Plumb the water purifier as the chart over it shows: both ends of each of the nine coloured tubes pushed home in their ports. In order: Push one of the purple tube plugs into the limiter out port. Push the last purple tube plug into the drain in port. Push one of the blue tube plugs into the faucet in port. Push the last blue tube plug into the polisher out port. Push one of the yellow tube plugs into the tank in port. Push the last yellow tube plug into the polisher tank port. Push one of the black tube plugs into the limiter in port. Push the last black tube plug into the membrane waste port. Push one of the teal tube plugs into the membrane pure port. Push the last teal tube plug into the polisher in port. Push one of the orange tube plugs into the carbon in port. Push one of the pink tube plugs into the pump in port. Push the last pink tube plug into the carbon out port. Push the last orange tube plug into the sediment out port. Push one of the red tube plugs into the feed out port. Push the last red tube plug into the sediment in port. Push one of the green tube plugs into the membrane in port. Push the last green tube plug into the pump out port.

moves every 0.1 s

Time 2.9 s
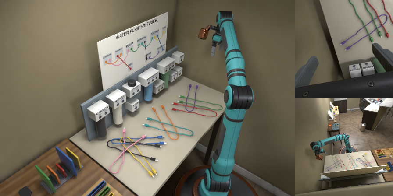C539 R621681594500600500437500422110

R500499498
R500503495
R500510489500500500484
R500523479500499500500
R499537469500498500473
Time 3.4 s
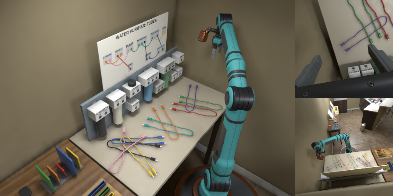C539 R621685590500600499438500422084

R499550459500497500500
R499560452501495500471
R499567449501494500500
R499570447501493500492
R499572448500492500500
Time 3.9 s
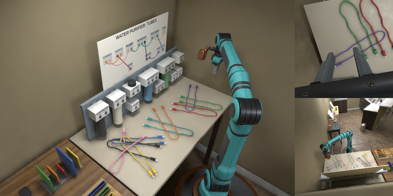C539 R620710572500600500443500418038

R499573449500492500500
R499574451500492500500
R499574452500492500500
R499573457500494501500
R499571462500496501500
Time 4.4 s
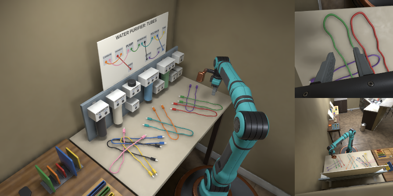C539 R620740554500600500452500412038

R499561472
R499548481500499500500
R500531490500499500500
hold
hold
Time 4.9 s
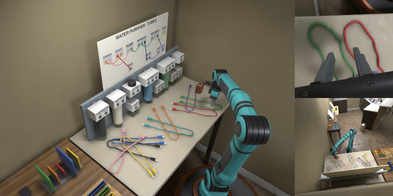C539 R620756548500600500454500411038

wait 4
R500498498
hold
R501498498
hold
hold
hold
R500505500
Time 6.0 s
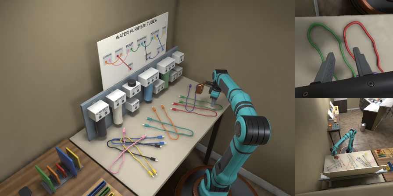C539 R620756548500600500454500411038

R500512501
R500520501
R501525501
R501526500
R501524500
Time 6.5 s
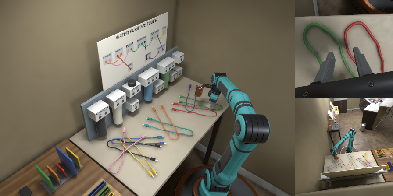C539 R620763548500600500454500411038

R500521499501500500500
R500516499
R500510499
hold
hold
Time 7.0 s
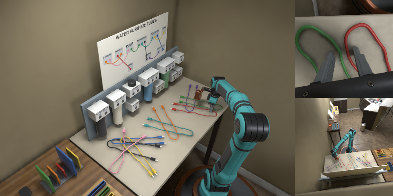C539 R620769548500600500454500411038

hold
R501499499500500500495
hold
R500499499500500500495
hold
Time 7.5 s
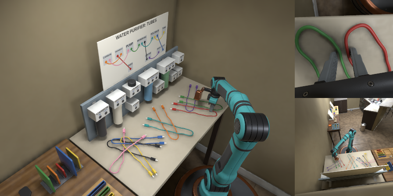C539 R620770548500600500454500411028

R500499499500500500495
hold
R501499499500500500495
hold
R500499499500500500495
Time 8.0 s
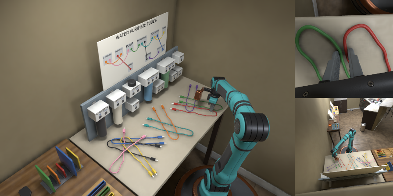C539 R620770548500600500454500411018

hold
R500499499500500500496
hold
hold
hold
R500499499500500500497
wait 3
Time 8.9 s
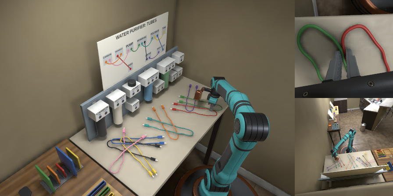C539 R620770548500600500454500411010

hold
hold
hold
hold
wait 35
R500490499
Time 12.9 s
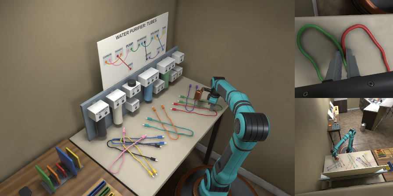C539 R620770548500600500454500411010

R499480499
R496463498501499500500
R493449497501498500500
R489436498502492499500
R485429498502484498500
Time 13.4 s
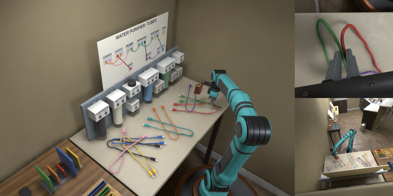C539 R617753548501600501458501409010

R483427498503474496500
R483428498504467495500
R483431499504461493500
R484433499504458492500
R484435499503456491500
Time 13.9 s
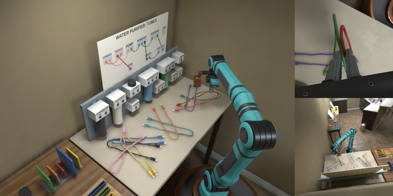C539 R610726548507599508504508400010

R484436498503455491500
R485436497502455490500
R485435494502456489500
R485434487501459489500
R485434478501463489500
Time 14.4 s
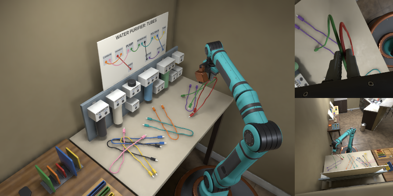C539 R604700546514598517561505421010

R485434469500471491500
R486435463500479493500
R487437461
R489442462
R491453469
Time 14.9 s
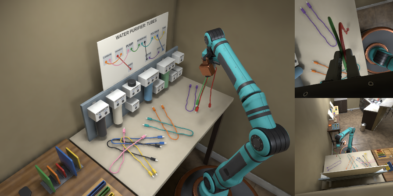C539 R599676532517596521578500438010

R494466476
R497480486
hold
R500495497
hold
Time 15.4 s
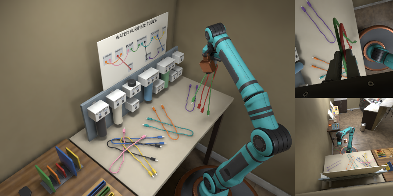C539 R597669527517596521578500437010

hold
hold
hold
hold
hold
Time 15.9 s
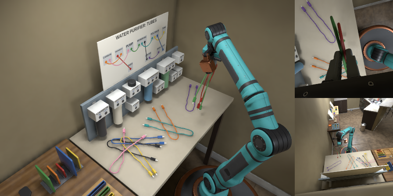C539 R597669527517596521578500437010

hold
hold
hold
hold
hold
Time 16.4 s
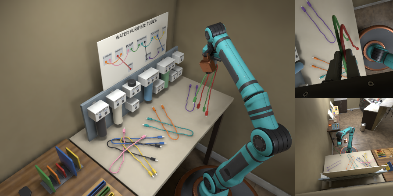C539 R597669527517596521578500437010

hold
hold
hold
hold
hold
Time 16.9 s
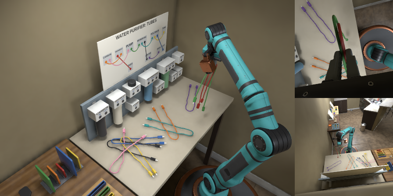C539 R597669527517596521578500437010

hold
hold
hold
hold
hold
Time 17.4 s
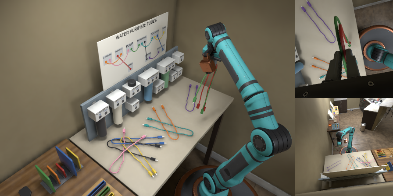C539 R597669527517596521578500437010

hold
hold
hold
hold
hold
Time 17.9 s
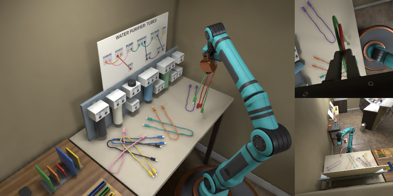C539 R597669527517596521578500437010

hold
hold
hold
hold
hold
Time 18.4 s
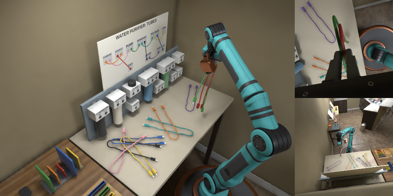C539 R597669527517596521578500437010

hold
hold
hold
hold
hold
hold
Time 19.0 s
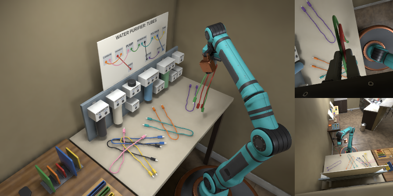C539 R597669527517596521578500437010

hold
hold
hold
hold
hold
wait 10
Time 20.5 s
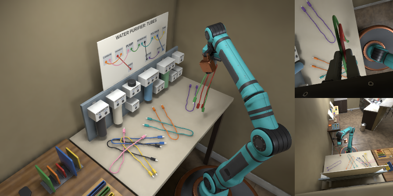C539 R597669527517596521578500437010

hold
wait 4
R499507499
R496517499
R492533500
R490546501500499500500
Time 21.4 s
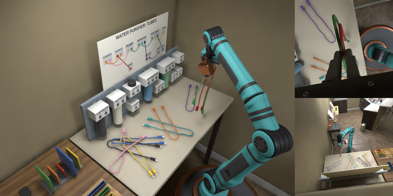C539 R596675527517596521578500437010

R492556504
R498562509
R507563517
R516561524
R523558529499500502500
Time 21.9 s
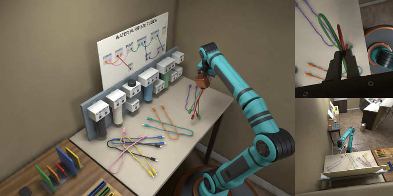C539 R596697532517596521578500438010

R527557532498500503500
R529556533496500504500
R529555533494500505500
R529555533493500505500
R529554533493500506500
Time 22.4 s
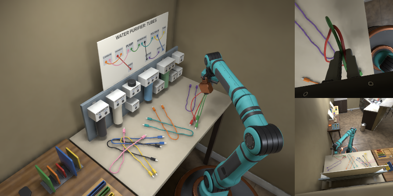C539 R607722546511598514578500438010

R530555532492500506500
R530554532492500507500
R529554532492499507500
R529554533493499506500
R528555533494500505500
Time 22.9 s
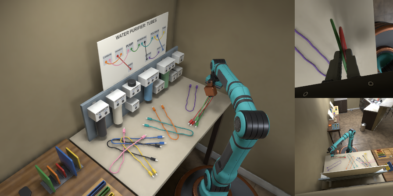C539 R618744560502600503579500438010

R528555532496500503500
R526554530498500502500
R524551526
R518543519
R513533513
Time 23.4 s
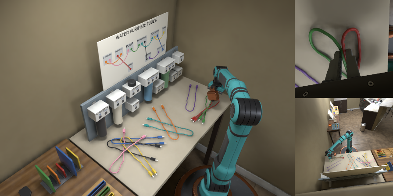C539 R628764571499600500579500438010

R507519507
R504509503
hold
hold
hold
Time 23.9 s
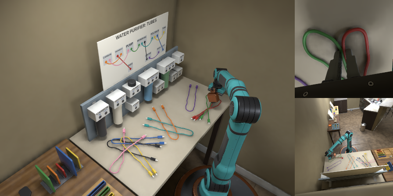C539 R629768572500600500579500438010

hold
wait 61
R500499499500500500520
hold
hold
hold
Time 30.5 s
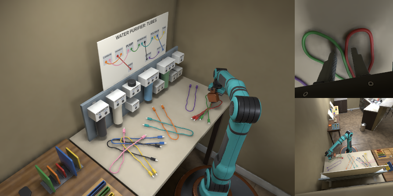C539 R629768572500600500579500438030

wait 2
R499491500
R497482502
R489470510503497499500
R480462519507494498504
R467459532512489496500
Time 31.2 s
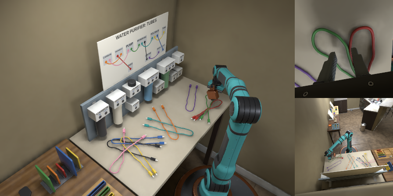C539 R626761575501600502580501440032

R457460542516485494504
R450466550519482492500
R446472555521481491500
R444480558521481490500
R444488558519482490500
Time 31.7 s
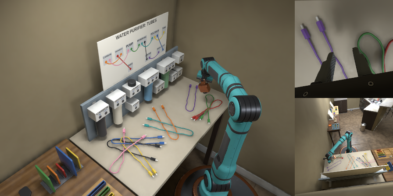C539 R608749594508596526592503460036

R449498555515486491500
R456507548511490494500
R470515536507494496500
R482518524
R492514512
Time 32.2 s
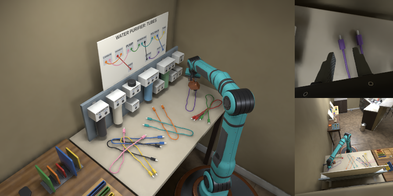C539 R592751612512590541596500473036

hold
hold
hold
hold
R501507501
R501517503501499500500
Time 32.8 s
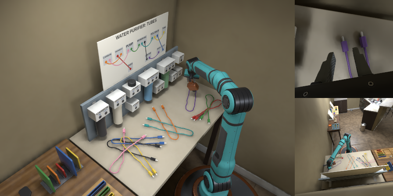C539 R591754614512590542596500474036

R502528505
R502533506
R502532506
R502527505
R501517503
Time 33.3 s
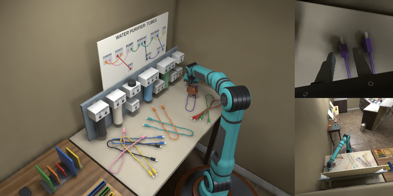C539 R592766617511590542597500475036

hold
hold
hold
R500499499500500501464
hold
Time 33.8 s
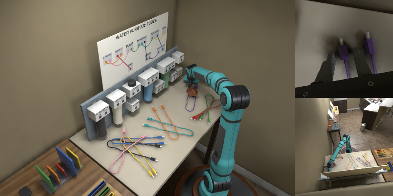C539 R592768617511590543597500475036

hold
hold
hold
hold
R499490497
R496482494501498499500
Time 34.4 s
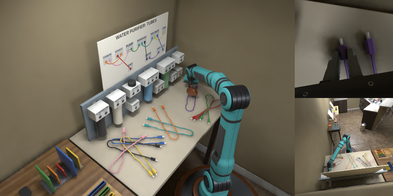C539 R592767617511590542597501475016

R489471485505492494500
R481466475510484488500
R473466465516475480500
R468471459520470474500
R465478457521467468500
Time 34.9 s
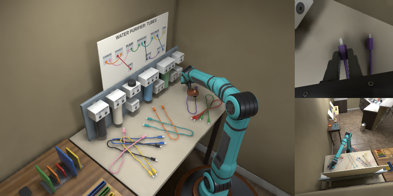C539 R583756606516578560598481499016

R464483457522468464500
R464486459521470461500
R465488460521472459500
R464489461520475457500
R462490461521478455500
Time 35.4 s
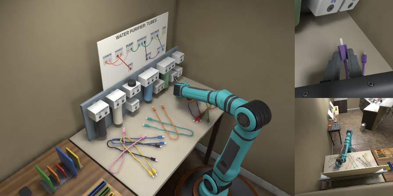C539 R571752592521551584573435521016

R459491461521482453500
R455491461520485452500
R450491465519489456500
R448492471516493461500
R454494483512496473500
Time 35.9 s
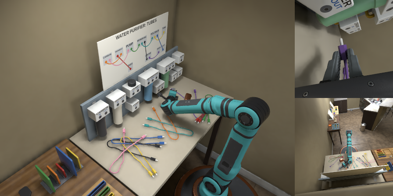C539 R551749577522511597512401508016

R463496494
R477497501
hold
hold
hold
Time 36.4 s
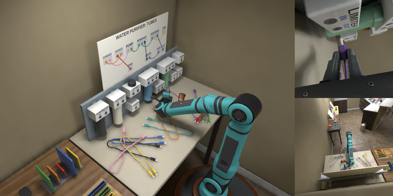C539 R543748576522505597504400504016

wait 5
R497500503500500499500
R493500506
R491500508499500499500
R492500507
R493499506
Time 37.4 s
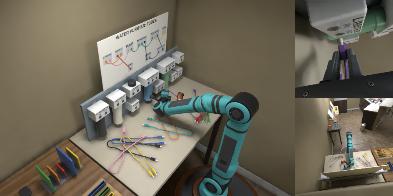C539 R541749579522505597503400505016

R493499506
R492499506
R491499507
R490499508
R489499509
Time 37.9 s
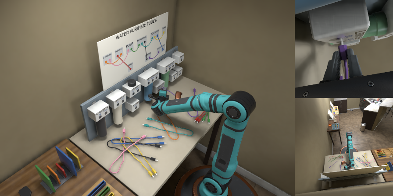C539 R538749581523505597503400505016

R491499508
R493499506
R499499502
R501499500
R502499499
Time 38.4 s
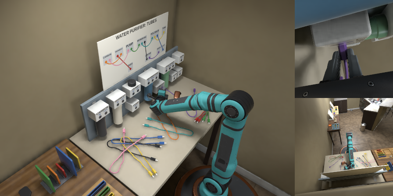C539 R537749582523505597503400505016

hold
hold
hold
R501499499500499500514
R500499500
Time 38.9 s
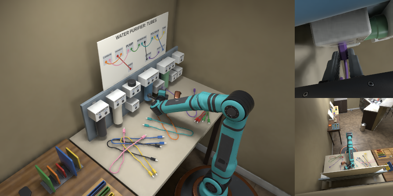C539 R537749582522505597503400505028

hold
R500499500500500500500
hold
R501499499
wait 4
R501498491
R502496482500500501500
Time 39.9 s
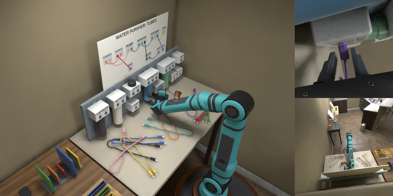C539 R537749582522505597503400505030

R509491468497501507500
R518485458494501514500
R532481457490503524500
R545480463487505532500
R554482477484508538500
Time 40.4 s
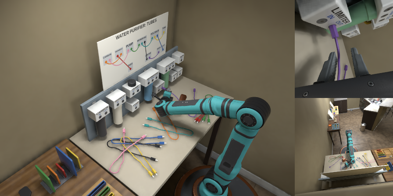C539 R545744568522518596524404513030

R559486490481510541500
R560489504480514543500
R559493514479517543503
R556497523479521542500
R553500529478524541500
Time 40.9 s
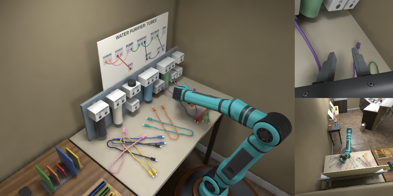C539 R566741568519551584570433525033

R550503535478527538500
R549506539478529536503
R547511545478530532500
R545515548478530529500
R541520549481526523500
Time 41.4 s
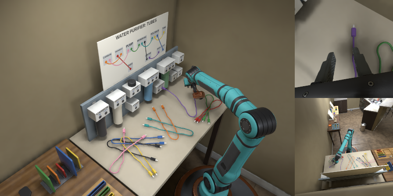C539 R587744585512583554599486501036

R536524546485522517500
R527524536490514510500
R518522525495508505500
R509514513
R504507505
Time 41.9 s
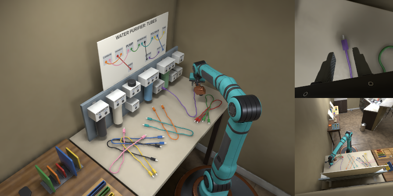C539 R598753599507592540598500482036

hold
hold
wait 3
R499498498
hold
hold
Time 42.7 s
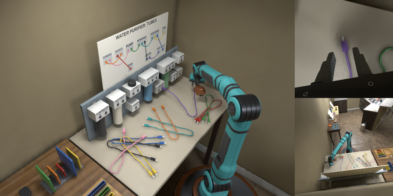C539 R598754600507591540598500482036

hold
hold
R500507500
R501516502
R501528505501499500500
R502533507
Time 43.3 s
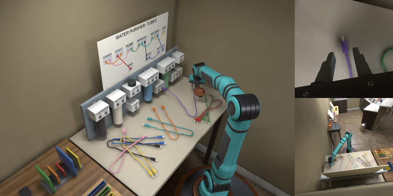C539 R598758601507591540598500482036

R501533506
R501527505
R501517502
hold
hold
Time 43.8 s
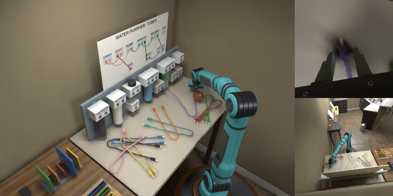C539 R598768603507591541598500483036

hold
R500499499500500500464
hold
hold
hold
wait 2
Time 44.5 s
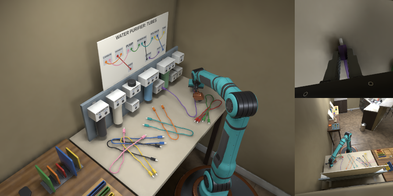C539 R598768603507591541598500483015

R499490499501498499500
R498481499503495497500
R494470498508486491500
R489465497512478484500
R483465496516470476500
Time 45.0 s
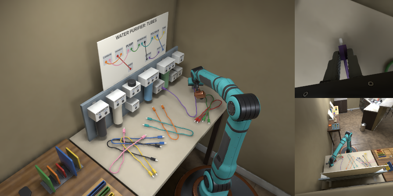C539 R596760603509587549600490498015

R478469496518467471500
R472474496519465466500
R468479496520465462500
R465482498519467459500
R463486500518470458500
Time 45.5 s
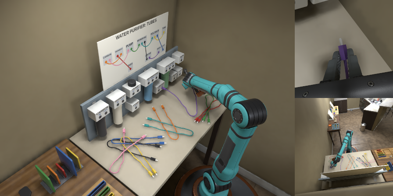C539 R585751602518564575575442532015

R461489505517474457500
R459491509516477457500
R462493513513483465500
R467494514510489476500
R478496512506494487500
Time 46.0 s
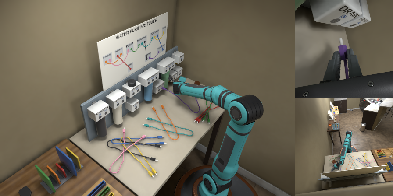C539 R570749606522540589529410533015

R488497507
hold
hold
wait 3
R497499502
R493499505
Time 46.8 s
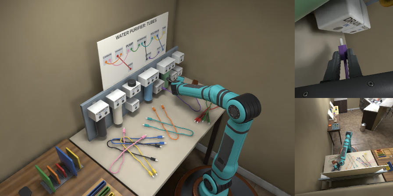C539 R568749607521537590526409532015

R491499507
R492499507
R493499506
R493499505
R492499506
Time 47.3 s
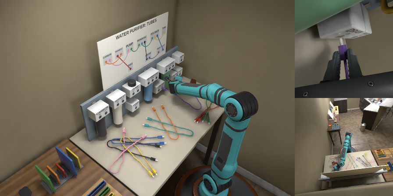C539 R565749610521537590526409532015

R491498506
R490498507
R489499508
R491499507
hold
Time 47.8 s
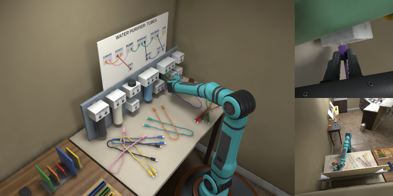C539 R562749613522538590526409532015

R498499501
R502499498
hold
hold
hold
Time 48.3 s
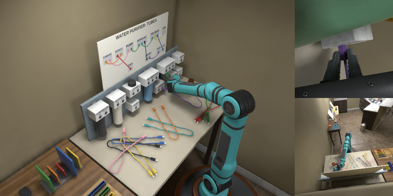C539 R562749613521537590526409531015

R500499498500500500515
R500499499
hold
hold
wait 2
R498495491
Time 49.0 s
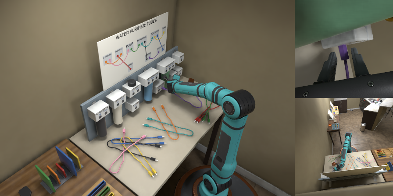C539 R562749613521537590526409532030

R496491482
R493485467
R490480456
R488477447
R486478441500500501500
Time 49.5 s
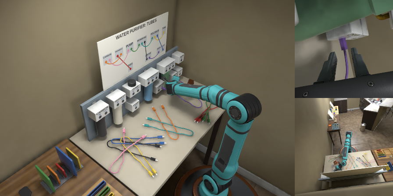C539 R559744601522537590526409531030

R482482434498504507500
R479487428497509514500
R476492424495516524500
R476496424494522531500
R476499427493528536500
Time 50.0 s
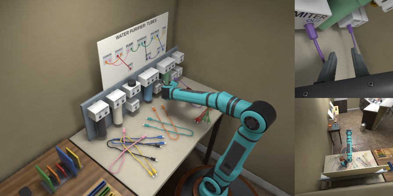C539 R551739574525545586548417529030

R477500429493532538500
R477502432493536538500
R478501434494539538500
R479502436495542536500
R479502438495544534503
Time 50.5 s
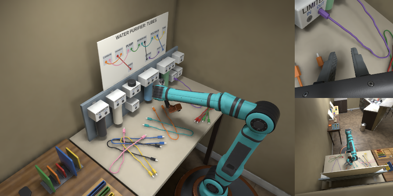C539 R543739549533564569587451504030

R479503438496547532500
R479503438497549529500
R480504438498551526500
R479505437498551523500
R479506435498552520500
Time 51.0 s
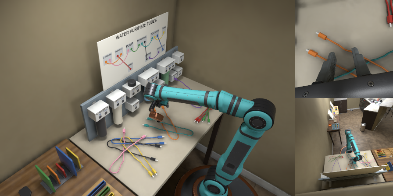C539 R535741525539581543584488447033

R478507433498552517503
R478509430499552513500
R477512428499549510500
R479517429499542507500
R482521434499533504500
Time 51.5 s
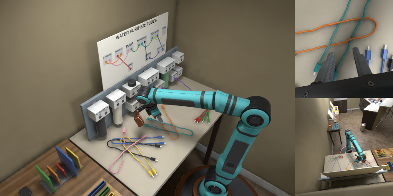C539 R525745496541590512528501404036

R488523449499521502500
R493522466
R498516483499505501500
R500509493
hold
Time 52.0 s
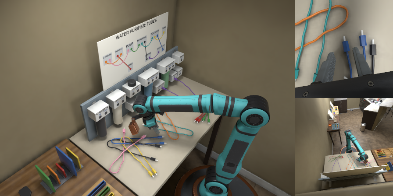C539 R522753482541591504510500400036

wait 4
R501500500
hold
hold
R502499500
hold
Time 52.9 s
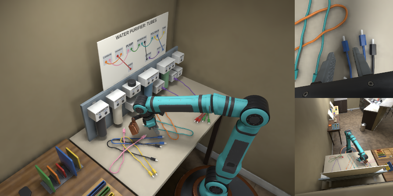C539 R522754482541591504509500400036

hold
R503508499
R505517499
R507529499
R509534499
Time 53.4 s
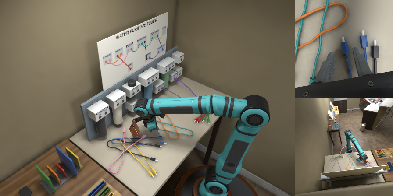C539 R523759482541591504509500400036

R508533500
R507527500
R505518500
hold
hold
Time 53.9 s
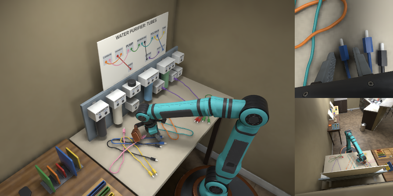C539 R525768482541591504509500400036

hold
hold
R501499500500500500464
hold
hold
hold
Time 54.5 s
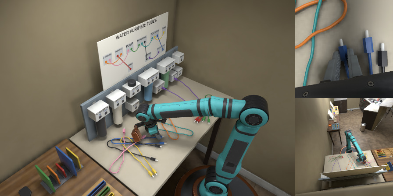C539 R525768482541591504509500400015

hold
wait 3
R501490500
R500479499
R499461499
R498447498500501501500
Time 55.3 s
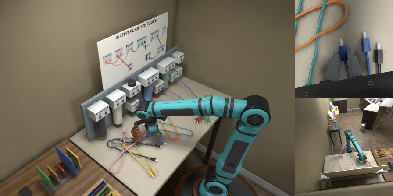C539 R525762482541591504509500400015

R495435498502505504500
R493429497503511508500
R490427496504517512500
R487427495504521514500
R486427495504524516500
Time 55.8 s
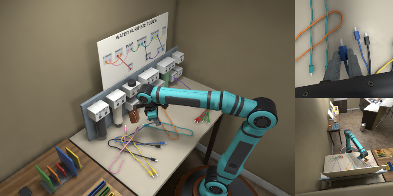C539 R521734480529596501491504401015

R485428494503526518500
R485429494502529519500
R485430493501531520500
R485431493499532520500
R484432493498533521500
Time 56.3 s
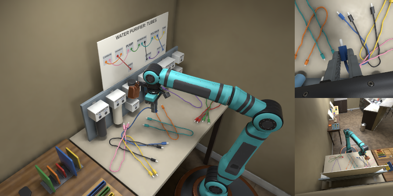C539 R515707478503600497452499413015

R484432493495534521500
R484432492493535522500
R485433491490535522500
R485434490488535522500
R485434490486535521500
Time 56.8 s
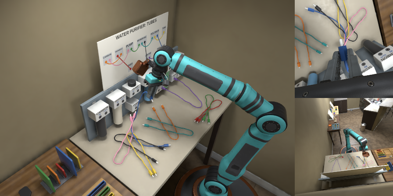C539 R508681475471595492421472446015

R484434490484534521500
R484433490482533521500
R484433490479532521500
R485433490477531521500
R485433491475530521500
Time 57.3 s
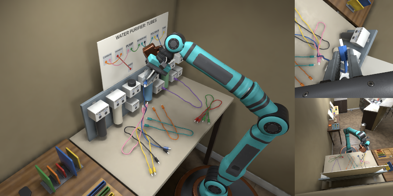C539 R501655471442581488419441496015

R485432490473528520500
R485431490472526520500
R485430490471524520500
R486429491470522519500
R488427491469520518500
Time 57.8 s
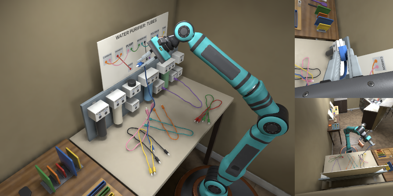C539 R495628468419557485443432546015

R490426492469517518500
R492425493469515517500
R494423494470513516500
R495422495472511515500
R495422495475508514500
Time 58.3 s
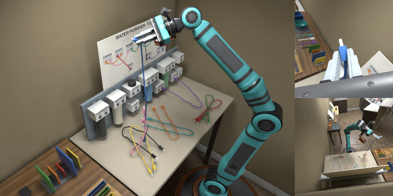C539 R492598466407532484469449580015

R496423494480506511500
R496428495486504508500
R497440496492502505500
R498455497
R500473497
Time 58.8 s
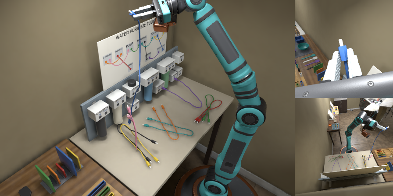C539 R490574464404522484477461589015

hold
hold
hold
hold
hold
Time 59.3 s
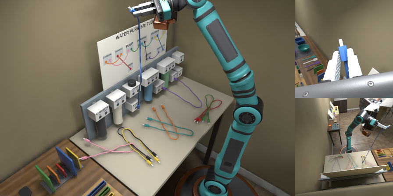C539 R490572464404521484477460589015

hold
hold
hold
hold
hold
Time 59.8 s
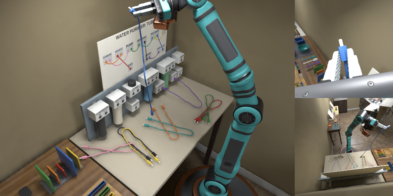C539 R490572464404521484477460589015

hold
hold
hold
hold
hold
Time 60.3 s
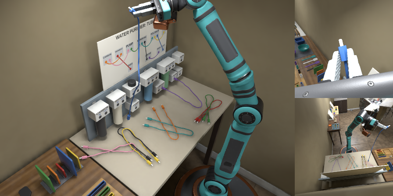C539 R490572464404521484477460589015

hold
hold
hold
hold
hold
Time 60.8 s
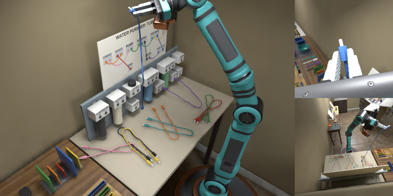C539 R490572464404521484477460589015

hold
hold
hold
hold
hold
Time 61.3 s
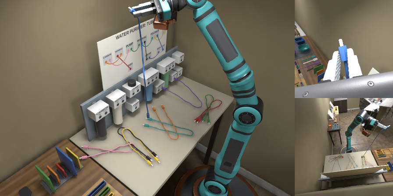C539 R490572464404521484477460589015

hold
hold
hold
hold
hold
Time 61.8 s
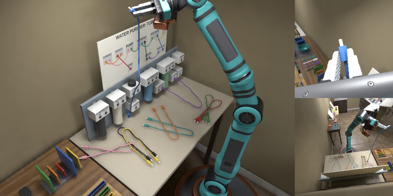C539 R490572464404521484477460589015

hold
hold
hold
hold
hold
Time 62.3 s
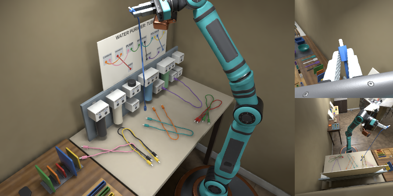C539 R490572464404521484477460589015

hold
hold
hold
hold
hold
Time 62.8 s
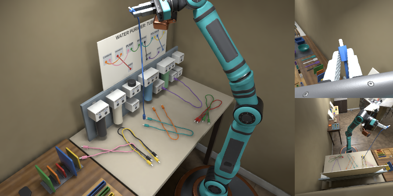C539 R490572464404521484477460589015

hold
hold
hold
hold
hold
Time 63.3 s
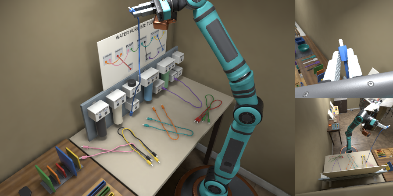C539 R490572464404521484477460589015

hold
hold
hold
hold
hold
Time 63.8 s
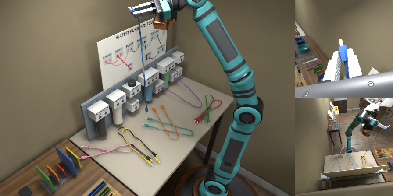C539 R490572464404521484477460589015

hold
hold
hold
hold
hold
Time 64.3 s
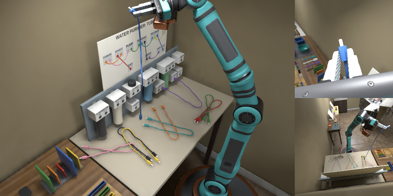C539 R490572464404521484477460589015

hold
hold
hold
hold
hold
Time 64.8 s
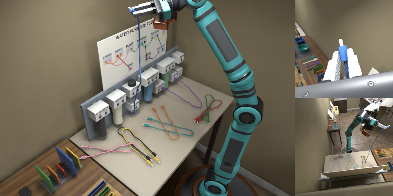C539 R490572464404521484477460589015

hold
hold
hold
hold
hold
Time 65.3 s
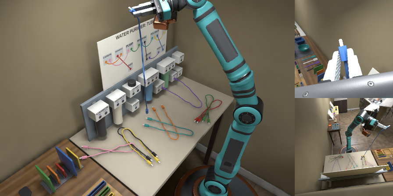C539 R490572464404521484477460589015

hold
hold
hold
hold
hold
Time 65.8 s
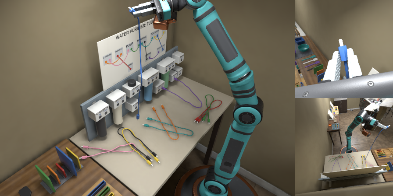C539 R490572464404521484477460589015

hold
hold
hold
hold
hold
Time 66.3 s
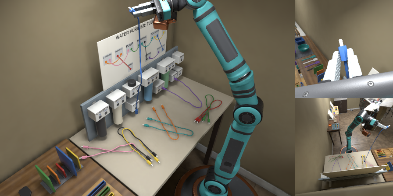C539 R490572464404521484477460589015

hold
hold
hold
hold
hold
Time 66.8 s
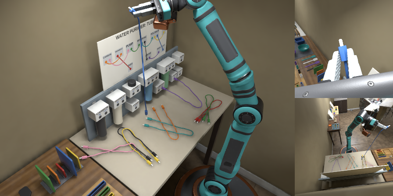C539 R490572464404521484477460589015

hold
hold
hold
hold
hold
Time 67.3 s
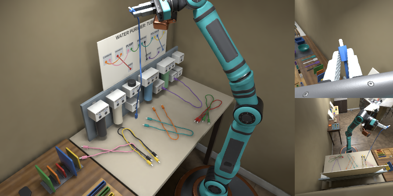C539 R490572464404521484477460589015

hold
hold
hold
hold
hold
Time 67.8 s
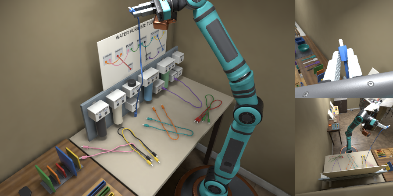C539 R490572464404521484477460589015

hold
hold
hold
hold
hold
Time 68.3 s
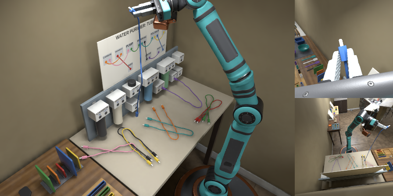C539 R490572464404521484477460589015

hold
hold
hold
hold
hold
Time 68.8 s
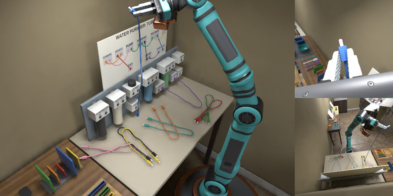C539 R490572464404521484477460589015

hold
hold
hold
hold
hold
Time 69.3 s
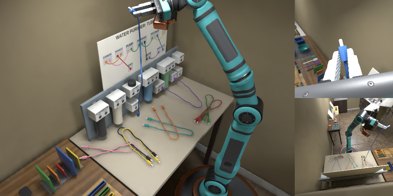C539 R490572464404521484477460589015

hold
hold
hold
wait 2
R507502505
R514506511
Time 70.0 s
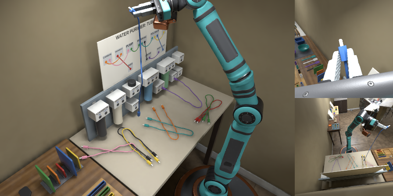C539 R490573464404521484477460589015

R524513521
R532518529
R538522535
R541525538
R542526539
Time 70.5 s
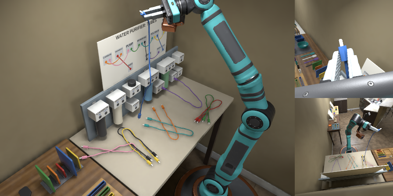C539 R500579474404521484476460589015

R542526539
R541526540
R541526540
R541526540499501499500
R542527539498501498500
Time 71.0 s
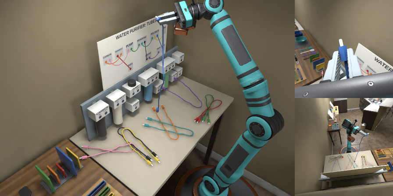C539 R516589490404521484477461589015

R542528539496502496500
R541529539495502494500
R539532539494503493500
R538535538493503491500
R538541538492504490500
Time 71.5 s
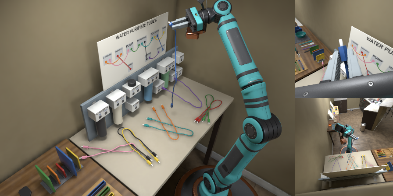C539 R532601505404525485477467592015

R538547540490505489500
R539554542489507487500
R541559545488508486500
R542563546487509484500
R543564546486510484500
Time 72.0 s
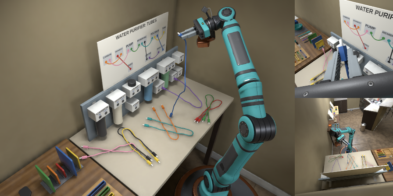C539 R548623524409539489482486597015

R543565546485511483500
R543565546485512483500
R543565546485513482500
R543565547486514482500
R543565547486515482500
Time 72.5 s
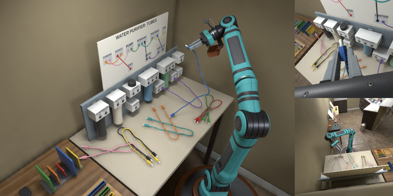C539 R565649542417556493497508600015

R543565546487516483500
R543565546487517483500
R543565546488517484500
R543564546489517484500
R543564546490517485500
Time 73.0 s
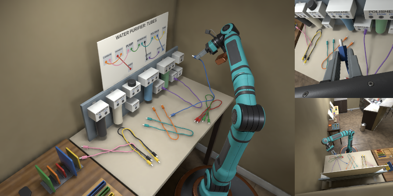C539 R582674561430571499522523595015

R543564547490517485500
R542564546491517486500
R542565547492516487500
R542564546494516488500
R541565547495515488500
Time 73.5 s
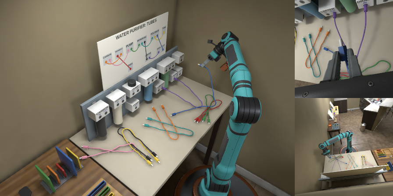C539 R598700579443582504546528584015

R536565547495514489500
R524564548496511491500
R508562548497508493500
R487559548
R469555548
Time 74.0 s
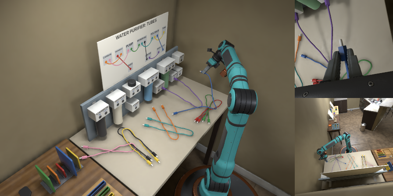C539 R606725598453588506561527575015

R455552547
R449549546
R447544543501501500500
R450538539
R459529531
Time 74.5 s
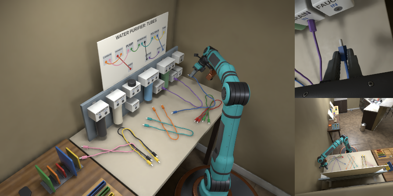C539 R588744616454589506562526574015

R470521522
R482511513
hold
R496500501
hold
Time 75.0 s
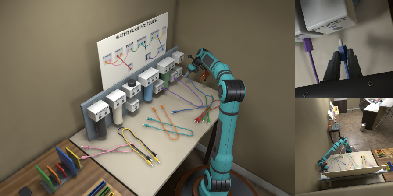C539 R580750622454589507562526574015

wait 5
R499498498
hold
hold
hold
hold
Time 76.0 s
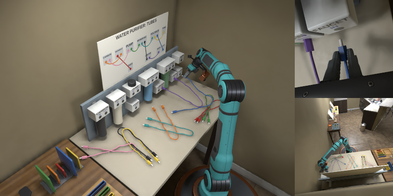C539 R579750622454589507562526574015

R498497503
R495496506
R494496508
R493496507
R493497506
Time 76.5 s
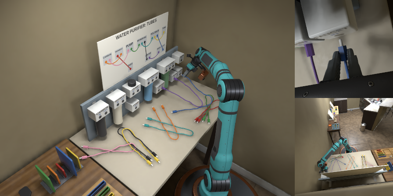C539 R578749625454589507562526574015

R493497505
R492498505
R491498506
R489498507
R489498508
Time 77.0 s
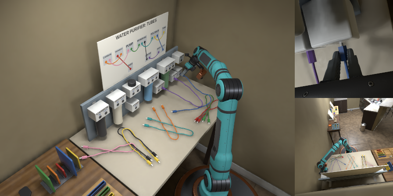C539 R575749627455589506562526574015

R491498507
hold
R499498500
R502498498
hold
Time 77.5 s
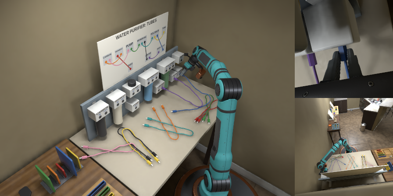C539 R573749628454589506562526574015

R502498497
hold
hold
R500498498500500500515
R500498499
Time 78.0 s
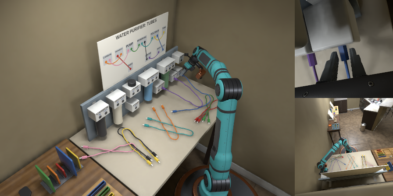C539 R574749628454589507562526574030

hold
hold
hold
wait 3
R504491497
R507483495500499500500
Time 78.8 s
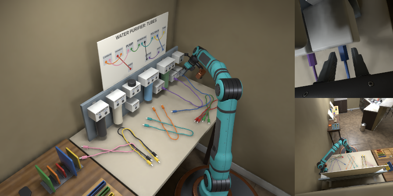C539 R574749628454589507562526574030

R512471487501497499500
R514463477502494498500
R511461460504490497500
R505464444505486496500
R497474431506481494500
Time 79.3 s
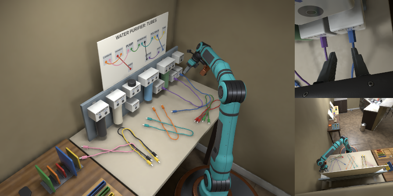C539 R578737618456590506556522580030

R490484423507477493500
R485494421507474492500
R482501420507472492503
R479507421507471492500
R478511421506471492500
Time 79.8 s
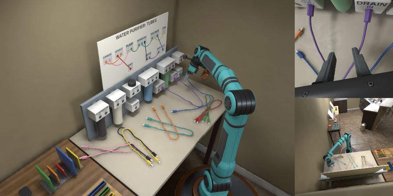C539 R572734588464593501527509596033

R477514422506471493500
R476517423505472493503
R475521424504473494500
R474525426503476495500
R476529433502481496500
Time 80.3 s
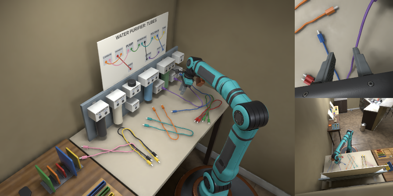C539 R563742558473596496490501599036

R479531443502486497500
R484530459501491499500
R489526474
R494517487
R498508494500500500500
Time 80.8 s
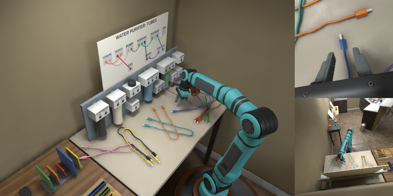C539 R556753542476597495477500597036

hold
hold
hold
R499508499
R498517498
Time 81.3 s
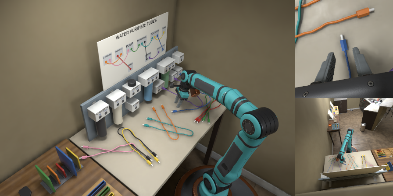C539 R556754542476597495477500597036

R496529497
R495534497500500501500
R496534497
R497528498
R499518499500500500500
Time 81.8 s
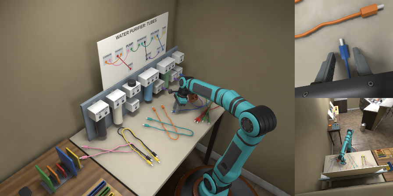C539 R554766541476597494477500597036

hold
hold
hold
R500499499500500500464
hold
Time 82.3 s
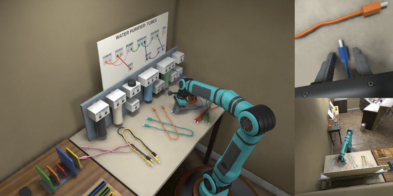C539 R554769541476597494477500597032

hold
hold
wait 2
R501490499
R503479499
R508461498500501500500
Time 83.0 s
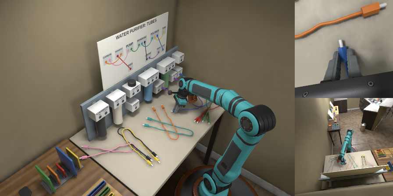C539 R554767541476597494477500597014

R516447497500503500500
R530438498500509499500
R542434502500515498500
R547433513499522498500
R544433526499527497500
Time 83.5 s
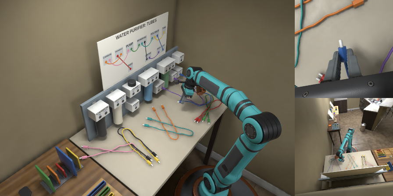C539 R566744542476597497490500600014

R538434539499530497500
R532435549500531498500
R526439557500532499500
R522445564501532499500
R515455571501531500500
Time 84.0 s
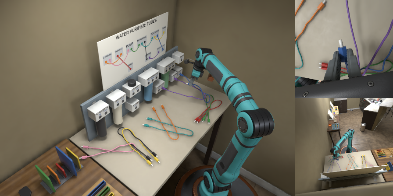C539 R578719560479598506532501595014

R506466575501529500500
R491482574501525501500
R475498569501521501500
R461510561501514501500
R454516552
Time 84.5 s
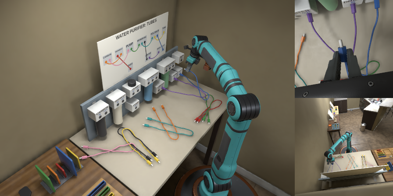C539 R574713588482598513561501579014

R459514539
R467511528
R480506515
hold
hold
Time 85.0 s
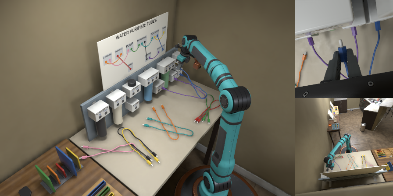C539 R562717600482597514563500578014

hold
hold
R496499502
R493498504
R491498506
R491498505
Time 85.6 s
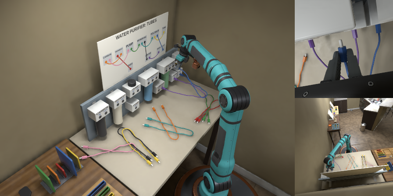C539 R560718601482597514563501578014

R492497504
R492498504
R492498505
R491499506
R490499507
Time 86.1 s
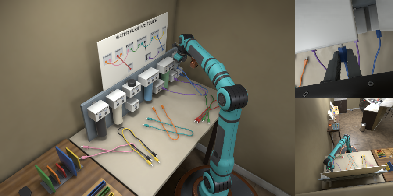C539 R557717604482597514563500578014

R488499508
R490499506
R493499505
R498499500
R501499498
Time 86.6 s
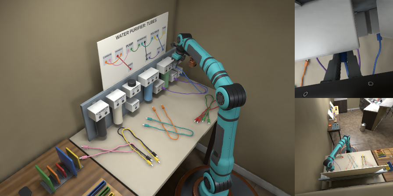C539 R555717605483598513563501578014

hold
hold
hold
R500499498500500500516
R499499499
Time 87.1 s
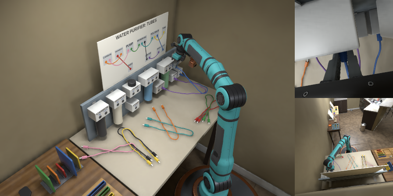C539 R555717605482597514563500578024

hold
hold
hold
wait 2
R502491496
R502482491
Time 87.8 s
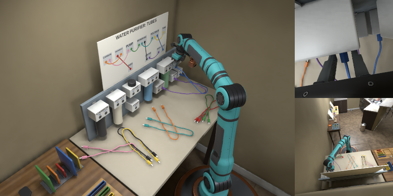C539 R555717605482597514563501578030

R501472478501499499500
R497467463501496499500
R491471445501488497500
R486479431501480495500
R482489423501472493500
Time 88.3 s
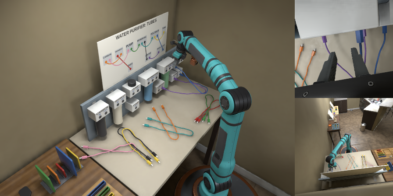C539 R553707591483598513555498584030

R480497420500468492500
R478503421500464491500
R478507422499461491500
R478510424499458491500
R478512425498456491500
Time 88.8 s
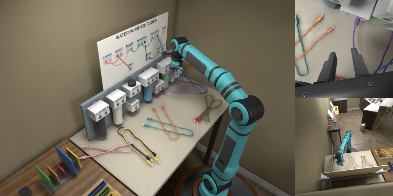C539 R545708560490599507509494599030

R478514427497455492500
R478515428496454493500
R478516430495453493500
R479517430495453494500
R478518431494453495500
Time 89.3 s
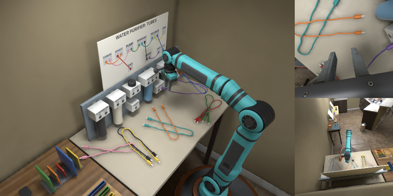C539 R537714535498600500454499589030

R478519432493453496503
R478519432492452496500
R478520432491452497500
R478521432490453498500
R479521432489454498500
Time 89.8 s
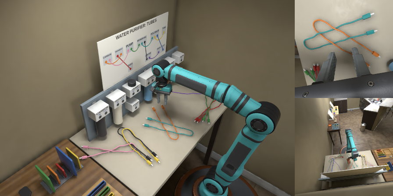C539 R527723506508599492407510536033

R478522432488454499500
R478523431488455500500
R477525430487457501503
R477526429487459501500
R477527428487461502500
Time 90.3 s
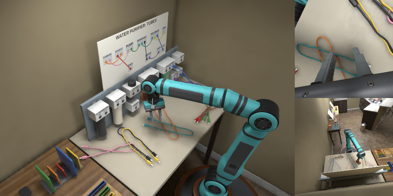C539 R519731482516598485403513480036

R477529428487463502500
R477531427488466503500
R477533428489470503500
R479535432491478502500
R482534440493486502500
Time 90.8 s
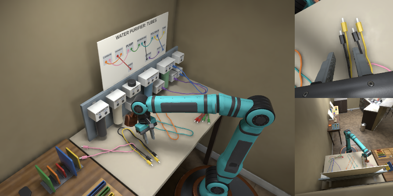C539 R509745451523595480426504433036

R487532454
R492526469
R497517483
hold
hold
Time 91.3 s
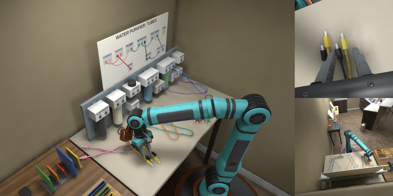C539 R506755438524595478430501429036

hold
R500499500500500500500
hold
R503500498500500500486
R508503494
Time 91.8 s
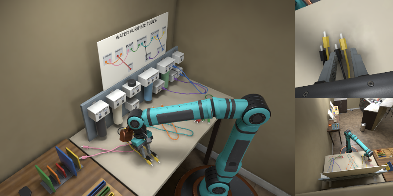C539 R506755438524595478430501429022

R514509489
R518516485500499501500
R519523485
R516527487
R511527491
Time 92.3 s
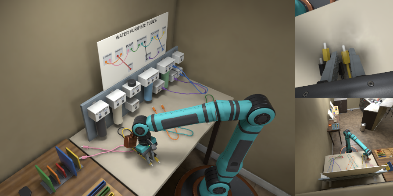C539 R512763433523595478431500428022

R507524494
R505517496
R503510498
hold
hold
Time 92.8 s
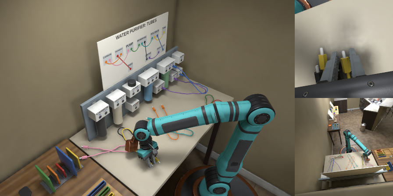C539 R513769431523595478431500428022

R499499502
R495499506
R491499510
R488499512
R490499511
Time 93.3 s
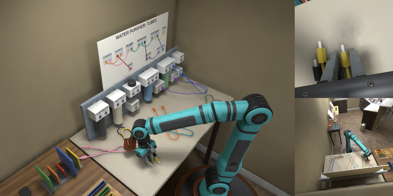C539 R510769434523595478430500428022

R494499507
hold
R500499501
R500499500500500500478
hold
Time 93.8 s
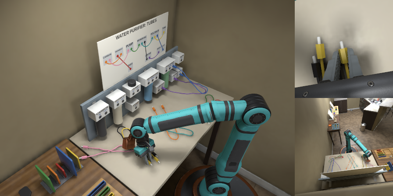C539 R509769436523595478430500428016

R501499500
hold
hold
hold
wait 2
R502499501
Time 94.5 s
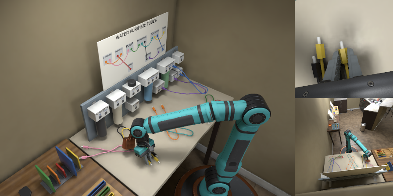C539 R509769436523595478430500428016

hold
hold
hold
hold
R501491500
R501481501
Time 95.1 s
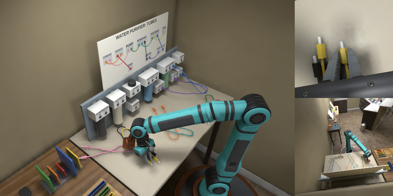C539 R509768436523595478430500428016

R501464502
R501450504501501501500
R502438507502504502500
R503432510504508504500
R504430514505512505500
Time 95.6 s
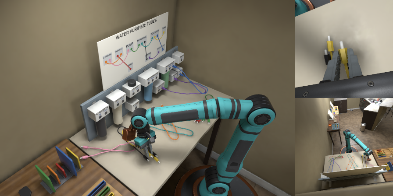C539 R509750438521595479428500431016

R504430518506515507500
R504431520506518508500
R504431521506520509500
R504431522506522510500
R504431522506524511500
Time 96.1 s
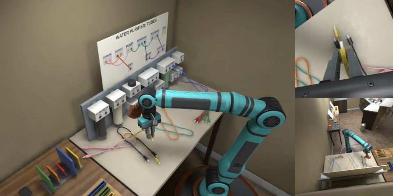C539 R510723445505598483413496450016

R503431521506525512500
R502432520505526513500
R500431517504527515500
R498431516503528516500
R496430514501529517500
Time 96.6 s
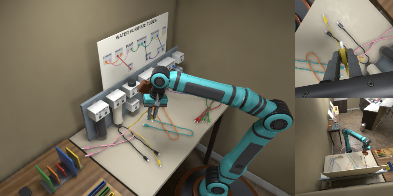C539 R510696453483598491403481483016

R495430512500529517500
R493430511498529518500
R493430510497528518500
R493430510496528519500
R493429510495528520500
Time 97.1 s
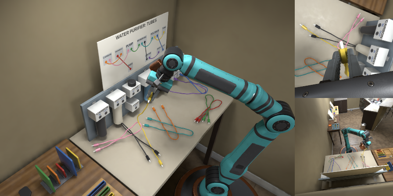C539 R508669458458591501411459521016

R492429510493527521500
R492429510492526521500
R492428511491525521500
R492428510490524521500
R493427509489523522500
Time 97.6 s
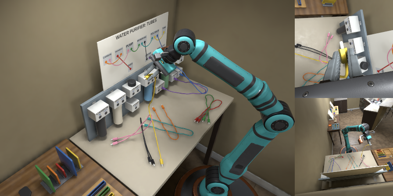C539 R504641462437577510439443555016

R493426507489521522500
R494426505489519522500
R493425502489517521500
R493425500488516520500
R493425498488514519500
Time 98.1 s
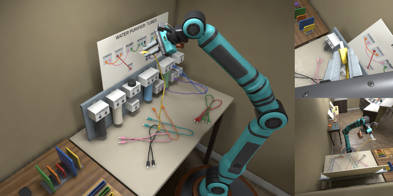C539 R501612465422559519473441576016

R493424497489512518500
R493425496490510516500
R493427496493508513500
R494433496495505509500
R495445497
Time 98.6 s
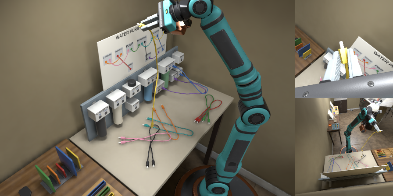C539 R499586464415546523495448585016

R496459497499501503500
R498475498
hold
hold
hold
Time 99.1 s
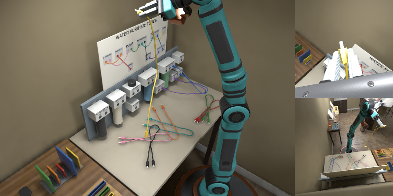C539 R497573463413544524498449586016

hold
hold
hold
hold
hold
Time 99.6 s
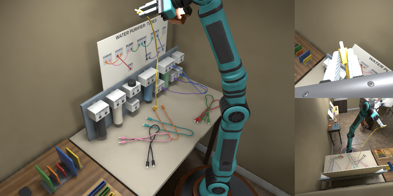C539 R497573463413544524498449586016

hold
hold
hold
hold
hold
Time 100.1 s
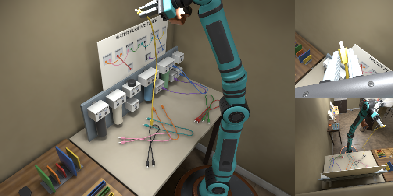C539 R497573463413544524498449586016

hold
hold
hold
hold
hold
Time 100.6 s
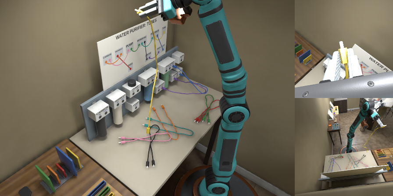C539 R497573463413544524498449586016

hold
hold
hold
hold
hold
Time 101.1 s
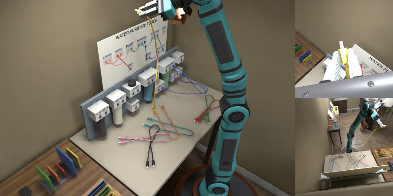C539 R497573463413544524498449586016

hold
hold
hold
hold
hold
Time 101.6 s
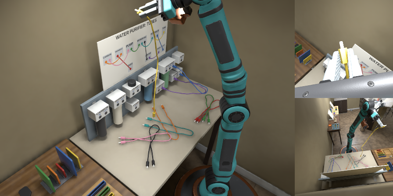C539 R497573463413544524498449586016

hold
hold
hold
hold
hold
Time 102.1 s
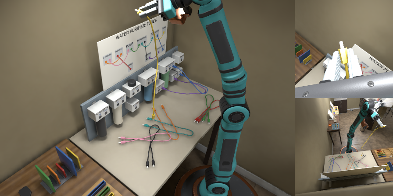C539 R497573463413544524498449586016

hold
hold
hold
hold
hold
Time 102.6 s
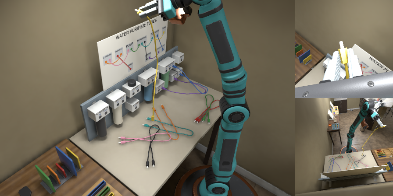C539 R497573463413544524498449586016

hold
hold
hold
hold
hold
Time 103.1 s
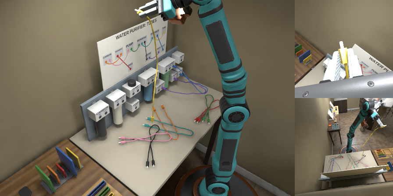C539 R497573463413544524498449586016

hold
hold
hold
hold
hold
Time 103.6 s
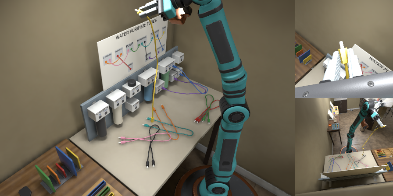C539 R497573463413544524498449586016

hold
hold
hold
hold
hold
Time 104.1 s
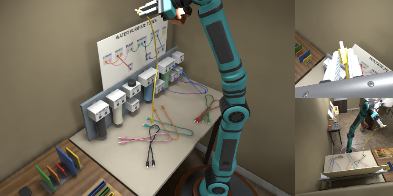C539 R497573463413544524498449586016

hold
hold
hold
hold
hold
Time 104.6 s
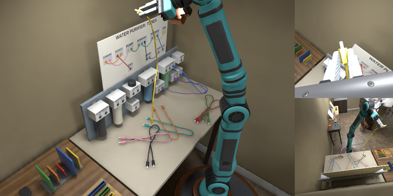C539 R497573463413544524498449586016

hold
hold
hold
hold
R506503506
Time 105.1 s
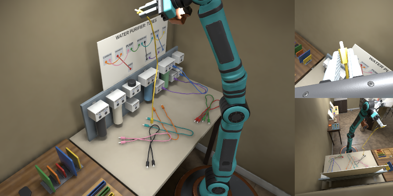C539 R497573463413544524498449586016

R512507514
R521514526
R528519534
R531523540
R533525543
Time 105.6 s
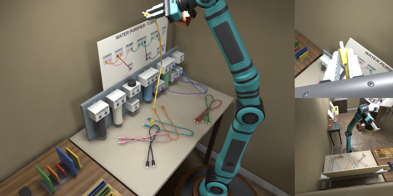C539 R505579474413543523497449586016

R533526545
R534527545
R534527545
R534527545500501499500
R533527545499502498500
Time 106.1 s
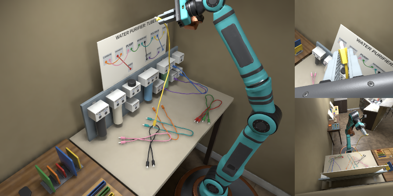C539 R517590492413544523497449586016

R533527545498502498500
R533528545496503497500
R534528544495504496500
R535530542493505495500
R536532541492506494500
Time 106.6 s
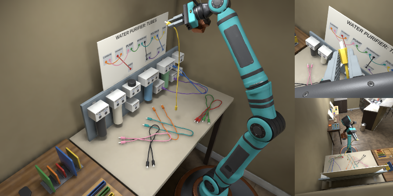C539 R530601510416549524499455589016

R539537543490507494500
R543542545489508493500
R547547549488510491500
R550551551486512490500
R552553552485513489500
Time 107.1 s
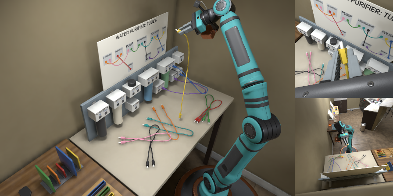C539 R547619528424560525507469595016

R552554553484514489500
R553555553484515488500
R553555553485516488500
R553555553485517488500
R553555553486517488500
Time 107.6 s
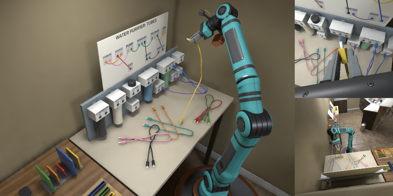C539 R567641550439575525523488596016

R552555553486517488500
R552555552487518488500
R552555552488518488500
R553554552490518489500
R552554552491517489500
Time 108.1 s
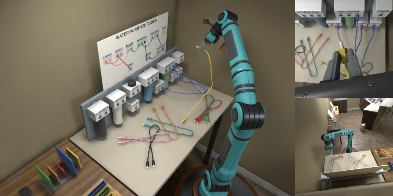C539 R587662571456587523544498590016

R552554552492516490500
R550555553492515490500
R546555553493514491500
R535556553495511492500
R519555553497509494500
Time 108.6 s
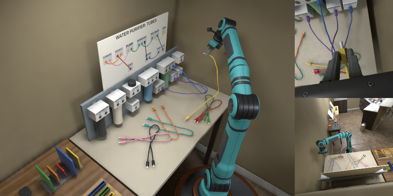C539 R605684592471593521560501580016

R496554551
R475553551499503497500
R457552549
R448549547
R447545544
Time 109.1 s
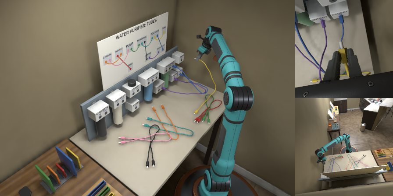C539 R593705612475595521563500578016

R450540540
R459531532
R469522523
R481512513
hold
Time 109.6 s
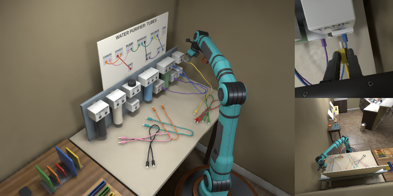C539 R579716623475594521563500578016

hold
hold
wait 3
R500498498
R499498497
hold
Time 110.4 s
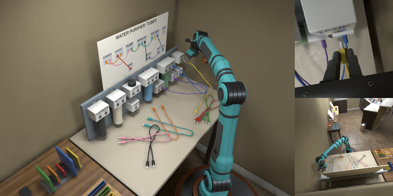C539 R579717623474594521563500578016

hold
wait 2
R497499501500501501500
R493499504
R491499505
R491499505501501500500
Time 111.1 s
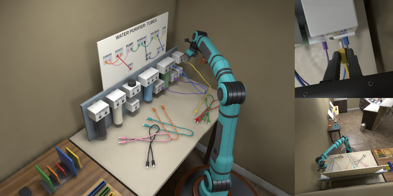C539 R577717624474594521564500577016

R492498504
R493498504
R492498505
R492498506
R490498507
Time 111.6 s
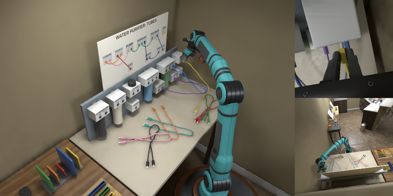C539 R574717626474594522564499577016

R489498508
R491498507
hold
R498498500
R502498498
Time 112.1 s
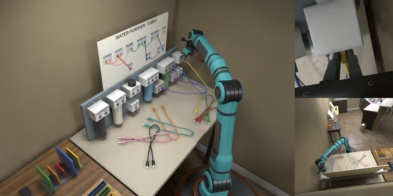C539 R572717628475595521564500577016

hold
R502498497
hold
hold
R500498498500500500515
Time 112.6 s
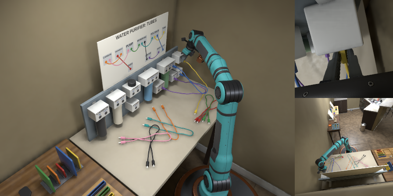C539 R572717628474594522564499577016

R500498499
hold
hold
hold
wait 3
R503492494
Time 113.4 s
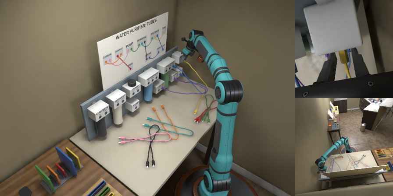C539 R572717628474594522564500577031

R507486488500498500500
R513481476502490498500
R519482464503478496500
R522486456505465494500
R522491453507454492500
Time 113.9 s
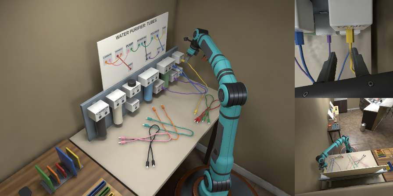C539 R578711617473594519543494590031

R520497453508447492500
R518500455509444492500
R516502458509443493500
R515504460510443494500
R513505462510442496500
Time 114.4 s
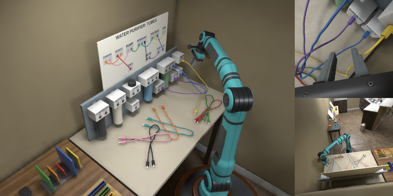C539 R585712601472595510468481593031

R513506463510442497500
R512506464510442498500
R512507465511442499500
R510508466511442500500
R510508466511442501500
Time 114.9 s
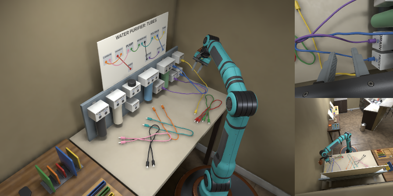C539 R589715587470595500412472539031

R509509467511442502500
R509510467511442504500
R508510467511442505500
R508511467511442506503
R507513468511443507500
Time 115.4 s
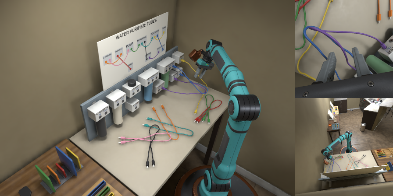C539 R593720575469595490414468461034

R507514467511443508500
R506515467511443510500
R506516467512443511500
R505518467512443512500
R505520467512444513503
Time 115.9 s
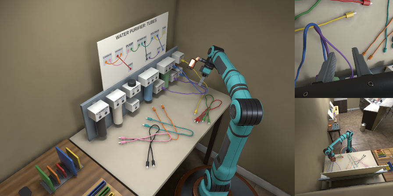C539 R595727562468593480473471408034

R503524468512444514500
R502527468511445515500
R501532467511445516500
R499536468511447516500
R497541470510453516500
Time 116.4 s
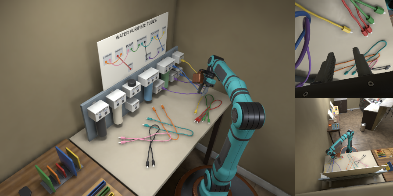C539 R596737551467590471541486410037

R495544474509461514500
R495541480506474509500
R496533486503486505500
R497521492
hold
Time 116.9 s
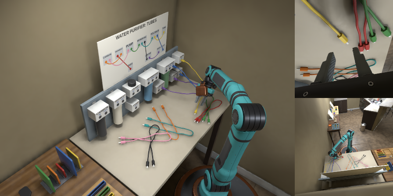C539 R594753544467588466572500430037

hold
hold
hold
R499508497
R498517496
R496528494501500500500
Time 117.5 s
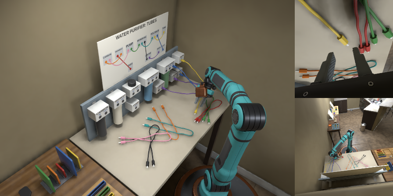C539 R593755543467588466572500430037

R494534493
R494533493
R495527493
R497517496
R499508497
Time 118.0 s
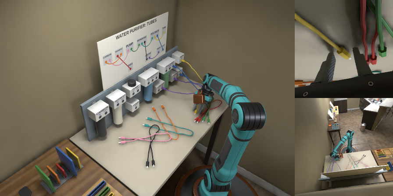C539 R591767541467588467572500430037

hold
hold
R500499499500500500463
hold
R500499499
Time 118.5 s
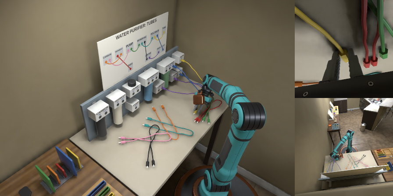C539 R591768541467588467572500430015

hold
hold
hold
R496495493
R493488489500501499500
R492473486501505498500
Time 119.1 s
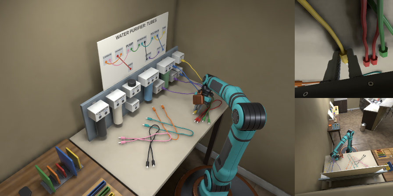C539 R590767540467588467572500430015

R493457490501512496500
R494443504502521494500
R493436519502530492500
R489436534502538491500
R484440544503543492500
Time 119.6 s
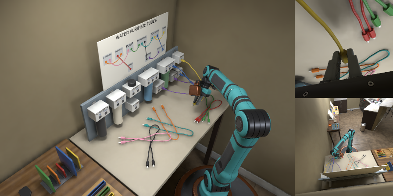C539 R587747543468592478548496413015

R478446550504547493500
R473452553504549495500
R469457555504550497500
R466461557505549500500
R462464560505547502500
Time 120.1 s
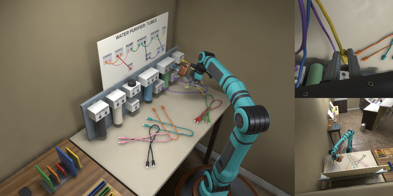C539 R577728564469595502485498401015

R458466560505544504500
R456471559505538504500
R456475554504530505500
R462482543503519503500
R471489531
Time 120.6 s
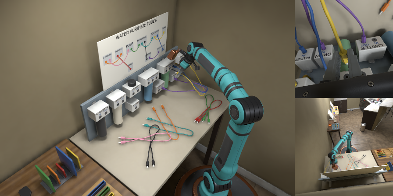C539 R561717586471593522440500420015

R482494518
R491497508501501501500
hold
hold
hold
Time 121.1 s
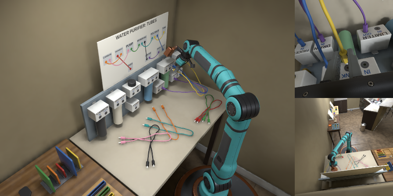C539 R556716591471593524437500422015

R496500502
R493500505500501500500
R491500507
R491499507
R492498506
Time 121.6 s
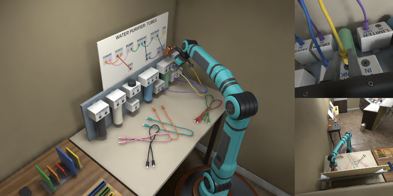C539 R554717593471593524437500423015

R492498505
R492498505
R491499506
R490499507
R489499508
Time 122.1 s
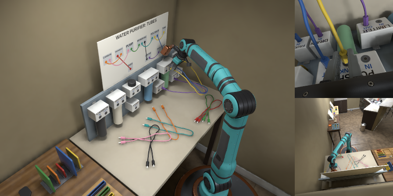C539 R551716595471593524436500423015

R491499506
hold
R499499500
R501499498
hold
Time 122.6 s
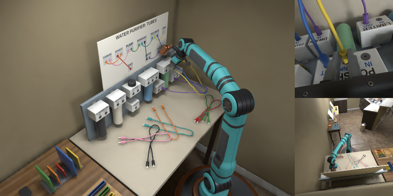C539 R549716596472593523436500423015

R501499497
hold
hold
R500499498500500500515
R500499499
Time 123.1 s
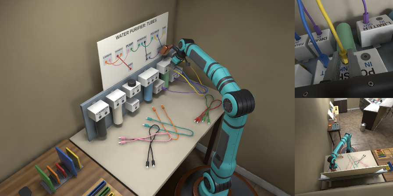C539 R549716596471593524436500423024

hold
hold
hold
hold
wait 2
R502491495
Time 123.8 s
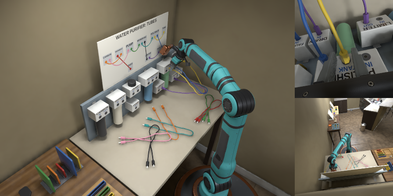C539 R549717596471593524436500423030

R504483490
R504474476
R503470461499501500500
R497473442496504500500
R492480428493506500500
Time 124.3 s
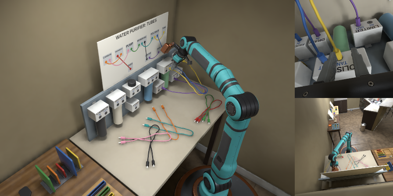C539 R550708587471593524435499424030

R486491419490508500500
R483499416488510499500
R480506415487512498500
R478511415486513498500
R477514415485514498500
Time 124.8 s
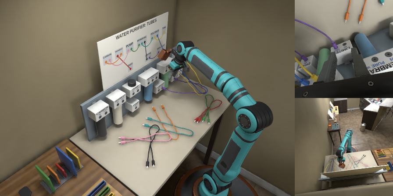C539 R544708555476596513425490434030

R477517416484514497500
R477519417483515496500
R476521418483516495500
R475523419483516495500
R475524419483517494503
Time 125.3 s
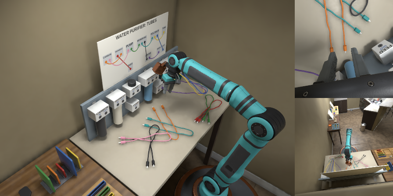C539 R534716523482598497413483454030

R475525419483516494500
R475525420484516493500
R475526420484516492500
R475527420485516492500
R475529421486515492500
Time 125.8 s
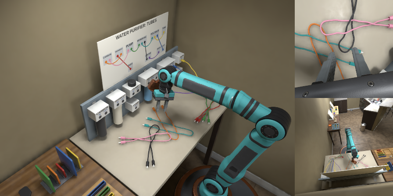C539 R524726491489597480403485479033

R475530421487514492503
R475531422487513492500
R475532423488512492500
R475534424489511492500
R476535425491510493500
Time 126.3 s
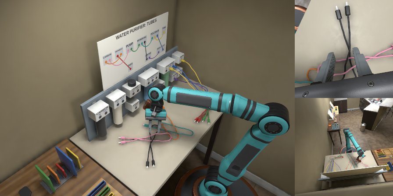C539 R515738461496594466400495498036

R478536431493508495500
R481536439495505497500
R486532454
R490526469
R495517483
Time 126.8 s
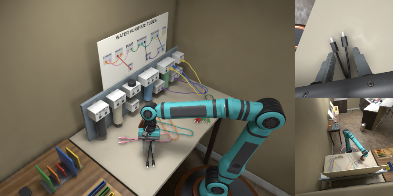C539 R508752439498592461400500505036

hold
hold
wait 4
R501499500
R501500501
hold
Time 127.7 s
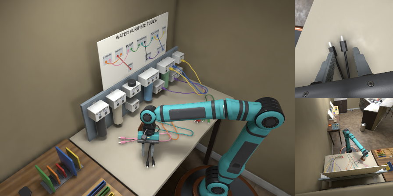C539 R507754437498592461400499505036

hold
R501499500
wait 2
R500506497500501500491
R500514495499501499500
R499524493
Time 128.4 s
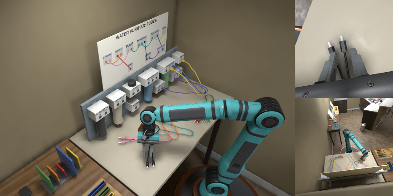C539 R507756437497592460400500506027

R500529492499501499500
R500527493499501500500
R501522494
R500516496
R500512497
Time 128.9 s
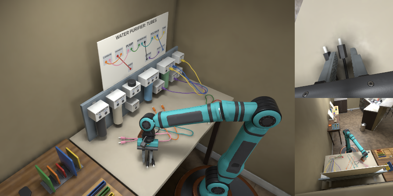C539 R506766434498591459400501507027

R501508498
hold
hold
hold
R500499500500500500473
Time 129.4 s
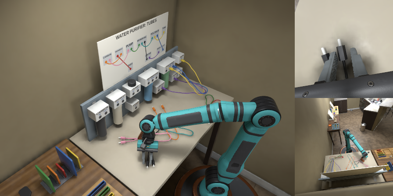C539 R506768434498591459400501507027

hold
hold
hold
hold
hold
R501490500
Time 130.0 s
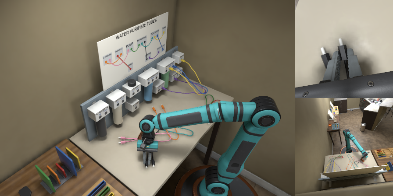C539 R506768434498591459400501507016

R501479501
R501461502
R501447505
R500435509501503502500
R499430514502506503500
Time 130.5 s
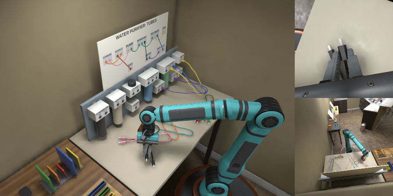C539 R506751436496591460400500508016

R498427520503509504500
R498427524504512505500
R497428527504513506500
R497428528505515507500
R497428529505516508500
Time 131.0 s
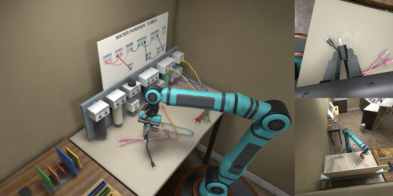C539 R504723446483593466403491524016

R496428528505517509500
R495428527504519510500
R494427526504519511500
R492426523503520511500
R490426521503520512500
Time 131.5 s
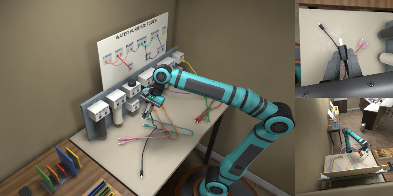C539 R502694456464591478415477547016

R488426519502521513500
R487425518502521514500
R486424517501521515500
R486424517500521515500
R486424517500521515500
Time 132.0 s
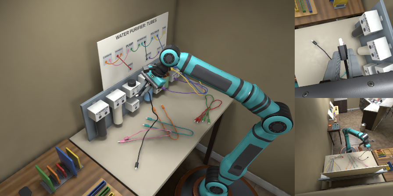C539 R496665464444582493437463568016

R486424517499520516500
R486423517499520516500
R486423516498519517500
R486423515498518517500
R487423513498517517500
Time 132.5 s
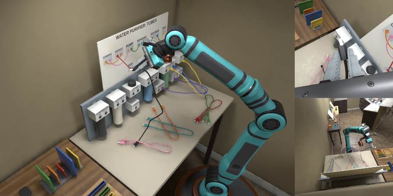C539 R491635470428569508466454582016

R487422511498515517500
R488421507498514516500
R490421504497513516500
R491421501497512515500
R491421499497511514500
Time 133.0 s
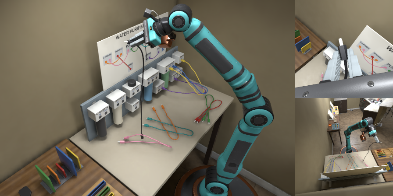C539 R486605473418553521492453588016

R492422497498509512500
R492428497498507510500
R492434497499504507500
R494446498500503505500
R495460498500501503500
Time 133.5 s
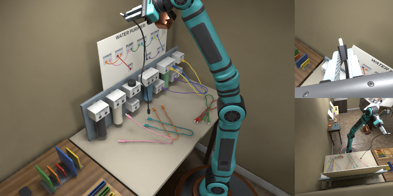C539 R483578472415545527504455589016

R496472498
R499482498
hold
hold
hold
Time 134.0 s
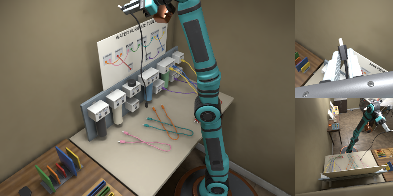C539 R482573472414544527505455589016

hold
hold
hold
hold
hold
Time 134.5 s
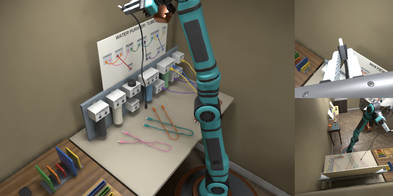C539 R482573472414544527505455589016

hold
hold
hold
hold
hold
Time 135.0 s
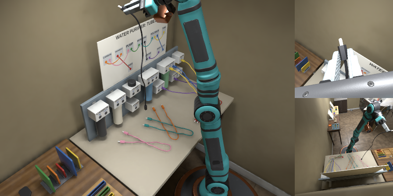C539 R482573472414544527504455589016

hold
hold
hold
hold
hold
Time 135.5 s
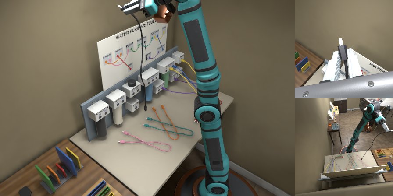C539 R482573472414544527504455589016

hold
hold
hold
hold
hold
hold
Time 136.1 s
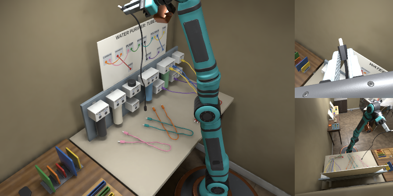C539 R482573472414544527504455589016

R504501499
R506506497
R510510495
R514516493
R515524491
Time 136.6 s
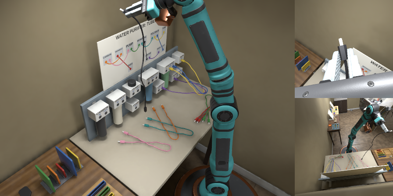C539 R484576470414544527505455589016

R517530489
R520533488
R521535488
R520535489
R520536490
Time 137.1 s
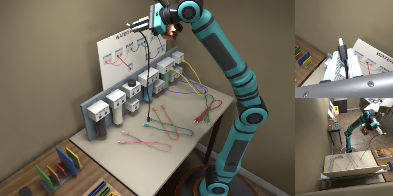C539 R491590466414543527505455589016

R521535492499500499500
R521535495498501498500
R522535499497502498500
R521536504496502497500
R522536509496503497500
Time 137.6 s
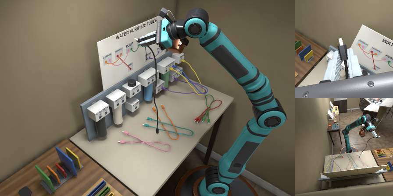C539 R498604465415546527506458591016

R526540516495504496500
R530547524493505495500
R535554532491507494500
R539560538489508493500
R541564541488510492500
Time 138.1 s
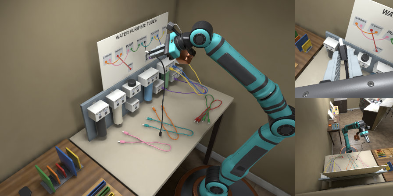C539 R510624477420554527510468594016

R542566543487511491500
R543566544487512491500
R543566544487513490500
R542566544487514490500
R542566544487514490500
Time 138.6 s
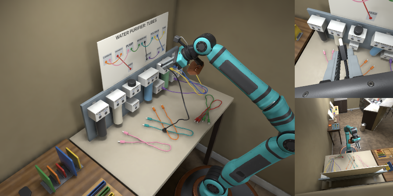C539 R527650494432568528523483596016

R542567545487515490500
R542567545487515489500
R542567545488516489500
R542566545489516489500
R542566545490516490500
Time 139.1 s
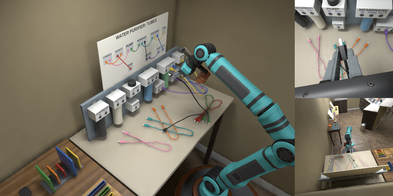C539 R543677512447580528540495591016

R542566545490515491500
R542566545491515491500
R542566545492514491500
R541566545493513491500
R539567546494512492500
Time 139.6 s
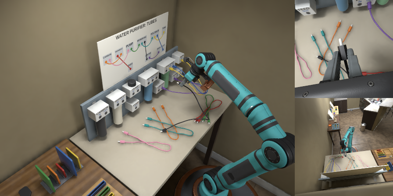C539 R558703529461588526556500583016

R530566547495511493500
R517565547497509494500
R497562548498506496500
R477558549
R461554549
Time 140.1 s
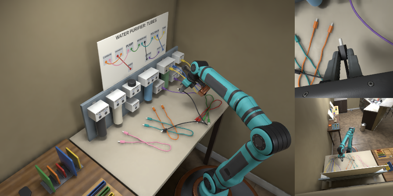C539 R560728548469591526564500577016

R451551547
R448547545
R449542542
R456534535
R465525527
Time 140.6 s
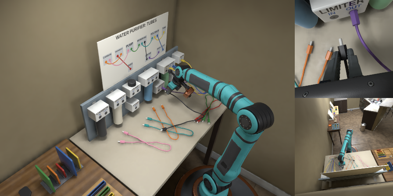C539 R541746565469592526564500577016

R476515517
hold
hold
hold
hold
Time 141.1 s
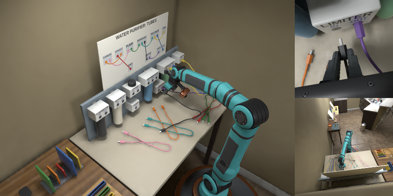C539 R537749568469591526564500577016

hold
hold
R500499499
hold
hold
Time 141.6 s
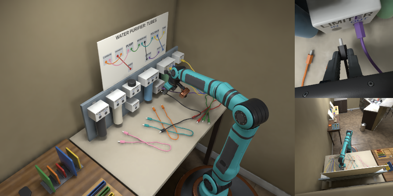C539 R537749568469591526564500577016

R496499501
R491499503
R489499505
R490499505
R492499505
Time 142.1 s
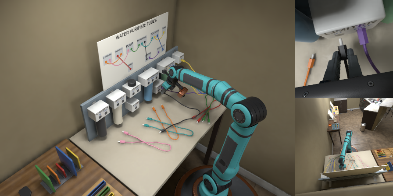C539 R534749570469591526564500577016

R493499505
R492499506
R491499507
R490498507
R489499508
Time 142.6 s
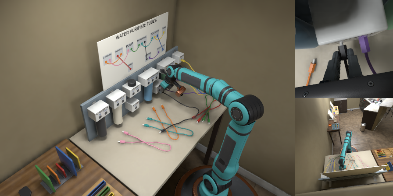C539 R531749573470592525564500577016

R491499506
R493499505
R498499500
R501499498
hold
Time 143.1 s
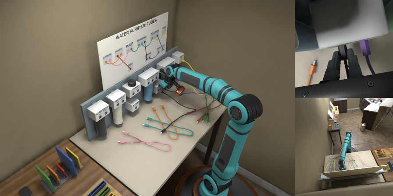C539 R530749573469592526564500577016

hold
hold
hold
hold
hold
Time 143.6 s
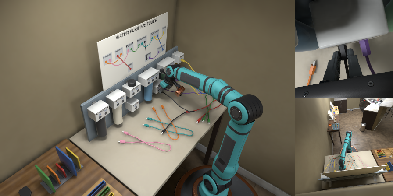C539 R530749573469591526564500577016

R500499499500500500514
hold
hold
hold
hold
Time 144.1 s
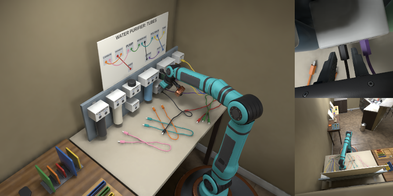C539 R530749573469592526564500577030

hold
hold
hold
R503490496
R506480494
R511468490
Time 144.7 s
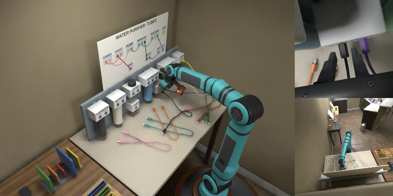C539 R531746572469592526564500577030

R513460485
R514460473500495498500
R513465460500488496500
R510475444500475492500
R507486433500464490500
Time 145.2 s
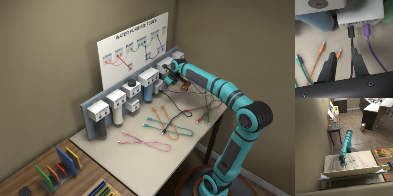C539 R536733559470593522552497586030

R503496428499454488500
R501503428498449489500
R500509430498445490500
R500511432497444492504
R499515433496443495500
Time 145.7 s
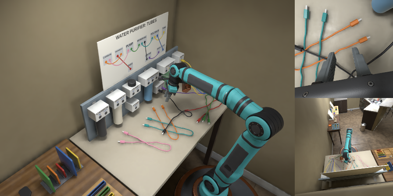C539 R536735532476597501484495599034

R499517433495443497500
R498521432495444500500
R497524432494446502500
R497530434494453503500
R497534440494461504503
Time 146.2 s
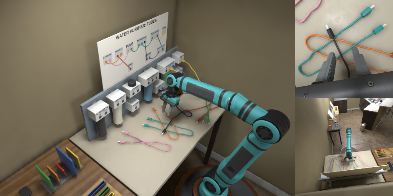C539 R535744506483596479423500563034

R497534454496474503500
R498529469
R499520483
hold
hold
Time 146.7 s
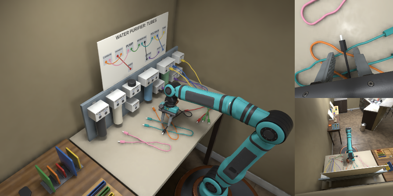C539 R534754496485595474413500549037

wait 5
R501499500
hold
hold
R500507497
R500515494
R499525492
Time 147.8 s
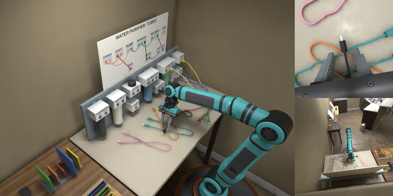C539 R534756495485595474413500549037

R499531492
R498530494
R499526495
R499516497
hold
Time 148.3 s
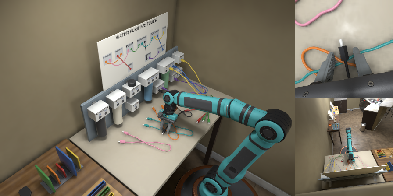C539 R533767493485595474413500549037

hold
hold
R501500500499500500463
hold
hold
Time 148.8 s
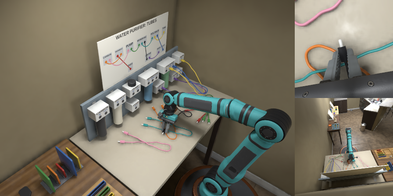C539 R533767493486595473413500549014

hold
hold
hold
hold
R500491501
R501481504501502500500
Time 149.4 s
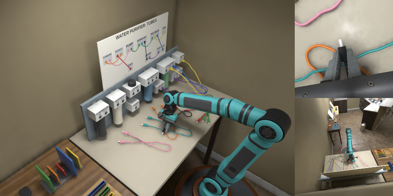C539 R533766493486595473413501549014

R502466514502509499500
R504455526502518497500
R505449539503530496500
R506448549504539494500
R506451554504546495500
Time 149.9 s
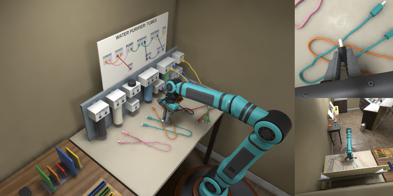C539 R534749506482597482434502575014

R506454556504550495500
R506458556504553497500
R505461557504555499500
R504462558504555501500
R503463560503554503500
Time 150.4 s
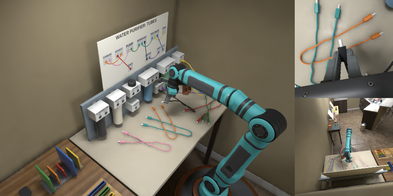C539 R536733529479598501500499600014

R501463563503553505500
R499464565503550507500
R494466565502544508500
R490470562502536507500
R486478551501523505500
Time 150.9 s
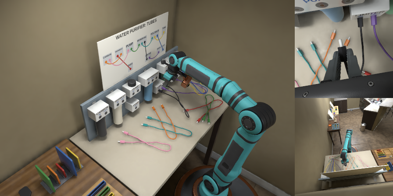C539 R535721551476596516555500583014

R485486537
R489493521
hold
hold
hold
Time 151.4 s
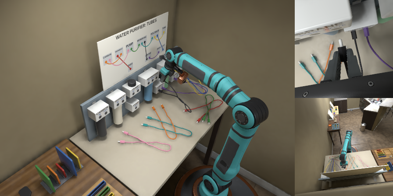C539 R531718561476595519563500577014

hold
hold
hold
hold
hold
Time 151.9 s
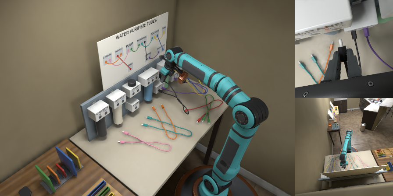C539 R530718561476595519563500577014

R500498498
hold
hold
hold
hold
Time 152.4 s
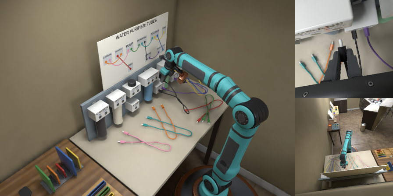C539 R530718561476595519563500577014

hold
hold
R497499502
R493498505500501500500
R491498507
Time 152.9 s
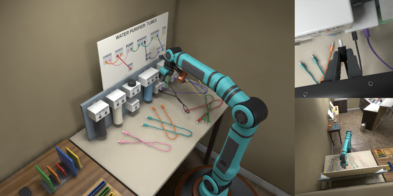C539 R529717562476595519564500577014

R491499506
R493499505
R493499505
R492498506
R491498507
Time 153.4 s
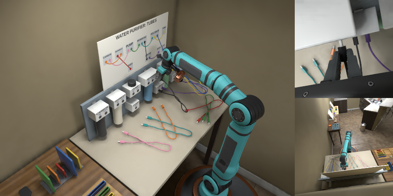C539 R526717564476595519564500577014

R490498508
R489499509501500501500
hold
hold
R499499501
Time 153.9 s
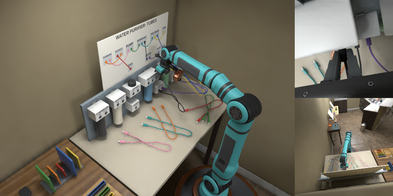C539 R524717566476595519564501577014

R501499499
R502499499
hold
hold
hold
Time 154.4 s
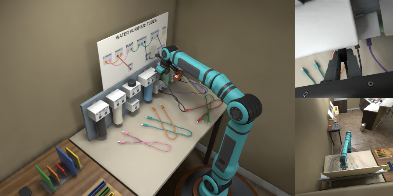C539 R524717566475595520564501577014

R501499499500500500516
hold
hold
R500499499
hold
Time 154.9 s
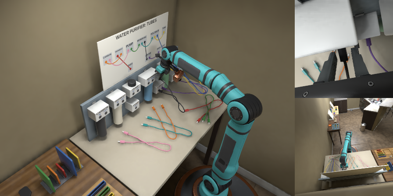C539 R524718566475595519564501577030

hold
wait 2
R503491496
R506483492501499500500
R513473483502492498500
R519469472504483496500
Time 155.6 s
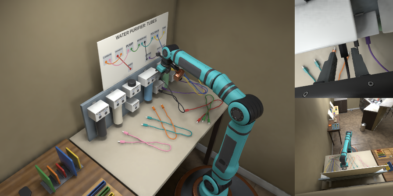C539 R525715565475595520563500577030

R524472461506470492500
R526480454508459490500
R525490451509452488500
R523498451509448488500
R521504453509446488500
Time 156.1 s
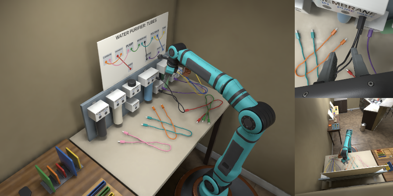C539 R534707548478596517514486598030

R519507455509445489500
R517510458509444489500
R515511459508444489500
R514513461508444490500
R513514462507444490500
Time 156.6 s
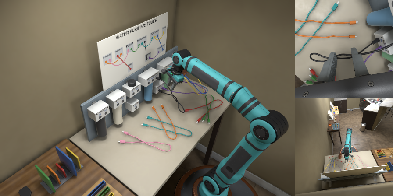C539 R541711532481597513440478577030

R512515463507443491500
R511516463507443491500
R511518464506443492500
R510518464506443492500
R509519464505443493500
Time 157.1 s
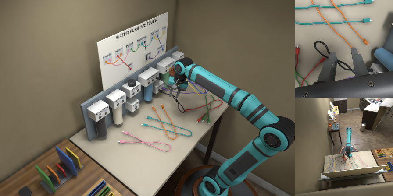C539 R545718517485598509402484510030

R508521465505443493500
R507522465505443494500
R507523465504443495500
R506525465503443495500
R505526464503443495500
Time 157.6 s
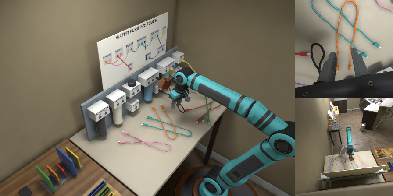C539 R548727504488599505423494437030

R504529464503443496500
R503532463502443497500
R501536462502444497500
R499540462501446497500
R497545463501453498500
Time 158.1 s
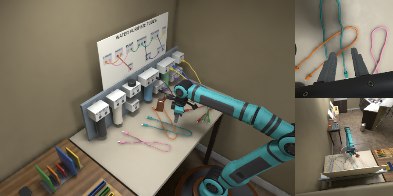C539 R548740489492600501489500401030

R496547467500462499500
R496543476500476499500
R497534484
R498522492499496500500
hold
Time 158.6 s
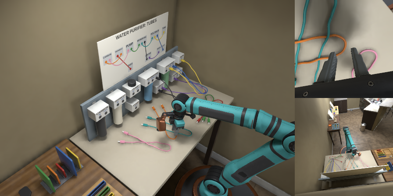C539 R547755480494600500524501403030

hold
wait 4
R500499500
hold
hold
R501506500500499500500
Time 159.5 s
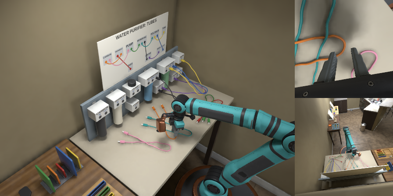C539 R547757480493600498524500403030

R501514500
R501522499
R501527499
R501527499
R500524499
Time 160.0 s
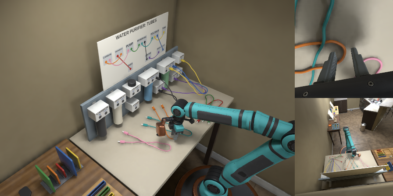C539 R547766480494600498525500403030

R500516499
hold
hold
hold
R500500500500500500470
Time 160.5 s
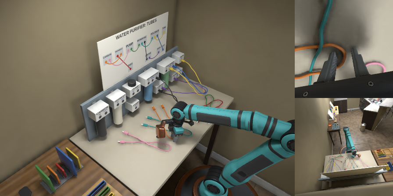C539 R547769480493600498525500403030

hold
hold
hold
hold
hold
R500491499
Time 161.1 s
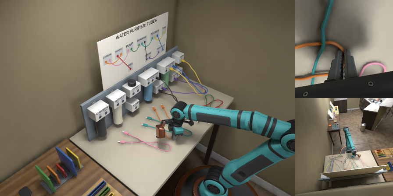C539 R547769480494600498525500403005

R498481499499501501500
R496465497498503501500
R493451495495506501500
R488438491493510501500
R484431488490513502500
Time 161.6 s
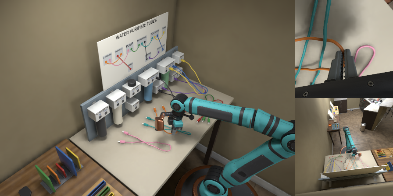C539 R544753478492599494518495402005

R480427486487515503500
R479425486486516505500
R479424488485516506500
R481423491486516507500
R484423497487514508500
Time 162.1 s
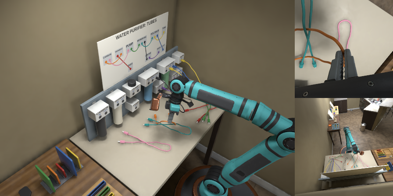C539 R536724474482596479497478403005

R487422503489513508500
R490422509490511509500
R492422513492510509500
R494422517493509509500
R495423518493509509500
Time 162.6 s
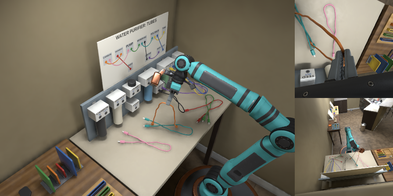C539 R532694478467590471487465407005

R496423519493508510500
R496422519493508510500
R495422520493508511500
R495422520493508511500
R495422519493508511500
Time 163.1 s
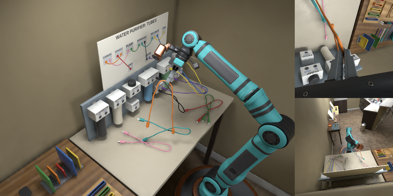C539 R530666485454582467482455412005

R496422519493507512500
R496426518493507512500
R497432517494506511500
R497445514495505509500
R498458510496503507500
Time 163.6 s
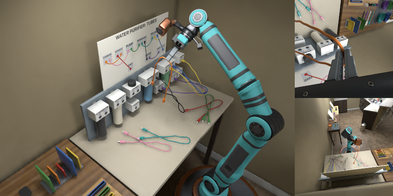C539 R528637492439571466482445419005

R499475506
hold
R500495500
hold
hold
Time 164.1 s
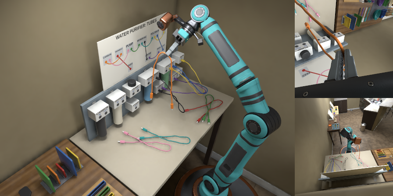C539 R528632493437569465483443420005

hold
hold
hold
hold
hold
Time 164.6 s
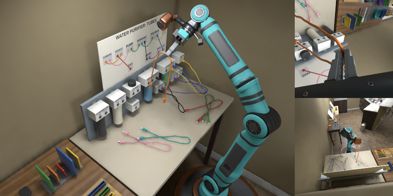C539 R528632493437569465483443420005

hold
hold
hold
hold
hold
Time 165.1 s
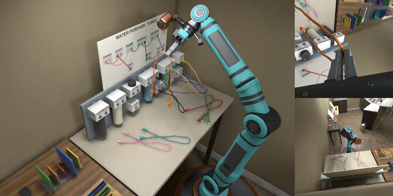C539 R528632493437569465483443420005

hold
hold
hold
hold
hold
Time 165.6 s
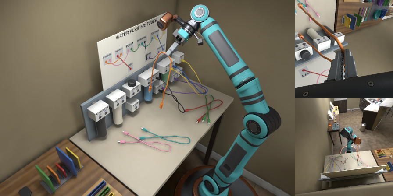C539 R528632493437569465483443420005

hold
hold
hold
hold
hold
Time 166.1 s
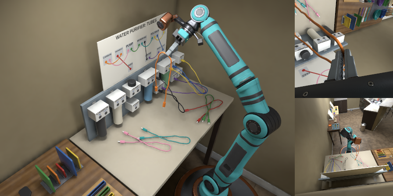C539 R528632493437569465483443420005

hold
hold
hold
hold
hold
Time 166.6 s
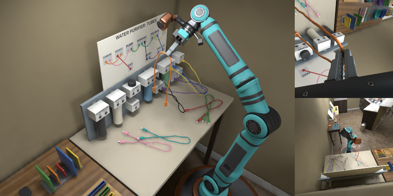C539 R528632493437569465483443420005

hold
hold
hold
hold
hold
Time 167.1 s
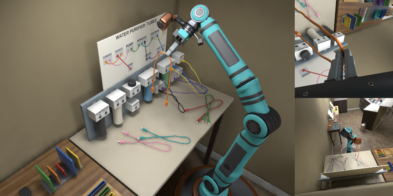C539 R528632493437569465483443420005

hold
hold
hold
hold
hold
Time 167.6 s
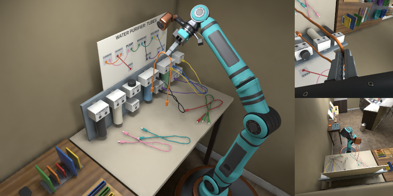C539 R528632493437569465483443420005

hold
hold
hold
hold
R501500498
R499505493498503501500
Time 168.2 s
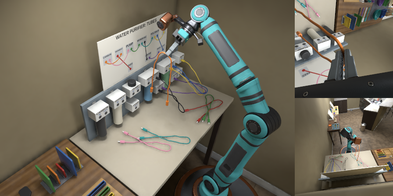C539 R528633493437569465483443420005

R497512487496506501500
R492523476493511501500
R489533466490515501500
R485543457487520501500
R483549452486523501500
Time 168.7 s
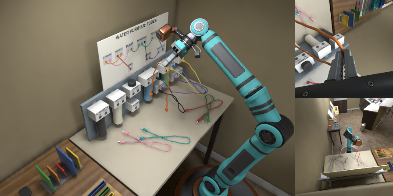C539 R523644483430564468470433432005

R483552451485524500500
R483552451486524500500
R484548455488523500500
R485544457489522500500
R487541461491520500500
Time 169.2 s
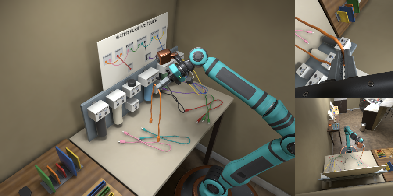C539 R516663465422560481452424457005

R487539463491519500500
R487537465492518500500
R486536466493518500500
R484536467494517499500
R482536468494516498500
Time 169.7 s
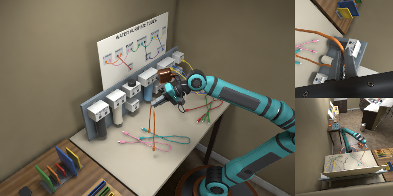C539 R511679451420559495443421478005

R477537469495515496500
R468543471495513492500
R458548474496511487500
R449552479497509483500
R444552484498506481500
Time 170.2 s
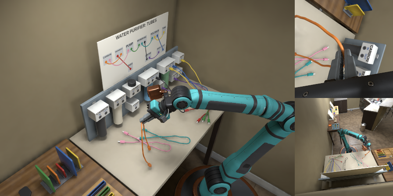C539 R498694442427568504432427492005

R442552488499504479500
R442553491499503479500
R445554493499503478500
R448557494499502478500
R453560495500501478500
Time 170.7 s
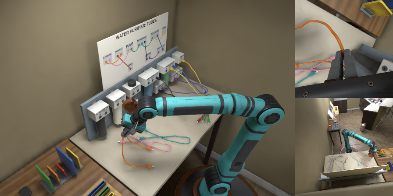C539 R474718438453588506412453497005

R458564496500501477500
R463567498500500477500
R466569499500500477500
R469570499500500478500
R473571500500500480500
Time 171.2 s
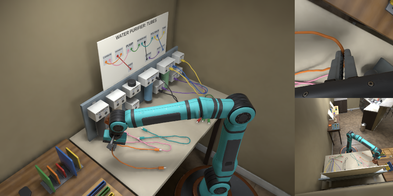C539 R459746437482598506402482498005

R478569500501500482500
R483563500501500485500
R488550500501500489500
R493536500500500493500
R497519500
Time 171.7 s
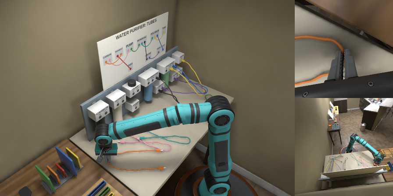C539 R453768437499600507400500497005

R500508500500500499525
hold
hold
R501499500
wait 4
R501498501
hold
hold
hold
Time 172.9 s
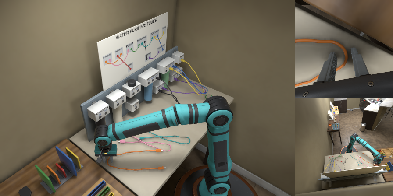C539 R452769437500600507400500497030

R504490501
R508481503500499501500
R519470508499491503500
R531464514499482506503
R544464521500470509500
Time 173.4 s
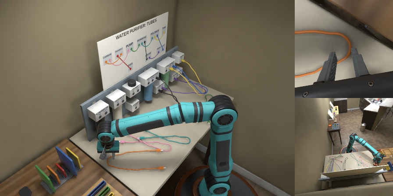C539 R456762439497600507401498490033

R551467527501461512500
R554473531503455514500
R553478533505452515503
R551482535507450516500
R550484535510450517500
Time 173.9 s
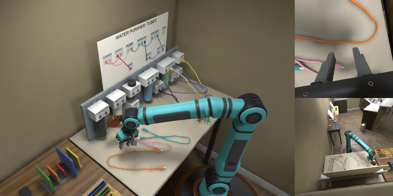C539 R474752450479598503420484442036

R548487537512452518500
R546489538514455518500
R544492540515458517500
R542494541516461516500
R539499542516466515500
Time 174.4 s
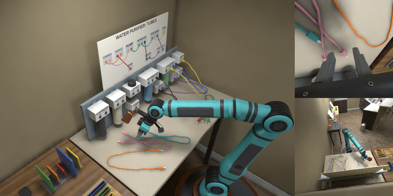C539 R494748466454589496480486403036

R536505544514471513500
R528511540511478510500
R518517530507487506500
R508517518
hold
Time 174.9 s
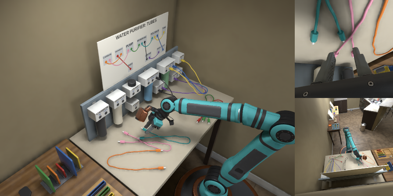C539 R504752480444583493510499400036

hold
R501501500501500500500
hold
hold
R497507498500500500496
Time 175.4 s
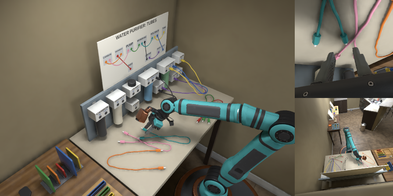C539 R504754481444583494510500401036

R493516497
R490527497
R489533497501499500500
R490532498
R492528498
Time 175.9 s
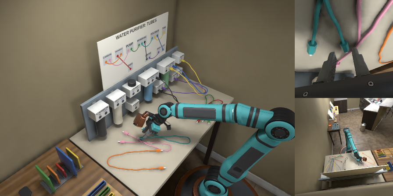C539 R500763480444583494511500401032

R495517498500500500500
R498509499
hold
hold
hold
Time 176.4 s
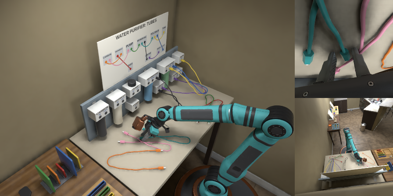C539 R499768480444583494511500401032

R501499500500500500468
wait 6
R500499499
hold
hold
R500499499
R501495500
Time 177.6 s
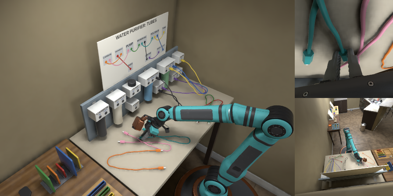C539 R499768480444583494511500401016

R502487501
R505476508500502500500
R510463518500504499500
R517454531500509499500
R524448543500514498500
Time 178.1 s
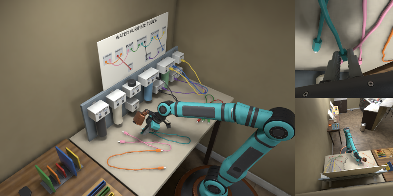C539 R501759485445583496507500400016

R529447553500520498500
R532449559501524498500
R533452563501526498500
R533454565501528499500
R533455567501528499500
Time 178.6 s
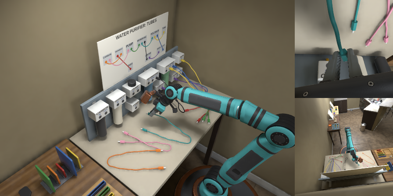C539 R513740507448584512477499403016

R533456569502528500500
R531457571502527501500
R529459573502524502500
R523463572502520502500
R515467568502514501500
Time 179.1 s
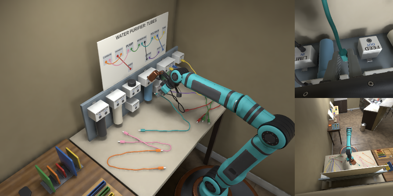C539 R523725532453584528448499415016

R506474558502509501500
R498482544
R494490529
hold
hold
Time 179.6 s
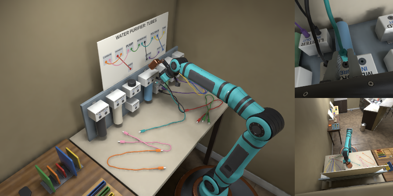C539 R524717552455583534440500420016

R500498501
hold
hold
R497499503
R494499506500501499500
R492499508
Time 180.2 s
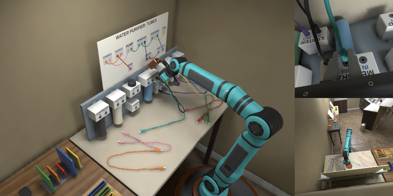C539 R523716553455582534439500421016

R492499507
R493499506
R493498506
R492498506
R491499507
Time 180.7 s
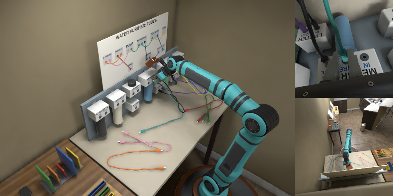C539 R520716556456583535439501421016

R490499508
R489499509
hold
hold
R499499501
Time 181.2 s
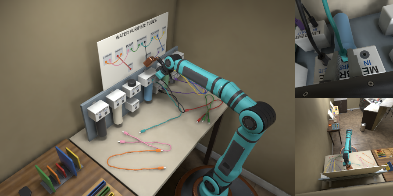C539 R517716558457584534439501421016

R501499499
hold
hold
R501499499
hold
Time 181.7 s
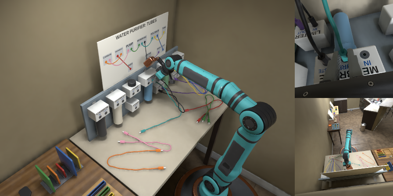C539 R517716558456583535439501421016

hold
R501499499500500500514
R500499500
hold
hold
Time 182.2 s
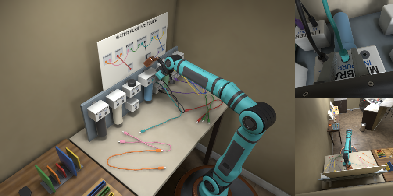C539 R517716558456583534439501421030

hold
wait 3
R504492494
R506486487500499500500
R507481471499494499500
R504484454499487497500
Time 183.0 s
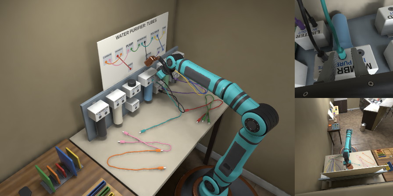C539 R519713553456583533441501419030

R497496438498477495500
R491510427498468494500
R486525425497460494500
R483535427497455496503
R482543432497453498500
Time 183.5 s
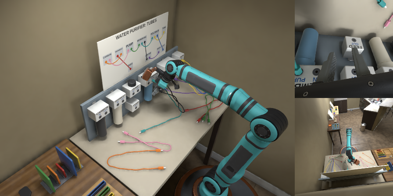C539 R515718529453587513477502403033

R481548436497452501503
R481554439497453503500
R481558443497456505500
R482560450497463506500
R484559457497471506500
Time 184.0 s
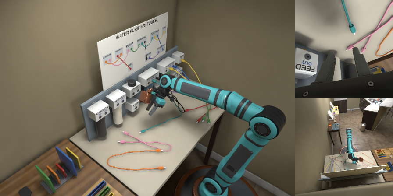C539 R507741504452585479541501409036

R487550469498481504500
R491538479
R495523489
hold
hold
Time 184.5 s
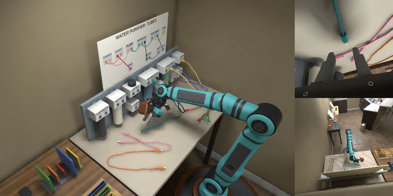C539 R504753497453584472552501415036

hold
hold
hold
R498507497499500500500
R496517494
R493528492
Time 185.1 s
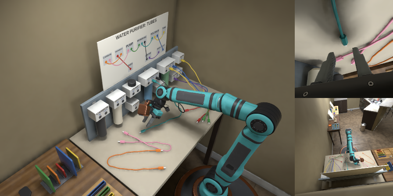C539 R503757496453583471552500415036

R491533491499499501500
R492532492
R493527494
R496518496
hold
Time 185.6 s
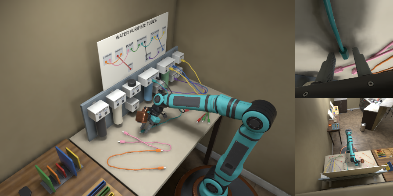C539 R500768494453583470553499415036

hold
hold
R501499499500500500464
hold
hold
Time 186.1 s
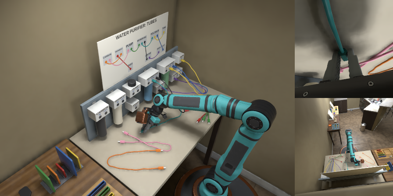C539 R500768494453583470553499415016

hold
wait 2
R501490500
R501479500
R501460500
R501445500
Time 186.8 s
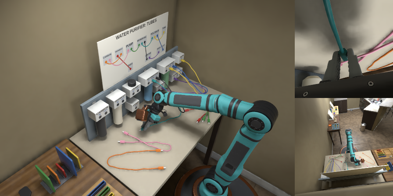C539 R500761494453583470553499415016

R500430500
R500421500
R501415500
R503414502500501500500
R508420509500503499500
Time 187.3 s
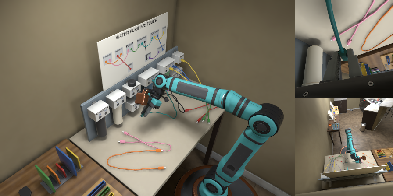C539 R500733494453583470553500415016

R515428520500507498500
R526442536501514497500
R537454550501520496500
R545469561502527495500
R549480568502531494500
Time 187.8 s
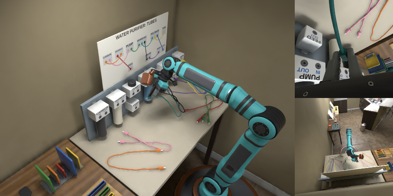C539 R512710511451585482531498405016

R551491571502535495500
R551497573503537496500
R551503573503539498500
R550506574503539499500
R549510575503538501500
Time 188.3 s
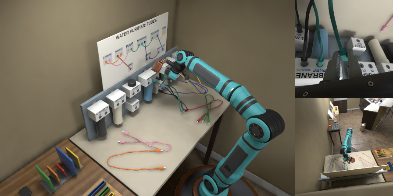C539 R531709540451587508482499402016

R548511576503537502500
R546513577504535504500
R543513577504531505500
R536513576503525504500
R527513571503519503500
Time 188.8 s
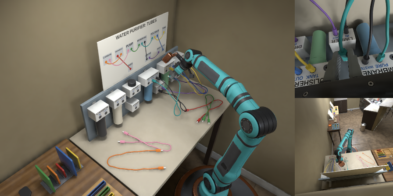C539 R547714570455584530443499418016

R514510558502512502500
R504507542
R498503524
hold
hold
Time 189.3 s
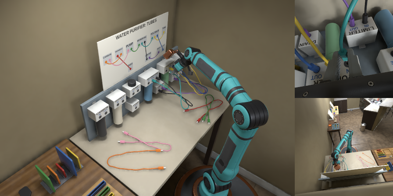C539 R549717584456583535437500422016

hold
hold
hold
hold
R501499499
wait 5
R496498502
R492498505500501500500
R490498507
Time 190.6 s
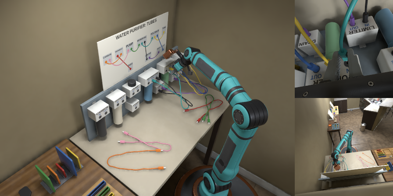C539 R548717584456583535437500423016

R491499506
R493498505
R493498505
R492498506
R491499506
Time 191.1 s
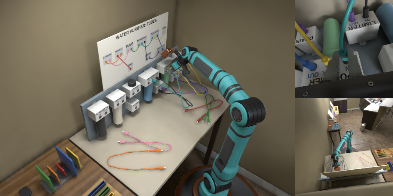C539 R544716587457583536436500423016

R490499507
R489499508
R491499507
R493500505
R499500501
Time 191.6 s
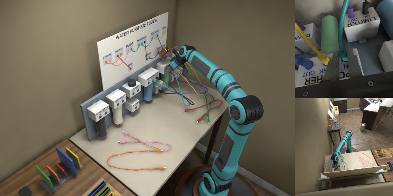C539 R542716589457584535436500423016

R501500499
R502500498
hold
hold
R501499499500500500514
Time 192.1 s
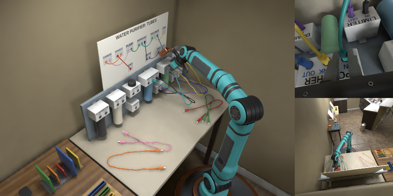C539 R542716589456583536436500423016

hold
R500499500
hold
hold
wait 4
R500498498
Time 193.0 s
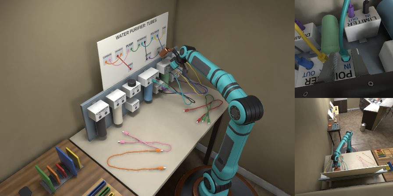C539 R542716589457583535436500423030

hold
hold
R504492494
R507485488
R511477473500499498500
R511473458500498496500
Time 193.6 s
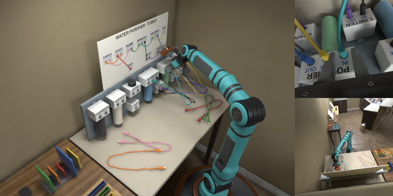C539 R544712585457583535437500423030

R507477440500496492500
R502484427499495489500
R496495419499493485500
R491504416498492483500
R487511416497490481500
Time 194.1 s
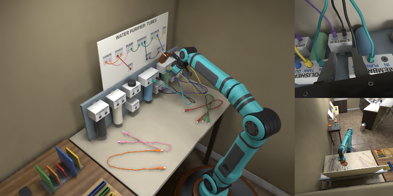C539 R543709556469590532444510418030

R485516416496489480500
R484519418495488479500
R483522418494487478500
R481524420493486478500
R480527420491486477503
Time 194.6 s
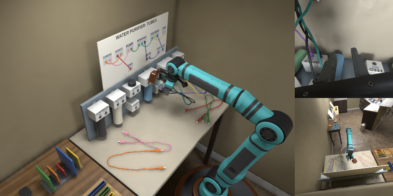C539 R537717524492597523463518409030

R480528421490486478500
R480530421490486478503
R479531422489486480500
R479532422489487481500
R479534423488488482500
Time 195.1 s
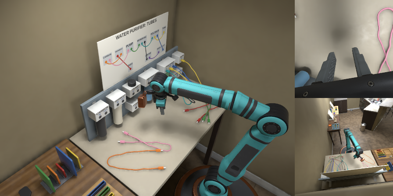C539 R528729494517598512485514402034

R479535424488489483500
R480538425489490485500
R480540427489491487500
R483541432491493490500
R486542441493495493500
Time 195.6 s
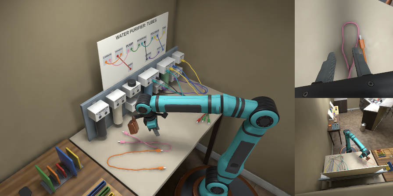C539 R521744466535594503500503400034

R491537456
R496531471
R499519485
R500510493
hold
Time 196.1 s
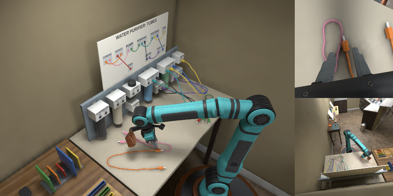C539 R519754457537593501501501400034

hold
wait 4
R502500501
hold
hold
R501499501
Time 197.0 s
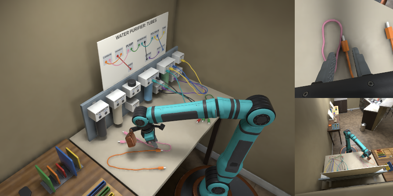C539 R519754457536593501501500400034

hold
hold
R495506498500500500489
R490514497500500501500
R490526496
R493534497499499502500
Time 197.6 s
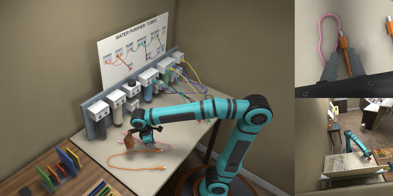C539 R516759456536593501501500400023

R499534498
R502528499
R503518500500500501500
R502509500500500501503
R501503501
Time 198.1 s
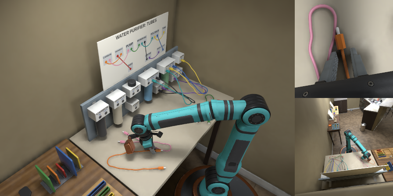C539 R516768456535594500502500400026

R502500502
R507499502
R512499501
R517499501
R518498500
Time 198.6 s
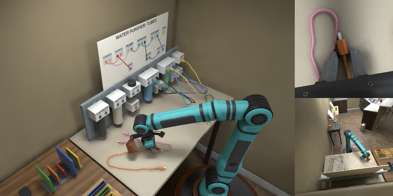C539 R520769456534594500502500400026

R513498500
R508499500
hold
hold
R501499500500500500474
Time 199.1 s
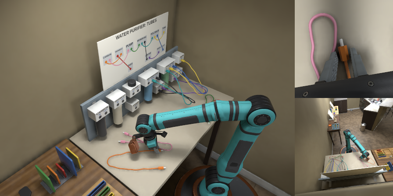C539 R522769456534594500502500400026

hold
hold
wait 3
R501491500
R500481500
R496464501
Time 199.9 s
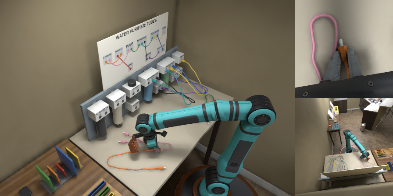C539 R522767457535594500502499400016

R492450501500497501500
R483441503497486503500
R475439503494473506500
R467443504492461509500
R463448504492454510500
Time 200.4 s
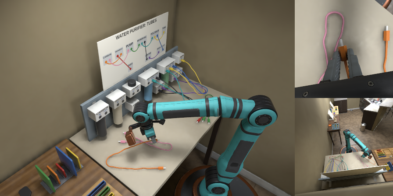C539 R515746458529596503524495403016

R461454502493449510500
R461458500494447510500
R461462497496446509500
R462464494498446509500
R462466490500445508500
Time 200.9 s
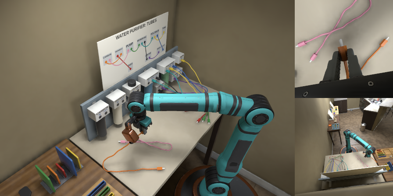C539 R499729457512599510582496444016

R463466488502445508500
R463467486504445507500
R463467485506445506500
R462469485508446505500
R461472487509448504500
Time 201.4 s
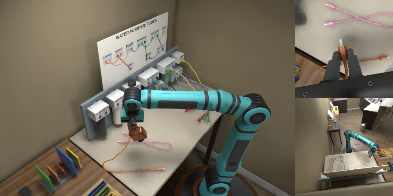C539 R484717452492598517599505516016

R461478492510452504500
R461484498511456503500
R458494508511461503500
R453502519510466502500
R450511529507477502500
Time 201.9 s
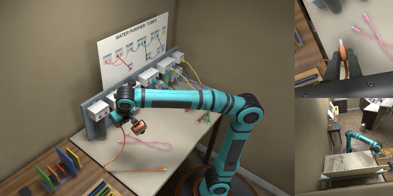C539 R469711451479595521575503566016

R452514533504487501500
R460513530
R471510524
R484505515
R493501508
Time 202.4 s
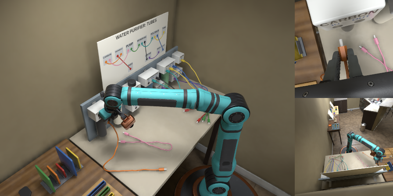C539 R452717463474594521564500577016

hold
hold
hold
R498499503501499501500
R495499506
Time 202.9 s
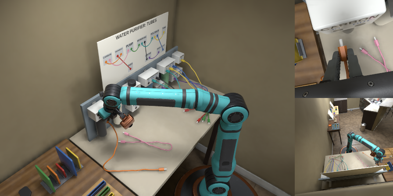C539 R451717464474594522564500577016

R493499507
R493499507
R494498506
R494498506
R493498507
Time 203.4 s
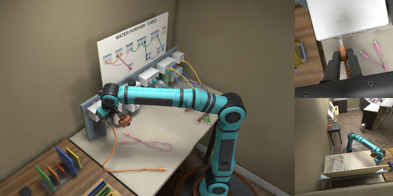C539 R448717466473594522563500577016

R492498508
R491499509
R490499510
R492499508
hold
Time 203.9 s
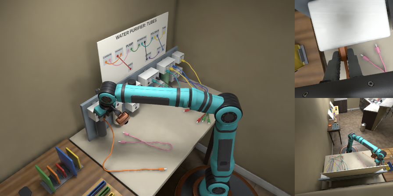C539 R445717468474594521563500578016

R499499502
R501499500
R502499500
R502499500
hold
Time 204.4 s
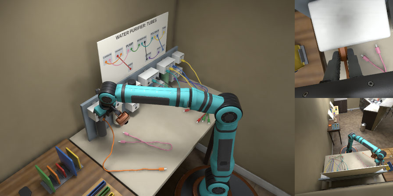C539 R445717468473594522563500578016

hold
R500499502
R498499503
R496499504
R495499506
hold
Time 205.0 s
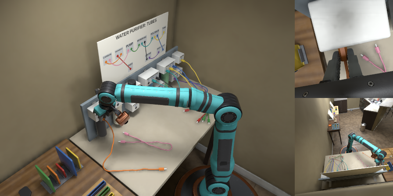C539 R445717468475594521563499578016

hold
R498499502
R501500500
R502500499
hold
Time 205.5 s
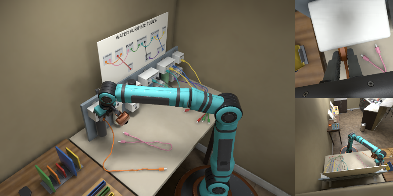C539 R445717468473594522563500578016

R502499500
hold
hold
R502499500500500500514
R501499501
hold
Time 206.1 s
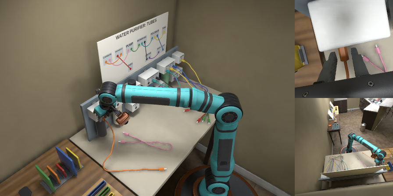C539 R445717468473594522563500578030

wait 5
R502498500
hold
hold
R506491499
R510484498
R521479501
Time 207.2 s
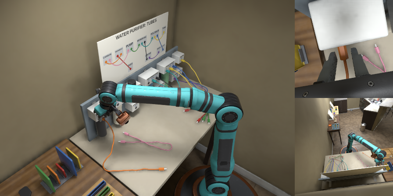C539 R446715468473594522563500578030

R531482506
R542497515500499501500
R550516522500497500500
R552537528500494500500
R550553529500491500505
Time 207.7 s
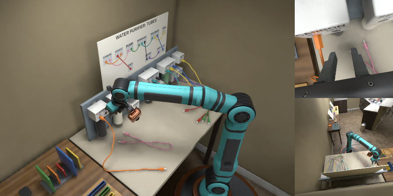C539 R461716474472594521561500579030

R545564529500490500500
R539570526500489500500
R532570522500490500500
R524566518501493500500
R515554513501496500500
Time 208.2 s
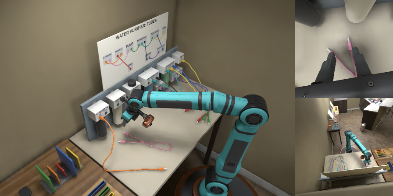C539 R474740483469594517550501587035

R508541508
R504524504500499500500
R502511502
hold
hold
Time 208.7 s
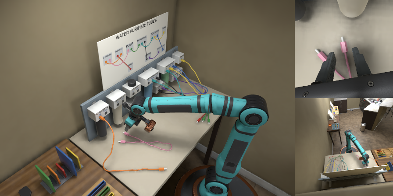C539 R477754486469594517548500588035

hold
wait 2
R500508499
R498517499500501500500
R496528500
R495534501
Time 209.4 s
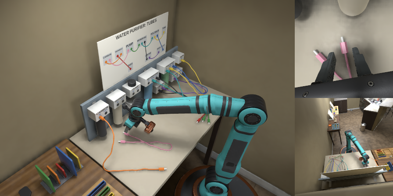C539 R476758486469594517548500588035

R496533502
R497527502
R498517501
hold
hold
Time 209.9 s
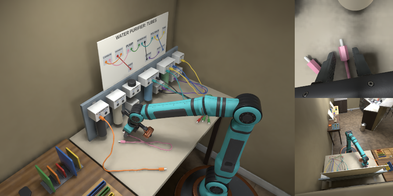C539 R474768487469594517548500587035

R501499500
R501499500500500500465
hold
hold
hold
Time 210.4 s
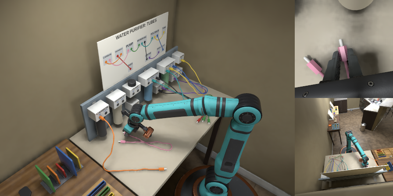C539 R474769487469594517548500587016

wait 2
R507494498
R515488496500501500500
R526475497501502499500
R535462501503503497500
R539448510506505495500
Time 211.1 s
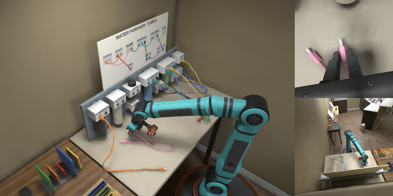C539 R480763486470594518550499587016

R540438519508507494500
R537431529510508493500
R533429536510509492500
R528428542511510492500
R521430546510509492500
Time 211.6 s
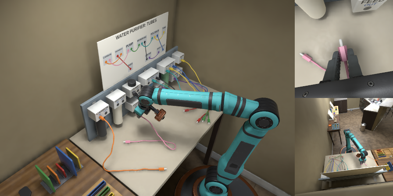C539 R494737497481593531557484581016

R512436548509508494500
R503445548507506496500
R495462540
R490477530
R491488518
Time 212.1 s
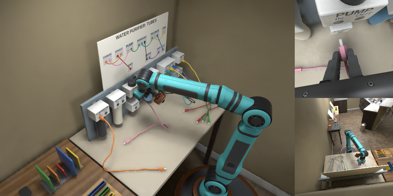C539 R495717514489591540562475574016

hold
hold
hold
hold
hold
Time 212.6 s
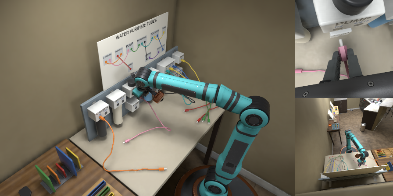C539 R494717516489591541562474574016

R501499500
hold
R500499500
hold
hold
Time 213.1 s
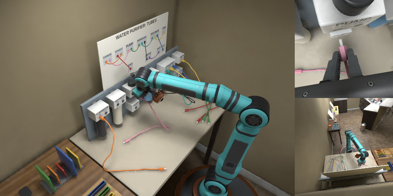C539 R494717516489591541562474574016

hold
hold
hold
hold
hold
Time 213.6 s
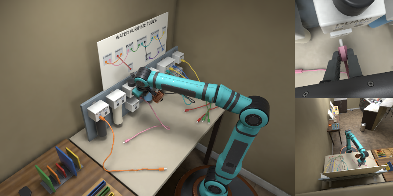C539 R494717516489591541562474574016

R498499503500500499500
R494499506
R492500507
R492500507
R493499506
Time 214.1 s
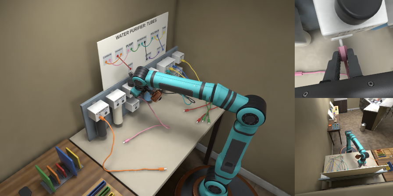C539 R491717518490591541562474574016

R494498506
R493498506
R492499507
R491500508
R489500509
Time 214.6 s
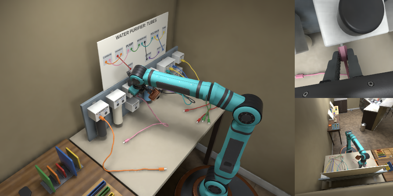C539 R488717520490591540562474574016

R491500507
R493500506500499501500
R499500502
R501500500
R502500499
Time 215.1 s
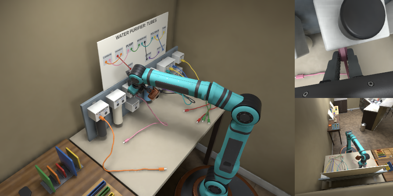C539 R487717521490591540561474575016

hold
hold
hold
R501500500500500500514
R500500500
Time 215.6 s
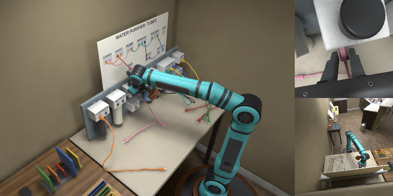C539 R487717521489591540561474575030

hold
hold
R501498499
hold
hold
hold
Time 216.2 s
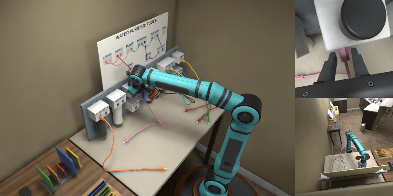C539 R487717521489591540561474575030

hold
R503492495
R504486488499502501500
R507482475496509506500
R509483463492519512500
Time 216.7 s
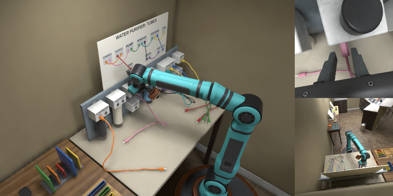C539 R488714518489591539563476573030

R510491453486529518500
R509499448482537521500
R506509449478543523500
R502517453475545522500
R499522457473547521500
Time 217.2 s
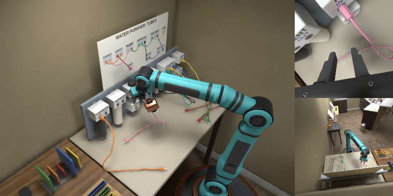C539 R491714499480594526593510536030

R496526461472547519503
R494529465471548517500
R491532468469547515503
R489536472468547512500
R488538475467546510500
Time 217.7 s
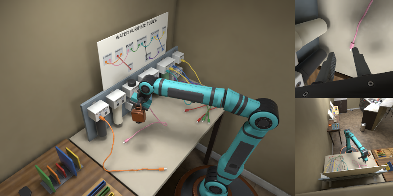C539 R488726486468595505588532465034

R486542478466546507500
R485546481466544506500
R484550484468540503500
R485551487472534502500
R488545491481523501500
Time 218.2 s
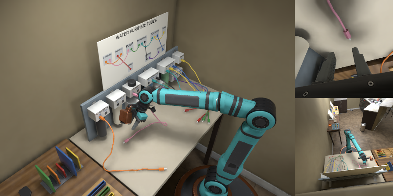C539 R481744478459590485550509414034

R491536494489513501500
R495521497
R498511498
hold
R501500500500500500500
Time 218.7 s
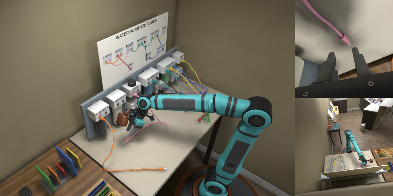C539 R479754477456588482539500408034

hold
R501499500
R500504498
R498512496
R495522494
R493531493
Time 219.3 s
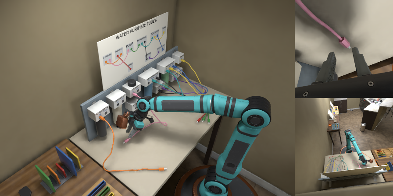C539 R478757476457588482539500408034

R493533494
R494530495
R496522496
R498512498500500500500
R500505499
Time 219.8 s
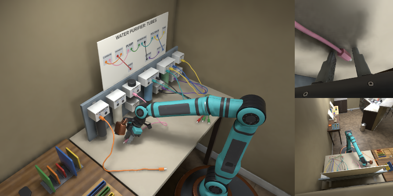C539 R476768474457588482539500408034

hold
R501499500500500500466
hold
hold
hold
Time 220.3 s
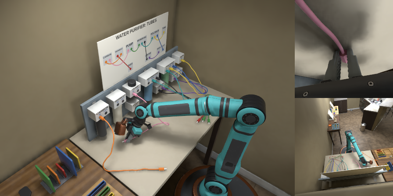C539 R476768474457588482539500408014

hold
hold
hold
hold
hold
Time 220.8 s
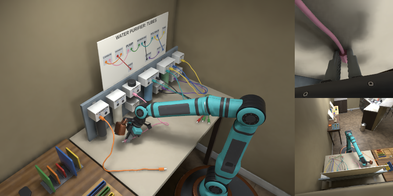C539 R476768474457588482539500408014

R501498499
R501490499
R502479497
R503461493
R503446488500503499500
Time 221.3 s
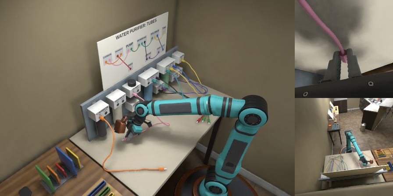C539 R476761473457588482539500408014

R502437484500514497500
R500435482500527495500
R497437483500538495500
R493442486501544496500
R487445490501548498500
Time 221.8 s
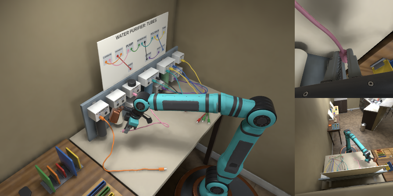C539 R475738467459591499500499400014

R481446494502550500500
R474448500502550502500
R467452507503547505500
R464462513503539505500
R467474516502525504500
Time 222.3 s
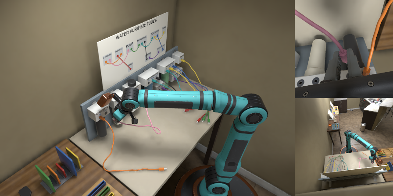C539 R463719468464590526441500419014

R475485515501513502500
R486493510501505501500
hold
hold
hold
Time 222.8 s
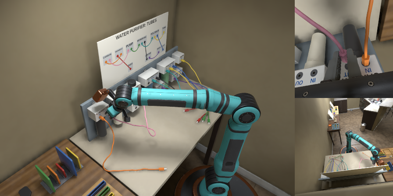C539 R458717471465589530435500424014

hold
hold
hold
hold
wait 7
R498498503500500501500
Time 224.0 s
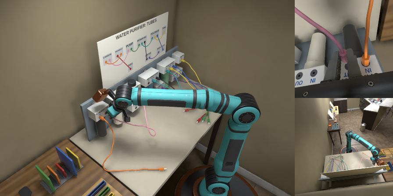C539 R458717471465589530435500424014

R495498505
R493498507
R493498507
R494498506
R494498506
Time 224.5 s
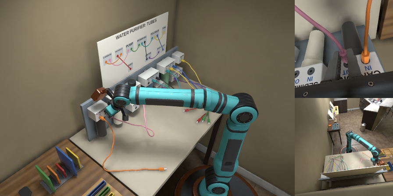C539 R455717473465589530435500424014

R493498507
R492498508
R491498509
R490499509
R492499508
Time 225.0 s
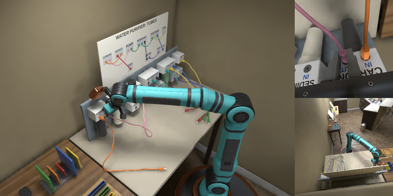C539 R452717476465589529435500424014

R494499506
R499499502
R502499500
R502499499
hold
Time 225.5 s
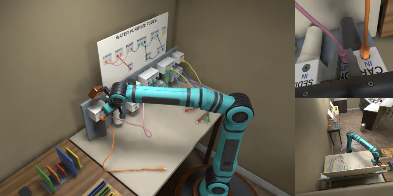C539 R452717476465589529436500423014

hold
R502498500501500500516
R501498501
hold
hold
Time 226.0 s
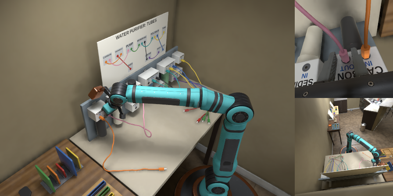C539 R452717476465589530436500423030

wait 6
R502498500
hold
hold
R505492497
R510485493
R520475485500499498500
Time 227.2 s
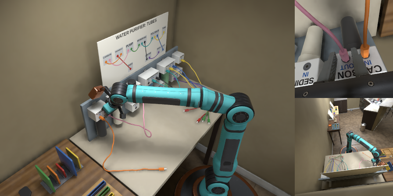C539 R452715476465589530436501423030

R531470477499497495500
R544475467499493490500
R555485459498489485500
R562500454498486480500
R565514453497483476500
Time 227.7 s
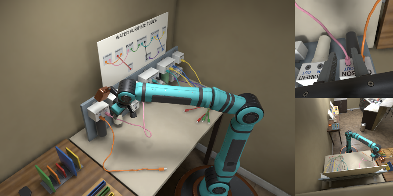C539 R466708465472592527442506419030

R564526453495481474500
R563534454493480473503
R562539456491479473500
R560543457490478473500
R559546458488479474500
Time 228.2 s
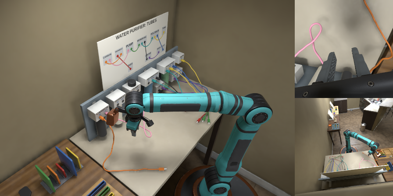C539 R493720445502599516473516405033

R557549459488480476503
R556552461487482478500
R553554464488484481500
R548554469489487485500
R541551474492491489500
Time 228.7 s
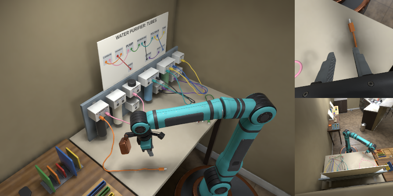C539 R514741430528596505500505400036

R530543482494494493500
R520533489
R511520495
hold
R503503499
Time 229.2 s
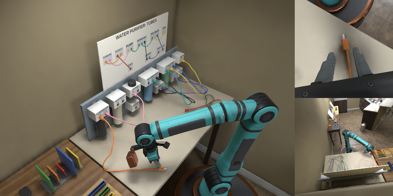C539 R522753426534594502506500400036

hold
hold
hold
R503508499
R506517499501500500500
R509528499
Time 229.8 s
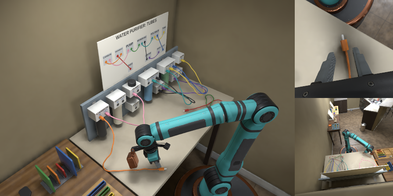C539 R522756425534594502506500400036

R510533499
R509533499
R507528500500500500500
R504518500
hold
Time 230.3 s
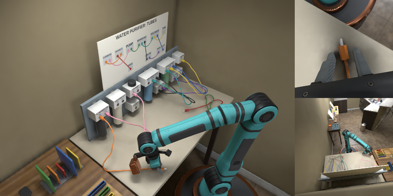C539 R525768425534594502506500400036

hold
hold
R502499500500500500464
hold
hold
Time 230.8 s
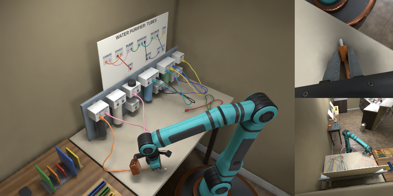C539 R525769425534594502506500400016

hold
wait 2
R500490501
R498480504500499500500
R493465513498492502500
R488453522496483504500
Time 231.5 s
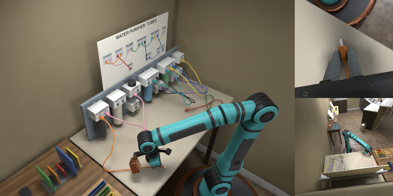C539 R525764426534594502507500400016

R484446532494471507500
R480445539493461509500
R478448543493453509500
R476453545494448509500
R475457545495446509500
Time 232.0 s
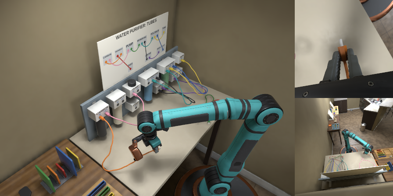C539 R517744441521598507556494417016

R475461546497444509500
R475464546499444509500
R474467546502443508500
R474469547504443507500
R473471548506443506500
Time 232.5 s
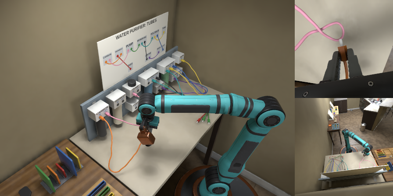C539 R507731457504599513596500472016

R471473550508444506500
R469475552510445505500
R466477555512447505500
R463479558514449504500
R461482559513456503500
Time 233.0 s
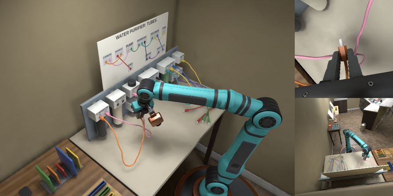C539 R493720480482597519585505552016

R461486556512465502500
R466491546508478502500
R473495534
R483497519
hold
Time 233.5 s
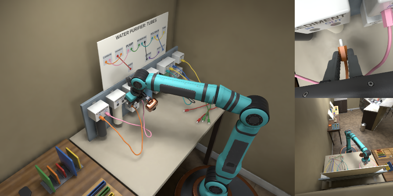C539 R481717497474594522564500577016

hold
hold
R500499500
hold
hold
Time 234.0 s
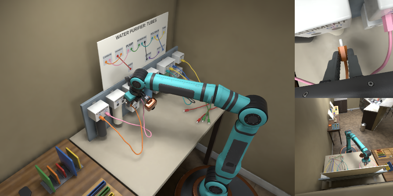C539 R480717498473594522564500577016

hold
hold
R500499499
hold
hold
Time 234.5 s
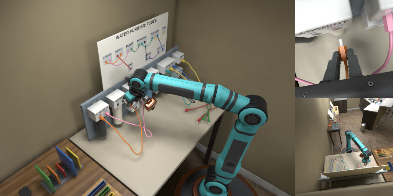C539 R479717498473594522564500577016

R501499500
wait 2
R498499503501499500500
R494499506501498500500
R492499507
R492498507
R493498506500499501500
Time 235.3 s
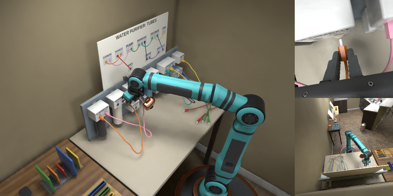C539 R477717499473594522563500578016

R494498506
R493499507
R492499507
R491499508
R490499509
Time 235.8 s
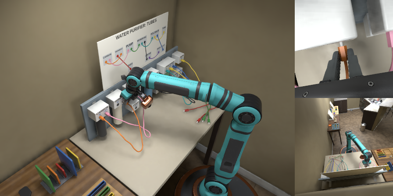C539 R474717502473594522562500578016

R492499507
hold
R499499501
R502499499
R503499499
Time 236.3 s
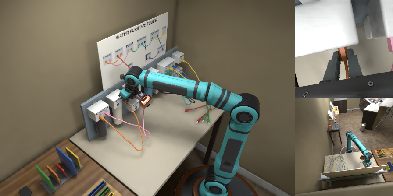C539 R473717503473594521562500578016

hold
hold
R502499500500500500514
hold
R501499500
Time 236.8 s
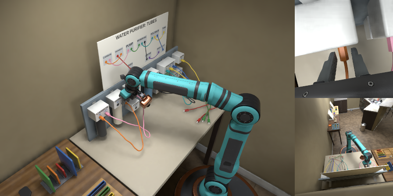C539 R473717503472594522562500578030

hold
hold
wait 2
R505491498
R512482496500501500500
R528472493498503501500
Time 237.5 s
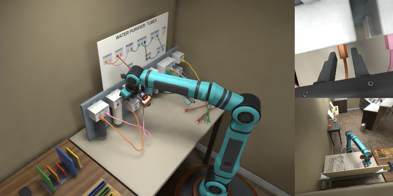C539 R474714502473594522563500578030

R545468491495506503500
R563473492490511506500
R575481495486516509500
R582493499481521510500
R583501502478524510500
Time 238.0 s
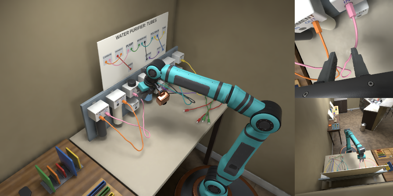C539 R500706500466593512575519563030

R580508504475526509500
R576512505474526509500
R571514506473526507500
R567515507474525506500
R563516509474524504500
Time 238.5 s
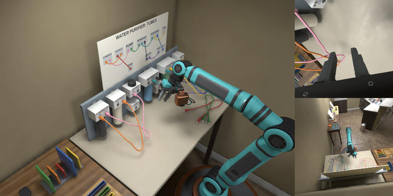C539 R529712503457590492587544523030

R561518510473524503500
R560519511473523502503
R559521512472523501500
R560522513471522499500
R561525515470522498500
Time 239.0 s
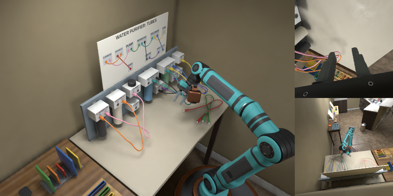C539 R552720508449582474586546477033

R562527517469522497500
R564530518469521495503
R567533521468520494500
R568537523468519493500
R569541525470517492500
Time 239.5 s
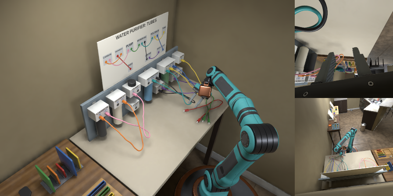C539 R577732516443570457575523439036

R567544526473515492500
R561547526478511493500
R550548522484507495500
R534543515491503496500
R519534507
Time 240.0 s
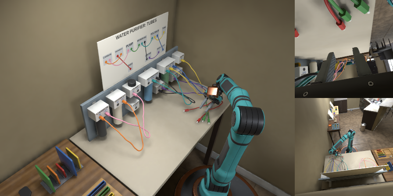C539 R598750525441562448567501426036

R509521502
hold
hold
hold
hold
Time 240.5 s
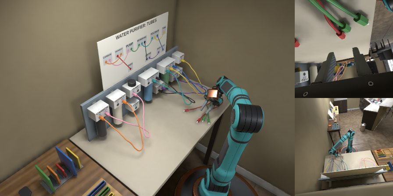C539 R599754525442562447568500426036

R495503495500500500492
R489507490
R482514484
R478520481
R479524481
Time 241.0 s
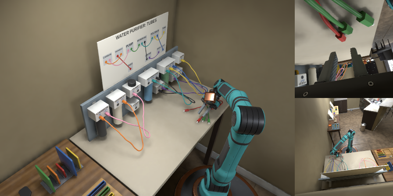C539 R593759521442562447568500426028

R482526483
R487524487
R490521490
R494514493
hold
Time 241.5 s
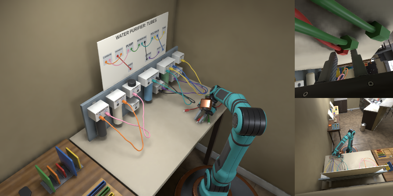C539 R589767516442562447568500426028

R499502498500499499500
hold
hold
R501499499500500500497
hold
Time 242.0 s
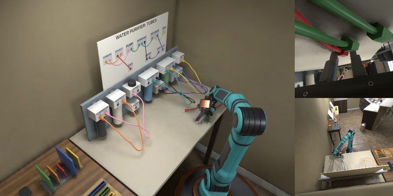C539 R588768516443562446568499427025

R501499500
R505499503
R509499508
R513499511
R514499512
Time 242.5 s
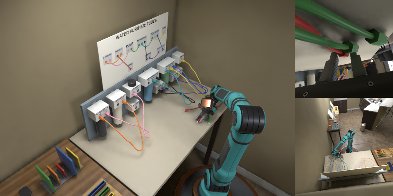C539 R591768519443562447568499427025

R511499509
hold
hold
R501500499
hold
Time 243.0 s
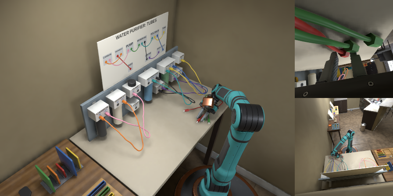C539 R593767521443562446568499427025

R500500499501500500475
hold
hold
hold
hold
hold
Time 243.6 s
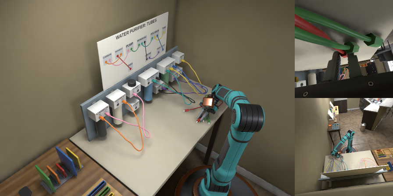C539 R593767521443562447568500427016

R496495494500504500500
R491490488500509500500
R481484477500517500500
R471482467500523500500
R460484460500527501500
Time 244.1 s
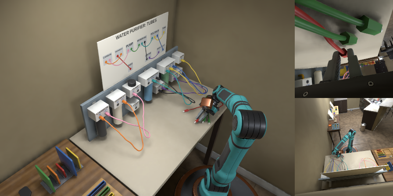C539 R589764516436562455557499418016

R452489458501529501500
R444493464501530501500
R439496473501531501500
R440497484500530501500
R443497493500528502500
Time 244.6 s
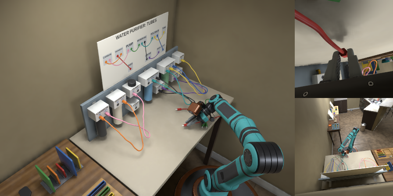C539 R567761503424563483521499402016

R447497500500526502500
R447498507499524502500
R448498513499523502500
R446498522497522502500
R443498531496521502500
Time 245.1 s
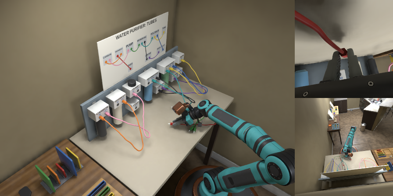C539 R546761506422563507488497401016

R441498539495520502500
R440497543494519503500
R444493541494517503500
R451486536494515504500
R464471527496512504500
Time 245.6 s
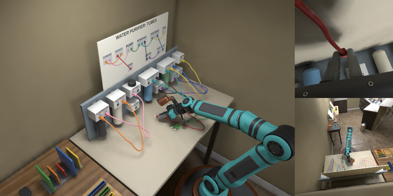C539 R524759521425562521464488407016

R478455517497510504500
R491440507498507504500
R500431500499505504500
R504427496499503504500
R507425495500502504500
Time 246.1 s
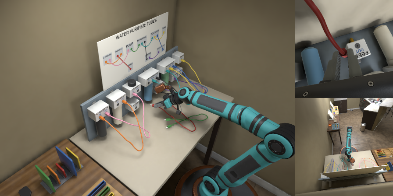C539 R519738525424559527456483412016

R508425494500502504500
R508425494500502504500
R508424494500502505500
R508424493500502505500
R507424492500502506500
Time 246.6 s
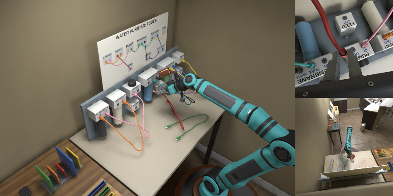C539 R522709523421555529455481413016

R506424490501501506500
R504424488502501507500
R503424487503500508500
R503424486503500508500
R503424486503500508500
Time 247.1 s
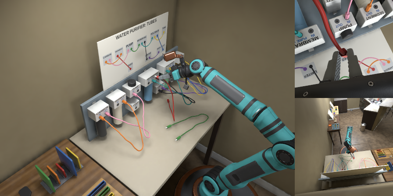C539 R523679518417547531455478413016

R503425485503500508500
R503425485504499509500
R503424485504499509500
R503424486504499509500
R503424486503500509500
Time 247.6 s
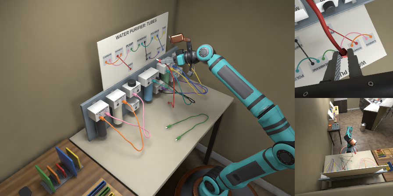C539 R524650513413536532458478412016

R503424486503500509500
R502424485503500509500
R502424485504499508500
R503424485504499508500
R503425486504499508500
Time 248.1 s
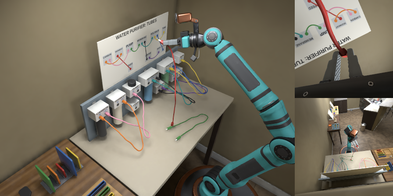C539 R525620507409525533461477411016

R503426486503499509500
R502429487503500509500
R502439488503500508500
R502452491503500506500
R502469494
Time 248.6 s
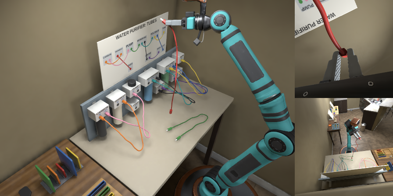C539 R526594502407515534464477410016

hold
hold
R501497499
hold
hold
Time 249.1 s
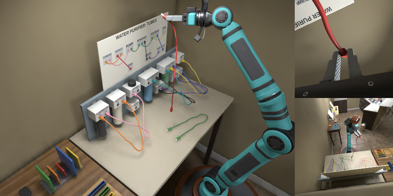C539 R526590502407513534464477409016

hold
hold
hold
hold
hold
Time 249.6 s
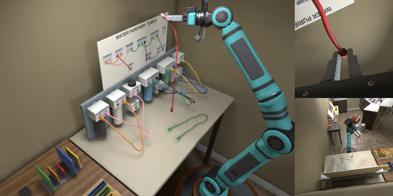C539 R526590502407513534464477409016

hold
hold
hold
hold
hold
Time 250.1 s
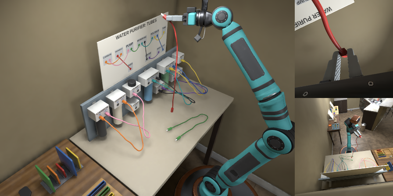C539 R526590502407513534464477409016

hold
hold
hold
hold
hold
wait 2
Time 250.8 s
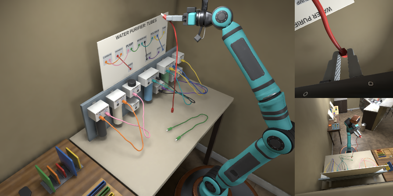C539 R526590502407513534464477409016

hold
hold
hold
hold
hold
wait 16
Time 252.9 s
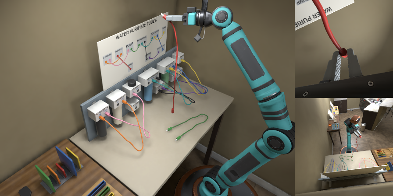C539 R526590502407513534464477409016

hold
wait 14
R499503491498497501500
R498508480496493501500
R495516462493487502500
R493523446491481502500
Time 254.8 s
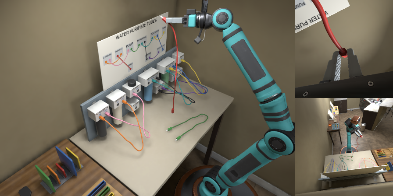C539 R525592497405513528470474408016

R490530433488476503500
R489533424486473503500
R488536420484472502500
R488536418484471501500
R488537417484471500500
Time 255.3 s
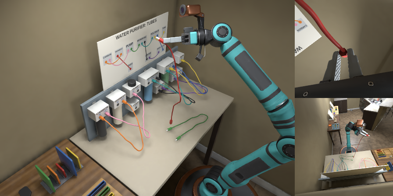C539 R520605469401511493502457410016

R487537417484470499500
R487537418484471498500
R488537419484471497500
R489539424484473497500
R492541432486475496500
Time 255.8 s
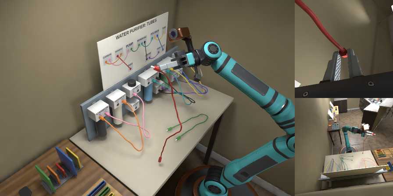C539 R515620437411507455532439428016

R499544451489482495500
R508547472492488494500
R519552499496497493500
R527558520499503493500
R531560534502508493500
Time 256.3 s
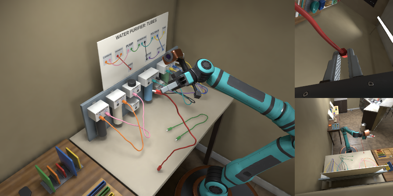C539 R518639428419507442537429440016

R533560540503510493500
R532558542504511493500
R530555541503511492500
R529553540503511492500
R528552540503510493500
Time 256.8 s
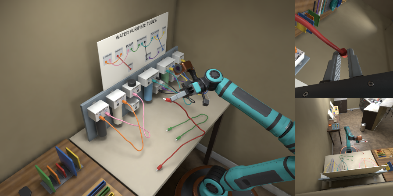C539 R531662443413516453522428434016

R528552540503510493500
R528553541502510493500
R527554542502511492500
R523557545502512492500
R516561549502513491500
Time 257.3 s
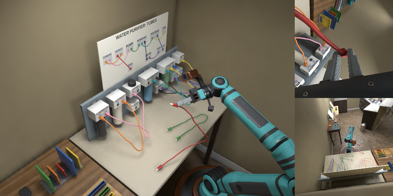C539 R541680458409524465508429430016

R505564553501515491500
R491566555500517492500
R479566555499519492500
R470564554498520493500
R465563554498521493500
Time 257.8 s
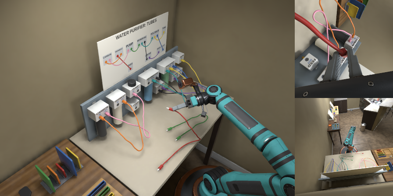C539 R538708480407534487484429432016

R462562553498521494500
R460562553498520494500
R459560552498519495500
R455558550498517495500
R450553548499514496500
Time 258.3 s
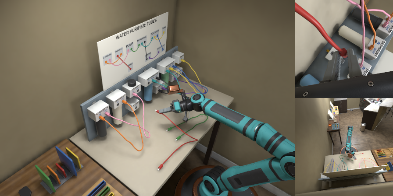C539 R523732500409541509462428441016

R445547545499510497500
R443537543
R446528538500503499500
R456518530
R470510521500501500500
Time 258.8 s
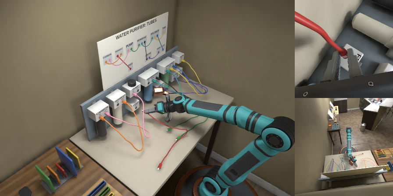C539 R502747516411543516455429446016

R484504511
hold
hold
hold
hold
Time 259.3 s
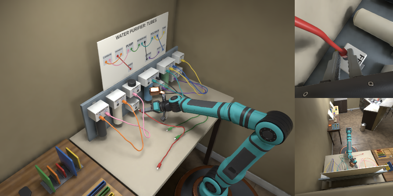C539 R498748519411543517455429446016

hold
hold
R497498503
R494498507
R492499509
R492499508
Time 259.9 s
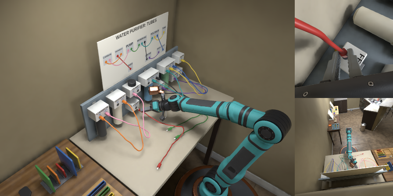C539 R496748521411543517455429446016

R493499507
R493499506
R492499506
R491499507
R490498508
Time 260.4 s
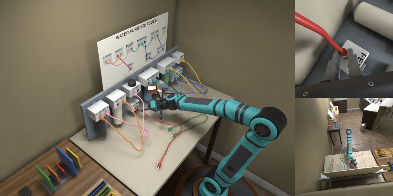C539 R493748523412544517455429446016

R489498508501500501500
R491498506
hold
R498498501
R501498498
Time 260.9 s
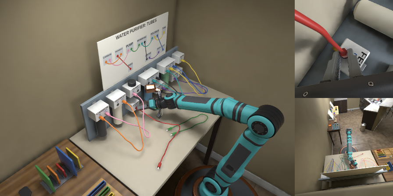C539 R491748525412544516455429446016

hold
hold
hold
R501498499500500500514
R500498500
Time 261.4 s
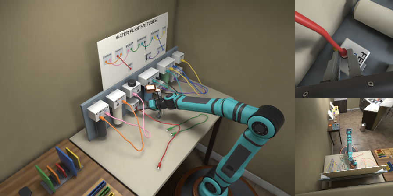C539 R491748525412543517455429446020

hold
hold
hold
hold
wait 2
R508496498
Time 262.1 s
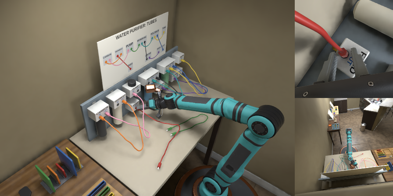C539 R491748525412543517455429446030

R517491496
R530485493
R540479491
R545477490
R546477489
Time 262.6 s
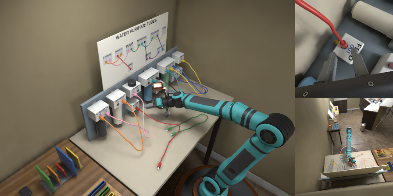C539 R504742522411543517455429446030

R542481481502499499500
R536485471504496497500
R529491455510487491500
R524495443517478485500
R519499437523468481500
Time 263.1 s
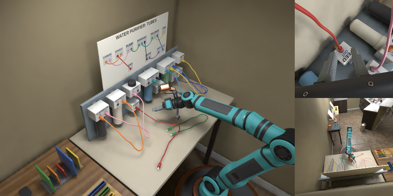C539 R516737508414550510458441432030

R516501436526462480500
R513503438526458481500
R511504440525455483500
R510505442524452485500
R508505444522449487503
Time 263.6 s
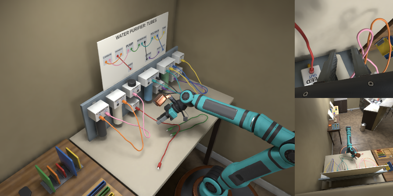C539 R521739484430570486497478403030

R507506444519447489500
R506507444517446492500
R506508443514446495500
R506510442511446497503
R506512439508446499500
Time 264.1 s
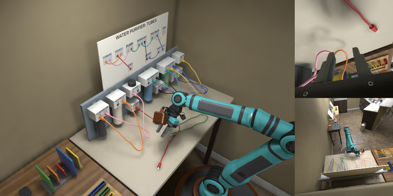C539 R524742462456582462562497422036

R505515437505447500500
R505519437503453501500
R503523441500462502500
R502524454499475501500
R500522468
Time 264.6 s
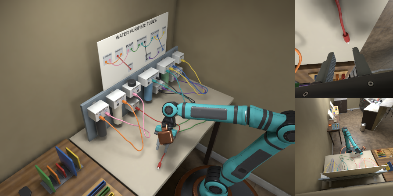C539 R525750441479583449593500463036

R500516482
hold
hold
hold
hold
R500507496
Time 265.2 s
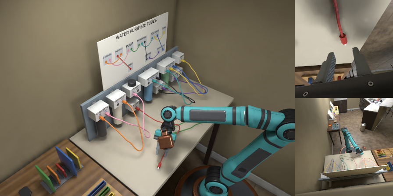C539 R525754437482583447594500467036

R499516492
R498527488
R497533487
R497532488500500501500
R498527490
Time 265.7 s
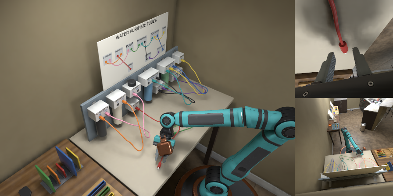C539 R524764433482583447594500467036

R499516494
R500508497
hold
hold
hold
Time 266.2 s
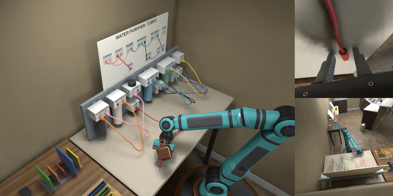C539 R524768432481583447594500467036

R501499499500500500464
hold
hold
hold
R500499500
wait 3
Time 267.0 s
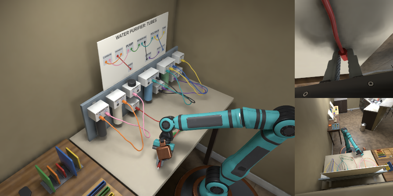C539 R523768432481583447594500467016

R500491501
R498481503500501500500
R493466509502507498500
R487453516504514495500
R480445525507526492500
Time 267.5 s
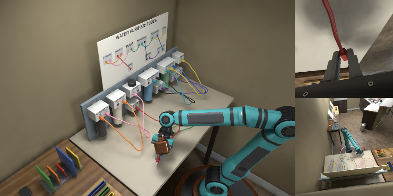C539 R521758435479584451591498459016

R474442531509535490500
R471444536509543490500
R468448538509548492500
R467453540509551495500
R466456541509553497500
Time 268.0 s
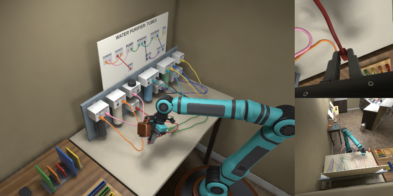C539 R509737450469592477552496414016

R465460541508554500500
R463462543507555503500
R461465544506554507500
R459468546506553510500
R456471550505551513500
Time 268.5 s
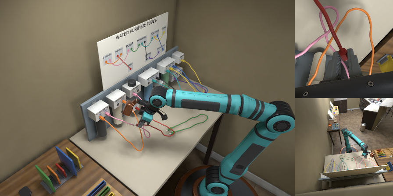C539 R494723467460591511481504402016

R454474552505548515500
R452479552504540515500
R453484549503531513500
R460490540502520509500
R470494530
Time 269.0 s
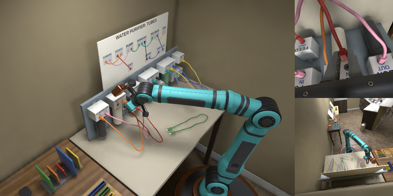C539 R476716486456583534438500422016

R482497518
R492498509501501501500
hold
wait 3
R501499499
R499499501
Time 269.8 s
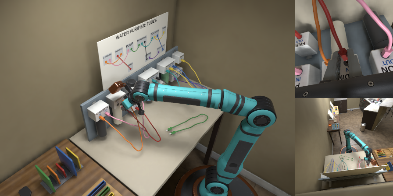C539 R472716489456582536436500423016

R496499504500501500500
R493499507
R493499507
R493499507
R494500506
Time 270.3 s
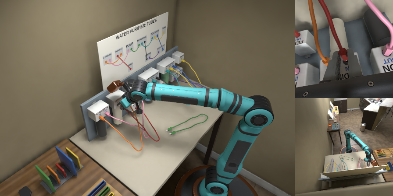C539 R470716491456582536436500424016

R493500507
R492499507
R491498508
R490498508
R490499508
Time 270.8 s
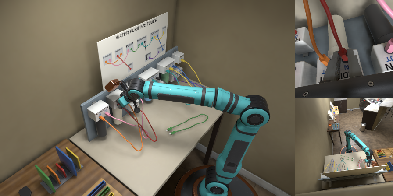C539 R467716494457583536435500424016

hold
R496499503
R501499499
R502499498
hold
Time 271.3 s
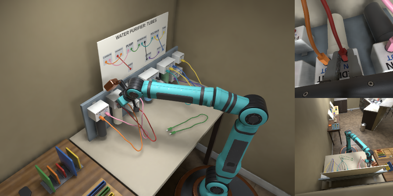C539 R466716495457583536435500424016

hold
R501499499500500500514
hold
R500499500
hold
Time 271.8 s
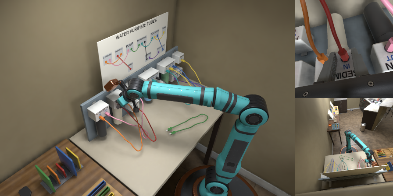C539 R466716494457582536436500424030

hold
hold
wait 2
R506492497
R512485494
R525476490500496499500
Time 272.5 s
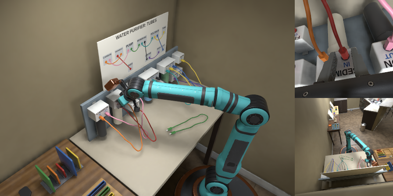C539 R467714494457582536436500424030

R539472488500492498500
R556477490499485496500
R568488494498479495500
R575503500497472494500
R576514505497468495500
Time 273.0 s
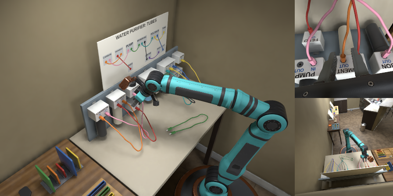C539 R490709491454586524457502410030

R574524509498464496500
R572531511498463497503
R568535512498462498500
R566538513498462500503
R563540513499463501500
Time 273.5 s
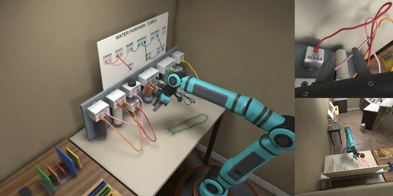C539 R518722496451587497506500400034

R561542514499464503500
R560546514499466504500
R559550515498468505500
R554554513498473504500
R547554511499479503500
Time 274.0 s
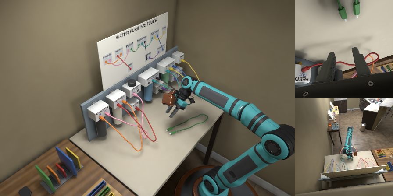C539 R540741502451583474548500412034

R534548507499487502500
R521539503
R510526501
hold
hold
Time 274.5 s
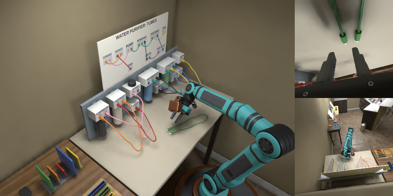C539 R547754503452582469555500416034

hold
hold
R498507497501500499497
R494516495
R491527493
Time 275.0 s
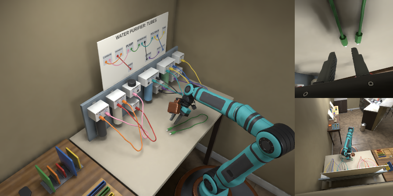C539 R546757502454583470555500416031

R490532493500499500500
R492532493
R494527494
R497517496
hold
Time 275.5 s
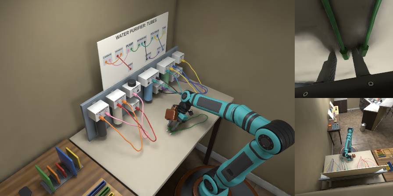C539 R543768500454583469556500417031

hold
R500500499
R500500499500500500469
hold
hold
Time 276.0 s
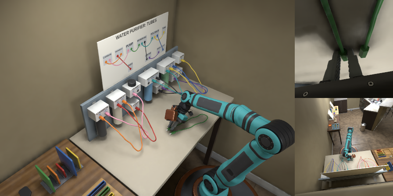C539 R543768500454583469556500417016

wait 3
R500491500
R499482502500502499500
R497466508501507498500
R494454515501514496500
R490444525502524495500
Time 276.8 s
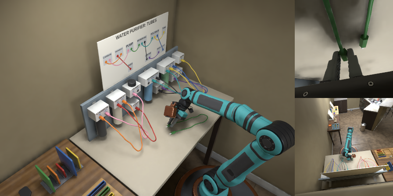C539 R542760502454584472550499414016

R485440533502533494500
R482440539503541495500
R480442542503545497500
R479445544503547499500
R478447547504548502500
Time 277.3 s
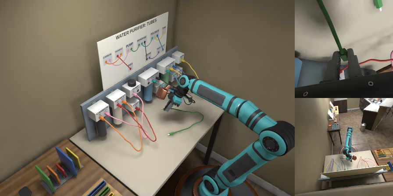C539 R536740515453588496507499400016

R474449550504547504500
R472450552504544506500
R469456551504538507500
R467464547504530507500
R470475538503519505500
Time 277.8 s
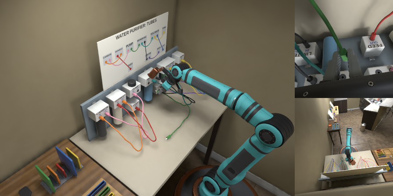C539 R524720537456585529446501416016

R476485528502510503500
R485492517
hold
hold
hold
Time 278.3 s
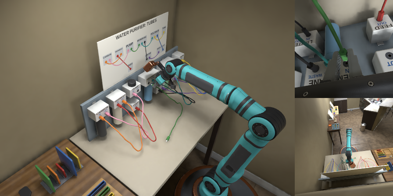C539 R517716544456583534439501421016

hold
hold
R497500503
R494500506500501500500
R492500507
R492499507
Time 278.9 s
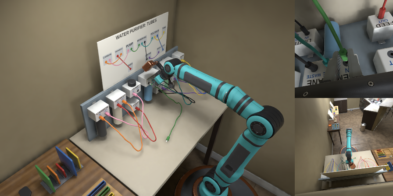C539 R515716546457583535438501421016

R493498505
R493498506
R492499506
R492499507
R491499507
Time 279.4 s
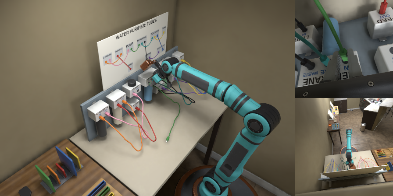C539 R513716548457583535438501421016

R490499508
R491499507
R493499505
R498499501
R501499498
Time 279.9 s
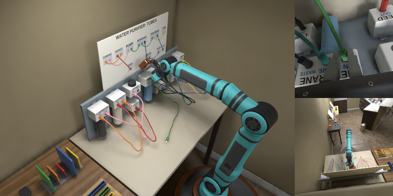C539 R511716550458584534438501421016

R502499498
hold
hold
R501499499500500501514
R500499499
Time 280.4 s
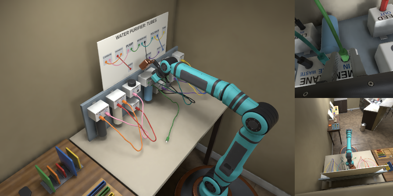C539 R511716550457583535438501421030

hold
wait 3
R504493496
R509488490500499499500
R517483476500493497500
R525482462500485494500
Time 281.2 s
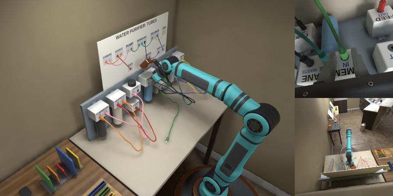C539 R513714547457584534439501420030

R530489449499474490500
R531499442497464487500
R530510440496456486500
R527518441496451487500
R525523444495448490500
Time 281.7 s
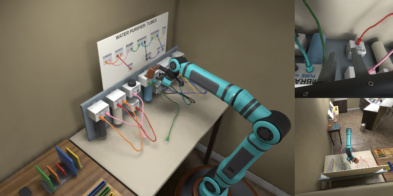C539 R524714526460591512482506402030

R523527446494447493503
R522530449493447496500
R521533451492447499503
R520536452491447502500
R518540453490448504500
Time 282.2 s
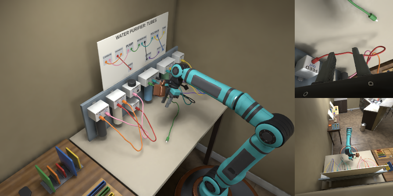C539 R532726506468592479552498414034

R517544453489450507500
R517548454489453509500
R515551457490460510500
R513550462491469509500
R508543470494480506500
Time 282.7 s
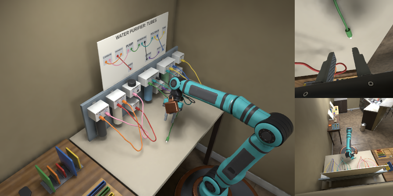C539 R538745489480585451591499459034

R505533480
R502520488
hold
hold
hold
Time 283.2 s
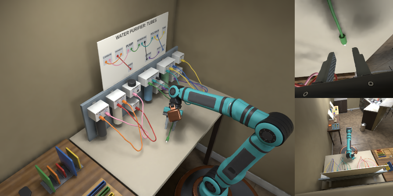C539 R539754484482583447595500468034

hold
R499507496
R498516491
R497527487
R497533486
R497532488
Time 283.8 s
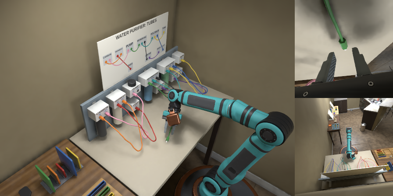C539 R539759482482583447595500468034

R498527490
R499517494
hold
hold
hold
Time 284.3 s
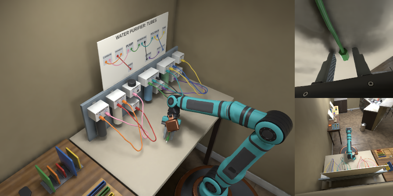C539 R538768479482583447595500468034

R501500499500500500466
hold
hold
hold
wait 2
R500490501
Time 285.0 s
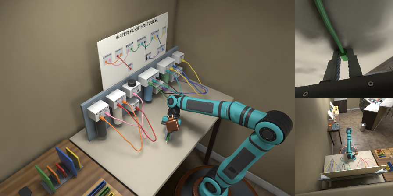C539 R538768479482583447595500468016

R498480503500502500500
R493464509503510497500
R488453517505521493500
R482447525508534490500
R478446530510544489500
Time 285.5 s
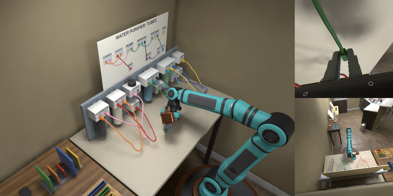C539 R534753484478587457584495446016

R475449533511551491500
R474452534511554493500
R474456535510557497500
R473459536509558500500
R472460537507558504500
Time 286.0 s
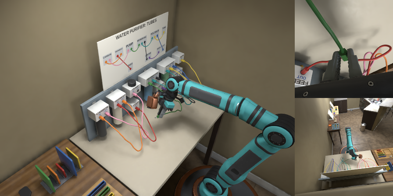C539 R523736498466593491524499403016

R470461538507558508500
R468461540506557511500
R465462542505555514500
R462464544504549516500
R461468544504541516500
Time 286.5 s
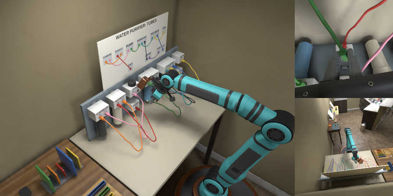C539 R510721515458587525452502412016

R465476538503527512500
R472485529
R482493518
R491497509501502501500
hold
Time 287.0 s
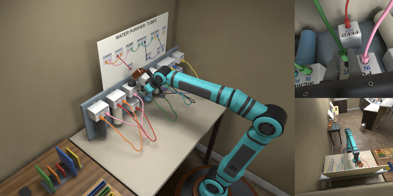C539 R501717524457583535437500422016

hold
hold
hold
R501499499
hold
R498499501
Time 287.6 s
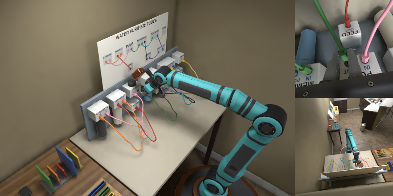C539 R501716524457583535437500423016

R494498504500501500500
R491498506
R491498506
R493499505
R494499505
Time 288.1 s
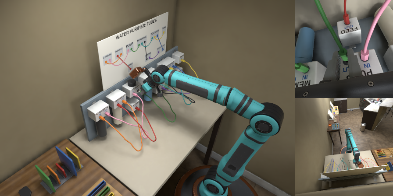C539 R497716526457583535436500423016

R493499506
R492499507
R491499508
R490499508
R491499507
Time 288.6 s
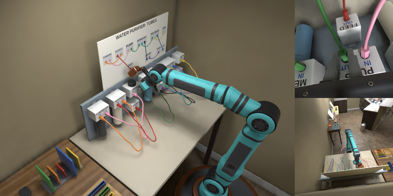C539 R495716528458584535436500423016

hold
R497499502
R501499499
R502499498
hold
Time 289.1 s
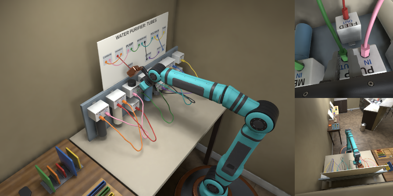C539 R494716529457583535436500423016

hold
hold
hold
R501499499500500500514
hold
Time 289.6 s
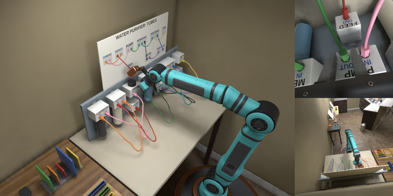C539 R494716529457583536436500423030

hold
R500499500
hold
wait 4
R504493497
R509484495
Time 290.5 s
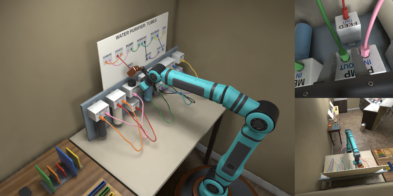C539 R494716529457583535436500423030

R516469492
R523456491
R531444492
R539437494
R546434497
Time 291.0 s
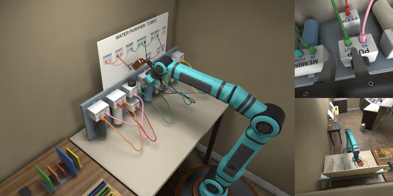C539 R503700526457583535436500423030

R552435499500500500519
R557440502
R560444503500500500529
R559450502
R553455501500500500503
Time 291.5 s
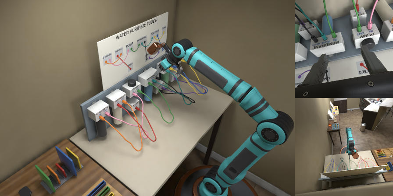C539 R524676527456583535436499423067

R542463499
R529473499
R517483499
hold
hold
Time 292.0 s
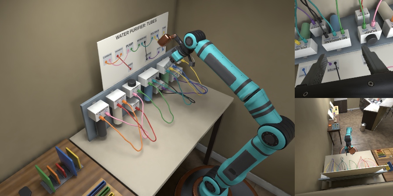C539 R536666527456583535436499423070

R502498499
hold
hold
hold
hold
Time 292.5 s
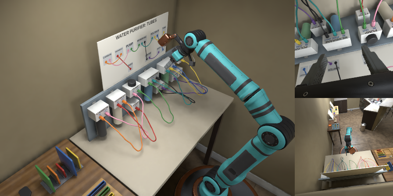C539 R536666527457583535436499423070

hold
hold
hold
hold
hold
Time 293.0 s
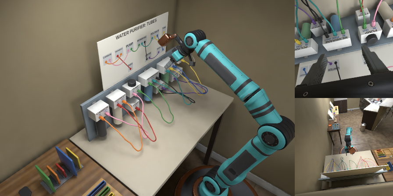C539 R536666527457583535436499423070

done
